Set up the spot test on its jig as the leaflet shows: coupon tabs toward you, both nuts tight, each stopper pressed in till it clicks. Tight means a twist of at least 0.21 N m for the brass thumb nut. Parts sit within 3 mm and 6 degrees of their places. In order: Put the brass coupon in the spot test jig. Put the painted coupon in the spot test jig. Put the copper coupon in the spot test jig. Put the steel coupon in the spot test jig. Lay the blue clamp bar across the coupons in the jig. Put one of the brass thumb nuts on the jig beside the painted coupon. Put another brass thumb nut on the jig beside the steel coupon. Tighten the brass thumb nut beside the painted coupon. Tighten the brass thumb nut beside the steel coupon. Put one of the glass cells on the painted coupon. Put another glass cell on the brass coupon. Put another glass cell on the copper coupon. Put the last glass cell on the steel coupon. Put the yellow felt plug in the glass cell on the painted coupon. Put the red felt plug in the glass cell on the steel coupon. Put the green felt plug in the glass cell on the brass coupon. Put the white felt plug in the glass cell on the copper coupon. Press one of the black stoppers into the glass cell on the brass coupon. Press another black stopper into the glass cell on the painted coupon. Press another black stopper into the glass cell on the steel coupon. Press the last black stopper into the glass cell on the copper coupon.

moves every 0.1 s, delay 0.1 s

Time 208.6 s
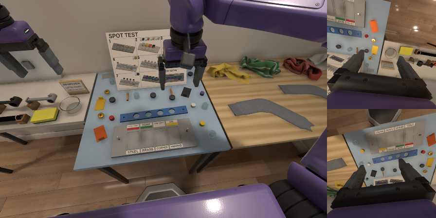C554 R513569327500600500401500487094e589521291 L408563333500600500401500487094e430503253

hold
R500498500 L500498500
R500494500e500494500 L500494500e500494500
R500488500e500487500 L500488500e500487500
R500481500e500480500 L500481500e500479500
R500475499e500476500 L500475499e500476500
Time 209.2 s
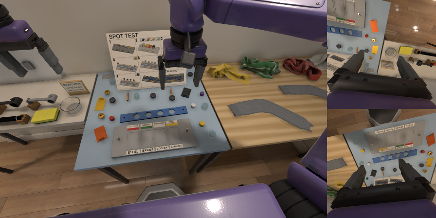C554 R513569327500600500401500487094e588520291 L408563334500600500401500487094e430502253

R500469499e499473499 L500469499e500474499
R500468500e499472499 L500468500e500474499
R500471500e499473499 L500470500e500474500
R500474500e500474500 L500474500e500475500
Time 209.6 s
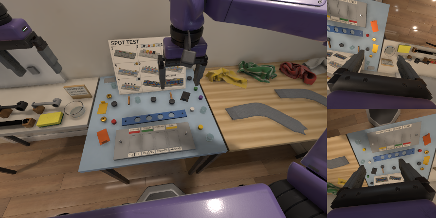C554 R513568327500600500401500487094e588520290 L407562333500600500401500487094e430502253

R500475500e500475500 L500475500e500475500
R500475500e500475500 L500476500e500475500
R500475500e500475500 L500475500e500475500
R500474500e500475500 L500474500e500475500
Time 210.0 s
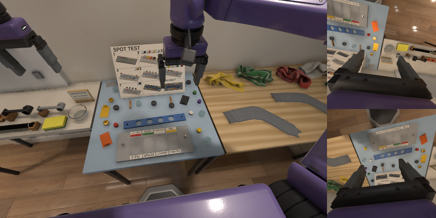C554 R513568327500600500401500487094e588520290 L407561333500600500401500487094e430502253

R500476500e500475500 L500475500e500475500
R500476500e500475500 L500475500e500475500
R500476500e500475500 L500476500e500475500
R500474500e500475500 L500475500e500475500
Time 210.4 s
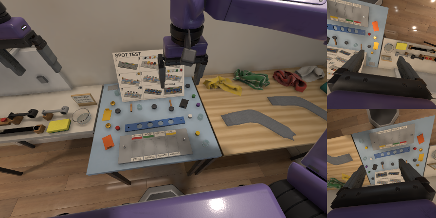C554 R513568327500600500401500487094e588520290 L407561333500600500401500487094e430502253

R500475500e500475500 L500475500e500475500
R500475499e500475500 L501475500e500475500
R500476499e500475500 L501476500e500475500
R500477500e501476501 L500478500e500475500
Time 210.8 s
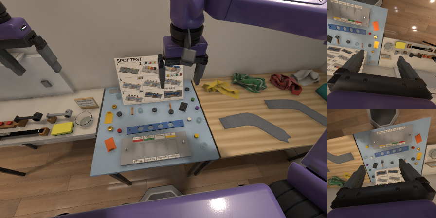C554 R513568327500600500401500487094e588520290 L408561334500600500401500487094e430502253

R500481500e501477502 L500481500e500475500
R500488500e501484502 L500487500e500482500
L500494500
hold
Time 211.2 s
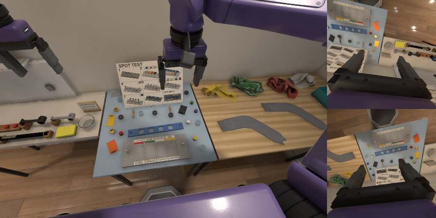C554 R513570327500600500401500487094e589521291 L408563334500600500401500487094e430503253

hold
hold
hold
hold
B507500500
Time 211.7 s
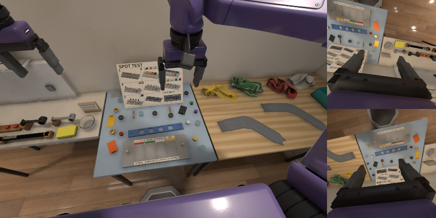C554 R513570327500600500401500487094e589521291 L408563334500600500401500487094e430503253

B521500500
B537500500
B547500500
B548500500
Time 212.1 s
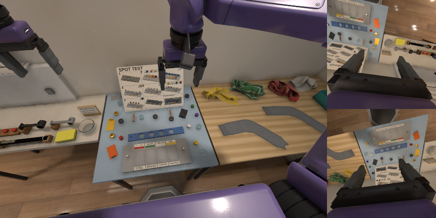C553 R513569327500600501401500487094e588521292 L407563334500600501401500487094e430503254

B541500500
B527500500
hold
hold
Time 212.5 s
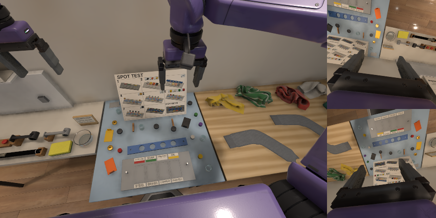C554 R513570326500600499401500487094e589521287 L408564333500600499401500487094e431503250

hold
hold
hold
hold
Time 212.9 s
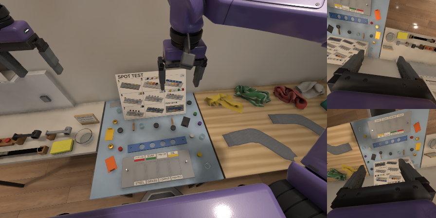C554 R513569327500600501401500487094e588521292 L408563334500600500401500487094e430503254

hold
hold
hold
hold
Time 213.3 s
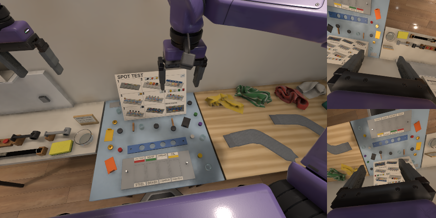C554 R513569327500600500401500487094e588521291 L408563334500600500401500487094e430503253

hold
hold
R492502497499504500496 L501510504500494500495
R483505490497508500490 L502521504500487500487
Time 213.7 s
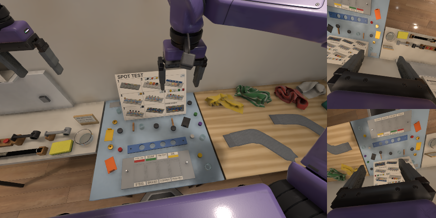C554 R512570326500600500401500488094e588521290 L408564334500600500401500486094e430503253

R471521483496512500500 L504541505500479500500
R463538481494515500494 L504557508500475500493
R459553480494517500500 L504570511500473500500
R457558480493518500493 L504574512500472500492
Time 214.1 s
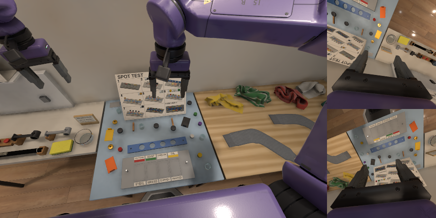C554 R501580321500600494400500505078e580523297 L409581337500600500409500459074e434505260

R458559479493519501500 L505575511500472500500
R457558477493519502494 L506575509501472500492
R457558476494519503500 L506574509501472500500
R457558476494518503493e466526521 L506574509501471500492
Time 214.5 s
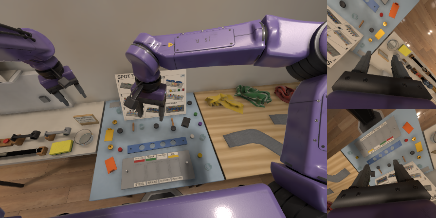C554 R486601313497599486404501527065e569531306 L411608340500600499428500431058e437512272

R457558478494518503500e464527518 L505575510501471500500
R457558479494518503494 L505575510501471500493
R456559479495519504500 L505575510501472500500
R456559478495519504494 L506574510501472500492
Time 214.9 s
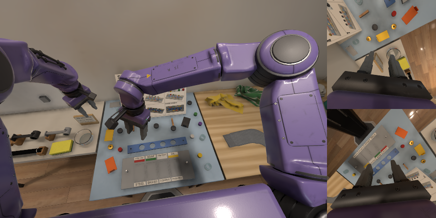C554 R473618306492598481411501545052e559538311 L412631343501600499452500412043e439521282

R456558478495519505500 L506575510500472500500
R456558478495519505493 L506575510501472500493
R456558479496519505500 L506574510501472500500
R456558480496519506494e463539498 L506570509501474500500
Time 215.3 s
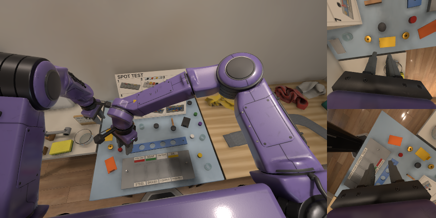C554 R455641298482596478425501566039e542555315 L414660347500600499489499401028e439542297

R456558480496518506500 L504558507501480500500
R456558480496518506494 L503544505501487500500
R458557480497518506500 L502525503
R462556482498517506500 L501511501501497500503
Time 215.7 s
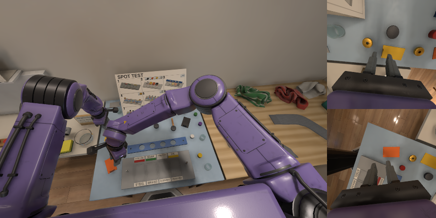C554 R442659292473593477439501579027e532566313 L416676348501600499507499400028e439555301

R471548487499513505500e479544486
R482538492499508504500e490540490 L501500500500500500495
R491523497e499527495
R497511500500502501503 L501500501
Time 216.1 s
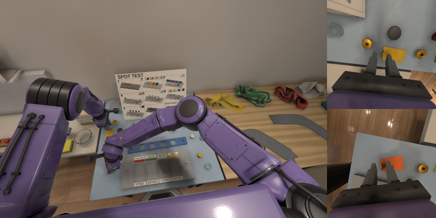C554 R432676287465591479451501587027e524584308 L416678349501600500508500400026e439557302

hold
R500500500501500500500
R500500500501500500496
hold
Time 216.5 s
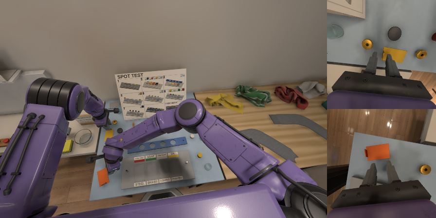C554 R432676287465591480452500587030e523584308 L416678349501600500508500400026e439557302

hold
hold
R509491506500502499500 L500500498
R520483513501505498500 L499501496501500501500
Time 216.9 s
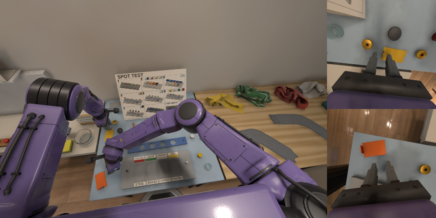C554 R432676288465592481452500588026e524584308 L416678349501600500508500400026e439557302

R538483526502509496500 L499505496
R553489536503513495500 L500509498
R564497543502515493500 L501512499
R568500545502516492500 L501513500
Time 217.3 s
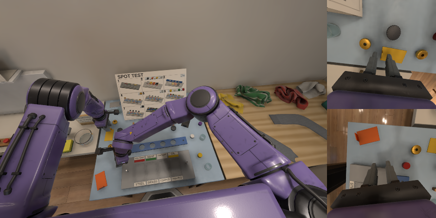C554 R448671299467594488465500593026e536574315 L415680348500600500508501400026e439559302

R569502545502516492500 L500511499
R569502544502517492500 L500508499
R569502544502517492500e543480506
R569502544501517491500e541481503 L500502500500500500474
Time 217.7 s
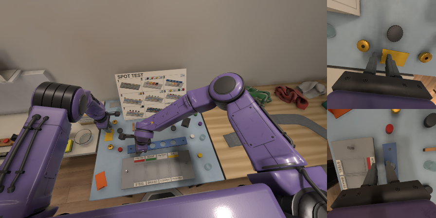C554 R472672314474596496484500599026e552567318 L416684347500600500508500400026e438561303

R570502544500516491500
R570502544500516491500
R570502544500516491500
R569501543500517491500
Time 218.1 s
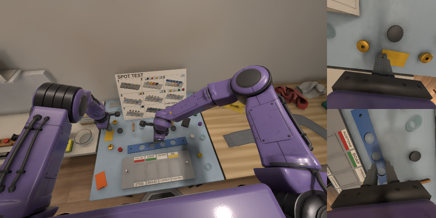C554 R496672329483599500503500600026e566562318 L415684348500600500508500400002e438562303

R569501544499517491500
R569502543499517491500
R568503542498516492500
R564505540498515492500
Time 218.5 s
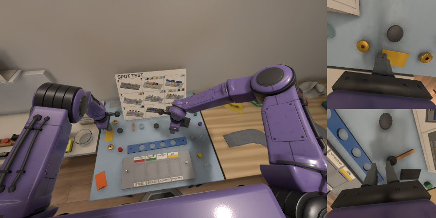C554 R520673344493600501524500597026e578561316 L415684348500600500508500400002e438562303

R551510531498512494500
R535515521499508495500
R518513510
R507507504500502499500
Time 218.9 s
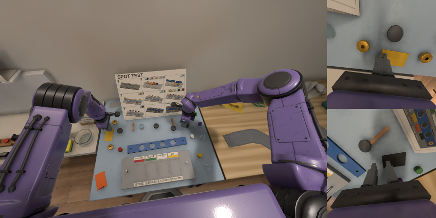C554 R534677353499600500534501594026e582564315 L415684347500600500508500400002e438562303

hold
hold
R500500500
R500501500 L501498499500501500500
R500505500 L505488495500506500500
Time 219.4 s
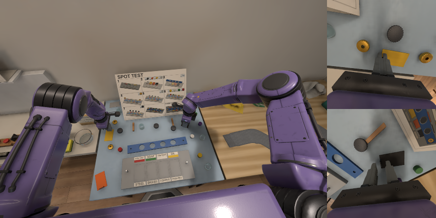C554 R535678353499600500535500594026e583565315 L415684347500600500508500400002e438561303

R500509499 L511478490500513500500e509474495
R500512499 L524477478500529500500e512465492
R501513499 L536483465500544500500
R500511499 L544490456499555500500
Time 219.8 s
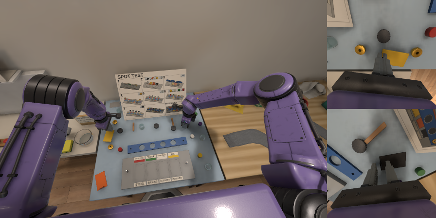C554 R535682353500600500535500594026e581568316 L422677341500600501479501402002e441551300

R500508500 L547494454499558500500
L548496454499559500500
R500502500 L545498456499556500500
L531498469499540500500e501487494
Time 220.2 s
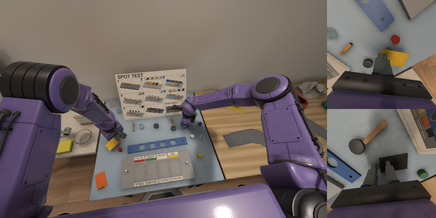C554 R535684353499600500535500594026e581569316 L439676325500600501420500440002e445542297

L516499484e491495498
Le483498500
Le482500501
R499500500500500499500 Le482501501
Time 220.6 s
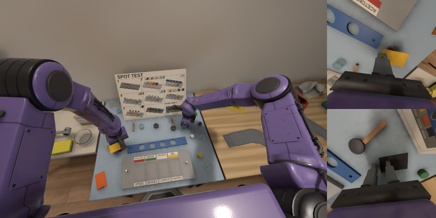C554 R535684353499600500535500594026e581569316 L443676321500600500411500455002e441540296

Le482501500
Le481501500
Le480502500
Le478504500
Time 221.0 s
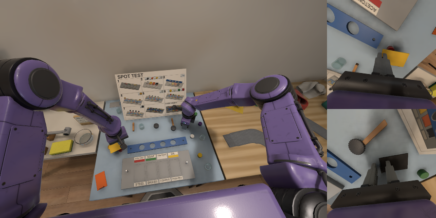C554 R535684353500600500535500594026e580569316 L443676321500600500411500454002e434541296

Le475504499
Le472505498
R500499500500500500474 L501499498500502500500e470506497
L514499486500518500500e487502498
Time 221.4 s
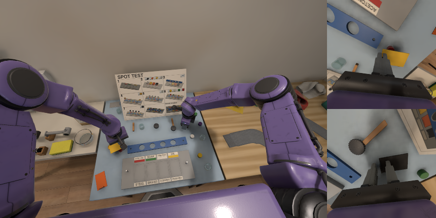C554 R535684353500600500535500594025e580569316 L443676321500600500411500455002e425543296

L530498471500538500500e512495500
L543497459500553500500e536489501
L548496454500558500500e548488500
L549497453500559500500e546492499
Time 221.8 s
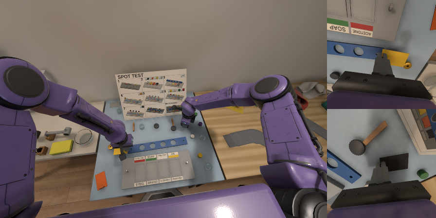C554 R535684353500600500535500594002e580569316 L455675309500600501400500507002e434540296

L547498452499559500500e540496498
L546498453499559500500e525503500
L546498453499559500500e521506501
L546499454500558499500e516513504
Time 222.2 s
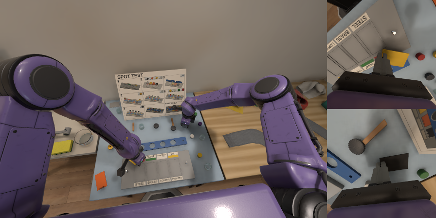C554 R535684353500600500535500594002e580569316 L472674293500600500430500571002e445539295

L545501456500556499500e511521508
L537507465500545499500e503529512
L526512476500532500500e500533512
L514511487500517500500e498525509
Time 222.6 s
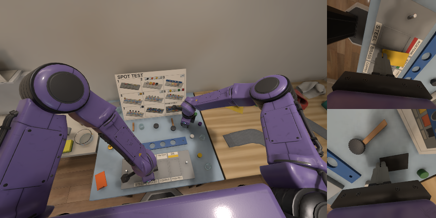C554 R534684353500600500535500594002e580569317 L485676280500600499480501598002e448548299

L506506494e499513504
hold
hold
hold
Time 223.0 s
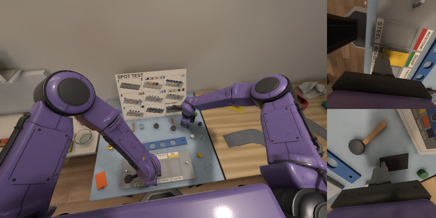C554 R535684353500600500535500594002e580569316 L486678278500600499487501599002e448551300

hold
R500500500 L499502500502500503500e506503500
L499503499504500506500e509506501
L500504499
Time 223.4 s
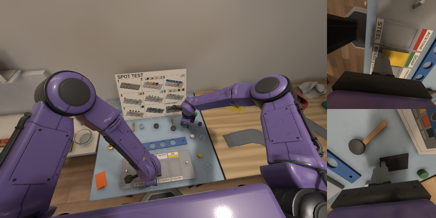C554 R535684353500600500535500594002e581569316 L486678278497600501487499599002e449552300

L501504500502500503500e499511503
L501503499e495511503
L502502498e491511504
Le491510503
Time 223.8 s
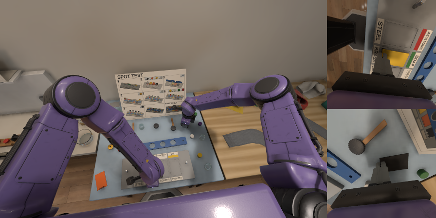C554 R535684353500600500535500594002e580569316 L486680278494600503487497599002e449555301

L501500499500500499500
L501501499498500496500e483507503
L501502499497500494500
hold
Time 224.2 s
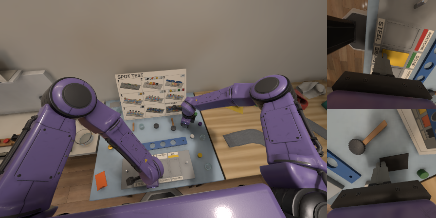C554 R535684353500600500535500594002e580569316 L487680278498600501486499599002e443558302

hold
hold
hold
L501500500
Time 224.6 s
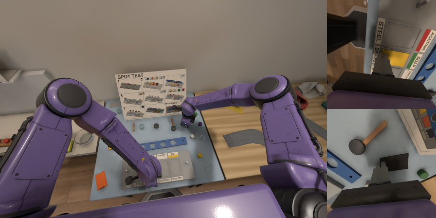C554 R535684353500600500535500594002e580569316 L487680278500600500486500599002e442559302

hold
hold
hold
L500500500
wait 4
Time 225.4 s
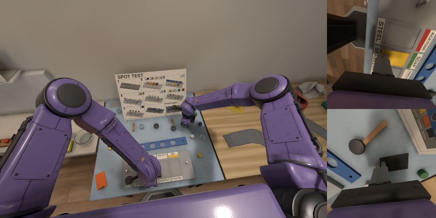C554 R535684353500600500535500594002e580569316 L487680278500600500486500599002e441559302

hold
hold
hold
L500500500500500500521
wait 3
R500499499 L500498500
R499490494500499500500 L499487499
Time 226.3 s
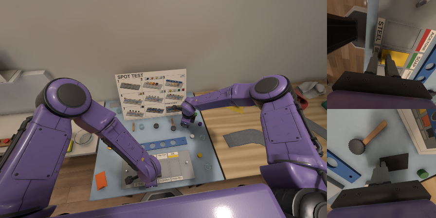C554 R535684353500600500535500594002e580569316 L487680278500600500486500599023e441559302

R496479486500497500500 L494474498500499501500
R491476467501493500500 L472471495499496505500
R487480447500489500500 L446478490498492510500e476471491
R484488432500487500500 L425490487497489514500e471479492
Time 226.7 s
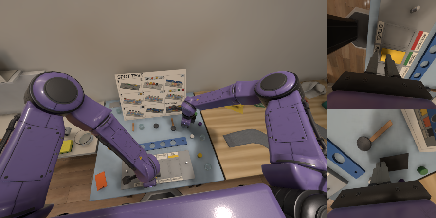C554 R532678346500600501530499595002e582562315 L481672277497600499484500599023e436549299

R482493427499486500500 L417498485496488515504e473486492
R482496426499485500500 L415503485495488516500e474490493
R482497426499485500500 L415503485495488516500e474493493
R482496425500485500500 L417504484495488516500e475496494
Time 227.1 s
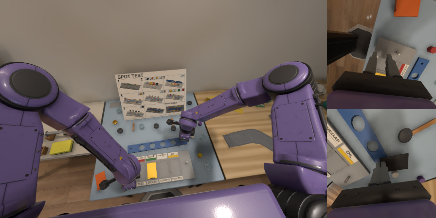C554 R527675321500600500514500599002e580556315 L454671272480598493470500595027e427545297

R482496425500486500500 L419505484494488515500e477499494
R482497426500486500500 L434511487495490512500e483508498
R483500430499486500500 L453516491496493509500e489515503
R486507444499489500500 L474514495498497506503
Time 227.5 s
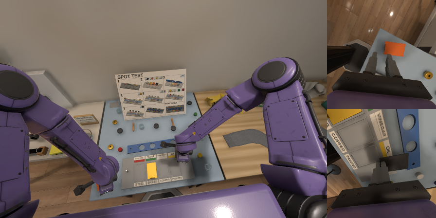C554 R521674296500600501496499600002e570557317 L428674268467593484458501591027e419546296

R491512461499492500500
R496511479 L497502499
R499506491
L500500499500500500503
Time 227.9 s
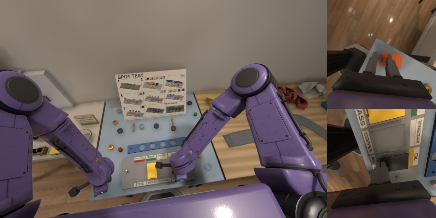C554 R517678282500600500487500599002e562562318 L423677267464591482456500590027e419549297

L500500500500500500503
L500500500500500500496
hold
hold
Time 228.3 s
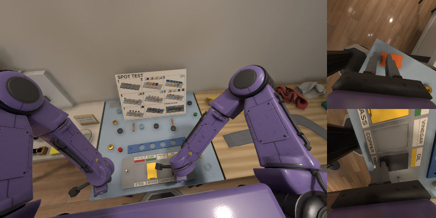C554 R517678282500600500487500599002e562562319 L423677267464591482456500590026e419549297

R499501501502500503500 L501505501
R497502501503500506500 L501510502
R498503500503500506500 L501514502
R499503500 L501514501
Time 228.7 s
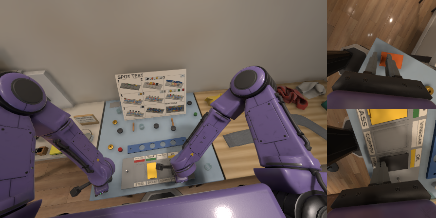C554 R517679282495600502487497599002e564564319 L424680267463591482456500590026e420552298

R501503499 L500511500
R502502498 L500508501
R502500498 L500505500
R502500499500500499500
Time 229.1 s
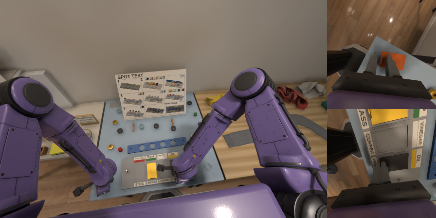C554 R517680282494600503487496599002e565565319 L424683267463591482456500590026e420555299

R501501500499500497500
R500502500498500494500 L500500500
R500502500498500495500
hold
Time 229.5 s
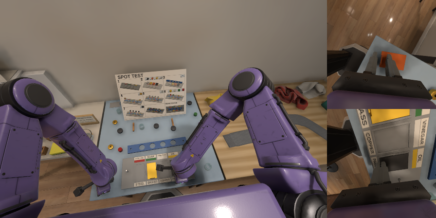C554 R517680282498600501487499599002e563565319 L424683267463591482456500590026e420556299

hold
L500500500500500500474
hold
hold
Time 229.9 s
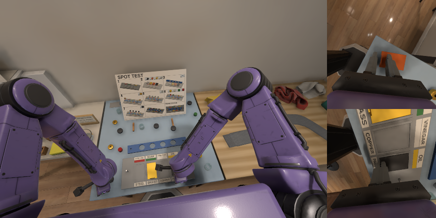C554 R517680282500600501487499599002e561564319 L424683267464591482456500590003e420555299

hold
hold
hold
R500501500500500500521
hold
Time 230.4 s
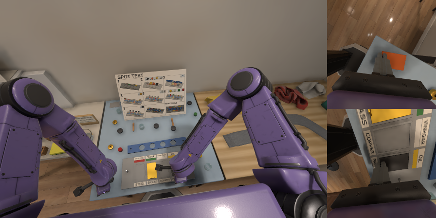C554 R517680282500600501487499599020e561564319 L424683267464591482456500590002e420555299

hold
hold
R499491501 L501492500
R498477503 L502479500
R490470516 L513466502500501500500e505465490
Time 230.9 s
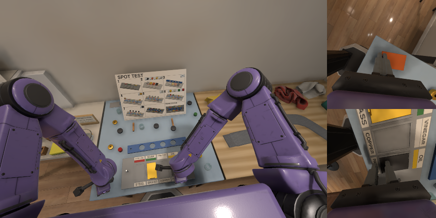C554 R517679282500600501487499599023e562562318 L424682267464591482456500590002e420553298

R477476537500499500504 L530458505500503500500e515460489
R466489556500499500513 L548463507500506500500e529469493
R459500567 L561477510500508500500e541486501
R457507570499498500512 L570492511499509500500e548503507
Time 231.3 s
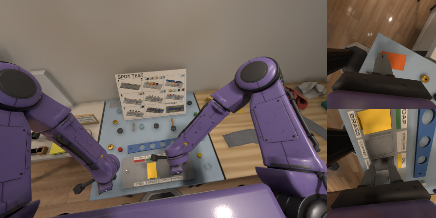C554 R509671296500600501486499599036e561556318 L435669270463592485460500592002e428541296

R457510569 L574499513499509500500e550513508
R463513559500498500515 L576501512499509500500e547516507
R473517543 L576501511500509499500e546518504
R484517526 L577502510500509499500e536527506
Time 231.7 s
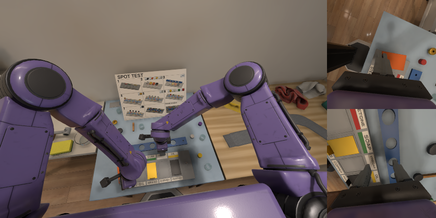C554 R495675318500600500484501599063e554563318 L460668273460591488471500596002e445546298

R493512512 L577502511500509499500e526539508
L575505511500509499500e517552510
L572509512500508499500e518558507
L559516510501507499500e516560504
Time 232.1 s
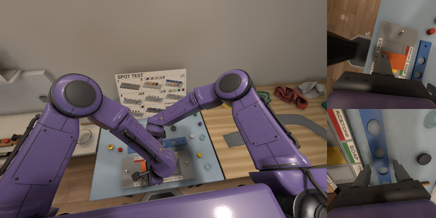C554 R492679323500600500484500599063e552566318 L486669277460591492481501598002e453561301

L540523506e512554500
L521522503501503499500e505540499
L508515501
hold
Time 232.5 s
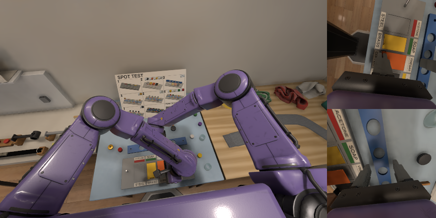C554 R492679323500600500484500599063e552566318 L500676280460591494487500599002e456577301

hold
hold
L499502500502499504500e506504498
L499503500503499507500
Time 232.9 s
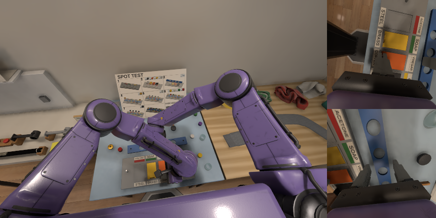C554 R492679323500600500484500599063e552566318 L500676280460592495487500599002e457577301

L499504500e508510497
L501504500502500503500e502512498
L502503499e498514499
L503501498e498510499
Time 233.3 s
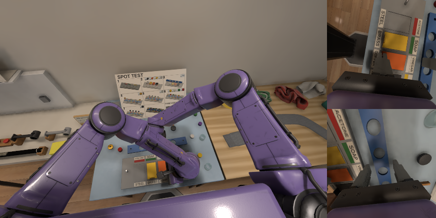C554 R492679323500600500484500599063e552566318 L500678280455589497486497599002e459581300

Le495509500
L501500499500500499500
L500502499498500497500
L500503500497500494500
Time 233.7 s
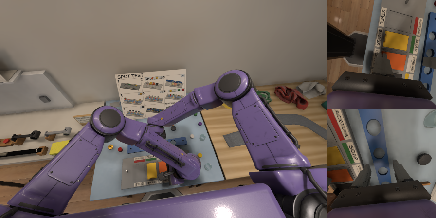C554 R492679323500600500484500599063e552566318 L500678279455589497486496599002e457584300

hold
hold
hold
L500500499500500500500
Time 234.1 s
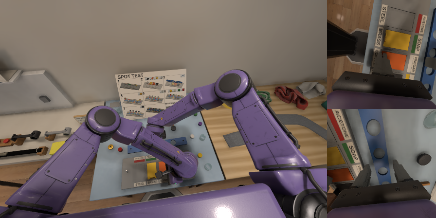C554 R492679323500600500484500599063e553566318 L501679279460591495486500599002e454584301

hold
hold
L500500499500500500521
hold
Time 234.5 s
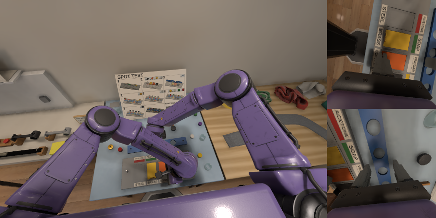C554 R492679323500600500484500599063e552566318 L500679279460591495486500599002e454584301

hold
hold
R501498501 L500498501e498502500
R506489502 L499486501e495494502
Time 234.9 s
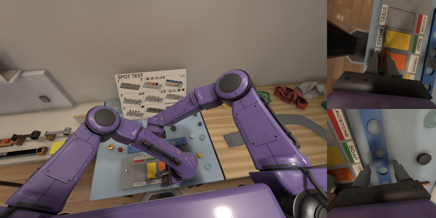C554 R492679323500600500484500599063e552566318 L500679279460591495486499599023e454584301

R514479505 L495474504499502500500e491485504
R529472509 L481471519499509502500e481478506
R544470515 L465476536500517504505e468477507
R555472519 L452486550500523505500e460484505
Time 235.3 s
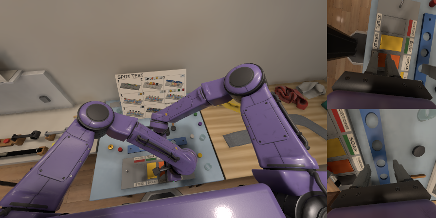C554 R501671326500600501484499599063e561558318 L495671285458591498495500600029e447578303

R560475520499500500500 L447494555500525506504e455489503
R560477521 L445499557501526506500e454494499
R558482519e550485484 L444502557502526506505e454497497
R546491515 L445501557502526506500e453496494
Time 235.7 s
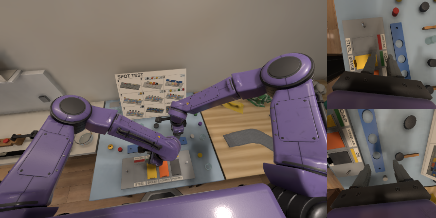C554 R521663333499600500484499599063e580551313 L476670304454588512526500597038e431576303

R533502509 L445502557502526506505e452499491
R517505505 L445501558503527506500e452498488
L445502558503527505505e450498484
L446501557504527505500e451498481
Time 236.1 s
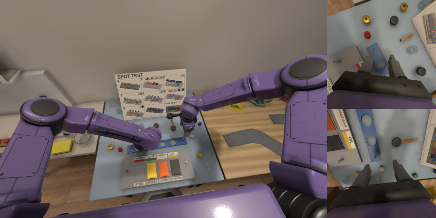C554 R530662335499600500484500599063e587551311 L458669324455585529555500584048e414574299

L446501557504527504505e455499479
L447501557505527504500e459498478
L447501558505527504505e462497477
L448501558505527504500
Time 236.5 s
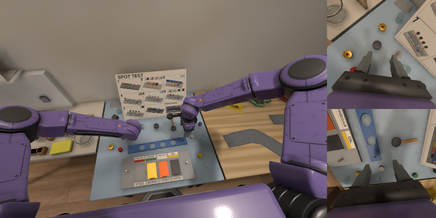C554 R530663335500600500484500599063e586551311 L440670345463581546578500562058e400574292

L449501557505526503505
L453500555505525502500
R500500500 L458500553505522501503e486499489
Re501502499 L465500553505519501500e495503496
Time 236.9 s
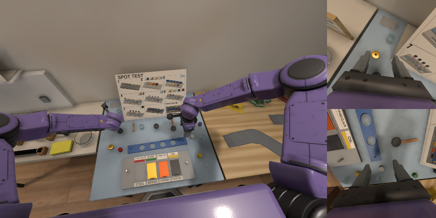C554 R530663335500600500484500599063e587551311 L425671362475578558592500540066e393573287

L471501555504517501503e506505504
L479500560503513501500e519506514
L486502562502509500500e532509522
L494503560e541515525
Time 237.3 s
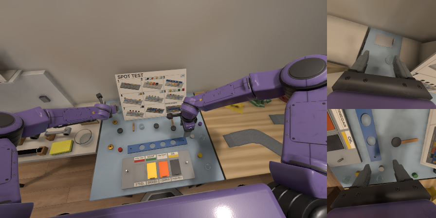C554 R530663335500600500484500599063e587551311 L415671381485575564598500522069e395574288

L500505554501502500500e546522525
L503509542
L504513529501501500504
L502510516
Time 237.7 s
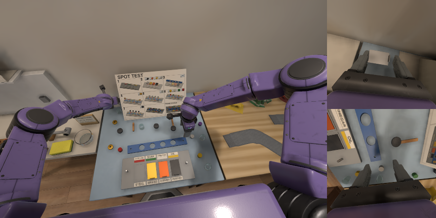C554 R530663335500600500484500599063e586551311 L414674400487575565598500519073e412583297

L501505508501500500497
hold
hold
hold
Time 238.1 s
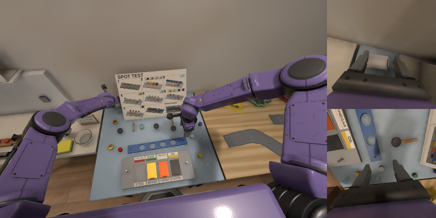C554 R530663335500600500484500599063e587551311 L415675402487574566598500519070e414586298

hold
hold
hold
R491495497 L500505499
R480492493 L501511498500501500500
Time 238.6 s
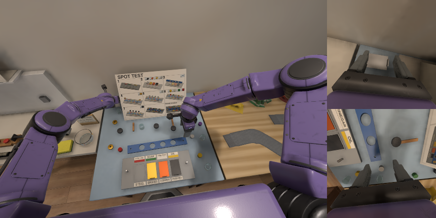C554 R529663335500600500484500599063e586551311 L415676402487574566598500519070e415586298

R463498488 L501515498
R451510483 L499514498
R442521480 L499512499
R439526479 L499509500
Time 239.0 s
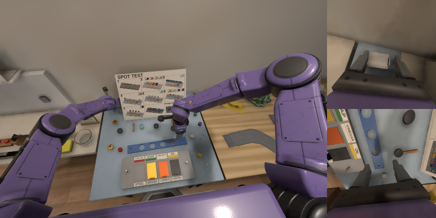C554 R517663331500600500484500599063e579551314 L415680401487574566598500518070e416589298

R441529480 L500505501
R446530481 L501502500500500500460
R459528485 L500500500500500500460
R473525490 L500499500500500500460
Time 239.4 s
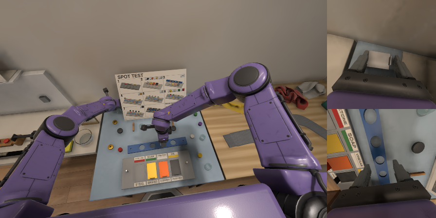C554 R497674324501600500484500599063e560561318 L415682401488574566598500518055e418592297

R487517496 L499500500500500500460
hold
hold
hold
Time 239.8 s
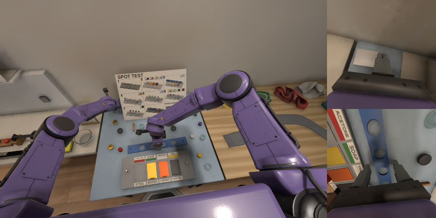C554 R492679323500600500484500599063e553567319 L415682401488574566598500518002e417592297

hold
hold
R500504500 L501486498
R500509500 L501474494
R500512500 L501467484e469457497
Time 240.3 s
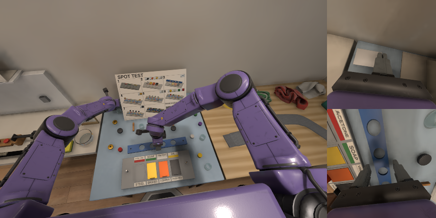C554 R492680323500600500484500599063e553568319 L415680401488574566598500518002e415587298

R500512499 L504473470
R500509499 L509483459500503500500
R500507499 L514491452500508500500
R500504500 L522498443500515500500e455487472
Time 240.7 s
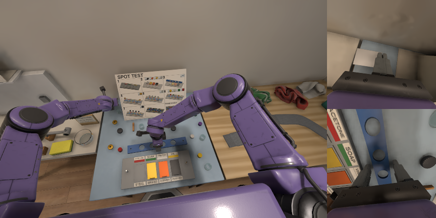C554 R492683323500600500484500599063e552570319 L416672393488574566598500518002e405577295

R500502500500500500460 L529499437500521499500e454492467
R500500500500500500460 L534499433500526499500e456495463
R500499500500500500460 L537499432500528499500e462498464
R500499500500500500490 L539499430500530499500e464506460
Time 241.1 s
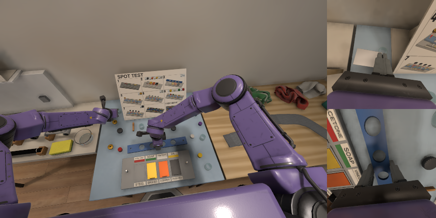C554 R492684323500600500484500599046e552571318 L426671369505574567600500492002e387572281

R500499500500500500490 L540500427500531500500e465512455
R500499500500500500490 L540500426500532500500e468515453
L540499425500533499500e473516453
L540499424500533499500e479512458
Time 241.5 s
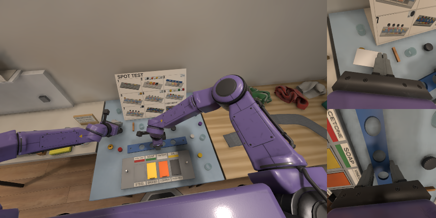C554 R492684323500600500484500599046e552571318 L440671344529575560590501456002e375577266

L540499423500533499500e484508464
L540500422500533500500e490502475
L540500422500533500500e494495486
L540500422500533500500
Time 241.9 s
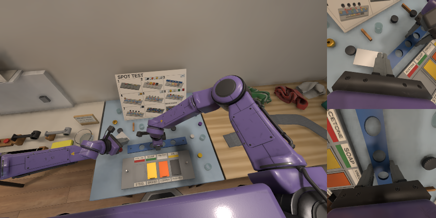C554 R492685323500600500484500599046e552571319 L453671317550574545567500425002e371578255

L539500422499533499500
L538502422499533500500
L535504425499531500500
L528509440500525500500
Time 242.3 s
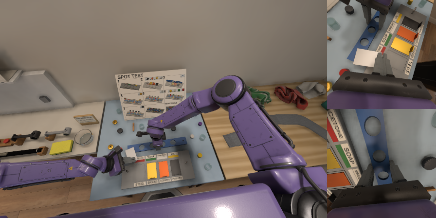C554 R492685323500600500484500599046e552571319 L466672290563574522533500406002e372576260

L519514457499518499500
L510512477
L504507490
L501502497500501500500
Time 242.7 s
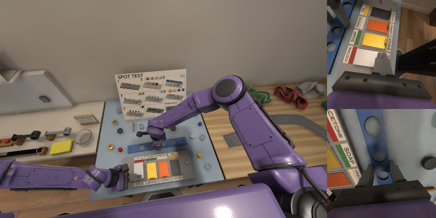C554 R492685323500600500484500599046e552571319 L472675277567574509514500401002e374578264

hold
hold
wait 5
L501500500502500504500
R500499499 L501502501503500506500
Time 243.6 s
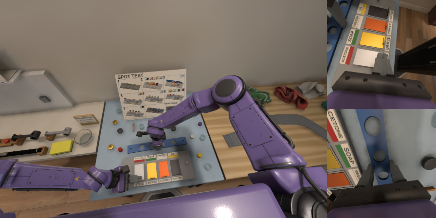C554 R492685323500600500484500599046e552571319 L473676276567574509513500401002e374579264

L501503500503500506500
L501504500
L501502499
L502501498
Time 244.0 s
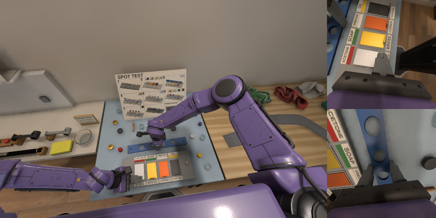C554 R492685322500600500484500599046e552571319 L473677276562578511513503401002e375581264

L502500498
L502500499500500499500
L501501500499500496500
L500502500498500494500
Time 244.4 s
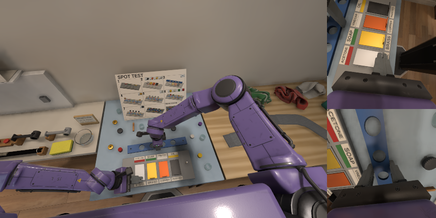C554 R492685322500600500484500599046e552571319 L473678276562578511513503401002e375581264

L500502500498500495500
R501499500
hold
hold
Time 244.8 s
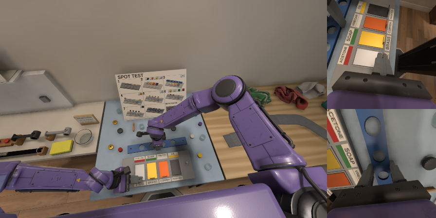C554 R492685322500600500484500599046e552571319 L473678276566574509513500401002e375581264

hold
L501500500500500500521
hold
hold
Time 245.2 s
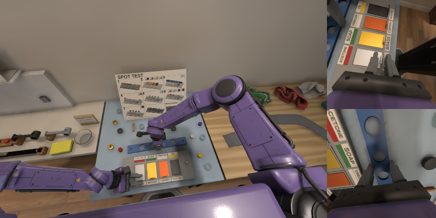C554 R492685322500600500484500599046e552571319 L473678276566574509513500401023e375581264

hold
L500498500
L499486501500499500500
L496472505499497502500
L483467522498490507500
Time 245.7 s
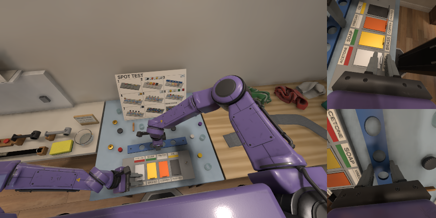C554 R492685322500600500484500599046e552571318 L473675276566574510514500401023e374578263

L469471542497483512504
L458480558495477516500e508449508
L452487564493474518503
L448490564491471520500
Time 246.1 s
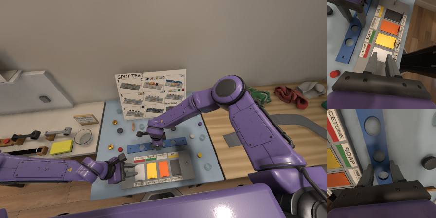C554 R492685323500600500484500599046e552571319 L463666291553583518534499406031e376560266

R500497499 L444490558489468521505
R501486494 L437488538484463522500e543439522
R501475486 L433487512481460522506
R501468467501501500500 L439488478480462519500
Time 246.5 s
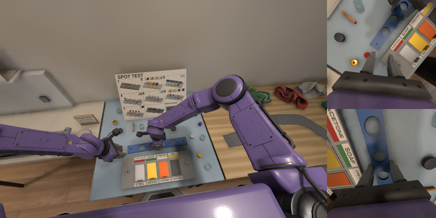C554 R492684322500600500484500599046e552570318 L446663307527594520563499422035e386545272

R500467447e497469496 L450492453482468515506
R500472434500502500500e491473495 L465501449486477510500
R501479432 L477508460490484507500
R502492445 L488510478
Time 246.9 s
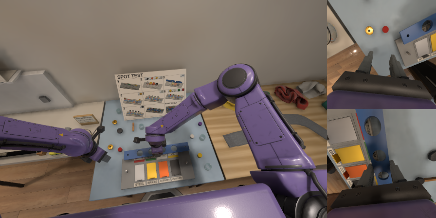C554 R492672304499600501486499599046e551558318 L426661295503600504589499455047e392532271

R502503461499501499500
R501506480
L501500500499500500500
R500500497
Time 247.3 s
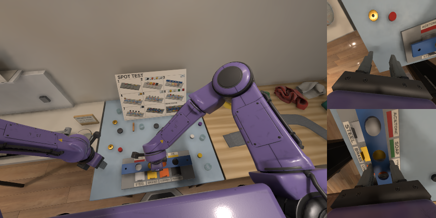C554 R492672291500600500487500599046e547559316 L424663291500600500592500460047e393533271

hold
hold
L500500500
hold
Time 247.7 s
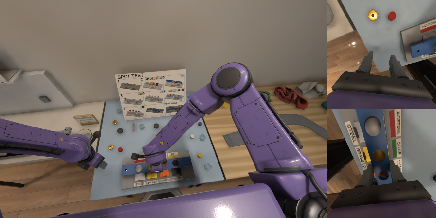C554 R492672291500600500487500599046e547559317 L425663291500600500592500460047e393533272

R500500501
hold
hold
hold
R500500500
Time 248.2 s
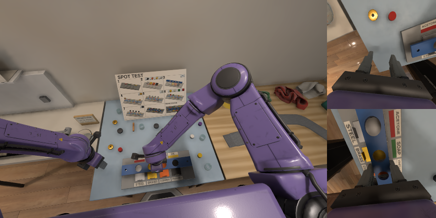C554 R492673291500600500487500599046e547560317 L425663291500600500592500460047e393533271

R500501500
R500503499
R501505499
R501505499
R500505500
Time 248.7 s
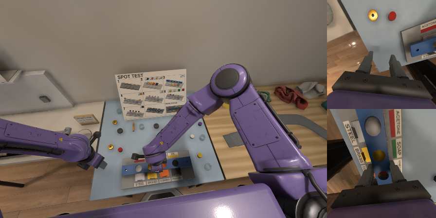C554 R493674291500600500487500599046e547561317 L425663291500600500592500460047e393533271

R500505500
R500505500
R501505501
R501505502
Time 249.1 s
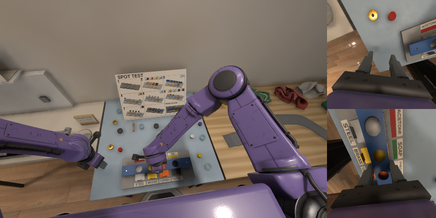C554 R492676291500600500487500599046e546562317 L425663291500600500592500460047e393533271

R501505502
R500504502501500501500
R500503501
R500502500
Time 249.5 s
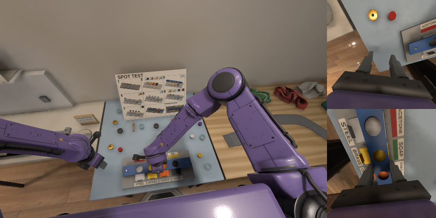C554 R493678291500600500487500599046e546564317 L425663291500600500592500460047e393533272

R500501498
R500501498500500500500
R499501498
R498501500
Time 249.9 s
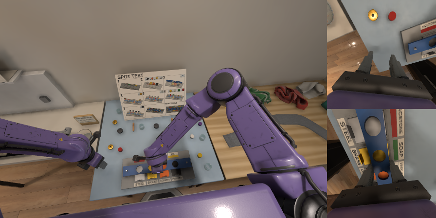C554 R493678291500600501487499599046e545564317 L425663291500600500592500460047e393533271

R499502501
R500501501
R501502500
R501504500
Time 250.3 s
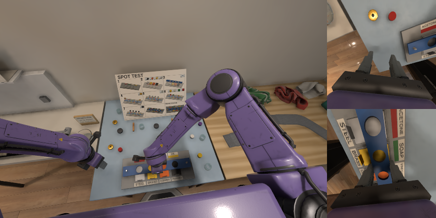C554 R492679291500600500487500599046e545564317 L425663291500600500592500460047e393533272

R501505500
R500503500
hold
hold
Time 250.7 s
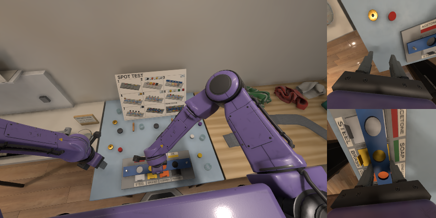C554 R493680291500600500487500599046e545565317 L425663291500600500592500460047e393533272

R500499500
hold
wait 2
R500500500500500500514
R500500500500500500512
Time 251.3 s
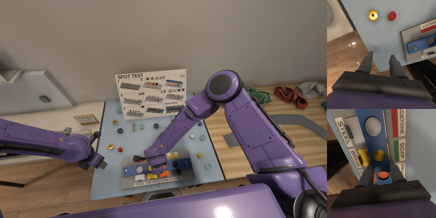C554 R493680291500600500487500599046e545565317 L425663291500600500592500460047e393533271

hold
hold
R498496501 L497496500
R491488503500500502500 L492488499
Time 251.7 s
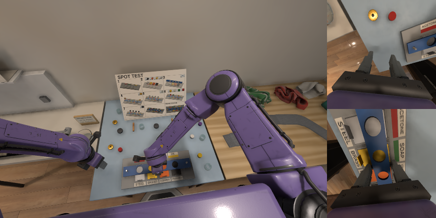C554 R492680291500600500487500599058e545565317 L424663291500600500592500460047e393533271

R478482508499501505500 L483480498
R458483516499503510500 L470476495
R441489523499504514497 L463480494
R430495527498505516507 L466491495
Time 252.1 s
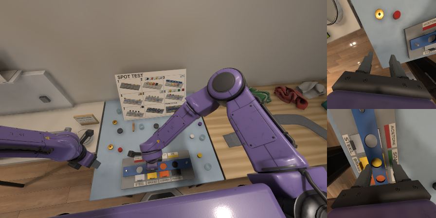C554 R480675296490600499490500599054e545565317 L415656290500600500592500460047e389527260

R426499529498505517500 L476500497
R426500530499505518500 L487503498
R427501530500505519496
R427500529500506519500
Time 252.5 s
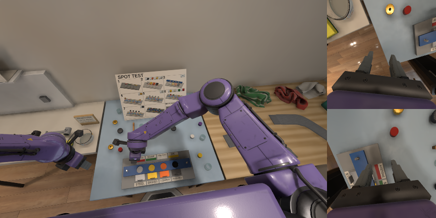C554 R455674306471596499496500600051e540575316 L410656289500600500592500460047e387527255

R427500529500506518500
R428501529500505518500
R435505526501505516495
R452511520501504513500
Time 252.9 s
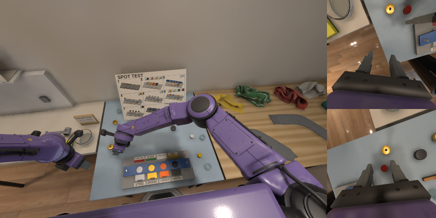C554 R430675316452588500502501600046e531588311 L410656289500600500592500460047e387527255

R470514512
R486511506501501505500
hold
hold
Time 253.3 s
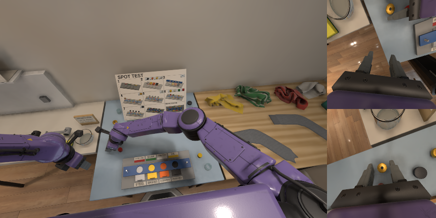C554 R422679319446584502504500600046e526595306 L410656289500600500592500460047e387527255

hold
hold
hold
R500505500
R500511499
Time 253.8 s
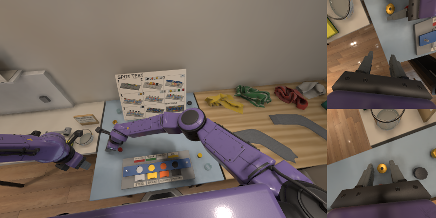C554 R422679319445584502504500600046e526595306 L410656289500600500592500460047e387527255

R499513499
R499511499
R500506500
hold
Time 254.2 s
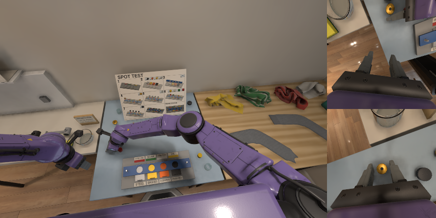C554 R422683319445584502504500600046e525598304 L410656289500600500592500460047e387527255

hold
hold
R500500500500500500460
R500500500500500500460
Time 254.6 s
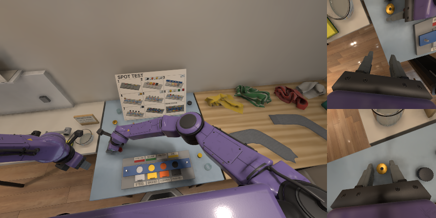C554 R422683319445584502504500600034e525598304 L410656289500600500592500460047e387527255

R500500500500500500466
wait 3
R506489499500498500500
R514479497500495500500 L501499502500498500500
R534475493500488499500 L502494511500491500500e501499502
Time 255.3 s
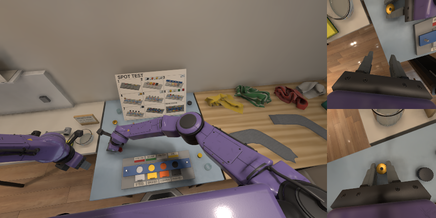C554 R423681319445584502503500600029e528595307 L410656289500600500592500460047e387527255

R552479487500481499500 L504491524500481500500e505499508
R566485484499475500500 L507497544500467501500e512504527
R571489482499473500500 L510509560500455501503e520512547
R573492482498472500500 L512519570500447500500e526520559
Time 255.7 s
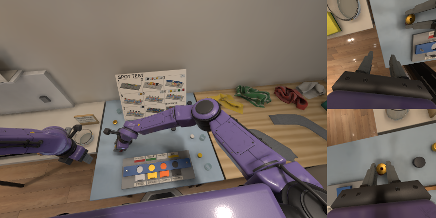C554 R441674315447584491481499598029e547589316 L411654299500600500599500485047e391528264

R574493482499472500500 L512524573501444500496e530525559
R574494482499471500500 L512525572501444500500e531529555
R574493481499471500500 L512525572501444500500e533534550
R574492481499472499500 L512525572501443500500e534538545
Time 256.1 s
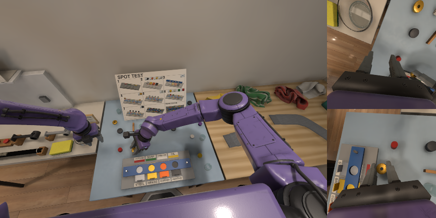C554 R466672308452584474450499587029e569586317 L415662324499600499587501550047e401539283

R574493482499472499500 L512525573502443500500
R575493483499472499500 L512526572502445500500
R575493483499471500500 L511527567502448500500
R575493482499471500500 L509528552501460500500
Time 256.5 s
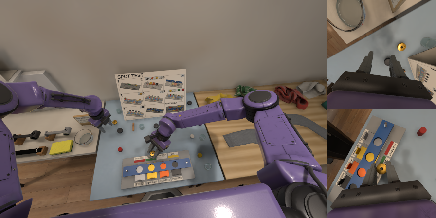C554 R488670303462584462428499569029e582582315 L418670346500600499543501590047e410550294

R575493482499472499500 L506526534501473500500
R574495483499473499500 L502518517501486500500
R570497485499474499500
R555504488499479499500
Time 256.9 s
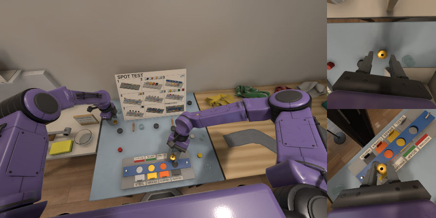C554 R518668297479584451408499538029e600575308 L421679360501600499504501600047e418567300

R538510492499485499500 L499500500
R520511495
hold
R502502500500499500500
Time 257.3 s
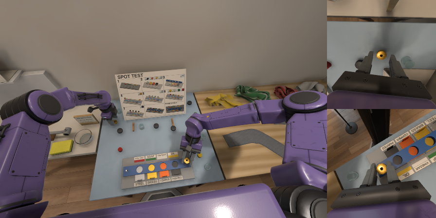C554 R530670294488584447403500522029e602575306 L421680361500600499504501600047e418567300

hold
hold
R500502500 L501505500
R499505500 L501511499
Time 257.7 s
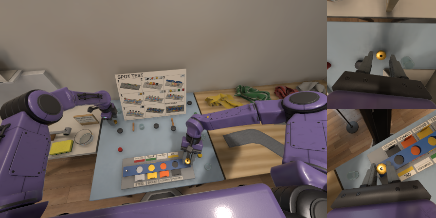C554 R530671294488584447402500522029e602575306 L421680361500600500504500600047e418567300

R499507500 L501514499
R499508500 L500512500501500501500
R500508501
R500508500
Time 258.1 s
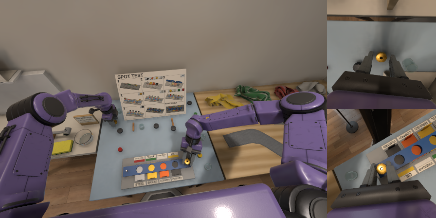C554 R530673294488584447402500522029e602576306 L421683361500600500504500600047e419570301

hold
L500500500
hold
L500500500500500500460
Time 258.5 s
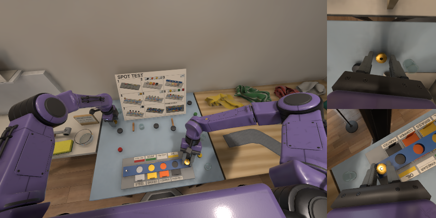C554 R530675294488584447402500522029e601577307 L421684361499600500504500600047e419570301

L500500500500500500460
L500500500500500499470
hold
hold
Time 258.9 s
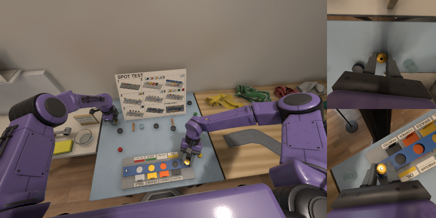C554 R530675294488584447402500522029e601577307 L421684361500600500504500600029e419570301

hold
R499500501500500500521
hold
hold
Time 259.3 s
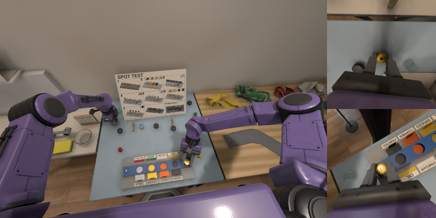C554 R530675294488584447402499522046e601577307 L421684361500600500504500600029e419570301

hold
R501495499501497500500 L501494497500498501500
R502488500503492499500 L503483492500494501500
R503484500507481499500 L510476479500484500500
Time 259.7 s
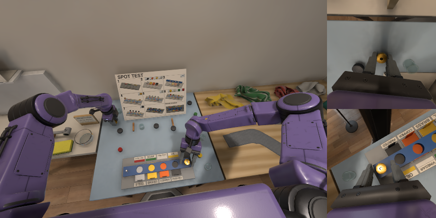C554 R530674294489584447402499520050e601576307 L421683360500600500503500600029e419567300

R504488500513467500500 L519475461500469500500
R505494500517456502503 L526481445499457499500
R504498502520450504500 L528486436499449500500
R503499503520448507495 L529489433499447499500
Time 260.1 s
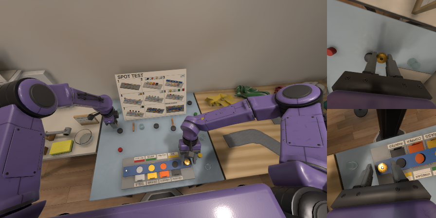C554 R532671295507592460402499480053e593568311 L428676347500600501466499594029e426549298

R501499504519447509500 L529491432499446500500
R500499503516448512496 L529491432499446500500
R498498502514450514500 L529491432499446500500
R498500501510456514500 L529491432499446500500
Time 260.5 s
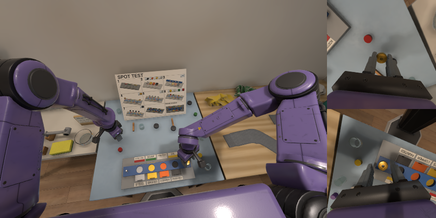C554 R532670296511599489434499425048e588560313 L438672323500600501416499554029e440537294

R497503500507466511500 L530491432499446499500
R498505499504478507500 L529493433499447499500
R499503499502489504503 L529495435499448499500
L524500444499455500500
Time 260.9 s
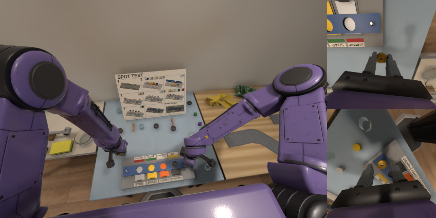C554 R531671296501600500468500405048e588558312 L448669300500600501400500492029e448530290

R500500500500500501496 L518507459499467500500
L511510475499480500500
L505508489
hold
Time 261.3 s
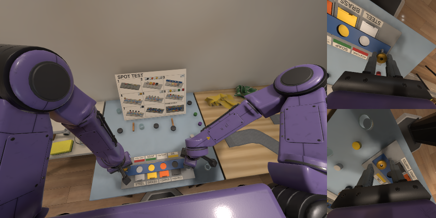C554 R531671296500600500469500405047e589558312 L454671286500600500411499455029e449533291

hold
hold
hold
hold
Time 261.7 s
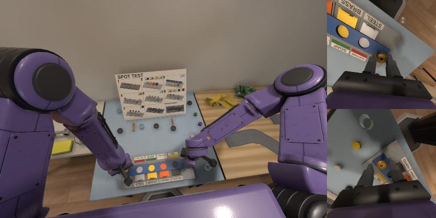C554 R531671296500600500469500405047e589558312 L454672286500600499411500454029e449533291

L500500500
hold
hold
R499506500 L500502500501500500500
R499511500 L500504500
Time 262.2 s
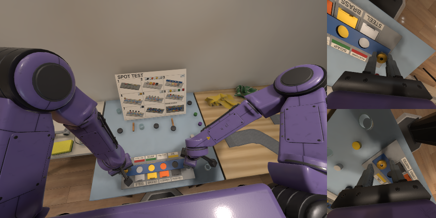C554 R531672296500600500469500405047e589558312 L454672286500600499411500454029e449533291

R499513500 L500506500
R499510500 L499507500
R499506500 L500507500
L500506500
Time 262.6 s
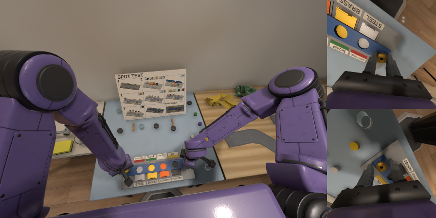C554 R531676296500600500469500405047e587561313 L454674286500600500411500454029e448536293

L500506500
L500506500
hold
R500500500500500499500
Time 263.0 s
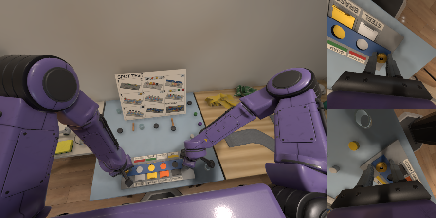C554 R531676296500600500469500405047e587561314 L454676286500600500411500454029e447538294

hold
R500500500500500500460
R500500500500500500460
R500500500500500500462
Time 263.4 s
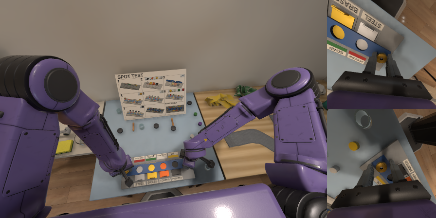C554 R531676296500600500469500405028e587561314 L454676286500600500411500454029e447538294

hold
hold
hold
Le491502503
Le483504504
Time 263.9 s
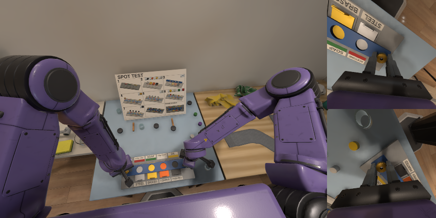C554 R531676296500600500469500405028e586561314 L454676286500600500411500454029e447538295

Le474505505
Le469507504
Le463509504
Le457512503
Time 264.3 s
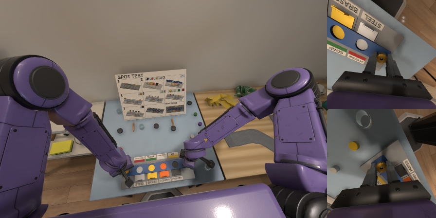C554 R531676296500600500469500405028e586561314 L454676286499600500411500454029e437540296

Le451516502
Le446520499
Le443524496
Le442528492
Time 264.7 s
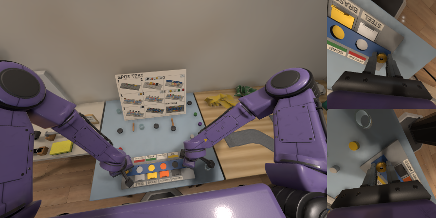C554 R531676296500600500469500405028e586561314 L454676286499600500411499454029e420545296

Le442533488
R500500500500504500500 L500501501500504499500e451531486
R500500500500517500500 L500501501500516499500e475517492
R500500500500533500500 L500501501500532499500
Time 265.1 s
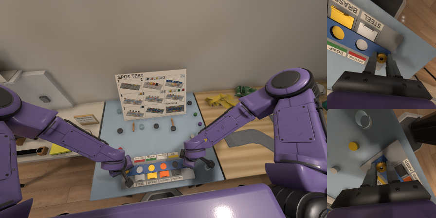C554 R531676296500600500463500407028e587562314 L454676286500600500409500459029e404554292

R500500500500550500500e523520493 L501501501500548500500
R500500499500561500500 L501501501500560500500
R500500499500566500500 L500501501500566500500
R500500499500568500500e524528487 L500501501500568500500
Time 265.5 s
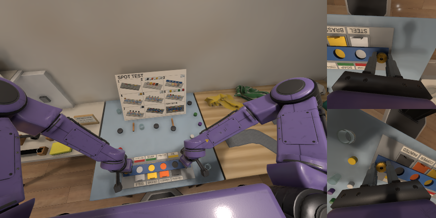C554 R531676296500600500414500450028e595570311 L454677286500600500403500522029e415548295

R500500499500569500500 L500501501501568500500
R500500499500569500500 L500501501501568500500e552484502
R500500499500569500500 L500501501501568500500
R500500499500569500500 L500501501501568501500
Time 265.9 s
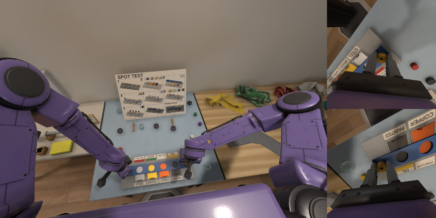C554 R531676296500600500405500530028e602578306 L454676286501600500449501586028e433541296

R499500499500569500500e514523486 L500501501501568501500
R499500499500569500500 L500501501501568501500
R499500499501569500500 L499501501500568500500
R499500499501569500500 L499501501500566500500
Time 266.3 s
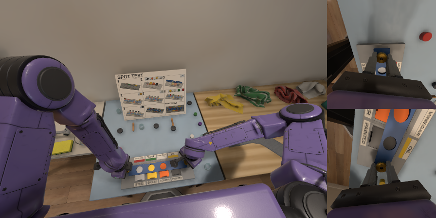C554 R531676296500600500458500591028e606585302 L454676286500600499528500596028e446538295

R499500499501569500500e510519486 L499501501501560500500
R499500499500569500500 L499501501501550500500
R499501499500569500500 L499501502501531500500
R499501499501569500500 L499501502501515500500
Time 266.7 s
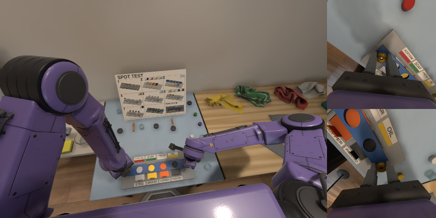C554 R531677296500600500539500592028e609592297 L454677286500600499579500562028e452538294

R499501499501569500500
R499501499501564500500e505516488
R499501499500551500500
R500500499500536500500
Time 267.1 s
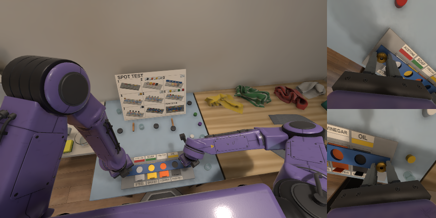C554 R531676296500600501592500539028e611596293 L454676286500600499581500559028e453538294

R500500499500527500500
R500500499500523500500
R500500499500523500500
R500501499500527500500
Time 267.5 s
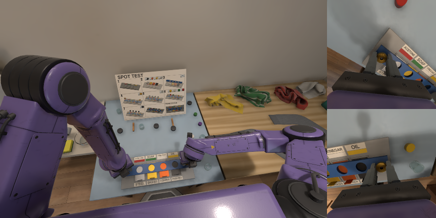C554 R531676296500600501600500508028e611598292 L454676286500600499581500558028e453538293

R499501499500541500500e501511492
R499501499499555500500
R500501499499565500500
R500501499500566500500
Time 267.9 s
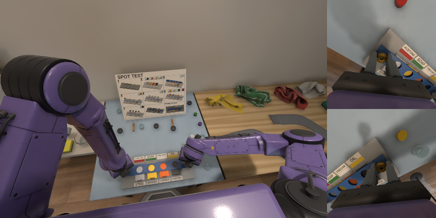C554 R531676296500600501592500461028e612601290 L454676286500600499581500558028e453538293

R500501499500561500500e501513488
R500501499500550500500
R500500499500532500500
hold
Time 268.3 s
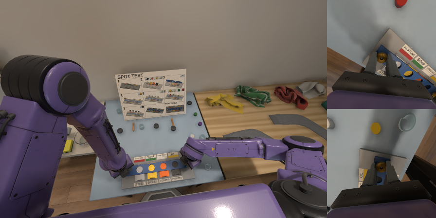C554 R531676296500600500542500409028e612605285 L454676286500600499581500558028e453538293

hold
hold
R500500500500500500500 L500500500500500500500
hold
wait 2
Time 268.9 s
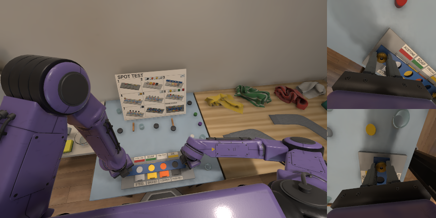C554 R531676296500600500538500408028e613605285 L454676285500600499581500558028e453538293

hold
R500500500500500500515 L500500500500500500515
R500500500500500500510 L500500500500500500510
hold
hold
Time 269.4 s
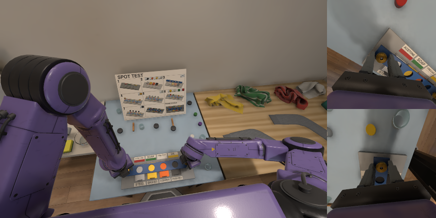C554 R531676296500600500538500408038e612605285 L454676285500600499581500558038e453538293

R500500500500491500500 L500500500501492500500
R500500499500477500500 L500501501501478500500
R500500499499459500500 L500501501501460500500
R500500499499444500500 L499501501500444500500
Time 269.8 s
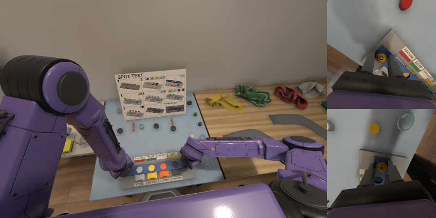C554 R531676296500600500559500419038e612604287 L454677286500600500566500575038e451538294

R500500500500434500500 L499500501500434500500
R500500500500429500500e497488512 L500500500500430500500e472503505
R500500500500428500500 L500500500500429500500
R499500500500428500500 L500500500500429500500
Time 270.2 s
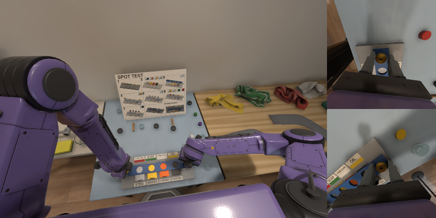C554 R531676296500600500599500488038e611599291 L454676286500600500490500599038e443539295

R499500500500428500500 L499500500500429499500
R499500500500427500500e496485512 L500500500500429499500e447514502
R500500500499427500500 L500500500500429499500
R500499500499428500500 L499500499499430500500
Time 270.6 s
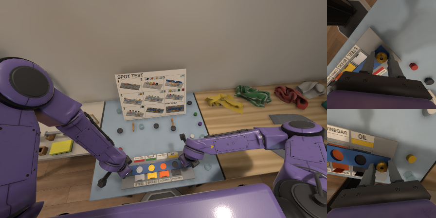C554 R531676296500600501572500569038e610594295 L454677286500600500417500556038e426543296

R500499500499428500500 L500500499499430500500e444526493
R500500500500428500500e494484512 L500500500500429500500
R500500500500427500500 L500500500500429500500
R500500500499428500500 L499500500500429500500
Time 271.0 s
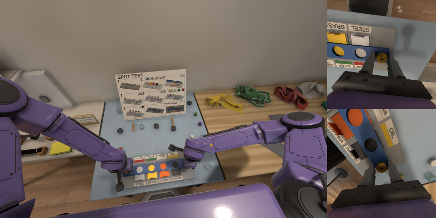C554 R531676296500600501493499600038e607588300 L454676286500600500404500473038e407552293

R500499500499428500500e491479513 L500500500500429500500
R501500500499428500500 L500500500501429500500
R501500500500427500500e488480512 L500501500501429500500
R501500500500428500500 L500500500501429500500
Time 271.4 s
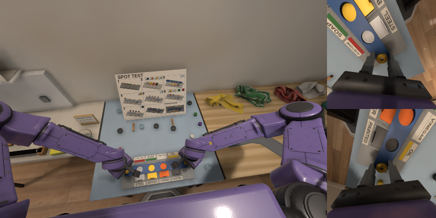C554 R531677296500600500419500558038e604581305 L454677286500600500458500409038e395563288

R500500500500428500500 L500500500500429500500
R500500500499428500500e481474514 L500500500500429500500
R500500500499432499500 L500500500500429500500
R500499500500439499500e480479511 L500500500501429500500
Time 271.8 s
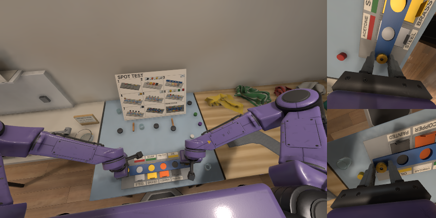C554 R531677296500600500403499475038e597572309 L454677286500600499542500409038e387572282

R500499500500452500500 L500500500501433500500
R500499500500467500500 L500500500501440500500
R501500500500481500500 L500500500500453500500
R500500500500491500500 L500500500500467500500
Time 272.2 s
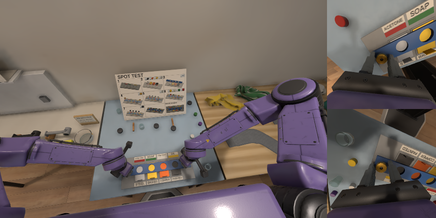C554 R531676296500600500425500434038e593567312 L454676286500600500592500462038e382579276

R501500500500497500462 L500500500500480500462
R500500500
hold
hold
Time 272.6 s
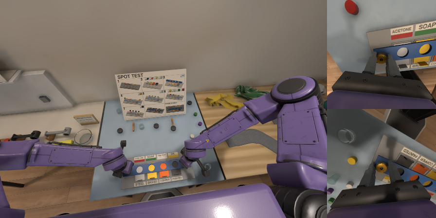C554 R531676296500600500427500432038e592567312 L454676286500600500598500479029e382581275

hold
hold
hold
hold
R500500500500508500500 L500500500500508500500
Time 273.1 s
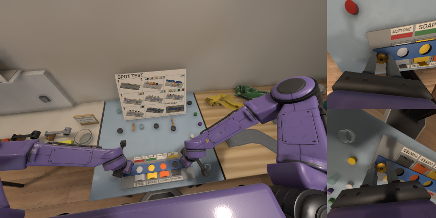C554 R531676296500600500427500432028e592567312 L454676286500600500598500478029e382581275

R500500500500522500500 L500500500500522500500
R500500500500540500500e515517493 L500500500500540500500e505490508
R500500500500556500500 L500500500500556500500
R500500500500566500500 L500500500500566500500
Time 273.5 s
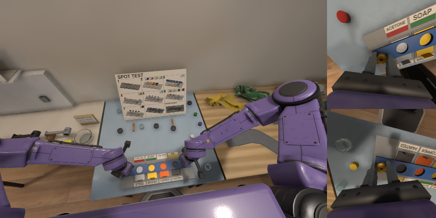C554 R531676296500600500406500466028e596571310 L454676286500600500581500442029e383578277

R500500500500570500500e521526486 L499500500500570500500
R500500500500571500500 L499500500500572500500
R500500500500572500500 L499500500500572500500
R500500500500572500500 L499500501500572500500
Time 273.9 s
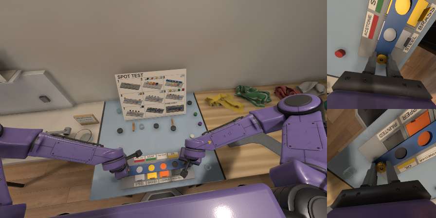C554 R531676296500600500413500549028e603580305 L454676286500600500509500400029e389569284

R500500500500572500500e514522485 L499500501500572500500
R500500500500572500500 L499500501501572500500
R500500499500572500500 L499500501501572500500
R500500499500572500500 L499500502501572500500e536472516
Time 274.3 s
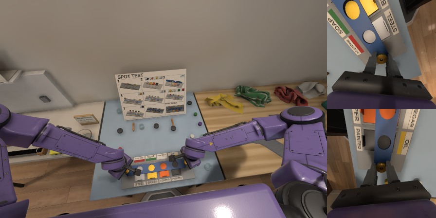C554 R531676296500600500482500598028e607587300 L454677286501600500429500429029e399559290

R500500499500572499500e508519487 L499500502501572500500
R500500499500572499500 L500500502501572500500
R500500499500572500500 L500500502501572500500
R500500499500572500500 L500500502501572500500
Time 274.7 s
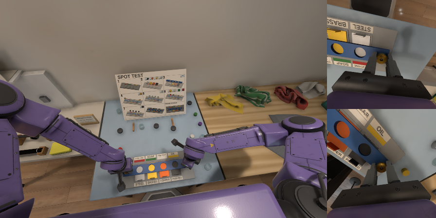C554 R531676296500600500564500577028e610593296 L454677286500600499400500509029e414549295

R500500499500572500500e504517487 L501500502501572500500
R500500499500572499500 L501500502501572500500
R500500499500571499500 L501500502501572500500e553485500
R500500499500571499500 L501500502501572500500
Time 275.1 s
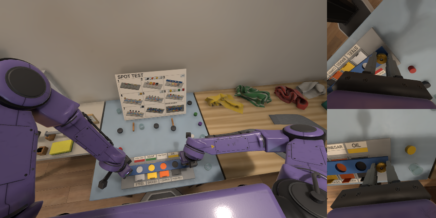C554 R531676296500600500600500501028e612598291 L454677286500600499443501582029e434541296

R500500499500572499500 L501500502501572500500
R499500498500572499500e501517487 L502500501501573500500
R499500498500572499500 L502500501501572500500
R499500498500572500500 L502500501501572500500
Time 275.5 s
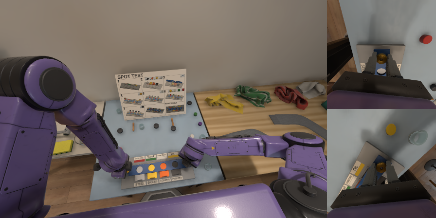C554 R531677296500600500565500424028e612604287 L454677286500600499526501597029e447539295

R499500498500572500500 L502500501501572500500
R499500499500568500500 L501500500500569500500e517500496
R499500499500561500500 L501500500500562500500
R499500499500546500500 L501500500500547499500
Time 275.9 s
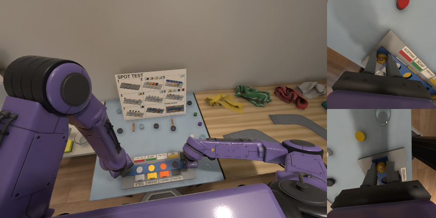C554 R531677296500600500496500400028e612607283 L454677286499600500585501553029e453538293

R499500499500527500500 L501500500500527499500
hold
hold
hold
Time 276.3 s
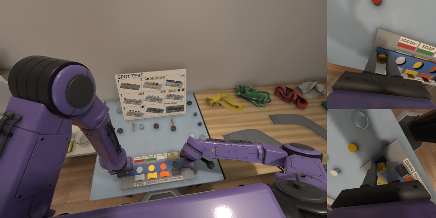C554 R531677296500600500464500407028e612609281 L454677286500600500597501523029e456538293

R499500499500499500514 L501500500500500500514
R499500499500499500510 L501500500500500500509
hold
hold
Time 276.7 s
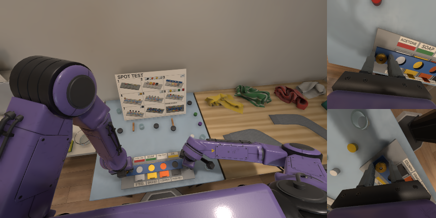C554 R531677296500600500464500407038e612609281 L454677286499600500597501523038e456538293

R500500500500497500500 L500500500500497499500
R500500500500486500500e500499500 L499500500500485499500
R500500500500470500500 L499500499500470500500
R500500500500453500500 L500500499500454500500
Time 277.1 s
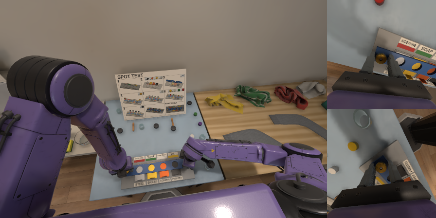C554 R531677296500600500479500402038e612609282 L454677286500600500593500538038e454538293

R500500500500440500500 L500500500500442500500
R500500500499433500500 L500500500500434500500
R500500500499431500500e499487513 L500500500500432500500
R500500501500430500500 L500500500500431500500
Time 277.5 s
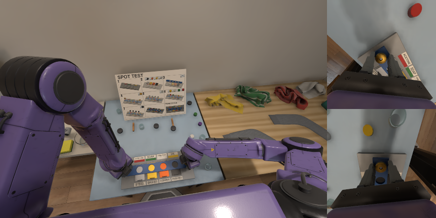C554 R531677296500600500552500415038e612605286 L454677286500600500542500591038e449539295

R500500500500430500500 L500500500500432500500e470504505
R500499500500430500500 L500500500500432500500
R500499500499430500500e498487511 L500500500500432500500
R500500500499430500500 L499500500500432500500
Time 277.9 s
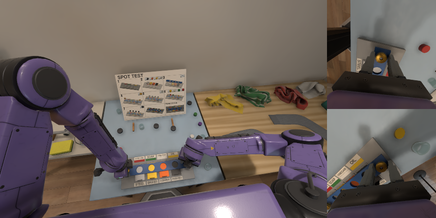C554 R531677296500600501599500483038e611600291 L454677286500600500461500592038e437541296

R500500500499430500500 L500500499500432500500e446516500
R500500500500430501500 L499500499500432500500
R500499500500430501500 L500500499500432499500
R500499500500430500500 L499500500500432499500
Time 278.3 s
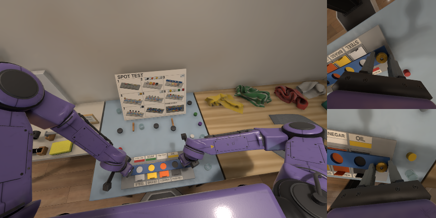C554 R531676296500600501578500563038e610594295 L454677286500600500405500532038e419546296

R500500500499430500500e493485512 L500500500500432499500
R500500500499430500500 L500500500500432500500
R500500500499430500500 L500500500500432500500
R500500500500431500500e492482513 L500500500500432500500
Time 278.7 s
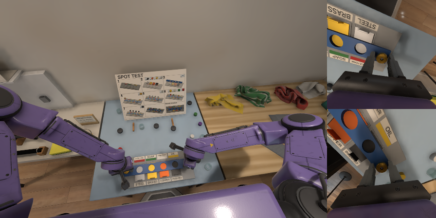C554 R531677296500600500504500600038e608589299 L454677286500600500412500452038e403556292

R500500500500431500500 L500500500500432500500
R500500500500430500500e490482512 L500500500500431500500
R500499500500430500500 L500500500500431500500
R500499500499430500500 L500500500501431500500
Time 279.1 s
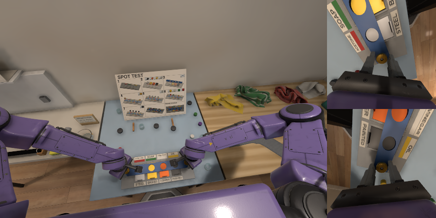C554 R531677296500600500428499569038e604582304 L454677286500600500477499403038e392566286

R500500500499430500500e485479513 L500500500501432500500
R500500500499430500500 L499501500501432500500
R500500500500431500500 L499501500500433500500
R500499500500438500500e482479511 L500500500500439500500
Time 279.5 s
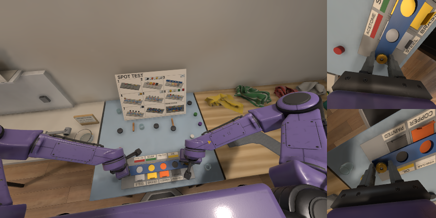C554 R531677296499600500400499491038e599574308 L454677286500600500556500417038e385575280

R501500500500447500500 L500500500500448500500
R500500500500461500500 L500500500501462500500
R501500500500474499462 L500500500501474500462
R500500500500487499500
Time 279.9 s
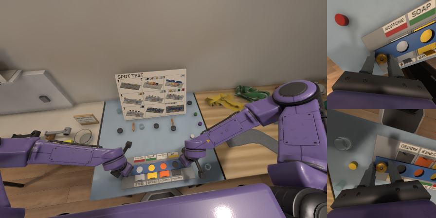C554 R531677296500600500419500441028e594568311 L454677286500600500590500457036e382579276

L500500500500494500500
R500499500500499500500
R500499500500502500500 L500500500500502500500
R500500500500515500500 L500500500500515500500
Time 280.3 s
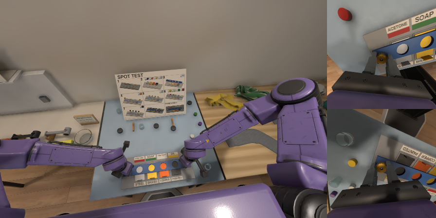C554 R531677296500600500422500438028e593568311 L454677286500600500592500462029e382580276

R500500500500531500500 L500500500500531500500e504492506
R500500500500549500500 L500500500500549500500
R500500500500562500500e520524488 L500500500500562500500
R500500500500569500500 L499500500500570500500
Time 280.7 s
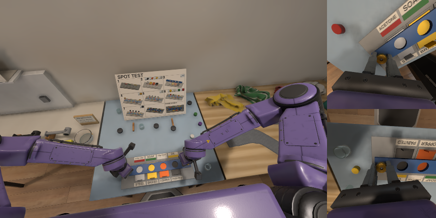C554 R531677296500600500401500483028e598573309 L454677286500600500562500422029e385576279

R500500500500571500500 L499500500500572500500
R500500500500572500500e517525485 L499500501500572500500e519474517
R500500500500572500500 L499500501500572501500
R500500500500572500500 L499500501500572501500
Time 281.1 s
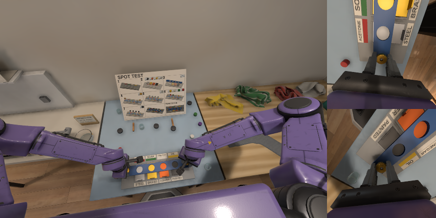C554 R531677296500600500424500565028e604582304 L454677286501600500480500402029e391567286

R500500500500572500500e512520486 L499500501500572501500
R500500499500572500500 L499500501500572500500
R500500499500572499500 L499500502501572500500
R500500499500572499500e508519487 L500500502501572500500
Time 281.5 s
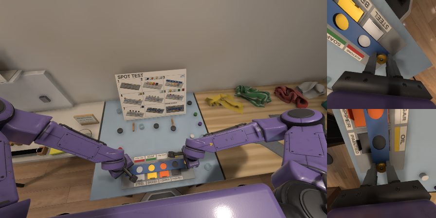C554 R531677296499600500490500599028e607587300 L454677286501600499418500443029e399559290

R500500499500572500500 L500500502501572500500
R500500499500572500500 L500500502501572500500e549474511
R500500499500571500500 L500500502501572500500
R500500499500571500500 L501500502501572500500
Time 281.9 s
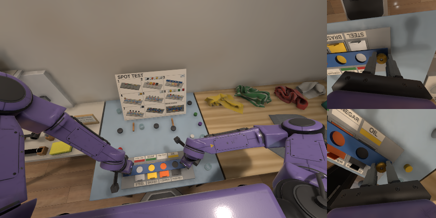C554 R531677296500600500577500564028e610595295 L454677286500600499407501537029e419546296

R500500499500572500500e503516487 L501500502501572500500
R500500499500572500500 L501500502501572500500
R500500499500572499500 L501500502501572500500
R500500499500572499500e502516487 L501500502501572500500e541492496
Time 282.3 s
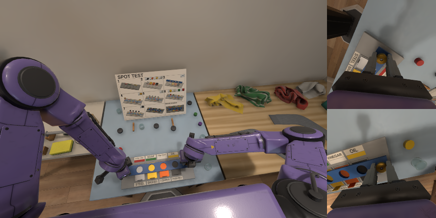C554 R531677296500600500598500482028e612600290 L454677286500600499468501595029e438540296

R499500499500572499500 L501500501501572500500
R499500498500572499500 L501500501501572500500
R499500498500572500500 L501500501501572500500
R499500498500572500500e501515486 L501500501501572500500e521499496
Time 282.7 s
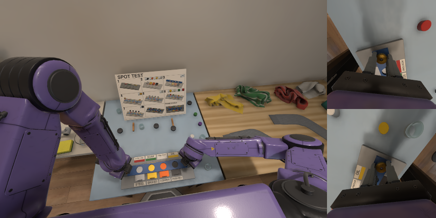C554 R531677296500600500549500413028e612605286 L454677286500600499552501585029e450539294

R499500499500570500500 L501500501501571500500
R499500499500565500500 L501500500501565500500
R499500499500556500500 L501500500500556500500
R499500499500536500500 L501500500500536500500
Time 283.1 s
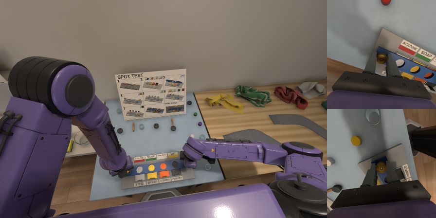C554 R531677296500600500479500402028e612609282 L454677286500600500596501529029e455539293

R499500499500518500500 L501500500500518500500
hold
hold
hold
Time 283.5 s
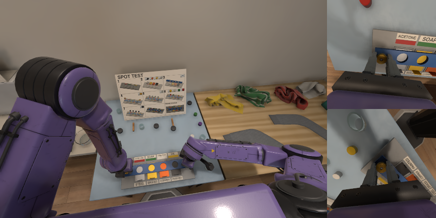C554 R531677296500600500456500410028e613610280 L454677286499600500600501505029e458539292

R499500499500499500514 L500500500500499500515
R499500499500499500510 L500500500500499500509
hold
hold
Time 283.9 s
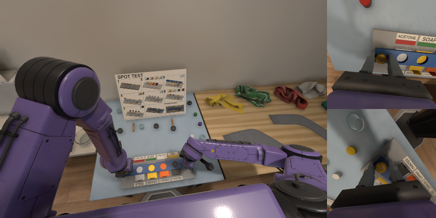C554 R531677296500600500456500410042e612610280 L454677286499600500600501505038e458539292

hold
hold
R500500500500497500500 L500500500500497500500
R500500500500485500500 L500500500500485500500
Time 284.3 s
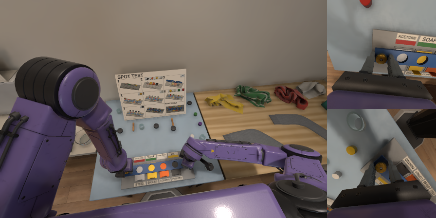C554 R531677296500600500457500410038e612610281 L454677286499600500600501506038e458539292

R500500500500470500500e500496504 L500500500500470499500
R500500500500452500500 L500500500500453499500
R500500500500439500500 L500500500500441500500e482500505
R500499500500432500500 L500500499500434500500
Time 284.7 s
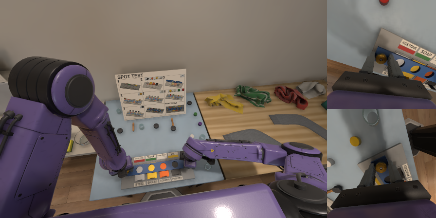C554 R531677296500600500495500400038e612609282 L454677286500600500590500544038e455539293

R500499500499430500500 L500500499500432500500
R500500500499430500500e499487513 L500500499500431500500
R500500500499429500500 L500500500500431500500
R500500500500429501500 L500500500500431500500e470504504
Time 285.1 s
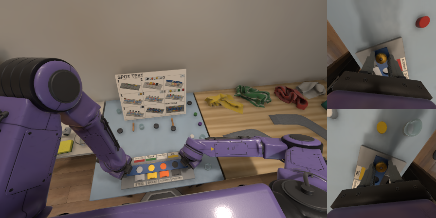C554 R531677296500600500579500438038e612603288 L454677286500600500518500598038e445539295

R500499500500429500500 L500500500500432500500
R500500500500429500500 L500500500500432500500e456509504
R500500500500429500500 L499500500500432500500
R500500500499429500500e497487511 L499500500500431499500
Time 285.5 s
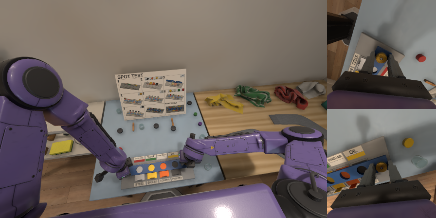C554 R531677296500600500598500520038e611598293 L454677286500600500439500579038e431543297

R500499500499430500500 L499500500500431499500
R500499500499430500500 L500500500500431499500
R500499500500429500500 L500500499499432500500
R500500500500429500500e494484512 L500500500499432500500
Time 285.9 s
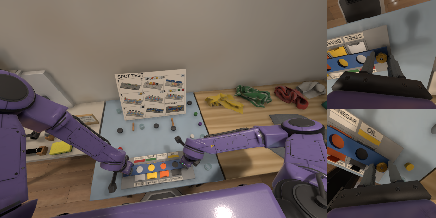C554 R531677296500600500549500587038e609592297 L454677286500600500400500507038e412550295

R500500500500429500500 L500500500500431500500
R500500500499430500500 L500500500501431500500e458531484
R500500500499429500500 L500500500501431500500
R500500500499429500500 L499500500500431500500
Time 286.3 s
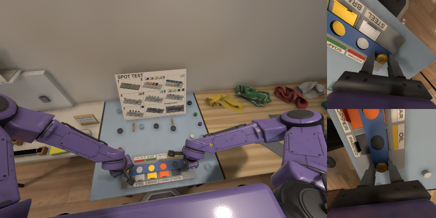C554 R531677296500600500466500594038e606586301 L454677286500600500428500430038e398560290

R500500500499429500500e489480513 L499500500500431500500
R500500500499430500500 L500500500500431500500
R500500500499430500500 L500500500501431500500
R500500500500429500500e485478513 L500500500501431500500
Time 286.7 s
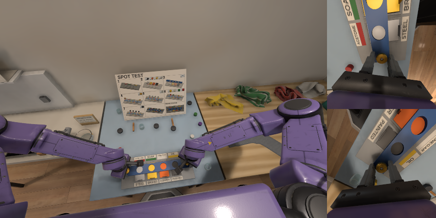C554 R531677296500600500406500535038e602579306 L454677286500600500504500400038e389570284

R500499500500430500500 L500500500501432500500
R500499500500437500500 L500500500500439500500
R501499500500446500500 L500500500500448500500
R501500500500461500500 L500500500500462500500
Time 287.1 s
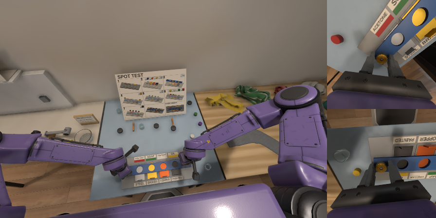C554 R531677296500600500409500459038e596570310 L454677286500600500572500431038e384577278

R501500500499474500462 L500500500501474500462
R500500500499487499500e496498502 L500500500501487500500
L501500500
R500500500500499500500 L500500501500499500500
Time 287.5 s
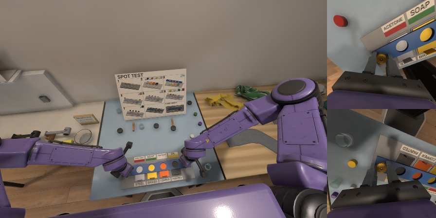C554 R531677296500600500421500439029e593568311 L454677286500600500586500449029e383579277

R500500500500502500500 L500500501500502500500
R500500500500515500500 L500500501500515500500
R500500500500531500500 L500500501500531500500
R499500500500549500500 L500500501500550500500
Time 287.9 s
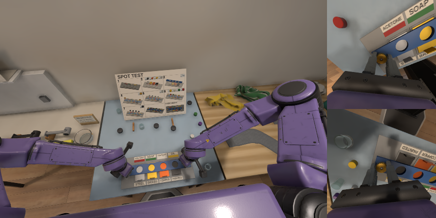C554 R531677296500600500413500451029e595570311 L454677286500600500578500438029e383578278

R499500500500561500500 L500500501500563500500e512481514
R500500500500569500500e519526486 L500500501500570500500
R500500500501571500500 L500500501500572500500
R500500500501572500500 L500500501500573500500
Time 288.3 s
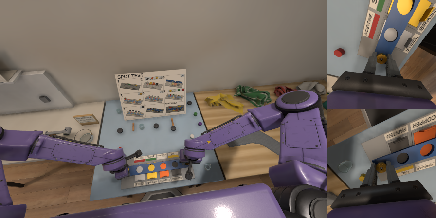C554 R531677296500600500401500516029e600576308 L454677286500600500522500402029e386573281

R500500500500572500500e515524485 L500500501500573500500
R500500500500572500500 L500500501500573500500
R500500500500572500500 L500500501500573500500
R500500500500572500500 L500500501500574500500
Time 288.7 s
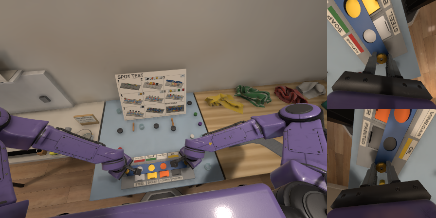C554 R531677296500600500459500591029e606586302 L454677286500600500431500427029e397561289

R500500499500572500500e510520485 L500500501501574500500
R500500499500572500500 L500500501501573500500
R500500499501572500500 L500500501501573500500e547473513
R500500499501572500500 L500500501501573500500
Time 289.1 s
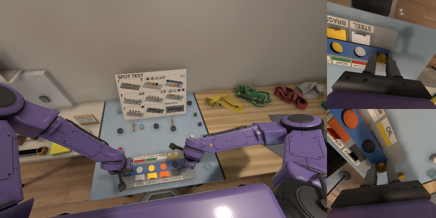C554 R531677296500600500544500590029e609592297 L454678286501600500400501506029e412551295

R500500499501572500500 L500500501501573500500
R500500499500572500500e505517486 L500500501501573501500e558478505
R500500499500572500500 L501500501501573501500
R500500499500572500500 L501500501501574501500
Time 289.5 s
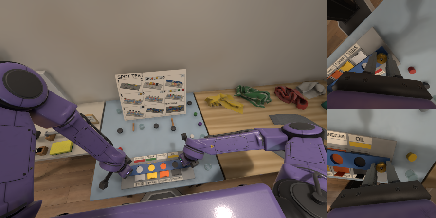C554 R531677296500600500597500524029e611598292 L454678286501600500440501580029e431543297

R500500499500572500500 L501500501501574501500
R500500498500572500500e502516487 L501500501501574500500e540493496
R499500498500572500500 L501500501500573500500
R499500498500572500500 L500500501500573500500e526497495
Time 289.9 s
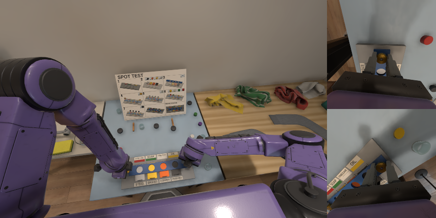C554 R531677296500600500581500441029e612603288 L454677286500600500524500597029e446539295

R499500498500572500500 L500500501501573500500
R499500498500571500500 L500500501501573500500
R499500499500570500500e500515485 L500500501501572500500
R499500499500565500500 L500500501501566500500
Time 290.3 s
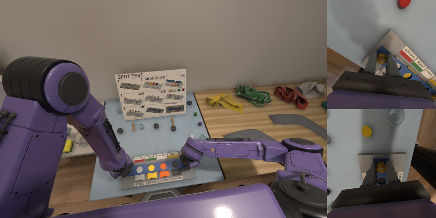C554 R531677296500600500507500400029e612608283 L454677286500600499590500544029e454539294

R499500499500556500500 L500500501501556500500e511500497
R499500499500537500500 L500500501501537500500
hold
hold
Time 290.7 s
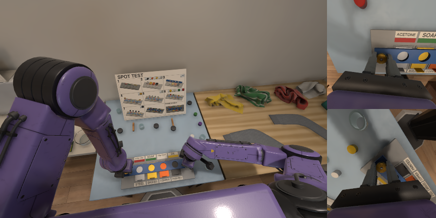C554 R531677296501600500456500410029e612611280 L454677286500600500600500493029e457539293

hold
hold
R499500499500500500514 L500500501500500500514
R499500499500499500509 L500500501500499500509
L500500500
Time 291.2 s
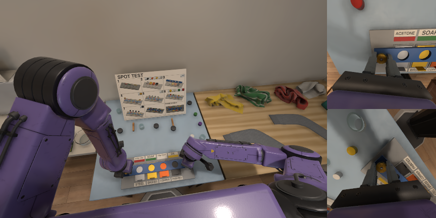C554 R531677296501600500455500411040e612611280 L454677286500600500600500492042e457539293

hold
R500500500500492501500 L500500499500492500500
R500500500500479501500 L500500500500478500500
R500500500500463500500 L500500500500460500500
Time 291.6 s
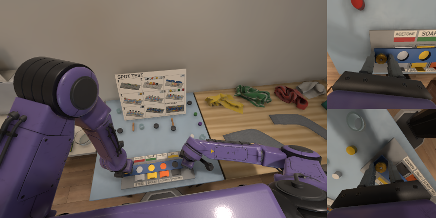C554 R531677296500600500460500408038e612610280 L454677286500600500600500497038e456539293

R500500500500448500500 L500500500500445500500
R500500500500438500500 L500500500500435500500
R500500500499433500500e499487512 L500500500500430500500
R500500500499432500500 L500500500500429500500
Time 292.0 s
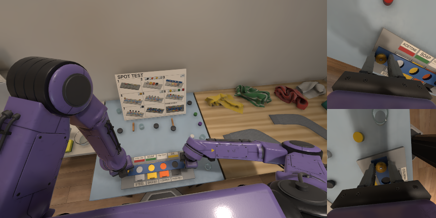C554 R531677296500600500522500402038e612606285 L454677286500600500580500559038e451539294

R500500500500432500500 L500500500500429500500e471502506
R500500500500433500500 L500500500500429500500
R500499500500433500500 L499500499500429500500
R500499500500432500500e498486512 L499500499500430500500
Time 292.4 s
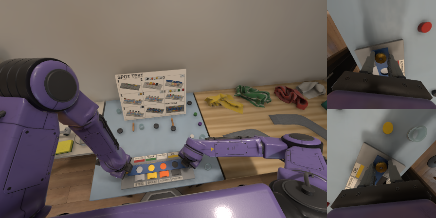C554 R531678296500600500586500450038e611602289 L454678286500600500506500600038e441540296

R500500500499432500500 L499500500500430500500
R500500500499432500500 L500500500500430500500
R499500500499432500500e497488511 L500500500500429500500
R500500500500432500500 L500500500500429499500
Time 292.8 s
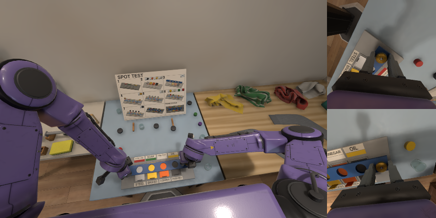C554 R531677296500600500595500530038e610597294 L454678286500600500428500569038e424545297

R500500500500433501500 L500500500500429499500
R500499500500433501500 L500500500500430500500
R500499500499433500500 L500500500500430500500
R500500500499432500500e493485512 L500500500500429500500
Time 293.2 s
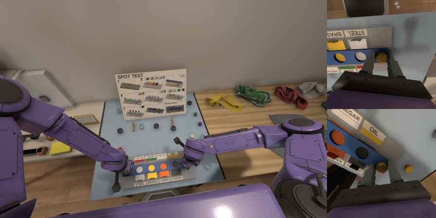C554 R531677296500600500543500590038e609591298 L454678286500600500400500490038e407554294

R500500501500432500500 L500500500500429500500
R500500500500432500500 L499500500500429500500
R500499500500432500500 L500500500501429500500e468531481
R500500500499436500500 L500500500501429500500
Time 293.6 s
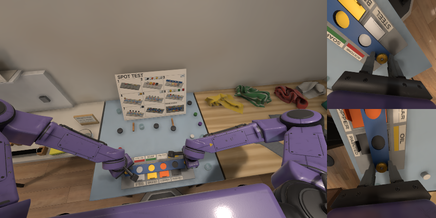C554 R531677296500600500463499593038e606585302 L454677286500600499443499418038e394564288

R500500500499444500500e492484510 L500500500501429500500
R501500500500456500500 L499500500500429500500
R501500500500469500500 L500500500500429500500
R500500499500481500500 L500500500500433500500
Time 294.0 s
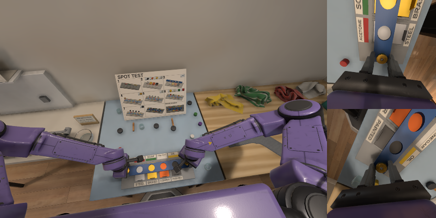C554 R531677296499600500414500551038e603580305 L454678286500600500526500403038e386574281

R500500500 L500500500501441500500
L500500500501453500500
L500500500501467500500
R500499500500500500463 L500500500500480500462
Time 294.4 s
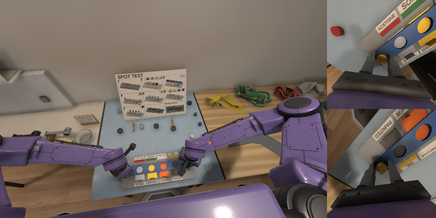C554 R531677296500600500409500541038e603580306 L454678286500600500581500442038e383580277

hold
hold
hold
R500500500500507500500 L499500500500508500500
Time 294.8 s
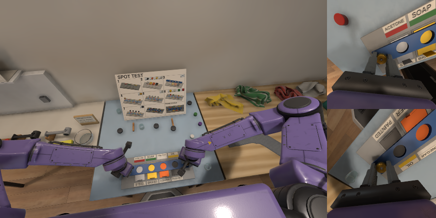C554 R531677296500600500409500541029e602580306 L454677286500600500588500452028e382580276

R500500500500521500500 L499500500500522500500e503497503
R500500500500538500500 L499500500500540500500
R500500500500553500500e510517489 L499500500500556500500
R500500500500561500500 L499500500500566500500
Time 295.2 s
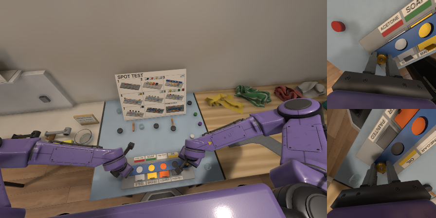C554 R531677296499600500424500565029e604583304 L454677286500600500570500429028e384577278

R500500500500566500500 L499500500500570500500
R500500499500567500500e510519486 L499500501500571500500
R500500499500567500500 L499500501500572500500
R500500499500567500500 L499500501500572500500
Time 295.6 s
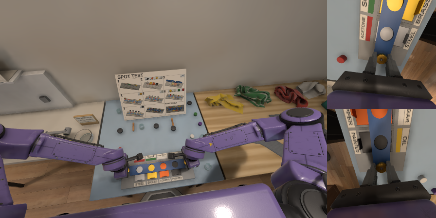C554 R531677296500600500493500600029e608589299 L454678286500600500495500400028e390569285

R500500499500567500500e507517487 L499500501501572500500
R500500499500568500500 L499500501501572500500
R500500499500568499500 L499500502501572500500
R500500499500567499500 L499500502501572500500e539472516
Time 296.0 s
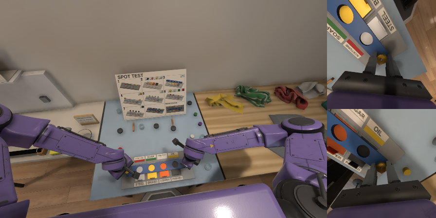C554 R531677296500600500568500573029e610595295 L454678285501600499421500438028e400558291

R500500499500567499500 L500500502501572500500
R500500499500567500500e504515487 L500500502501572500500
R500500498500567500500 L500500502501573500500
R500500498500567500500 L500500502501573500500
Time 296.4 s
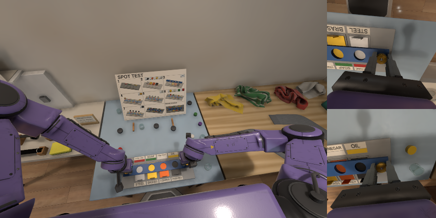C554 R531677296500600500600500500029e612600291 L454678285500600499402500519028e416548296

R499500498500567500500e502515487 L501500502501572500500
R499500498500568500500 L501500502501572500500
R499500498500568500500 L501500502501572500500
R499500498500559500500 L501500502501564500500
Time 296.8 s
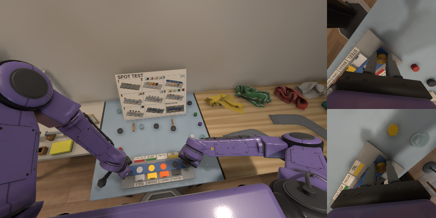C554 R531678296500600501569500428029e612605286 L454678286500600499451501587028e436542297

R499500499500542500500 L501500501501549500500
R499500499500527500500 L501500501501535500500e515498498
R501500500500492500500 L500500500500490500500
R501500500500484500500
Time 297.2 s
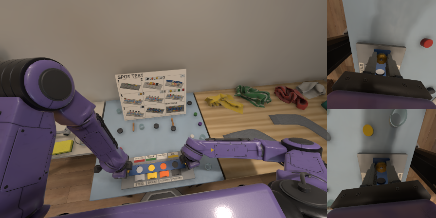C554 R531678296501600500527500404029e612606285 L454678286500600499503501600028e443540296

hold
hold
hold
L500500500500499500514
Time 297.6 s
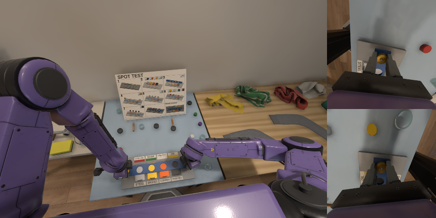C554 R531677296501600501542500409029e612605286 L454678286500600499483501599028e440541296

L500500500500500500510
hold
L500500500500500500500
L500500500500495500500
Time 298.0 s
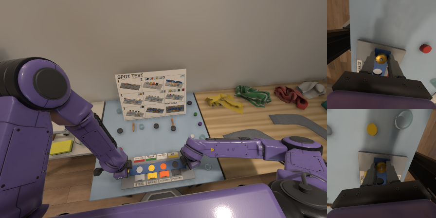C554 R531677296501600501542500409029e612605285 L454678286500600499483501599038e440541296

L500500500500484500500
L500500500500471500500
L500500500500457500500
L500500499500448500500e460510501
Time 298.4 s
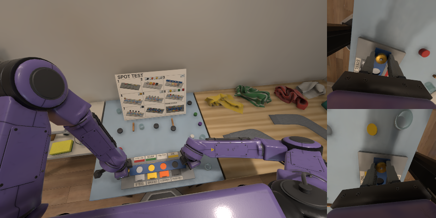C554 R531677296501600501542500409029e612605285 L454678286500600499462501592038e435542297

L500500499500444500500
L500500499500443500500
L500500500500442500500
L500500500500444500500e453521493
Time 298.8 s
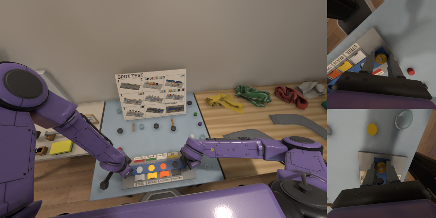C554 R531677296501600501542500409029e612605285 L454678286500600499412500548038e420547296

L500500500500450500500
L500500500500460500500
L500500500500472500500
L500500500500483500462
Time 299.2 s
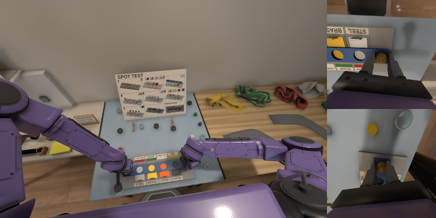C554 R531677296501600501542500409029e612605285 L454678286500600499400500492038e408553294

L500500500500491500500
hold
hold
R500500500500501500500 L499500500501506500500
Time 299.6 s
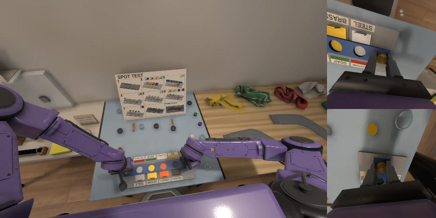C554 R531677296501600501542500409029e612605286 L454678286500600499402500480029e406554293

R500500500500504500500 L499500500501519500500
R500500500500507500500 L499500500500536500500
R500500500500509500500 L499500500500553500500
R500500500500509500500 L499500500500564500500e544478508
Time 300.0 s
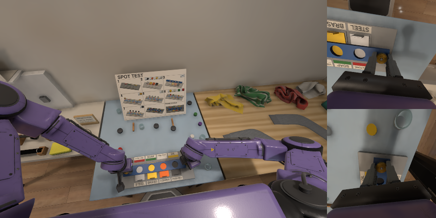C554 R531678296500600501539500408029e612606285 L454678286501600500400501506029e413550295

L499500500500570500500
L499500500500571500500
L499500500500571500500
L499499500501568501500
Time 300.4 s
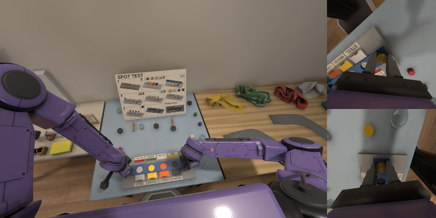C554 R531678296501600501534500406029e612606285 L454678286501600499429501570029e427544297

L499499500500562501500
L499499500500551501500
L499499500500534501500
L499499500500520500500
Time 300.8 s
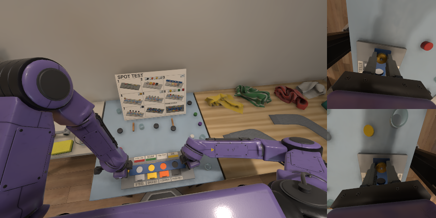C554 R531677296500600501533500406029e612606285 L454678286500600499502501600028e444540296

L499499500500513500500
L499499500500510500500
hold
hold
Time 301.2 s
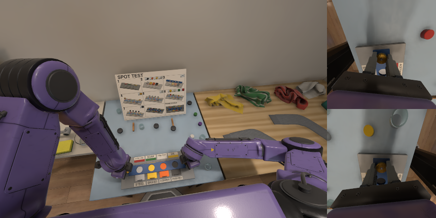C554 R531678296500600501533500406029e612606285 L454678286500600499517501599028e446540296

hold
R500500500500512500500
R500500500500523500500
R500500500500532500500
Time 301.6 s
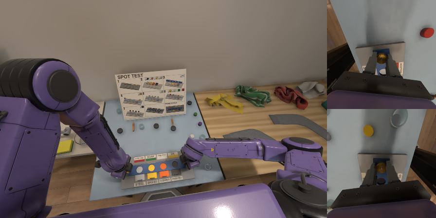C554 R531678296500600501527500404029e612606285 L454678286500600499518501598028e446540296

R500500500500532500500
R500500500500526500500
R499500500500518500500e499506494
R499500500500513500500
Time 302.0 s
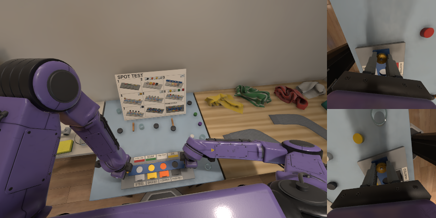C554 R531678296500600500493500400028e612608283 L454678286500600499518501598028e446540296

R500500500500500500500 L500500500
R500500500
hold
hold
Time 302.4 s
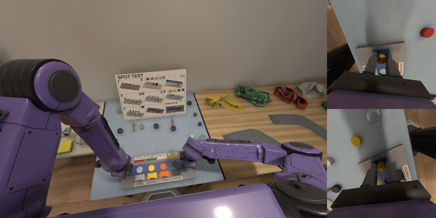C554 R531678296500600500490500400028e612609282 L454678286500600499518501598028e447540296

hold
hold
R500500500500502500500
R500500500500505500500
R500500500500508500500
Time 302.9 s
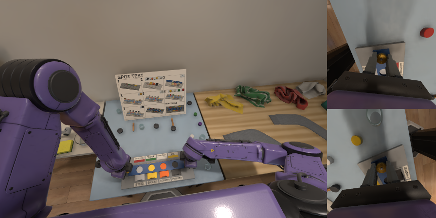C554 R531678296500600500490500400028e612609282 L454678286500600499518501598028e446540296

R500500500500510500500
hold
R500500500500505500500
hold
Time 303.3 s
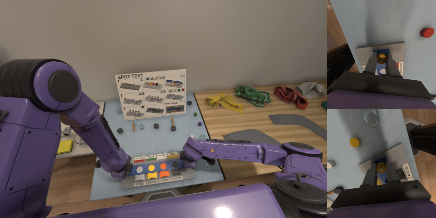C554 R531678296500600500483500401028e612609282 L454678286500600499518501598028e446540296

hold
R500500500500502500521 L500500500500500500522
hold
hold
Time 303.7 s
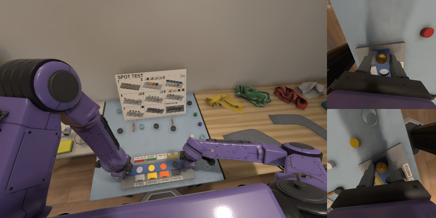C554 R531678296500600500482500402049e612609282 L454678286500600499518501598050e446540296

hold
hold
Le505499499
Le509499498
Le513499497
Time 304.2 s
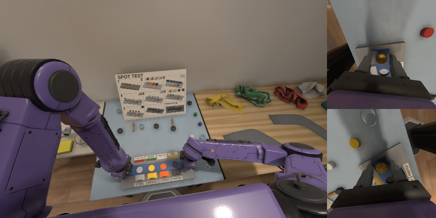C554 R531678296500600500481500402049e613609282 L454678286500600499518501598050e448540295

R501496501 L500496501
R504485505500498500500 L500486504
R510477514500494500500 L502478514
R523479531500488500500 L506479533
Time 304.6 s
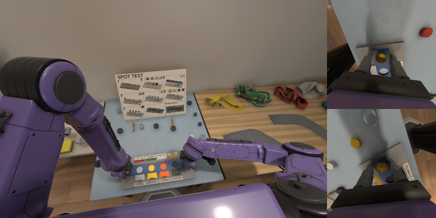C554 R532675297500600500482500402049e614606282 L454675286500600499518501598050e451535292

R531487541500484500500 L508485545500501500500
R526495533500488500500 L507492537
R513498517 Le501499499
R503499504500498500500
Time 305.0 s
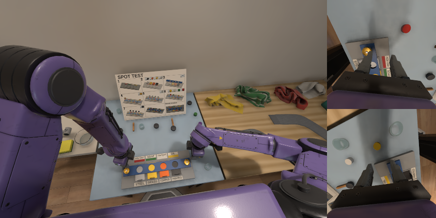C554 R540670308500600500497500400049e618599281 L456670299499600499519501598050e455532289

R499499499 L499500500
Le495500501
hold
hold
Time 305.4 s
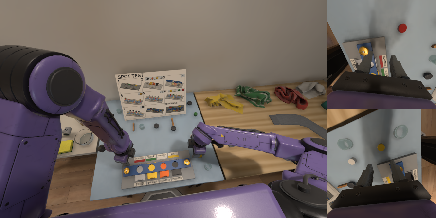C554 R541670309500600500498500400049e619599282 L457670300500600499519501598050e454532290

Le494500502
hold
R507500509500496500500 L501500510e485503505
R522502529500489500500 L506501533e473508510
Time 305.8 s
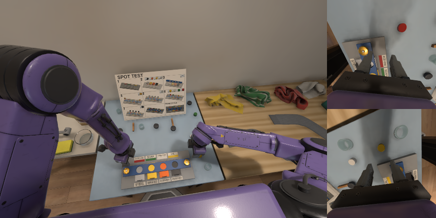C554 R541670309500600500499500400049e619599281 L456670300500600499519501598050e451532290

R537504548500482500500 L510502556500500500503e464516514
R543506558500478501500 L512502569e464523516
R540509553500480501503 L512502572500501500496
R530513539500485500500 L512501571
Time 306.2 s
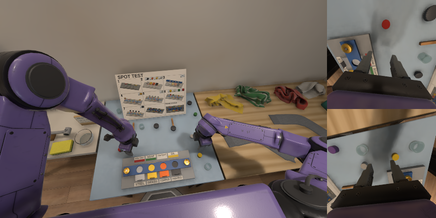C554 R551672322500600500516500401049e621595281 L459671315500600499519501598053e442537294

R519515523500490500496 L512502569
R509510510 L512504567
L511508559501501500500
L508513543
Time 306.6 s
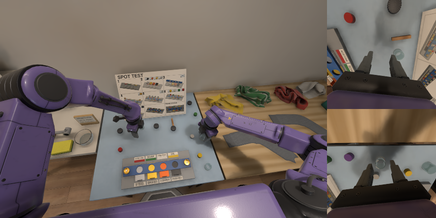C554 R559676332500600500531500405048e621595281 L464672342500600499520501598049e436553301

R500500500 L505514526
L503510511
hold
L501501500
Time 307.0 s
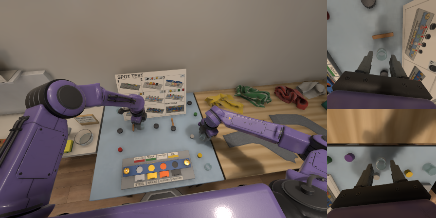C554 R559676332500600500531500405048e621595281 L466676351499600499521501598049e437560302

hold
hold
R499505501 L500505500
R499510501500501499500 L501510499501500499500
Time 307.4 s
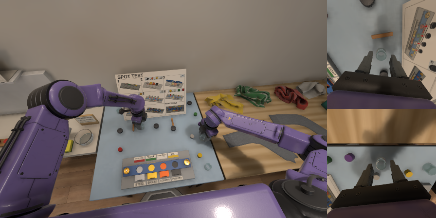C554 R559676333500600500531500405048e620595281 L466677352499600500521501598049e437560302

R499513501 L501513499
R499513501 L501513500
R500511500 L500510500
R500508499 L500508499
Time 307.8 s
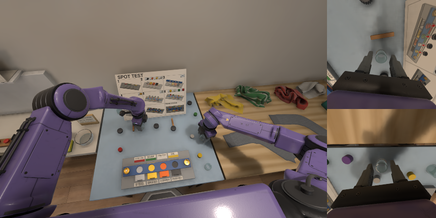C554 R559681333501600500530500405048e619597282 L466681351500600500521500598049e438563303

R500504499 L500504500
hold
hold
hold
R500500500500500500479 L500500500500501500478
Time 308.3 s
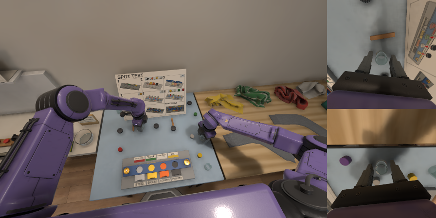C554 R559682333501600500530500405048e619597282 L466682351500600500521500598049e438564303

hold
hold
hold
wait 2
R495488495500497500500
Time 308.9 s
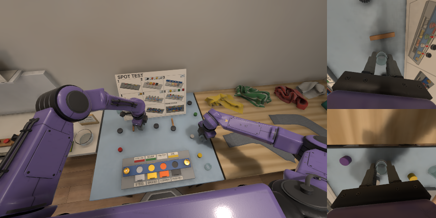C554 R559682333501600500530500405031e619597282 L466682351500600500522500598030e438564303

R488477489500493500500
R472472475500484500500
R458476463500476500500
R447481453500470500500e489509511
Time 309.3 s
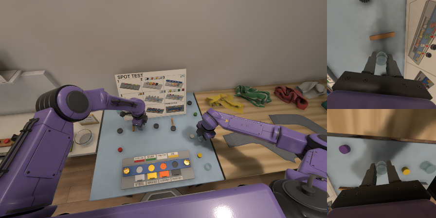C554 R551674326501600500545500411031e619595283 L466682351500600500522500598030e438564303

R444485450499468500500
R443487449499468500500
R443489449499468500500
R444493450500468501500
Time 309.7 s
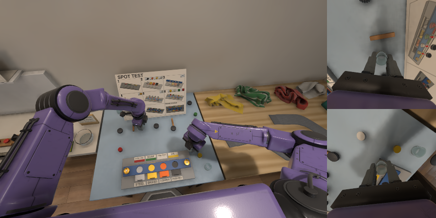C554 R531669308501600500575500434031e612600290 L466682351500600500522500598030e438564303

R447499452500470501500
R460510463500477500500
R475518477500486500500
R489517489499493500500
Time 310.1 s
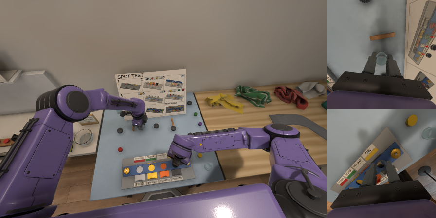C554 R516671295501600501592500460031e599606298 L466682351500600500522500598030e438564303

hold
hold
hold
hold
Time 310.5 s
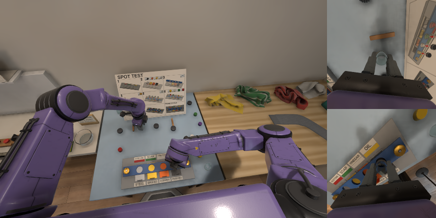C554 R515674293500600500592500462031e598607298 L466682351500600500522500598030e438564303

R500502502
R500504503
R501506502
R501506501
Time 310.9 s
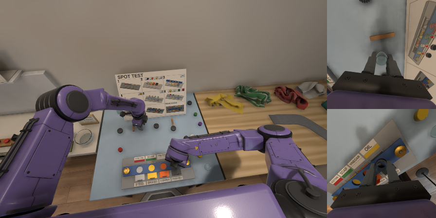C554 R515675294500600500592500462031e598607298 L466682351500600500522500598030e438564303

R500507500
R500506500
hold
R500502500
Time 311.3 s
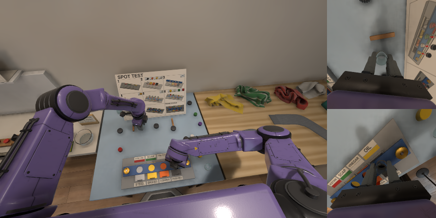C554 R515677294500600500592500462031e598608297 L466682351500600500522500598030e438564303

hold
hold
hold
R500500500500500501521
hold
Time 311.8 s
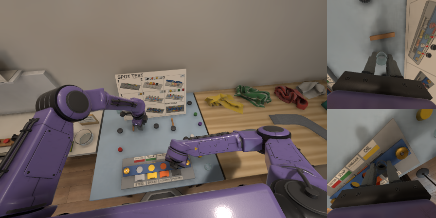C554 R515677294500600500592500462033e598608297 L466682351500600500522500598030e438564303

hold
hold
R501492499 L501493496
R502478499 L503482489
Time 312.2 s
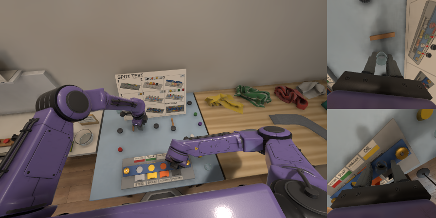C554 R516677294500600500592500462052e598608297 L466682351500600500522500598030e438564303

R516471498498496500500e518485496 L508475473
R539476496495491501500 L516477451
R561488494492486502503 L522483434
R574499492490484503500 L525488425
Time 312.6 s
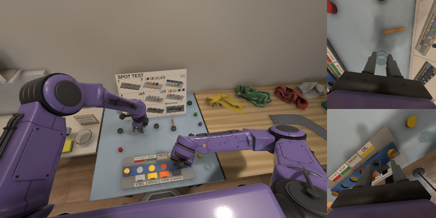C554 R527669293499600495595500470054e611600292 L471674337501600501522499598030e443549300

R563503493492486503497 L519492436e524470486
R538503495 L510497460e504486494
R513501498498496500500 Le482502503
R500500501499499499500 Le469510507
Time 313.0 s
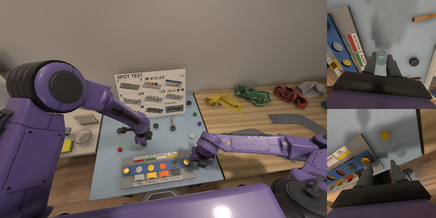C554 R542670292497599488598501482051e621591281 L475672321500600501522499598030e445542297

Le464516508
R501500501 L501500498e464516506
R522504497497496500503 L509497479e484503501
R544508495494490501500 L517495453e514487495
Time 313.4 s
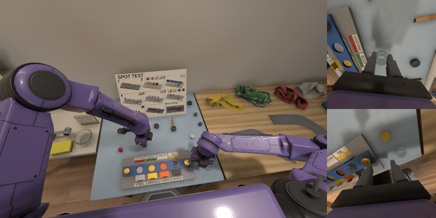C554 R544670291498599487599500484051e623590279 L476672319500600500522500598030e435547299

R551514494493489501500 L522494434
R542517495495491501500 L523496426e550476486
R524515496497495500494 L518503437e539490491
L512511454e523506499
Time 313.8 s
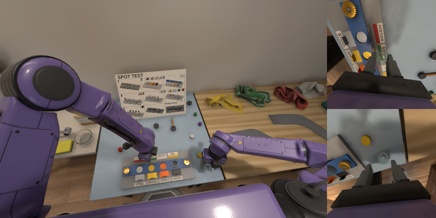C554 R558675290498598480600501495048e627585271 L483671297500600501522499597030e449539295

R501502501 L506512475e508511504
Le503508503
hold
hold
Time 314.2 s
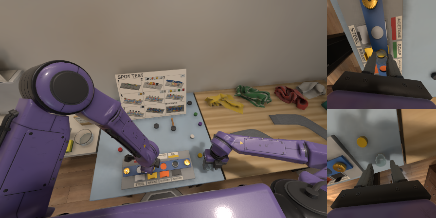C554 R559676290499598479600500495048e629584270 L485674290500600500522500598030e453542295

hold
hold
R499500500
hold
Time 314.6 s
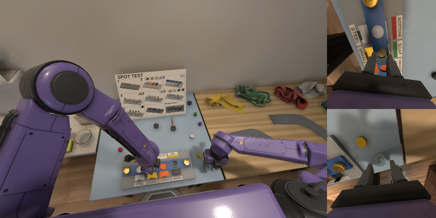C554 R559676290499598480600500495048e628584270 L485674290500600500522500598030e452542295

hold
hold
R500505501 L500502500e498504502
R499509502 L500505500e496507504
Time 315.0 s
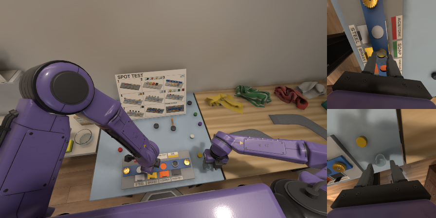C554 R559676290499598480600500495048e628585271 L485674290500600500522500598030e452542296

R499513502 L500507500e493510506
R499513501 L500507500e492511506
R500511500 L500507500e491511506
R501508500 L500506499e492511505
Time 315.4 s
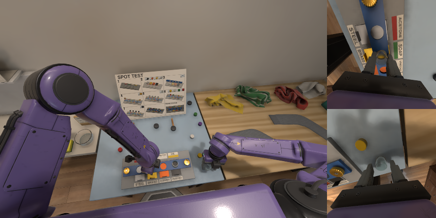C554 R559681290499598479600500495048e627587272 L485677290500600500522500598030e450546298

L500504499e494507504
hold
hold
hold
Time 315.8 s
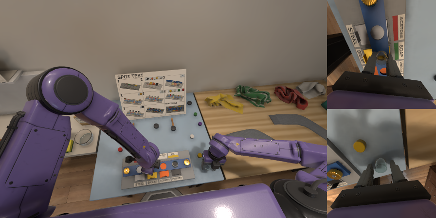C554 R559682290499598479600500495048e627587272 L485678290500600500522500598030e448548299

R500500500500500500479
hold
hold
hold
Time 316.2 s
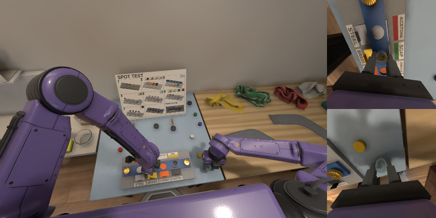C554 R559682290499598479600500495031e627587272 L485678290500600500522500598030e448548299

hold
hold
L499501500500500500521
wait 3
R498493500 L500492501
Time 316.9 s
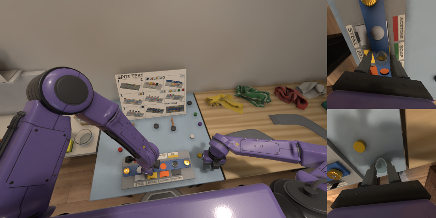C554 R559682290499598479600500495031e627587272 L485678290500600500522500598051e448548299

R496481500 L499479501
R484470500 L490471511501506503500
R467465500 L473473528503517508500e475479493
R448469499 L458483545504527512503e472488496
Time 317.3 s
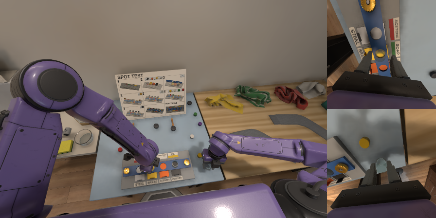C554 R554674291499598480600500495031e626586274 L482670294497600502529499596051e443541297

R436477501e468529544 L449493555506532514500e474496498
R430484501 L446500559508534514494e481500499
R429487500 L447502560510534514500e485501500
R430488499 L449502561511535513500e485502500
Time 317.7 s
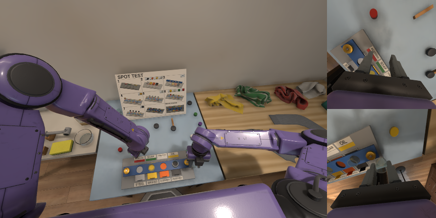C554 R532666290500598479600499495031e614596290 L464668313484598514564499577049e435540296

R430489499 L450501560512535512500e483503500
R432497500 L450501561514535510496e476506500
R436509500 L450501562515534508500e467510499
R451521500 L451502562516535506500
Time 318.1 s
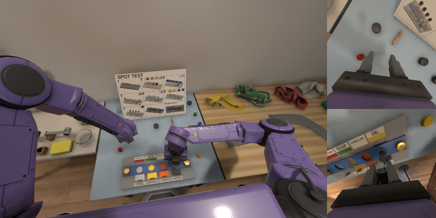C554 R508665291500598479600499495031e591605304 L447669335483592536590500544045e427542296

R470528499 L453501562516535505500
R488525499 L455501561517534503497
R497516500 L459501561517533502500e430539482
L463502560515530500500e431548477
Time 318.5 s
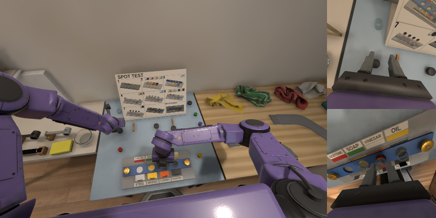C554 R500673291499598479600500495031e584610304 L432669357498582557600499504042e408550293

L469502560512526500500e446551479
L478502556509518499500e471545489
R501500500 L491503549506510499500e496536503
L501507538503504499503e510526509
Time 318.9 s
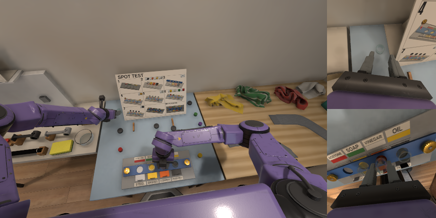C554 R500673291499598479600500495031e585610304 L424670376514575565598500480042e397566289

L506513526e512525510
L505514514500500500494
L503510506
hold
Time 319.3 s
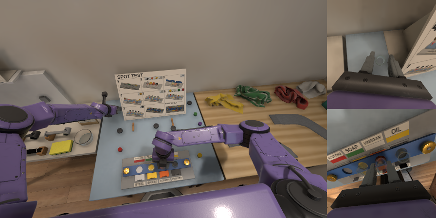C554 R500673291499598479600500495031e584610304 L424674383514575565598500479039e399571292

hold
L501499500
hold
hold
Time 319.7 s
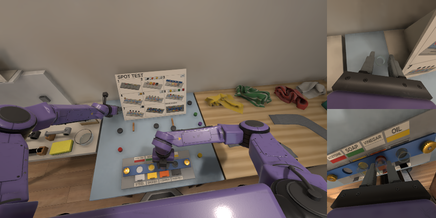C554 R500673291499598479600500495031e584610304 L424674383514575565598500479039e400572292

hold
R500502500 L498500499
R500505501 L497501499501501500500
R500507501 L498505498
R500507501 L498509499
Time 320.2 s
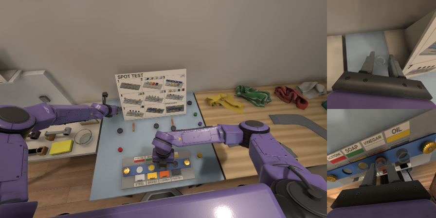C554 R500674291499598479600500495031e584610304 L424675383514574565598500478039e399573292

R500507500 L499513499
R500506500 L499513500e498517498
R500504500 L500512499e497516497
L500508500
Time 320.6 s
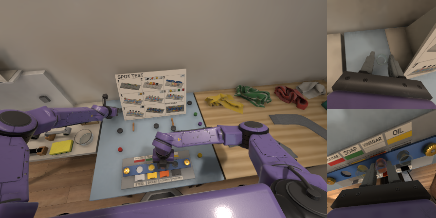C554 R500676291499598479600500495031e584611303 L424678383515574565598500478039e399577291

hold
hold
L500500500
L500500500500500500488
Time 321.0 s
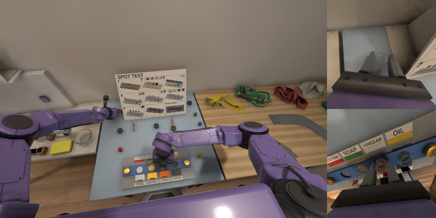C554 R500677291499598479600500495031e584611303 L424680383515574565598500478039e398580291

hold
hold
hold
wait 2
R500500500500500500521
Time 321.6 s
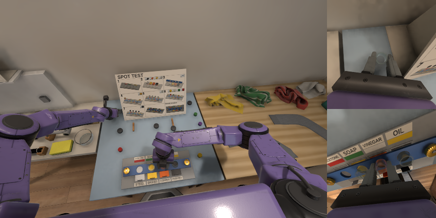C554 R500677291499598479600500495031e584611303 L423681383515574565598500478031e398580291

hold
hold
hold
R501493500 L500493499
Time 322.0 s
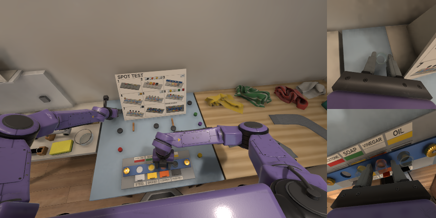C554 R500677291499598479600500495052e584611303 L423680383515574565598500478031e398580291

R502480500 L500481499
R514473504502500500500 L500468496e491472496
R534477510504500500500 L502461491
R555489516506500500497 L503465482
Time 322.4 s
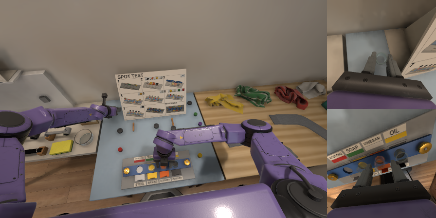C554 R505670292499598481600500495052e589607304 L424672382515574566598500478031e396572289

R566500520507500499507 L506476471499499500500
R570507521508500499497e560477467 L510488459499495500500
R570509522508500499500e556476461 L516496451500491499500
R569511521508500499496e552475457 L522500444500485499500
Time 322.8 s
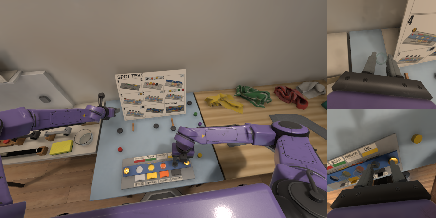C554 R528671300499600490600501495046e609598293 L426666369511575566599500483031e386568281

R567512521508500499500e544474457 L527501439500479500500
R558516517507500499496 L532501436500474500500
R542519513505500499500 L535502434501472500500
R525517508 L536503434501471500500
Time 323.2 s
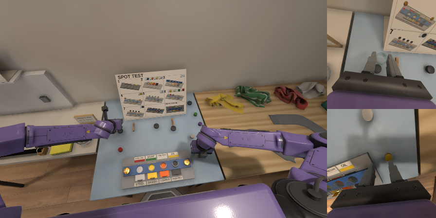C554 R548676306500600499600500495040e622591281 L436666348493574566599499511031e383574277

R511511504 L536504434500470500500e523532521
R503504501 L536503434500470500500e532537525
L537503432500470501500e537543525
L538502431500470501500e546546524
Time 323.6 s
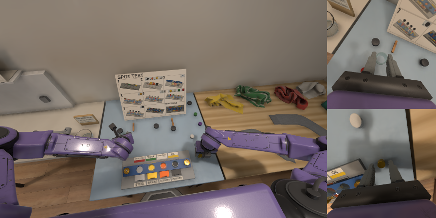C554 R551679307500600500600500495040e623591279 L449667324471574560589499545031e392585284

L539503431500470501500e554544524
L540504432500471500500e570522533
L539505433500471500500e587497540
L533508443500475501500e583489533
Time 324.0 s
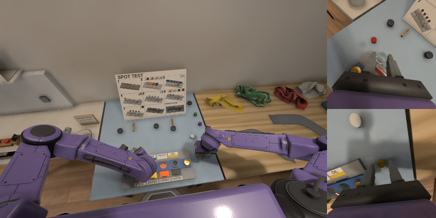C554 R551679307500600500600500495040e623591279 L462668301452575547569498573031e414594295

L523513457499480501500
L514515473499487501500
hold
hold
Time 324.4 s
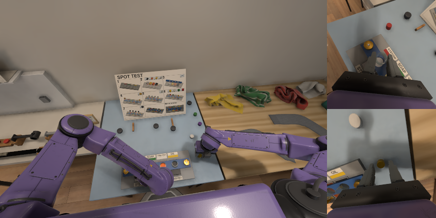C554 R551679307500600500600500495040e623591279 L468672289443574537554500584031e430594300

L500501499
hold
L501500499
R500502500 L500501500
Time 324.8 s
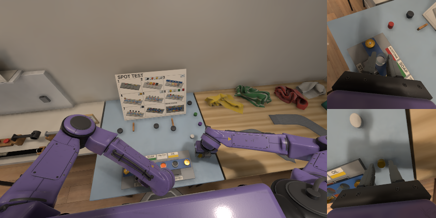C554 R551679307500600500600500495040e623591279 L468672289443574536554500584031e431594299

R500507500501499500500 L499504500
R500510500 L499506501
R500510500 L500507500
R500507501 L500506500
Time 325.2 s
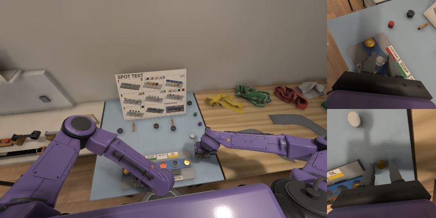C554 R551681307500600500600500496040e623592279 L468674289443574536554500584031e431595299

R500504500 L500507500
L499508500
L499505501
hold
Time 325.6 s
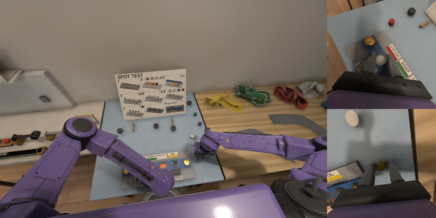C554 R551682307500600501600500496040e622592280 L468676289444574536554500584031e431597299

hold
R500500500500500500479
hold
hold
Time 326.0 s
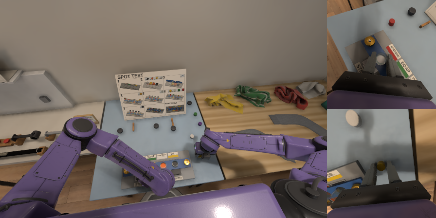C554 R551682307500600501600500496023e622592280 L468676289443574536554500584031e431597299

hold
hold
hold
L500500500
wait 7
L500500500500500500521
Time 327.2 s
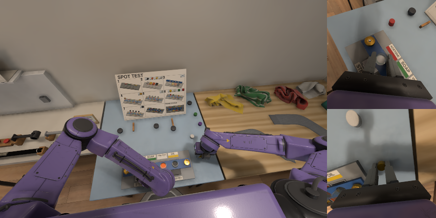C554 R551682307500600501600500496023e622592280 L468676289443574536554500584031e431597299

hold
hold
hold
R499497500 L499497500
R496487499 L498485501500500499500
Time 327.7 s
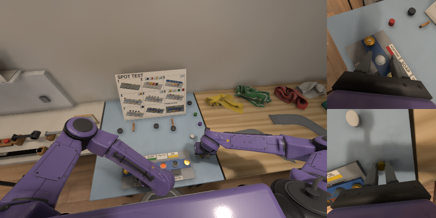C554 R551682307500600501600500496023e622592280 L468676289443574536554500584052e431596299

R488476496 L493475506498500496500
R473469490 L478478518492500488500e441474494
R457468484 L462490531486499480496e405472477
R445470481 L452503541482499473500e387478454
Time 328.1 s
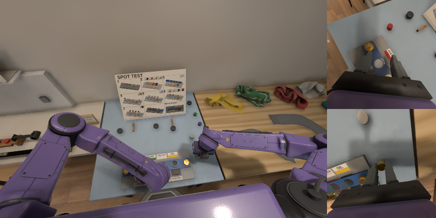C554 R543673304500600501600500496023e619592283 L461669294452583529553501585052e414589297

R438473478 L449510545482500469492e393485435
R438479478 L449514545482501469500e413492429
R442487478 L452516543483501470496e439496437
R457501483 L462518534488501477500
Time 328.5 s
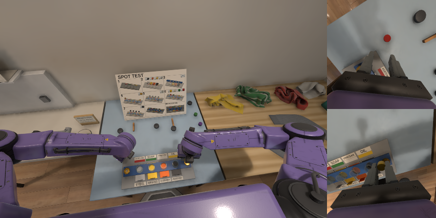C554 R525666297500600501600500496023e611597294 L448673307481598510553501585040e388585281

R474512489 L474520524492500483500
R489514495 L487515512
L495508505498500496500
hold
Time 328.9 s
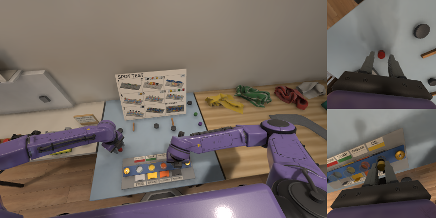C554 R516669294500600500600500496023e599603300 L439678315500600501554499584040e379585270

hold
hold
R499502501 L501506499
R499505501 L502510499
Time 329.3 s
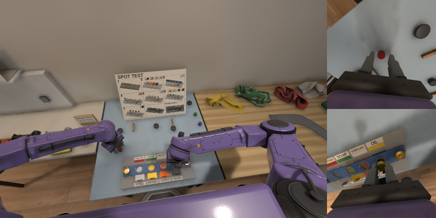C554 R516669294500600500600500496023e599603300 L438679315500600501554499584040e379585270

R499507501 L502512499
R500508500 L501509500
R500507500 L500506499
R500507500
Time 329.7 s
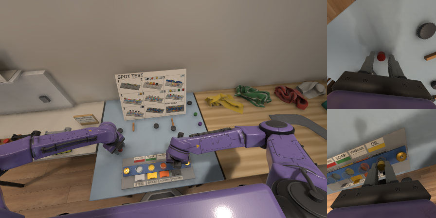C554 R515671294500600500600500496023e598604300 L439682315500600500554499584040e380587271

hold
hold
R500501500
L500499500500500500479
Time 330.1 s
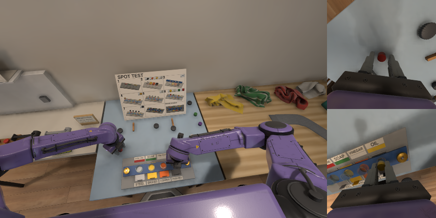C554 R515672294500600500600500496023e598604300 L439683315500600500554499584040e380587271

hold
hold
L500500500
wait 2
R500499500500500500514
R500499500500500500512
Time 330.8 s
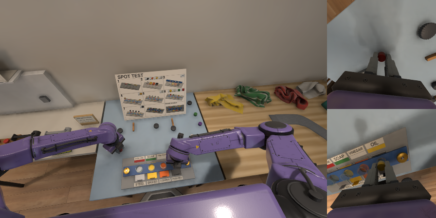C554 R515673294500600500600500496023e598605300 L439682315500600500554499584023e380587271

hold
hold
R503495505 L502494499
R507487513 L506483496
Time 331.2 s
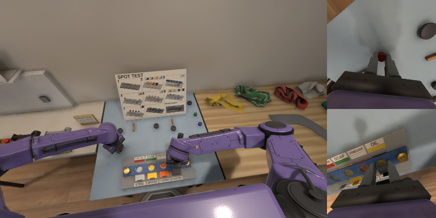C554 R515672294500600500600500496035e598604300 L439682315500600500554499584023e380587271

R514484529500498500500 L516474487e497492498
R523489547499497500500 L530470474e500493502
R530497562499496500504 L542473463e505496508
R534503570500496500500 L549477457e511498516
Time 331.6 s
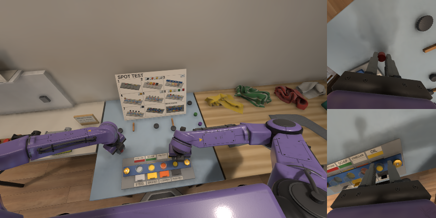C554 R520668303500600500600500498035e603600299 L444675311501600501554499584023e379584270

R535505572500496500500 L551481456e517501522
R535507571500496500500 L551484455e523503527
R534506572500496500500 L544491461499500500500e525505527
R534506571501496500500 L532501471e522509521
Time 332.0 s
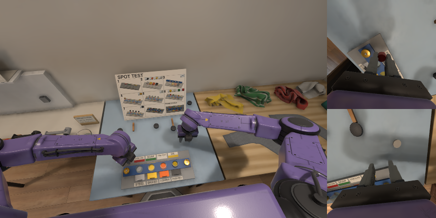C554 R533670330500600499600500504039e607594298 L463667294500600501554499584023e386585280

R534506571501496500500 L520507482
R534505571501496500500
R533507571501496500500
R532508569501496500500
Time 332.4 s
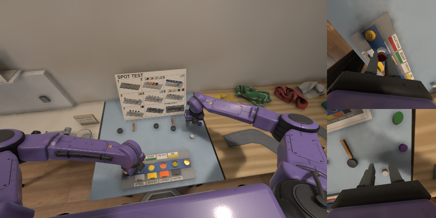C554 R545672355500600499600500509039e603593302 L470669288500600500554500584023e390587283

R528512560501496500504
R521516544
R513516526501498500497
R506511511
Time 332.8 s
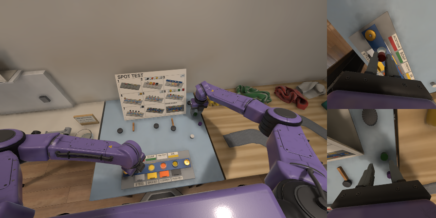C554 R554676375500600499599501513043e594594307 L470669288500600500554500584023e390587283

hold
hold
hold
hold
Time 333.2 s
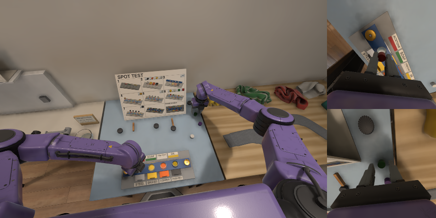C554 R555678377500600500599500513040e593595307 L470669288500600500554500584023e390587283

hold
hold
R500505499 L500503500
R501509499 L500505500
R501511499e496509499 L500507500
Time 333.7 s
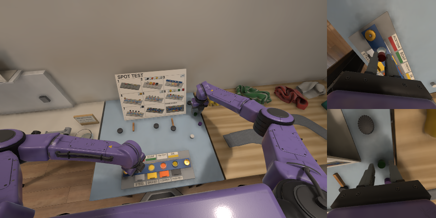C554 R555679377500600500599500513040e593595307 L470669288500600500554500584023e390587283

R500509500 L500507500
R500506500 L500508500
L500507500
L500505500
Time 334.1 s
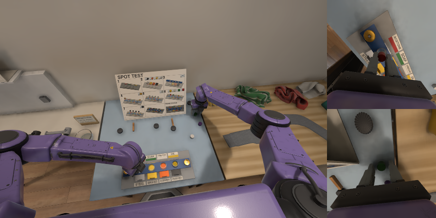C554 R556682376500600500599500513040e592598307 L470672288500600500554500584023e391588283

hold
hold
R500500500500500500479
hold
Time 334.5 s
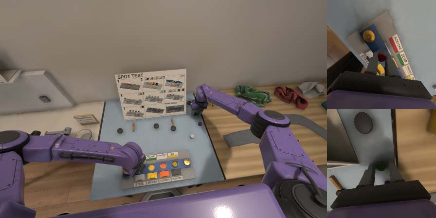C554 R556683376500600500599500513032e592598307 L470673288500600500554500584023e391589283

hold
hold
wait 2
L500500500500500500515
L500500500500500500512
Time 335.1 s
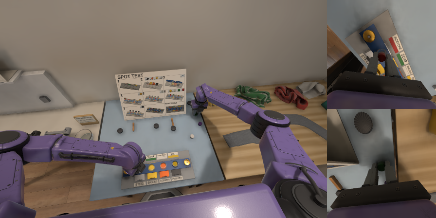C554 R556683376500600500599500513023e592598307 L470673288500600500554500584037e391589283

hold
hold
L501495503
L503487511
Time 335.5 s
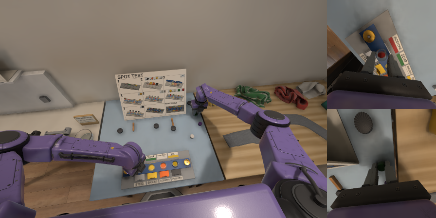C554 R556683376500600500599500513023e592598307 L470673288500600500554500584035e391589283

R498493497 L508484526e507491509
R494482493 L513489544e515495514
R484476481 L517498559500500500503e523500518
R472478465 L519503566e529503520
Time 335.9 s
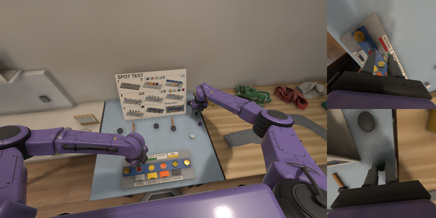C554 R554678374500600501599500513023e595596306 L473669301500600500554500584038e395586287

R461483451 L520506568500500500503e532506520
R455488444 L520507568e535508519
R452491441 L520508568501500500503e538509518
R452493441 L520508569e541510516
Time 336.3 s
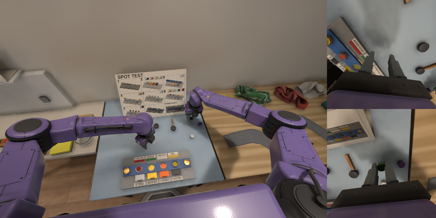C554 R539673356500600501599500513023e600594303 L480671325499600499554501584044e408589294

R452493441 L519509568501500499503e544511514
R452493441 L519510566e549512512
R452493440 L516514555501500499503e547513508
R452493440 L511517540e540514504
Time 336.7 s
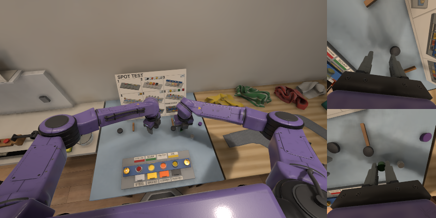C554 R522670336500600500599500513023e598596304 L487675347500600499554501584050e425593299

R452492440 L506516523
R452492441 L502510510
R452492441 L500505503
R452493441
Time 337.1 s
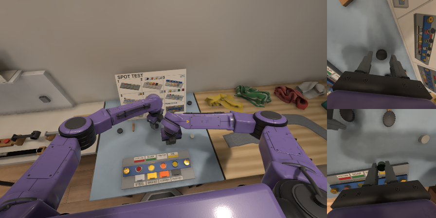C554 R505668315500600500599500513023e588600308 L489679353500600500554500584050e431596299

R453493442500500500500
R454495443e450516506
R460500451
R470508463
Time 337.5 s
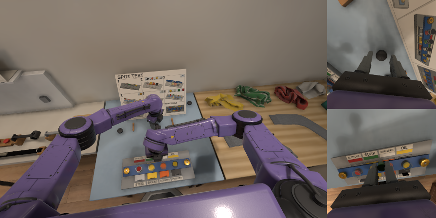C554 R491666298500600500599500513023e576603310 L489679353500600500554500584050e431596299

R482511478
R492508490
L501500500
hold
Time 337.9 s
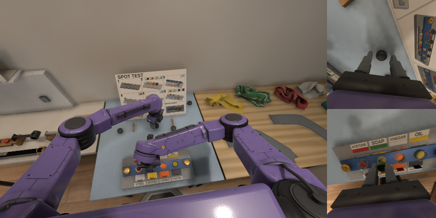C554 R485669290500600500599500513023e566607310 L489679353500600500554500584050e431596299

hold
hold
R500502501
R500505501
R500507501
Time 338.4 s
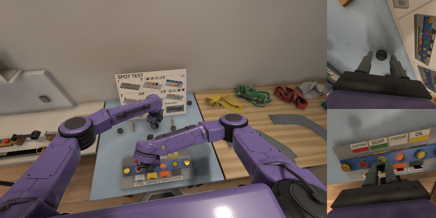C554 R485669290500600500599500513023e566608310 L489679353500600500554500584050e431596299

R500508501
R500507500
R500507500
hold
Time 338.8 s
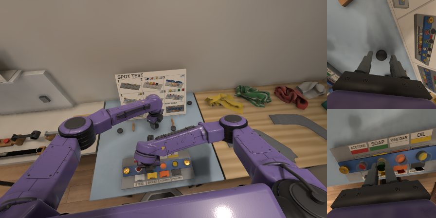C554 R485672290500600500599500513023e566609309 L489679353500600500554500584050e431596299

hold
hold
hold
R500500500500500500514
R500500500500500500512
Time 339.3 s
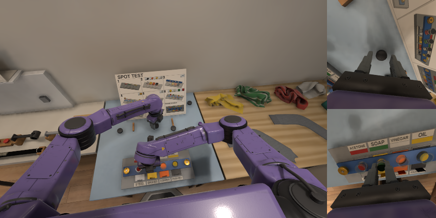C554 R485673290500600500599500513023e566609309 L489679353500600500554500584050e431596299

hold
hold
R504495503
R511487508
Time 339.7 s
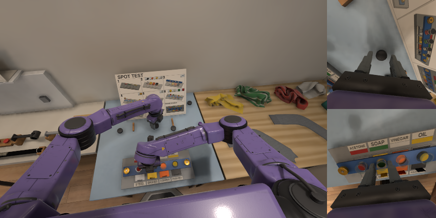C554 R485673290500600500599500513035e567609309 L489679353500600500554500584050e431596299

R525484518
R541489530
R553498540500500500504
R559504545
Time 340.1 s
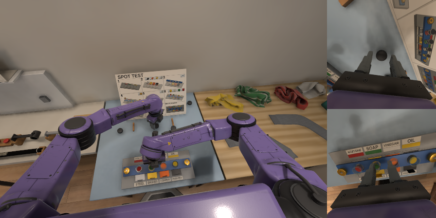C554 R495668298500600500599500513037e580604309 L489679353500600500554500584050e431596299

R561506546
R561507545e553485479
R561508545500500499500e547486477
R561508545e541486477
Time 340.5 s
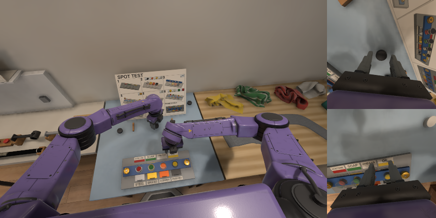C554 R515670314499600500599501513039e599598302 L489679353500600500554500584050e431596299

R561509545e535486478
R559510544
R550513538500500500504
R537517527
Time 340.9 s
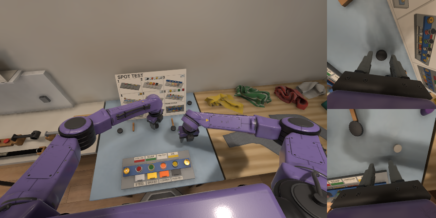C554 R536674329500600500599500513040e610594295 L489679353500600500554500584050e431596299

R522516516500501500497
R510510507
R503504503
hold
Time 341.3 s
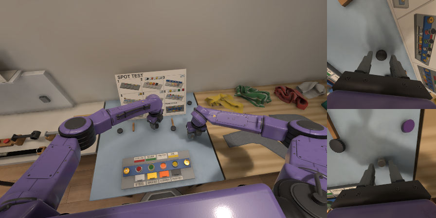C554 R544679335500600500599500513040e611594294 L489679353500600500554500584050e431596299

hold
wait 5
R499499499
hold
hold
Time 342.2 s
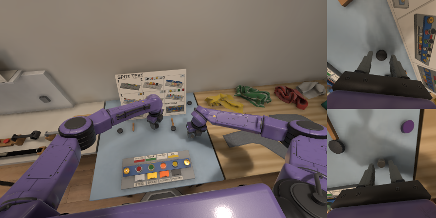C554 R544679335500600500599500513040e611594294 L489679353500600500554500584050e431596299

hold
R500501502 L500506500
R500502503500499500500 L501511499
R500505503 L501513499
R500508502 L501511499
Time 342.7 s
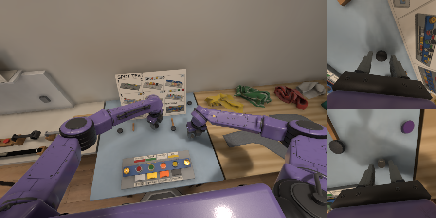C554 R544679335500600500599500513040e611594294 L489681353500600500554500584050e433597299

R500510501
R500509500
L500501500
hold
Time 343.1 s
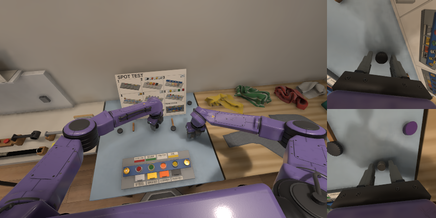C554 R544682336500600500599500513040e610596295 L489684353500600500554500584050e433598298

hold
hold
R500500500500500500479 L500499500500500500460
L499499500500500500460
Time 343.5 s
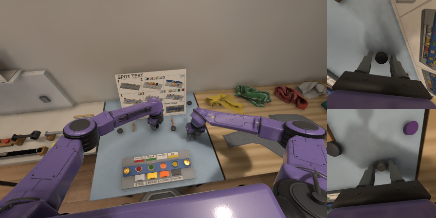C554 R544682336500600500599500513023e610596294 L489684353500600500554500584042e433598298

L499499500500500500460
L499500500500500500490
L500500500500500500490
L500500500500500500490
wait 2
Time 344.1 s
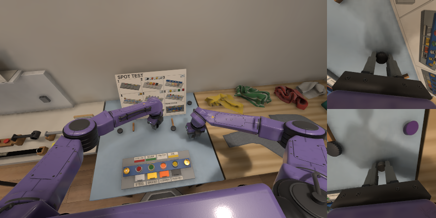C554 R544683336500600500599500513023e610596295 L489684353500600500554500584032e433598298

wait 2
R495487495
R488476488
R473470474
R459475459e491502508
R449480449e482509513
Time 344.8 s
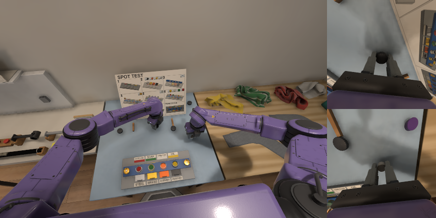C554 R538675330500600500599500513023e609594296 L489684353500600500554500584032e433598298

R445484445e475512517 L500500500
R444485444500500500500e467514520
R445486444
R446488445
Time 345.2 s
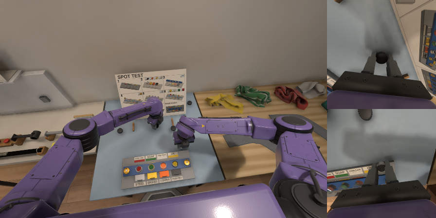C554 R520669312500600500599500513023e599598302 L489684353500600500554500584032e433598298

R448490448
R458499458
R471507470
R485509484
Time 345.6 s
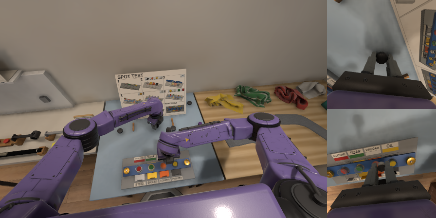C554 R503667295500600500599500513023e584603308 L489684353500600500554500584032e434598298

R494505493
hold
hold
hold
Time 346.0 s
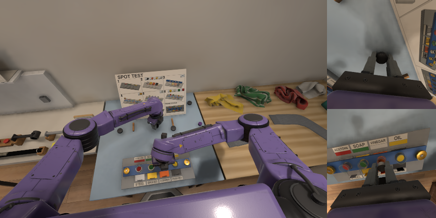C554 R500669292500600500599500513023e582605308 L489684353500600500554500584032e433598298

R500502502
R500504503
R500507503
R500508502
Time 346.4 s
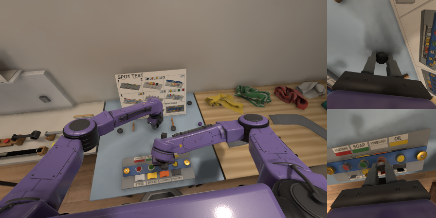C554 R500670292500600500599500513023e582605308 L489684353500600500554500584032e433598298

R500508501
R499507500
hold
hold
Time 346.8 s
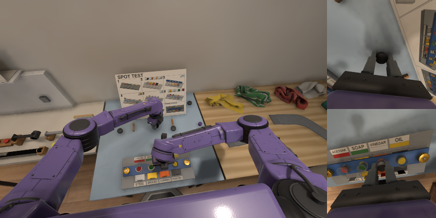C554 R500672293500600500599500513023e582606307 L489684353500600500554500584032e433598298

R500501500
hold
hold
R501500500500500500514
R501500500500500500512
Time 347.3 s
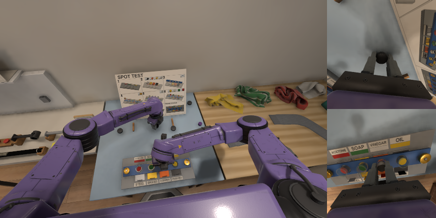C554 R500673293500600500599500513037e582606307 L489684353500600500554500584032e433598298

R502498500 L500498499
R508488503 L499487492
R518477507 L499476482e477488502
R537472514 L498472461e462484499
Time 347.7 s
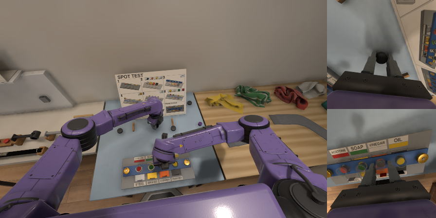C554 R503669294500600500599500513035e585604307 L489680351500600501554499584032e430596299

R554474520500500499506e557474483 L497474442e457484496
R566479525 L495480427e456484493
R568485526500500499508 L495483421e462485492
R556496521500500500500 L495485419e468488491
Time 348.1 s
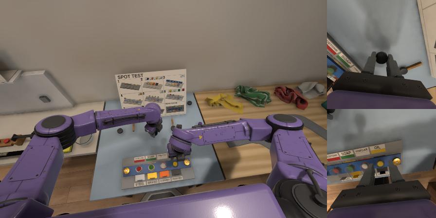C554 R523661302500600500599500513047e606594299 L488672329501600501554498584032e414590297

R540505515 L495486419e475489492
R522508508 L495488420e480491493
L494491423e486495494
L495499438e492502495
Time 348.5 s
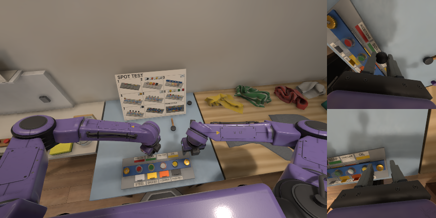C554 R533663306500600500599500513047e614591292 L486668301501600501554499584032e406587294

L497507456
L499509475
hold
hold
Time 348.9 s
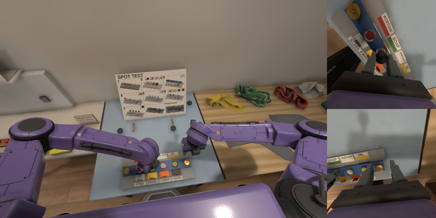C554 R533663306500600500599500513047e614591292 L485670290500600500554500584032e405588293

hold
L500502500
L500505500
L500507500
L500508500
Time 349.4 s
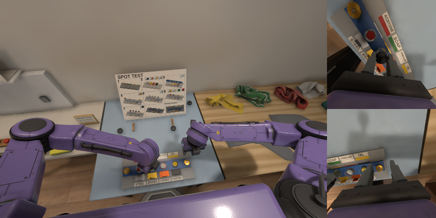C554 R533663306500600500599500513047e614591292 L485671290500600500554500584032e405589293

L500508500
L500507499
L500504499
hold
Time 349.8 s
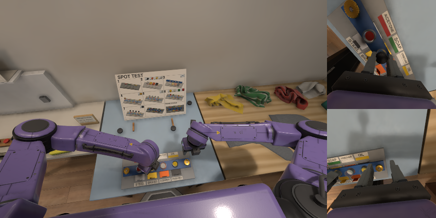C554 R533663306500600500599500513047e614591292 L485673290500600500554500584032e406590293

hold
L500500500
hold
hold
hold
L500500500500500500521
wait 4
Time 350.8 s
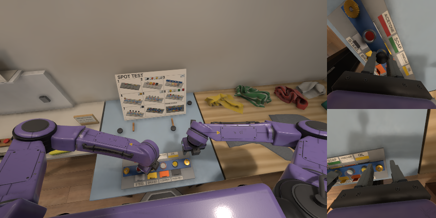C554 R533663306500600500599500513047e614591292 L485673290500600500554500584032e406590293

hold
hold
hold
R498498504 L499496501
R494493513 L496485504
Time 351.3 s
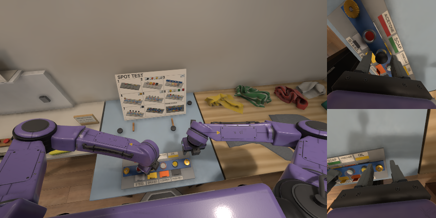C554 R533663306500600500599500513047e614591292 L485673290500600500554500584053e406590293

R489493528 L487478513
R482502545 L470482530e474484487
R476514559500500500505 L455493546e463489478
R472522566 L446503556e464494475
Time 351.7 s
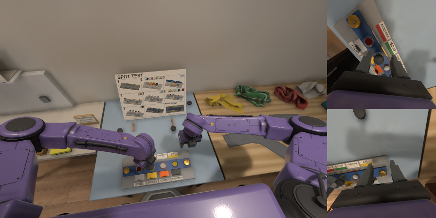C554 R529662317500600500599500513048e610591296 L479667296500600500554500584053e401585292

R472526567500500500497 L443508558500499501503e472497478
R473528565 L444510558e476498480
R477529558 L445510557500500501495e483501484
R483528543 L445510557e488502488
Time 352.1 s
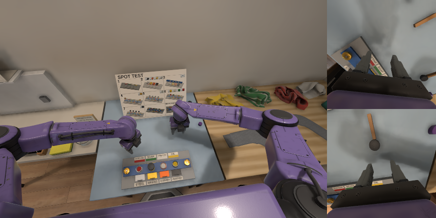C554 R520671339501600499599500513050e596595305 L460669316500600500553500585056e390583284

R490524527 L445510557e494504493
R495516512 L445512556501500500500
L451514550
L463518538
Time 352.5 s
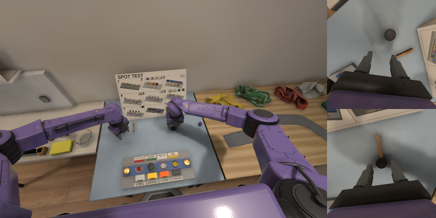C554 R516679349500600499599500513050e586600309 L439674338500600499554501584051e388585281

R501500500 L476518524
L489513512501500500503
hold
hold
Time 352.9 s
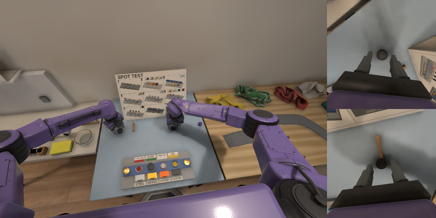C554 R516679349500600500599500513050e586600309 L432679345500600500554500584054e390588282

L500500500501500501496
hold
L500500500500500500500
hold
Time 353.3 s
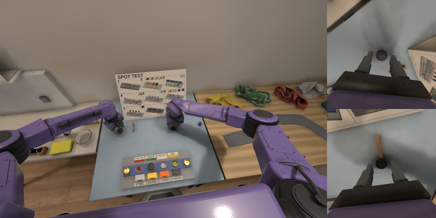C554 R516679349500600500599500513050e586600309 L432679345500600500554500584050e390587282

hold
hold
R500506500 L501505499
R500511501 L502511499
R500513501 L502514500
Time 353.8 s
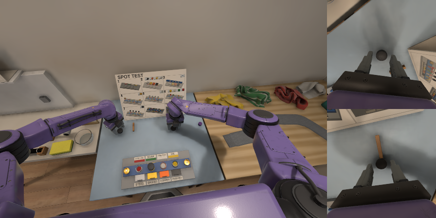C554 R516680349500600500599500513050e585601309 L432680345500600500554500584050e390588283

R499510501 L501511500e504509501
R500506500 L500507500
R500503500
hold
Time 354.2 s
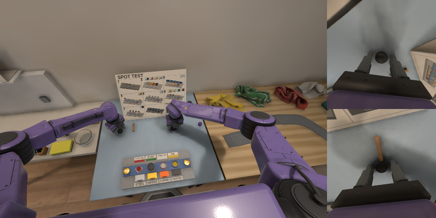C554 R516684349500600500599500513050e585602308 L433684345500600500554500584050e391591282

hold
R500500500
R500500500500500500460 L500500500500500500460
R500500500500500500460 L500499500500500500460
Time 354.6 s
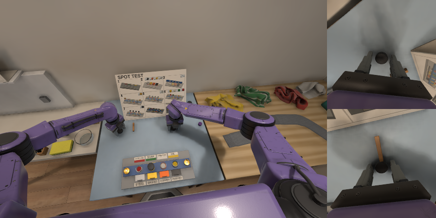C554 R516684349500600500599500513033e584602308 L433684345500600500554500584039e391591283

R500500500500500500467 L500499500500500500461
hold
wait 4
R500488494
R500477486
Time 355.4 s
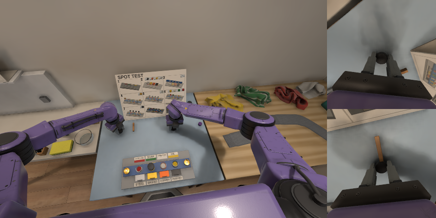C554 R516684349500600500599500513032e585602308 L433684345500600500554500584032e391591283

R500471468
R500474450e523493493
R499479436e524497490
R499483430
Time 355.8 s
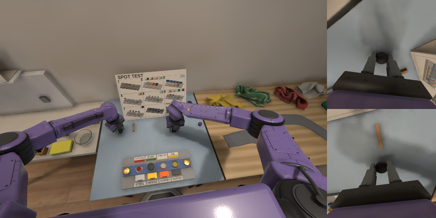C554 R516674337500600501599500513032e593598306 L433684345500600500554500584032e391591283

R499485428
R499486428
R499488429
R500491432
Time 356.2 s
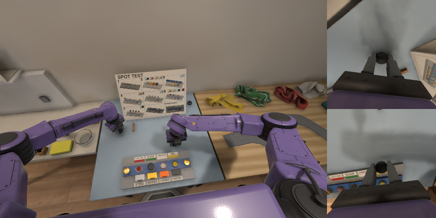C554 R516669316500600501599500513032e597598304 L433683345500600500554500584032e391590283

R500500446e500510495
R500507463
R500509481
hold
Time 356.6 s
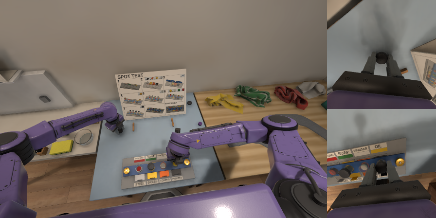C554 R516669295500600500599500513032e598601302 L433683345500600500554500584032e391590283

hold
R500500499
hold
hold
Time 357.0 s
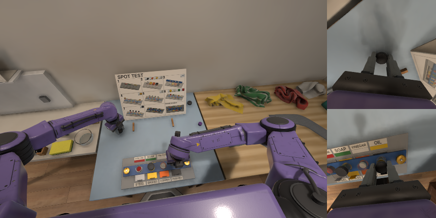C554 R516669294500600500599500513032e598601302 L433683345500600500554500584032e391590283

hold
R500503501
R500505501
R500507501
R500507500501500500500
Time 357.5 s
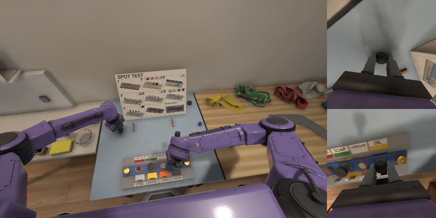C554 R516671294500600500599500513032e598601302 L433683345500600500554500584032e391590283

R500507500
R500507500
R500505500
hold
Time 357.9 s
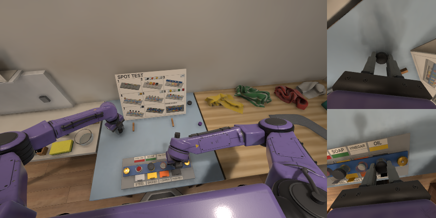C554 R515673295500600500599500513032e598602302 L433683345500600500554500584032e391590283

hold
R500500500
hold
hold
hold
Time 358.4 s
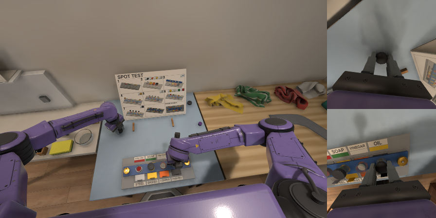C554 R515673294500600500599500513032e598602302 L433683345500600500554500584032e391590283

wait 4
R500500500500500500521
hold
hold
hold
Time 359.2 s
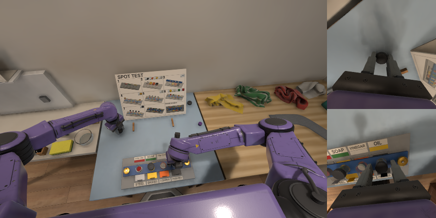C554 R515673294500600500599500513053e598602302 L433683345500600500554500584032e391590283

R500497500 L501498499
R502487504 L504488495
R505478512502499500500 L508478487
R513479533506497501500 L519473471
R522488552509494502500 L528476456e485488488
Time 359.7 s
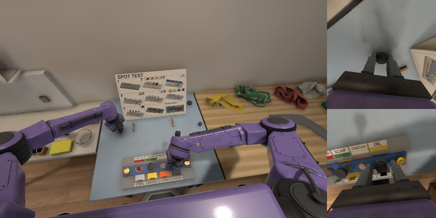C554 R516669296500600501599500514053e599600302 L434680343500600500554500584032e390588282

R528497567511493502500 L536482445e487490489
R531503572512492502500 L539485441e490493491
R531505573513492503500 L540487440e494494495
R531506573513492503503 L539488439e498498498
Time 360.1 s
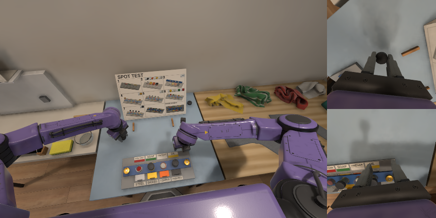C554 R526667320497599514597500522053e609592297 L446672324500600501554499584032e384583278

R530506573513493504500 L539489439e503499503
R530506573513493504495 L539489439e508500508
R531506573513492504500 L539491440e512503512
R530505573513492504500 L536494445e515507514
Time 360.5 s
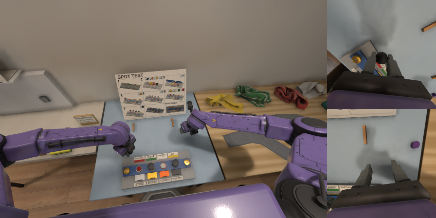C554 R536669345491595528595500531051e613590294 L460668303500600501554499584032e386583279

R530505573513492505500 L528502457
R528505573513493505500 L519508471
R525506572512493505500 L509509485
R520506569510494505500 L504505494
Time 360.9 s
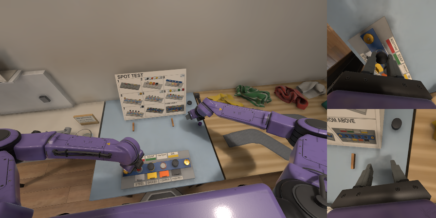C554 R547670371482590541592500540051e612591294 L469669288500600500554500584032e390586283

R512504563509495504503
R504504555507496503500e475513517
R494505547504498502496
R488509539502499501500
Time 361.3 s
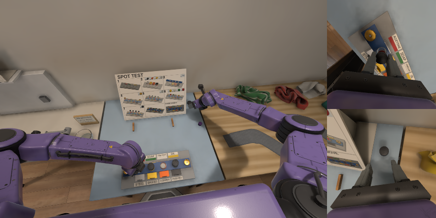C554 R551672392476585548589500546051e604595300 L470669288500600500554500584032e390587283

R487513529
R490516518
R494513508
hold
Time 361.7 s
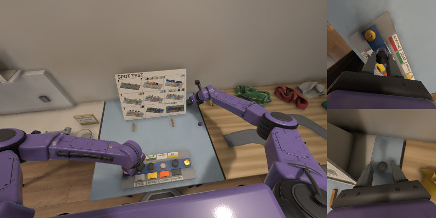C554 R548676402475584548589500546050e594598305 L470669288500600500554500584032e391587283

hold
R499501499
hold
hold
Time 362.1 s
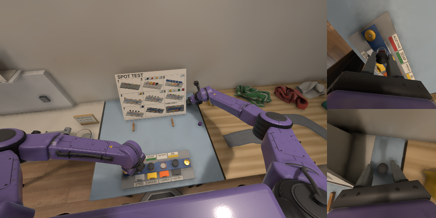C554 R547677402475584549589500546050e594599306 L470669288500600500554500584032e390587283

hold
L500502500
L500505500
L500507500
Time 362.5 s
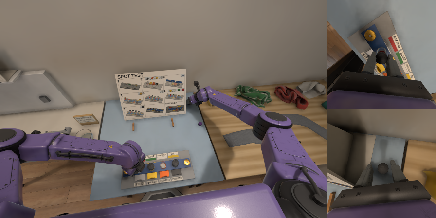C554 R547677402475584549589500546050e594599305 L470670288500600500554500584032e391587283

L500508500
L500508500
L500507500
hold
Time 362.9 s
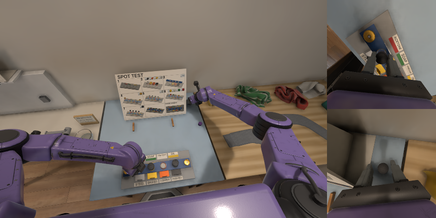C554 R547677402475584549589500546050e594599305 L470673288500600500554500584032e391588283

hold
hold
L500500500
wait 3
L500500500500500500521
hold
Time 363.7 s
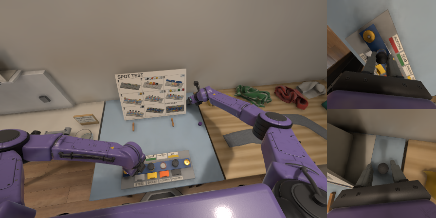C554 R547677402475584549589500546050e594599305 L470673288500600500554500584032e391588283

hold
hold
R500502500 L498495500
R502507501 L494482502
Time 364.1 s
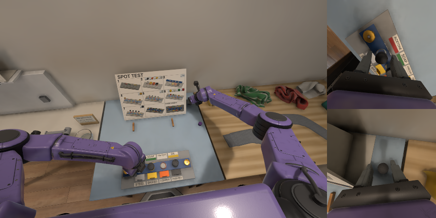C554 R547678402475584549589500546050e594599305 L470672288500600500554500584053e391588283

R502512502 L482471506
R502513502 L461468513500500500503e465474468
R501509501 L447476516500500500494e459479454
R499504500 L449489515e465488455
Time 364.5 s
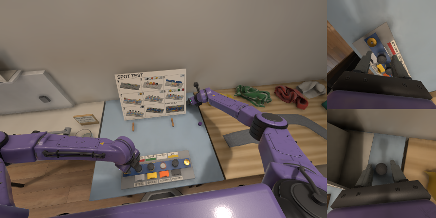C554 R547682403475584548589500546050e591601306 L459663291500600500554500584047e381580274

R499501499500500500460 L462500510e480495469
R500501500500500500460 L480504506e492500485
R501501500500500500464
hold
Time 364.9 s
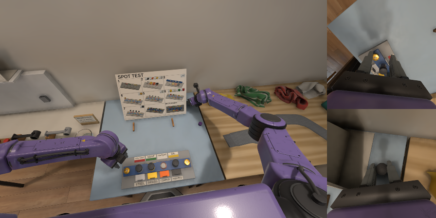C554 R548682403475584549589500546032e591601306 L449663294500600500554500584047e376579266

R501501500
hold
hold
hold
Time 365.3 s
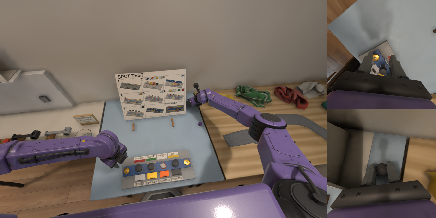C554 R548682403475584549589500546032e591601306 L449663294500600500554500584047e376579266

hold
hold
R500493499
R501485496
R502480488
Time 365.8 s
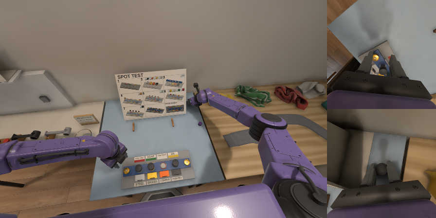C554 R548680402475584549589500546032e593600305 L449663294500600500554500584047e376579266

R503481478
R504485465
R505489457
R502492450499497501500
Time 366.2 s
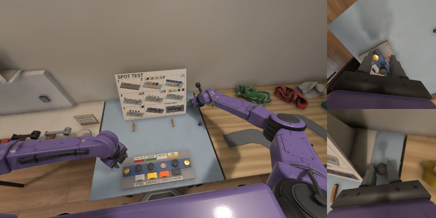C554 R549674392476584549589499546032e604595300 L449663294500600500554500584047e376579266

R497494446499494501500
R488494439499488500500
R479494434500482500500e526492474
R470493431500476500500e522493476
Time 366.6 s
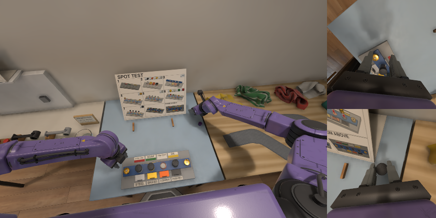C554 R546672372470584546583499556032e615591291 L449663294500600500554500584047e375579266

R464493430499472500500
R459493430499469500500
R457493431499468501500
R456493431499467501500
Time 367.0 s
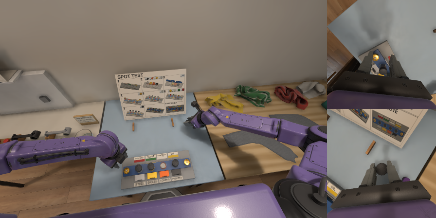C554 R533670348456584533559499581032e619589286 L449663294500600500554500584047e376579266

R456493432499467501500
R457493431499467500500
R457493431499467500500e493506508
R457493430500467500500
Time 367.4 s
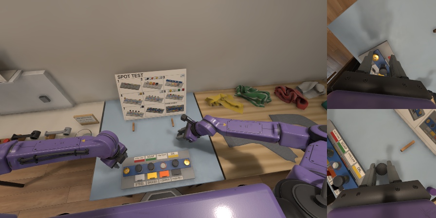C554 R518667324447584513524500597032e619589287 L449663294500600500554500584047e376579266

R458493430499467500500
R459494432499467500500
R462497436499469500500
R470504449500475501500
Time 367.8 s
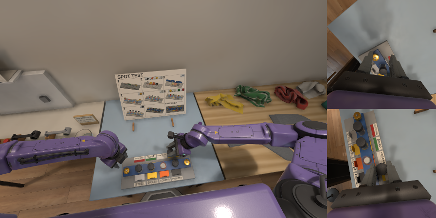C554 R504665301447584492485500599032e612592294 L449663294500600500554500584047e376579266

R480510465500483501500
R490510482
hold
R500502498500499500500
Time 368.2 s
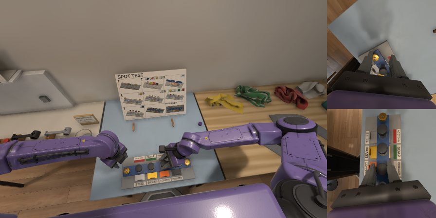C554 R498668291448584484470500596032e607595298 L449663294500600500554500584047e376579266

hold
R500500500
hold
R500502501
R500505501
R500507500
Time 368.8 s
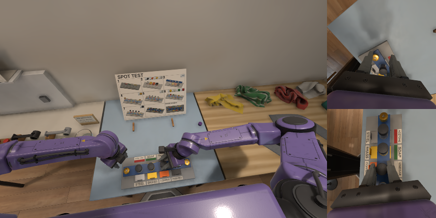C554 R498669292448584484470500595032e606595298 L449663294500600500554500584047e376579266

R500507500
R500507500
R500506500
R500504500
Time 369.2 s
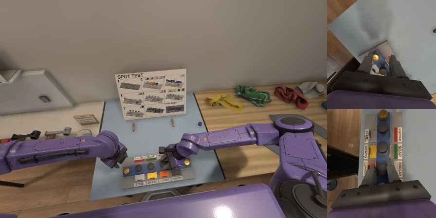C554 R498671292448584484470500595032e606596298 L449663294500600500554500584047e376579266

R500503500
hold
hold
R500500500500500500500
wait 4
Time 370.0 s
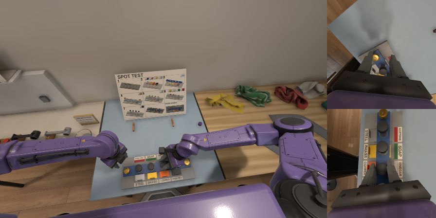C554 R498671292448584484470499595032e606596298 L449663294500600500554500584047e376579266

hold
hold
hold
R500500500500500500521
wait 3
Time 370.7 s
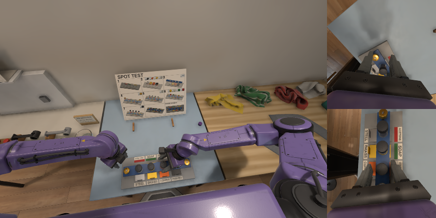C554 R498671292448584484470499595053e606596298 L449663294500600500554500584047e376579266

R501497500 L498497501
R503487501500500499500 L491487506
R509475506500500497500 L480476513
R526469517502500491500 L464469524
R544469528504500486503 L453471530
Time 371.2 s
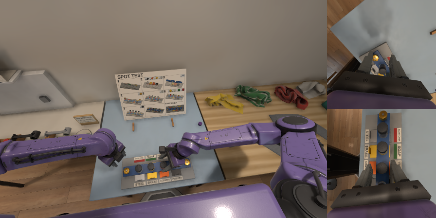C554 R499667292449584484470500595053e607594298 L446659296500600500554500584047e374577263

R558474536506500481500 L455484529
R564478540506500479494e523468484 L466496522
R567480541506500479500e519474482 L482502512
R567481541506500479497 L492502506
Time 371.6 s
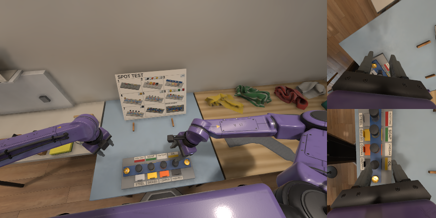C554 R520657305469594491470499595050e617579293 L431652306501600500554500584047e370573254

R567482541506500479500
R563486538506500479500
R550495531505500483500
R534504521503500488500
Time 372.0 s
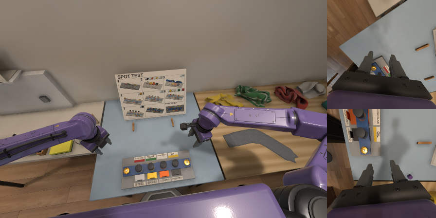C554 R542651319492600498470500595049e621573287 L430653307500600500554500584047e370573254

R519507511
R508505505501500496503
hold
R500500500500500499495
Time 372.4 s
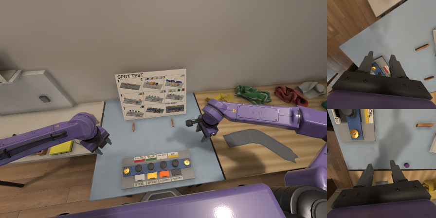C554 R549653323500600500470500595052e621573287 L430653307500600500554500584047e370573254

hold
hold
hold
hold
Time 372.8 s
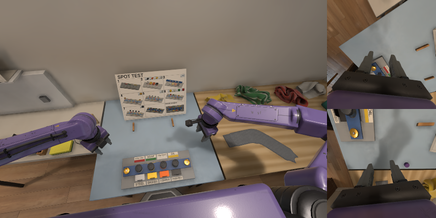C554 R549653323500600500470500595047e621573288 L430653307500600500554500584047e370573254

hold
hold
hold
hold
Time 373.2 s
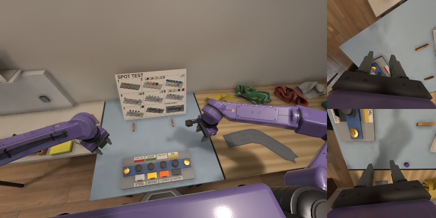C554 R549653323500600500470500595047e621573288 L430653307500600500554500584047e370573254

hold
hold
hold
hold
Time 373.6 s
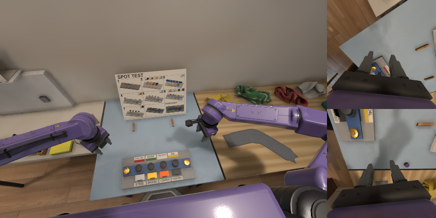C554 R549653323500600500470500595047e621573288 L430653307500600500554500584047e370573254

done
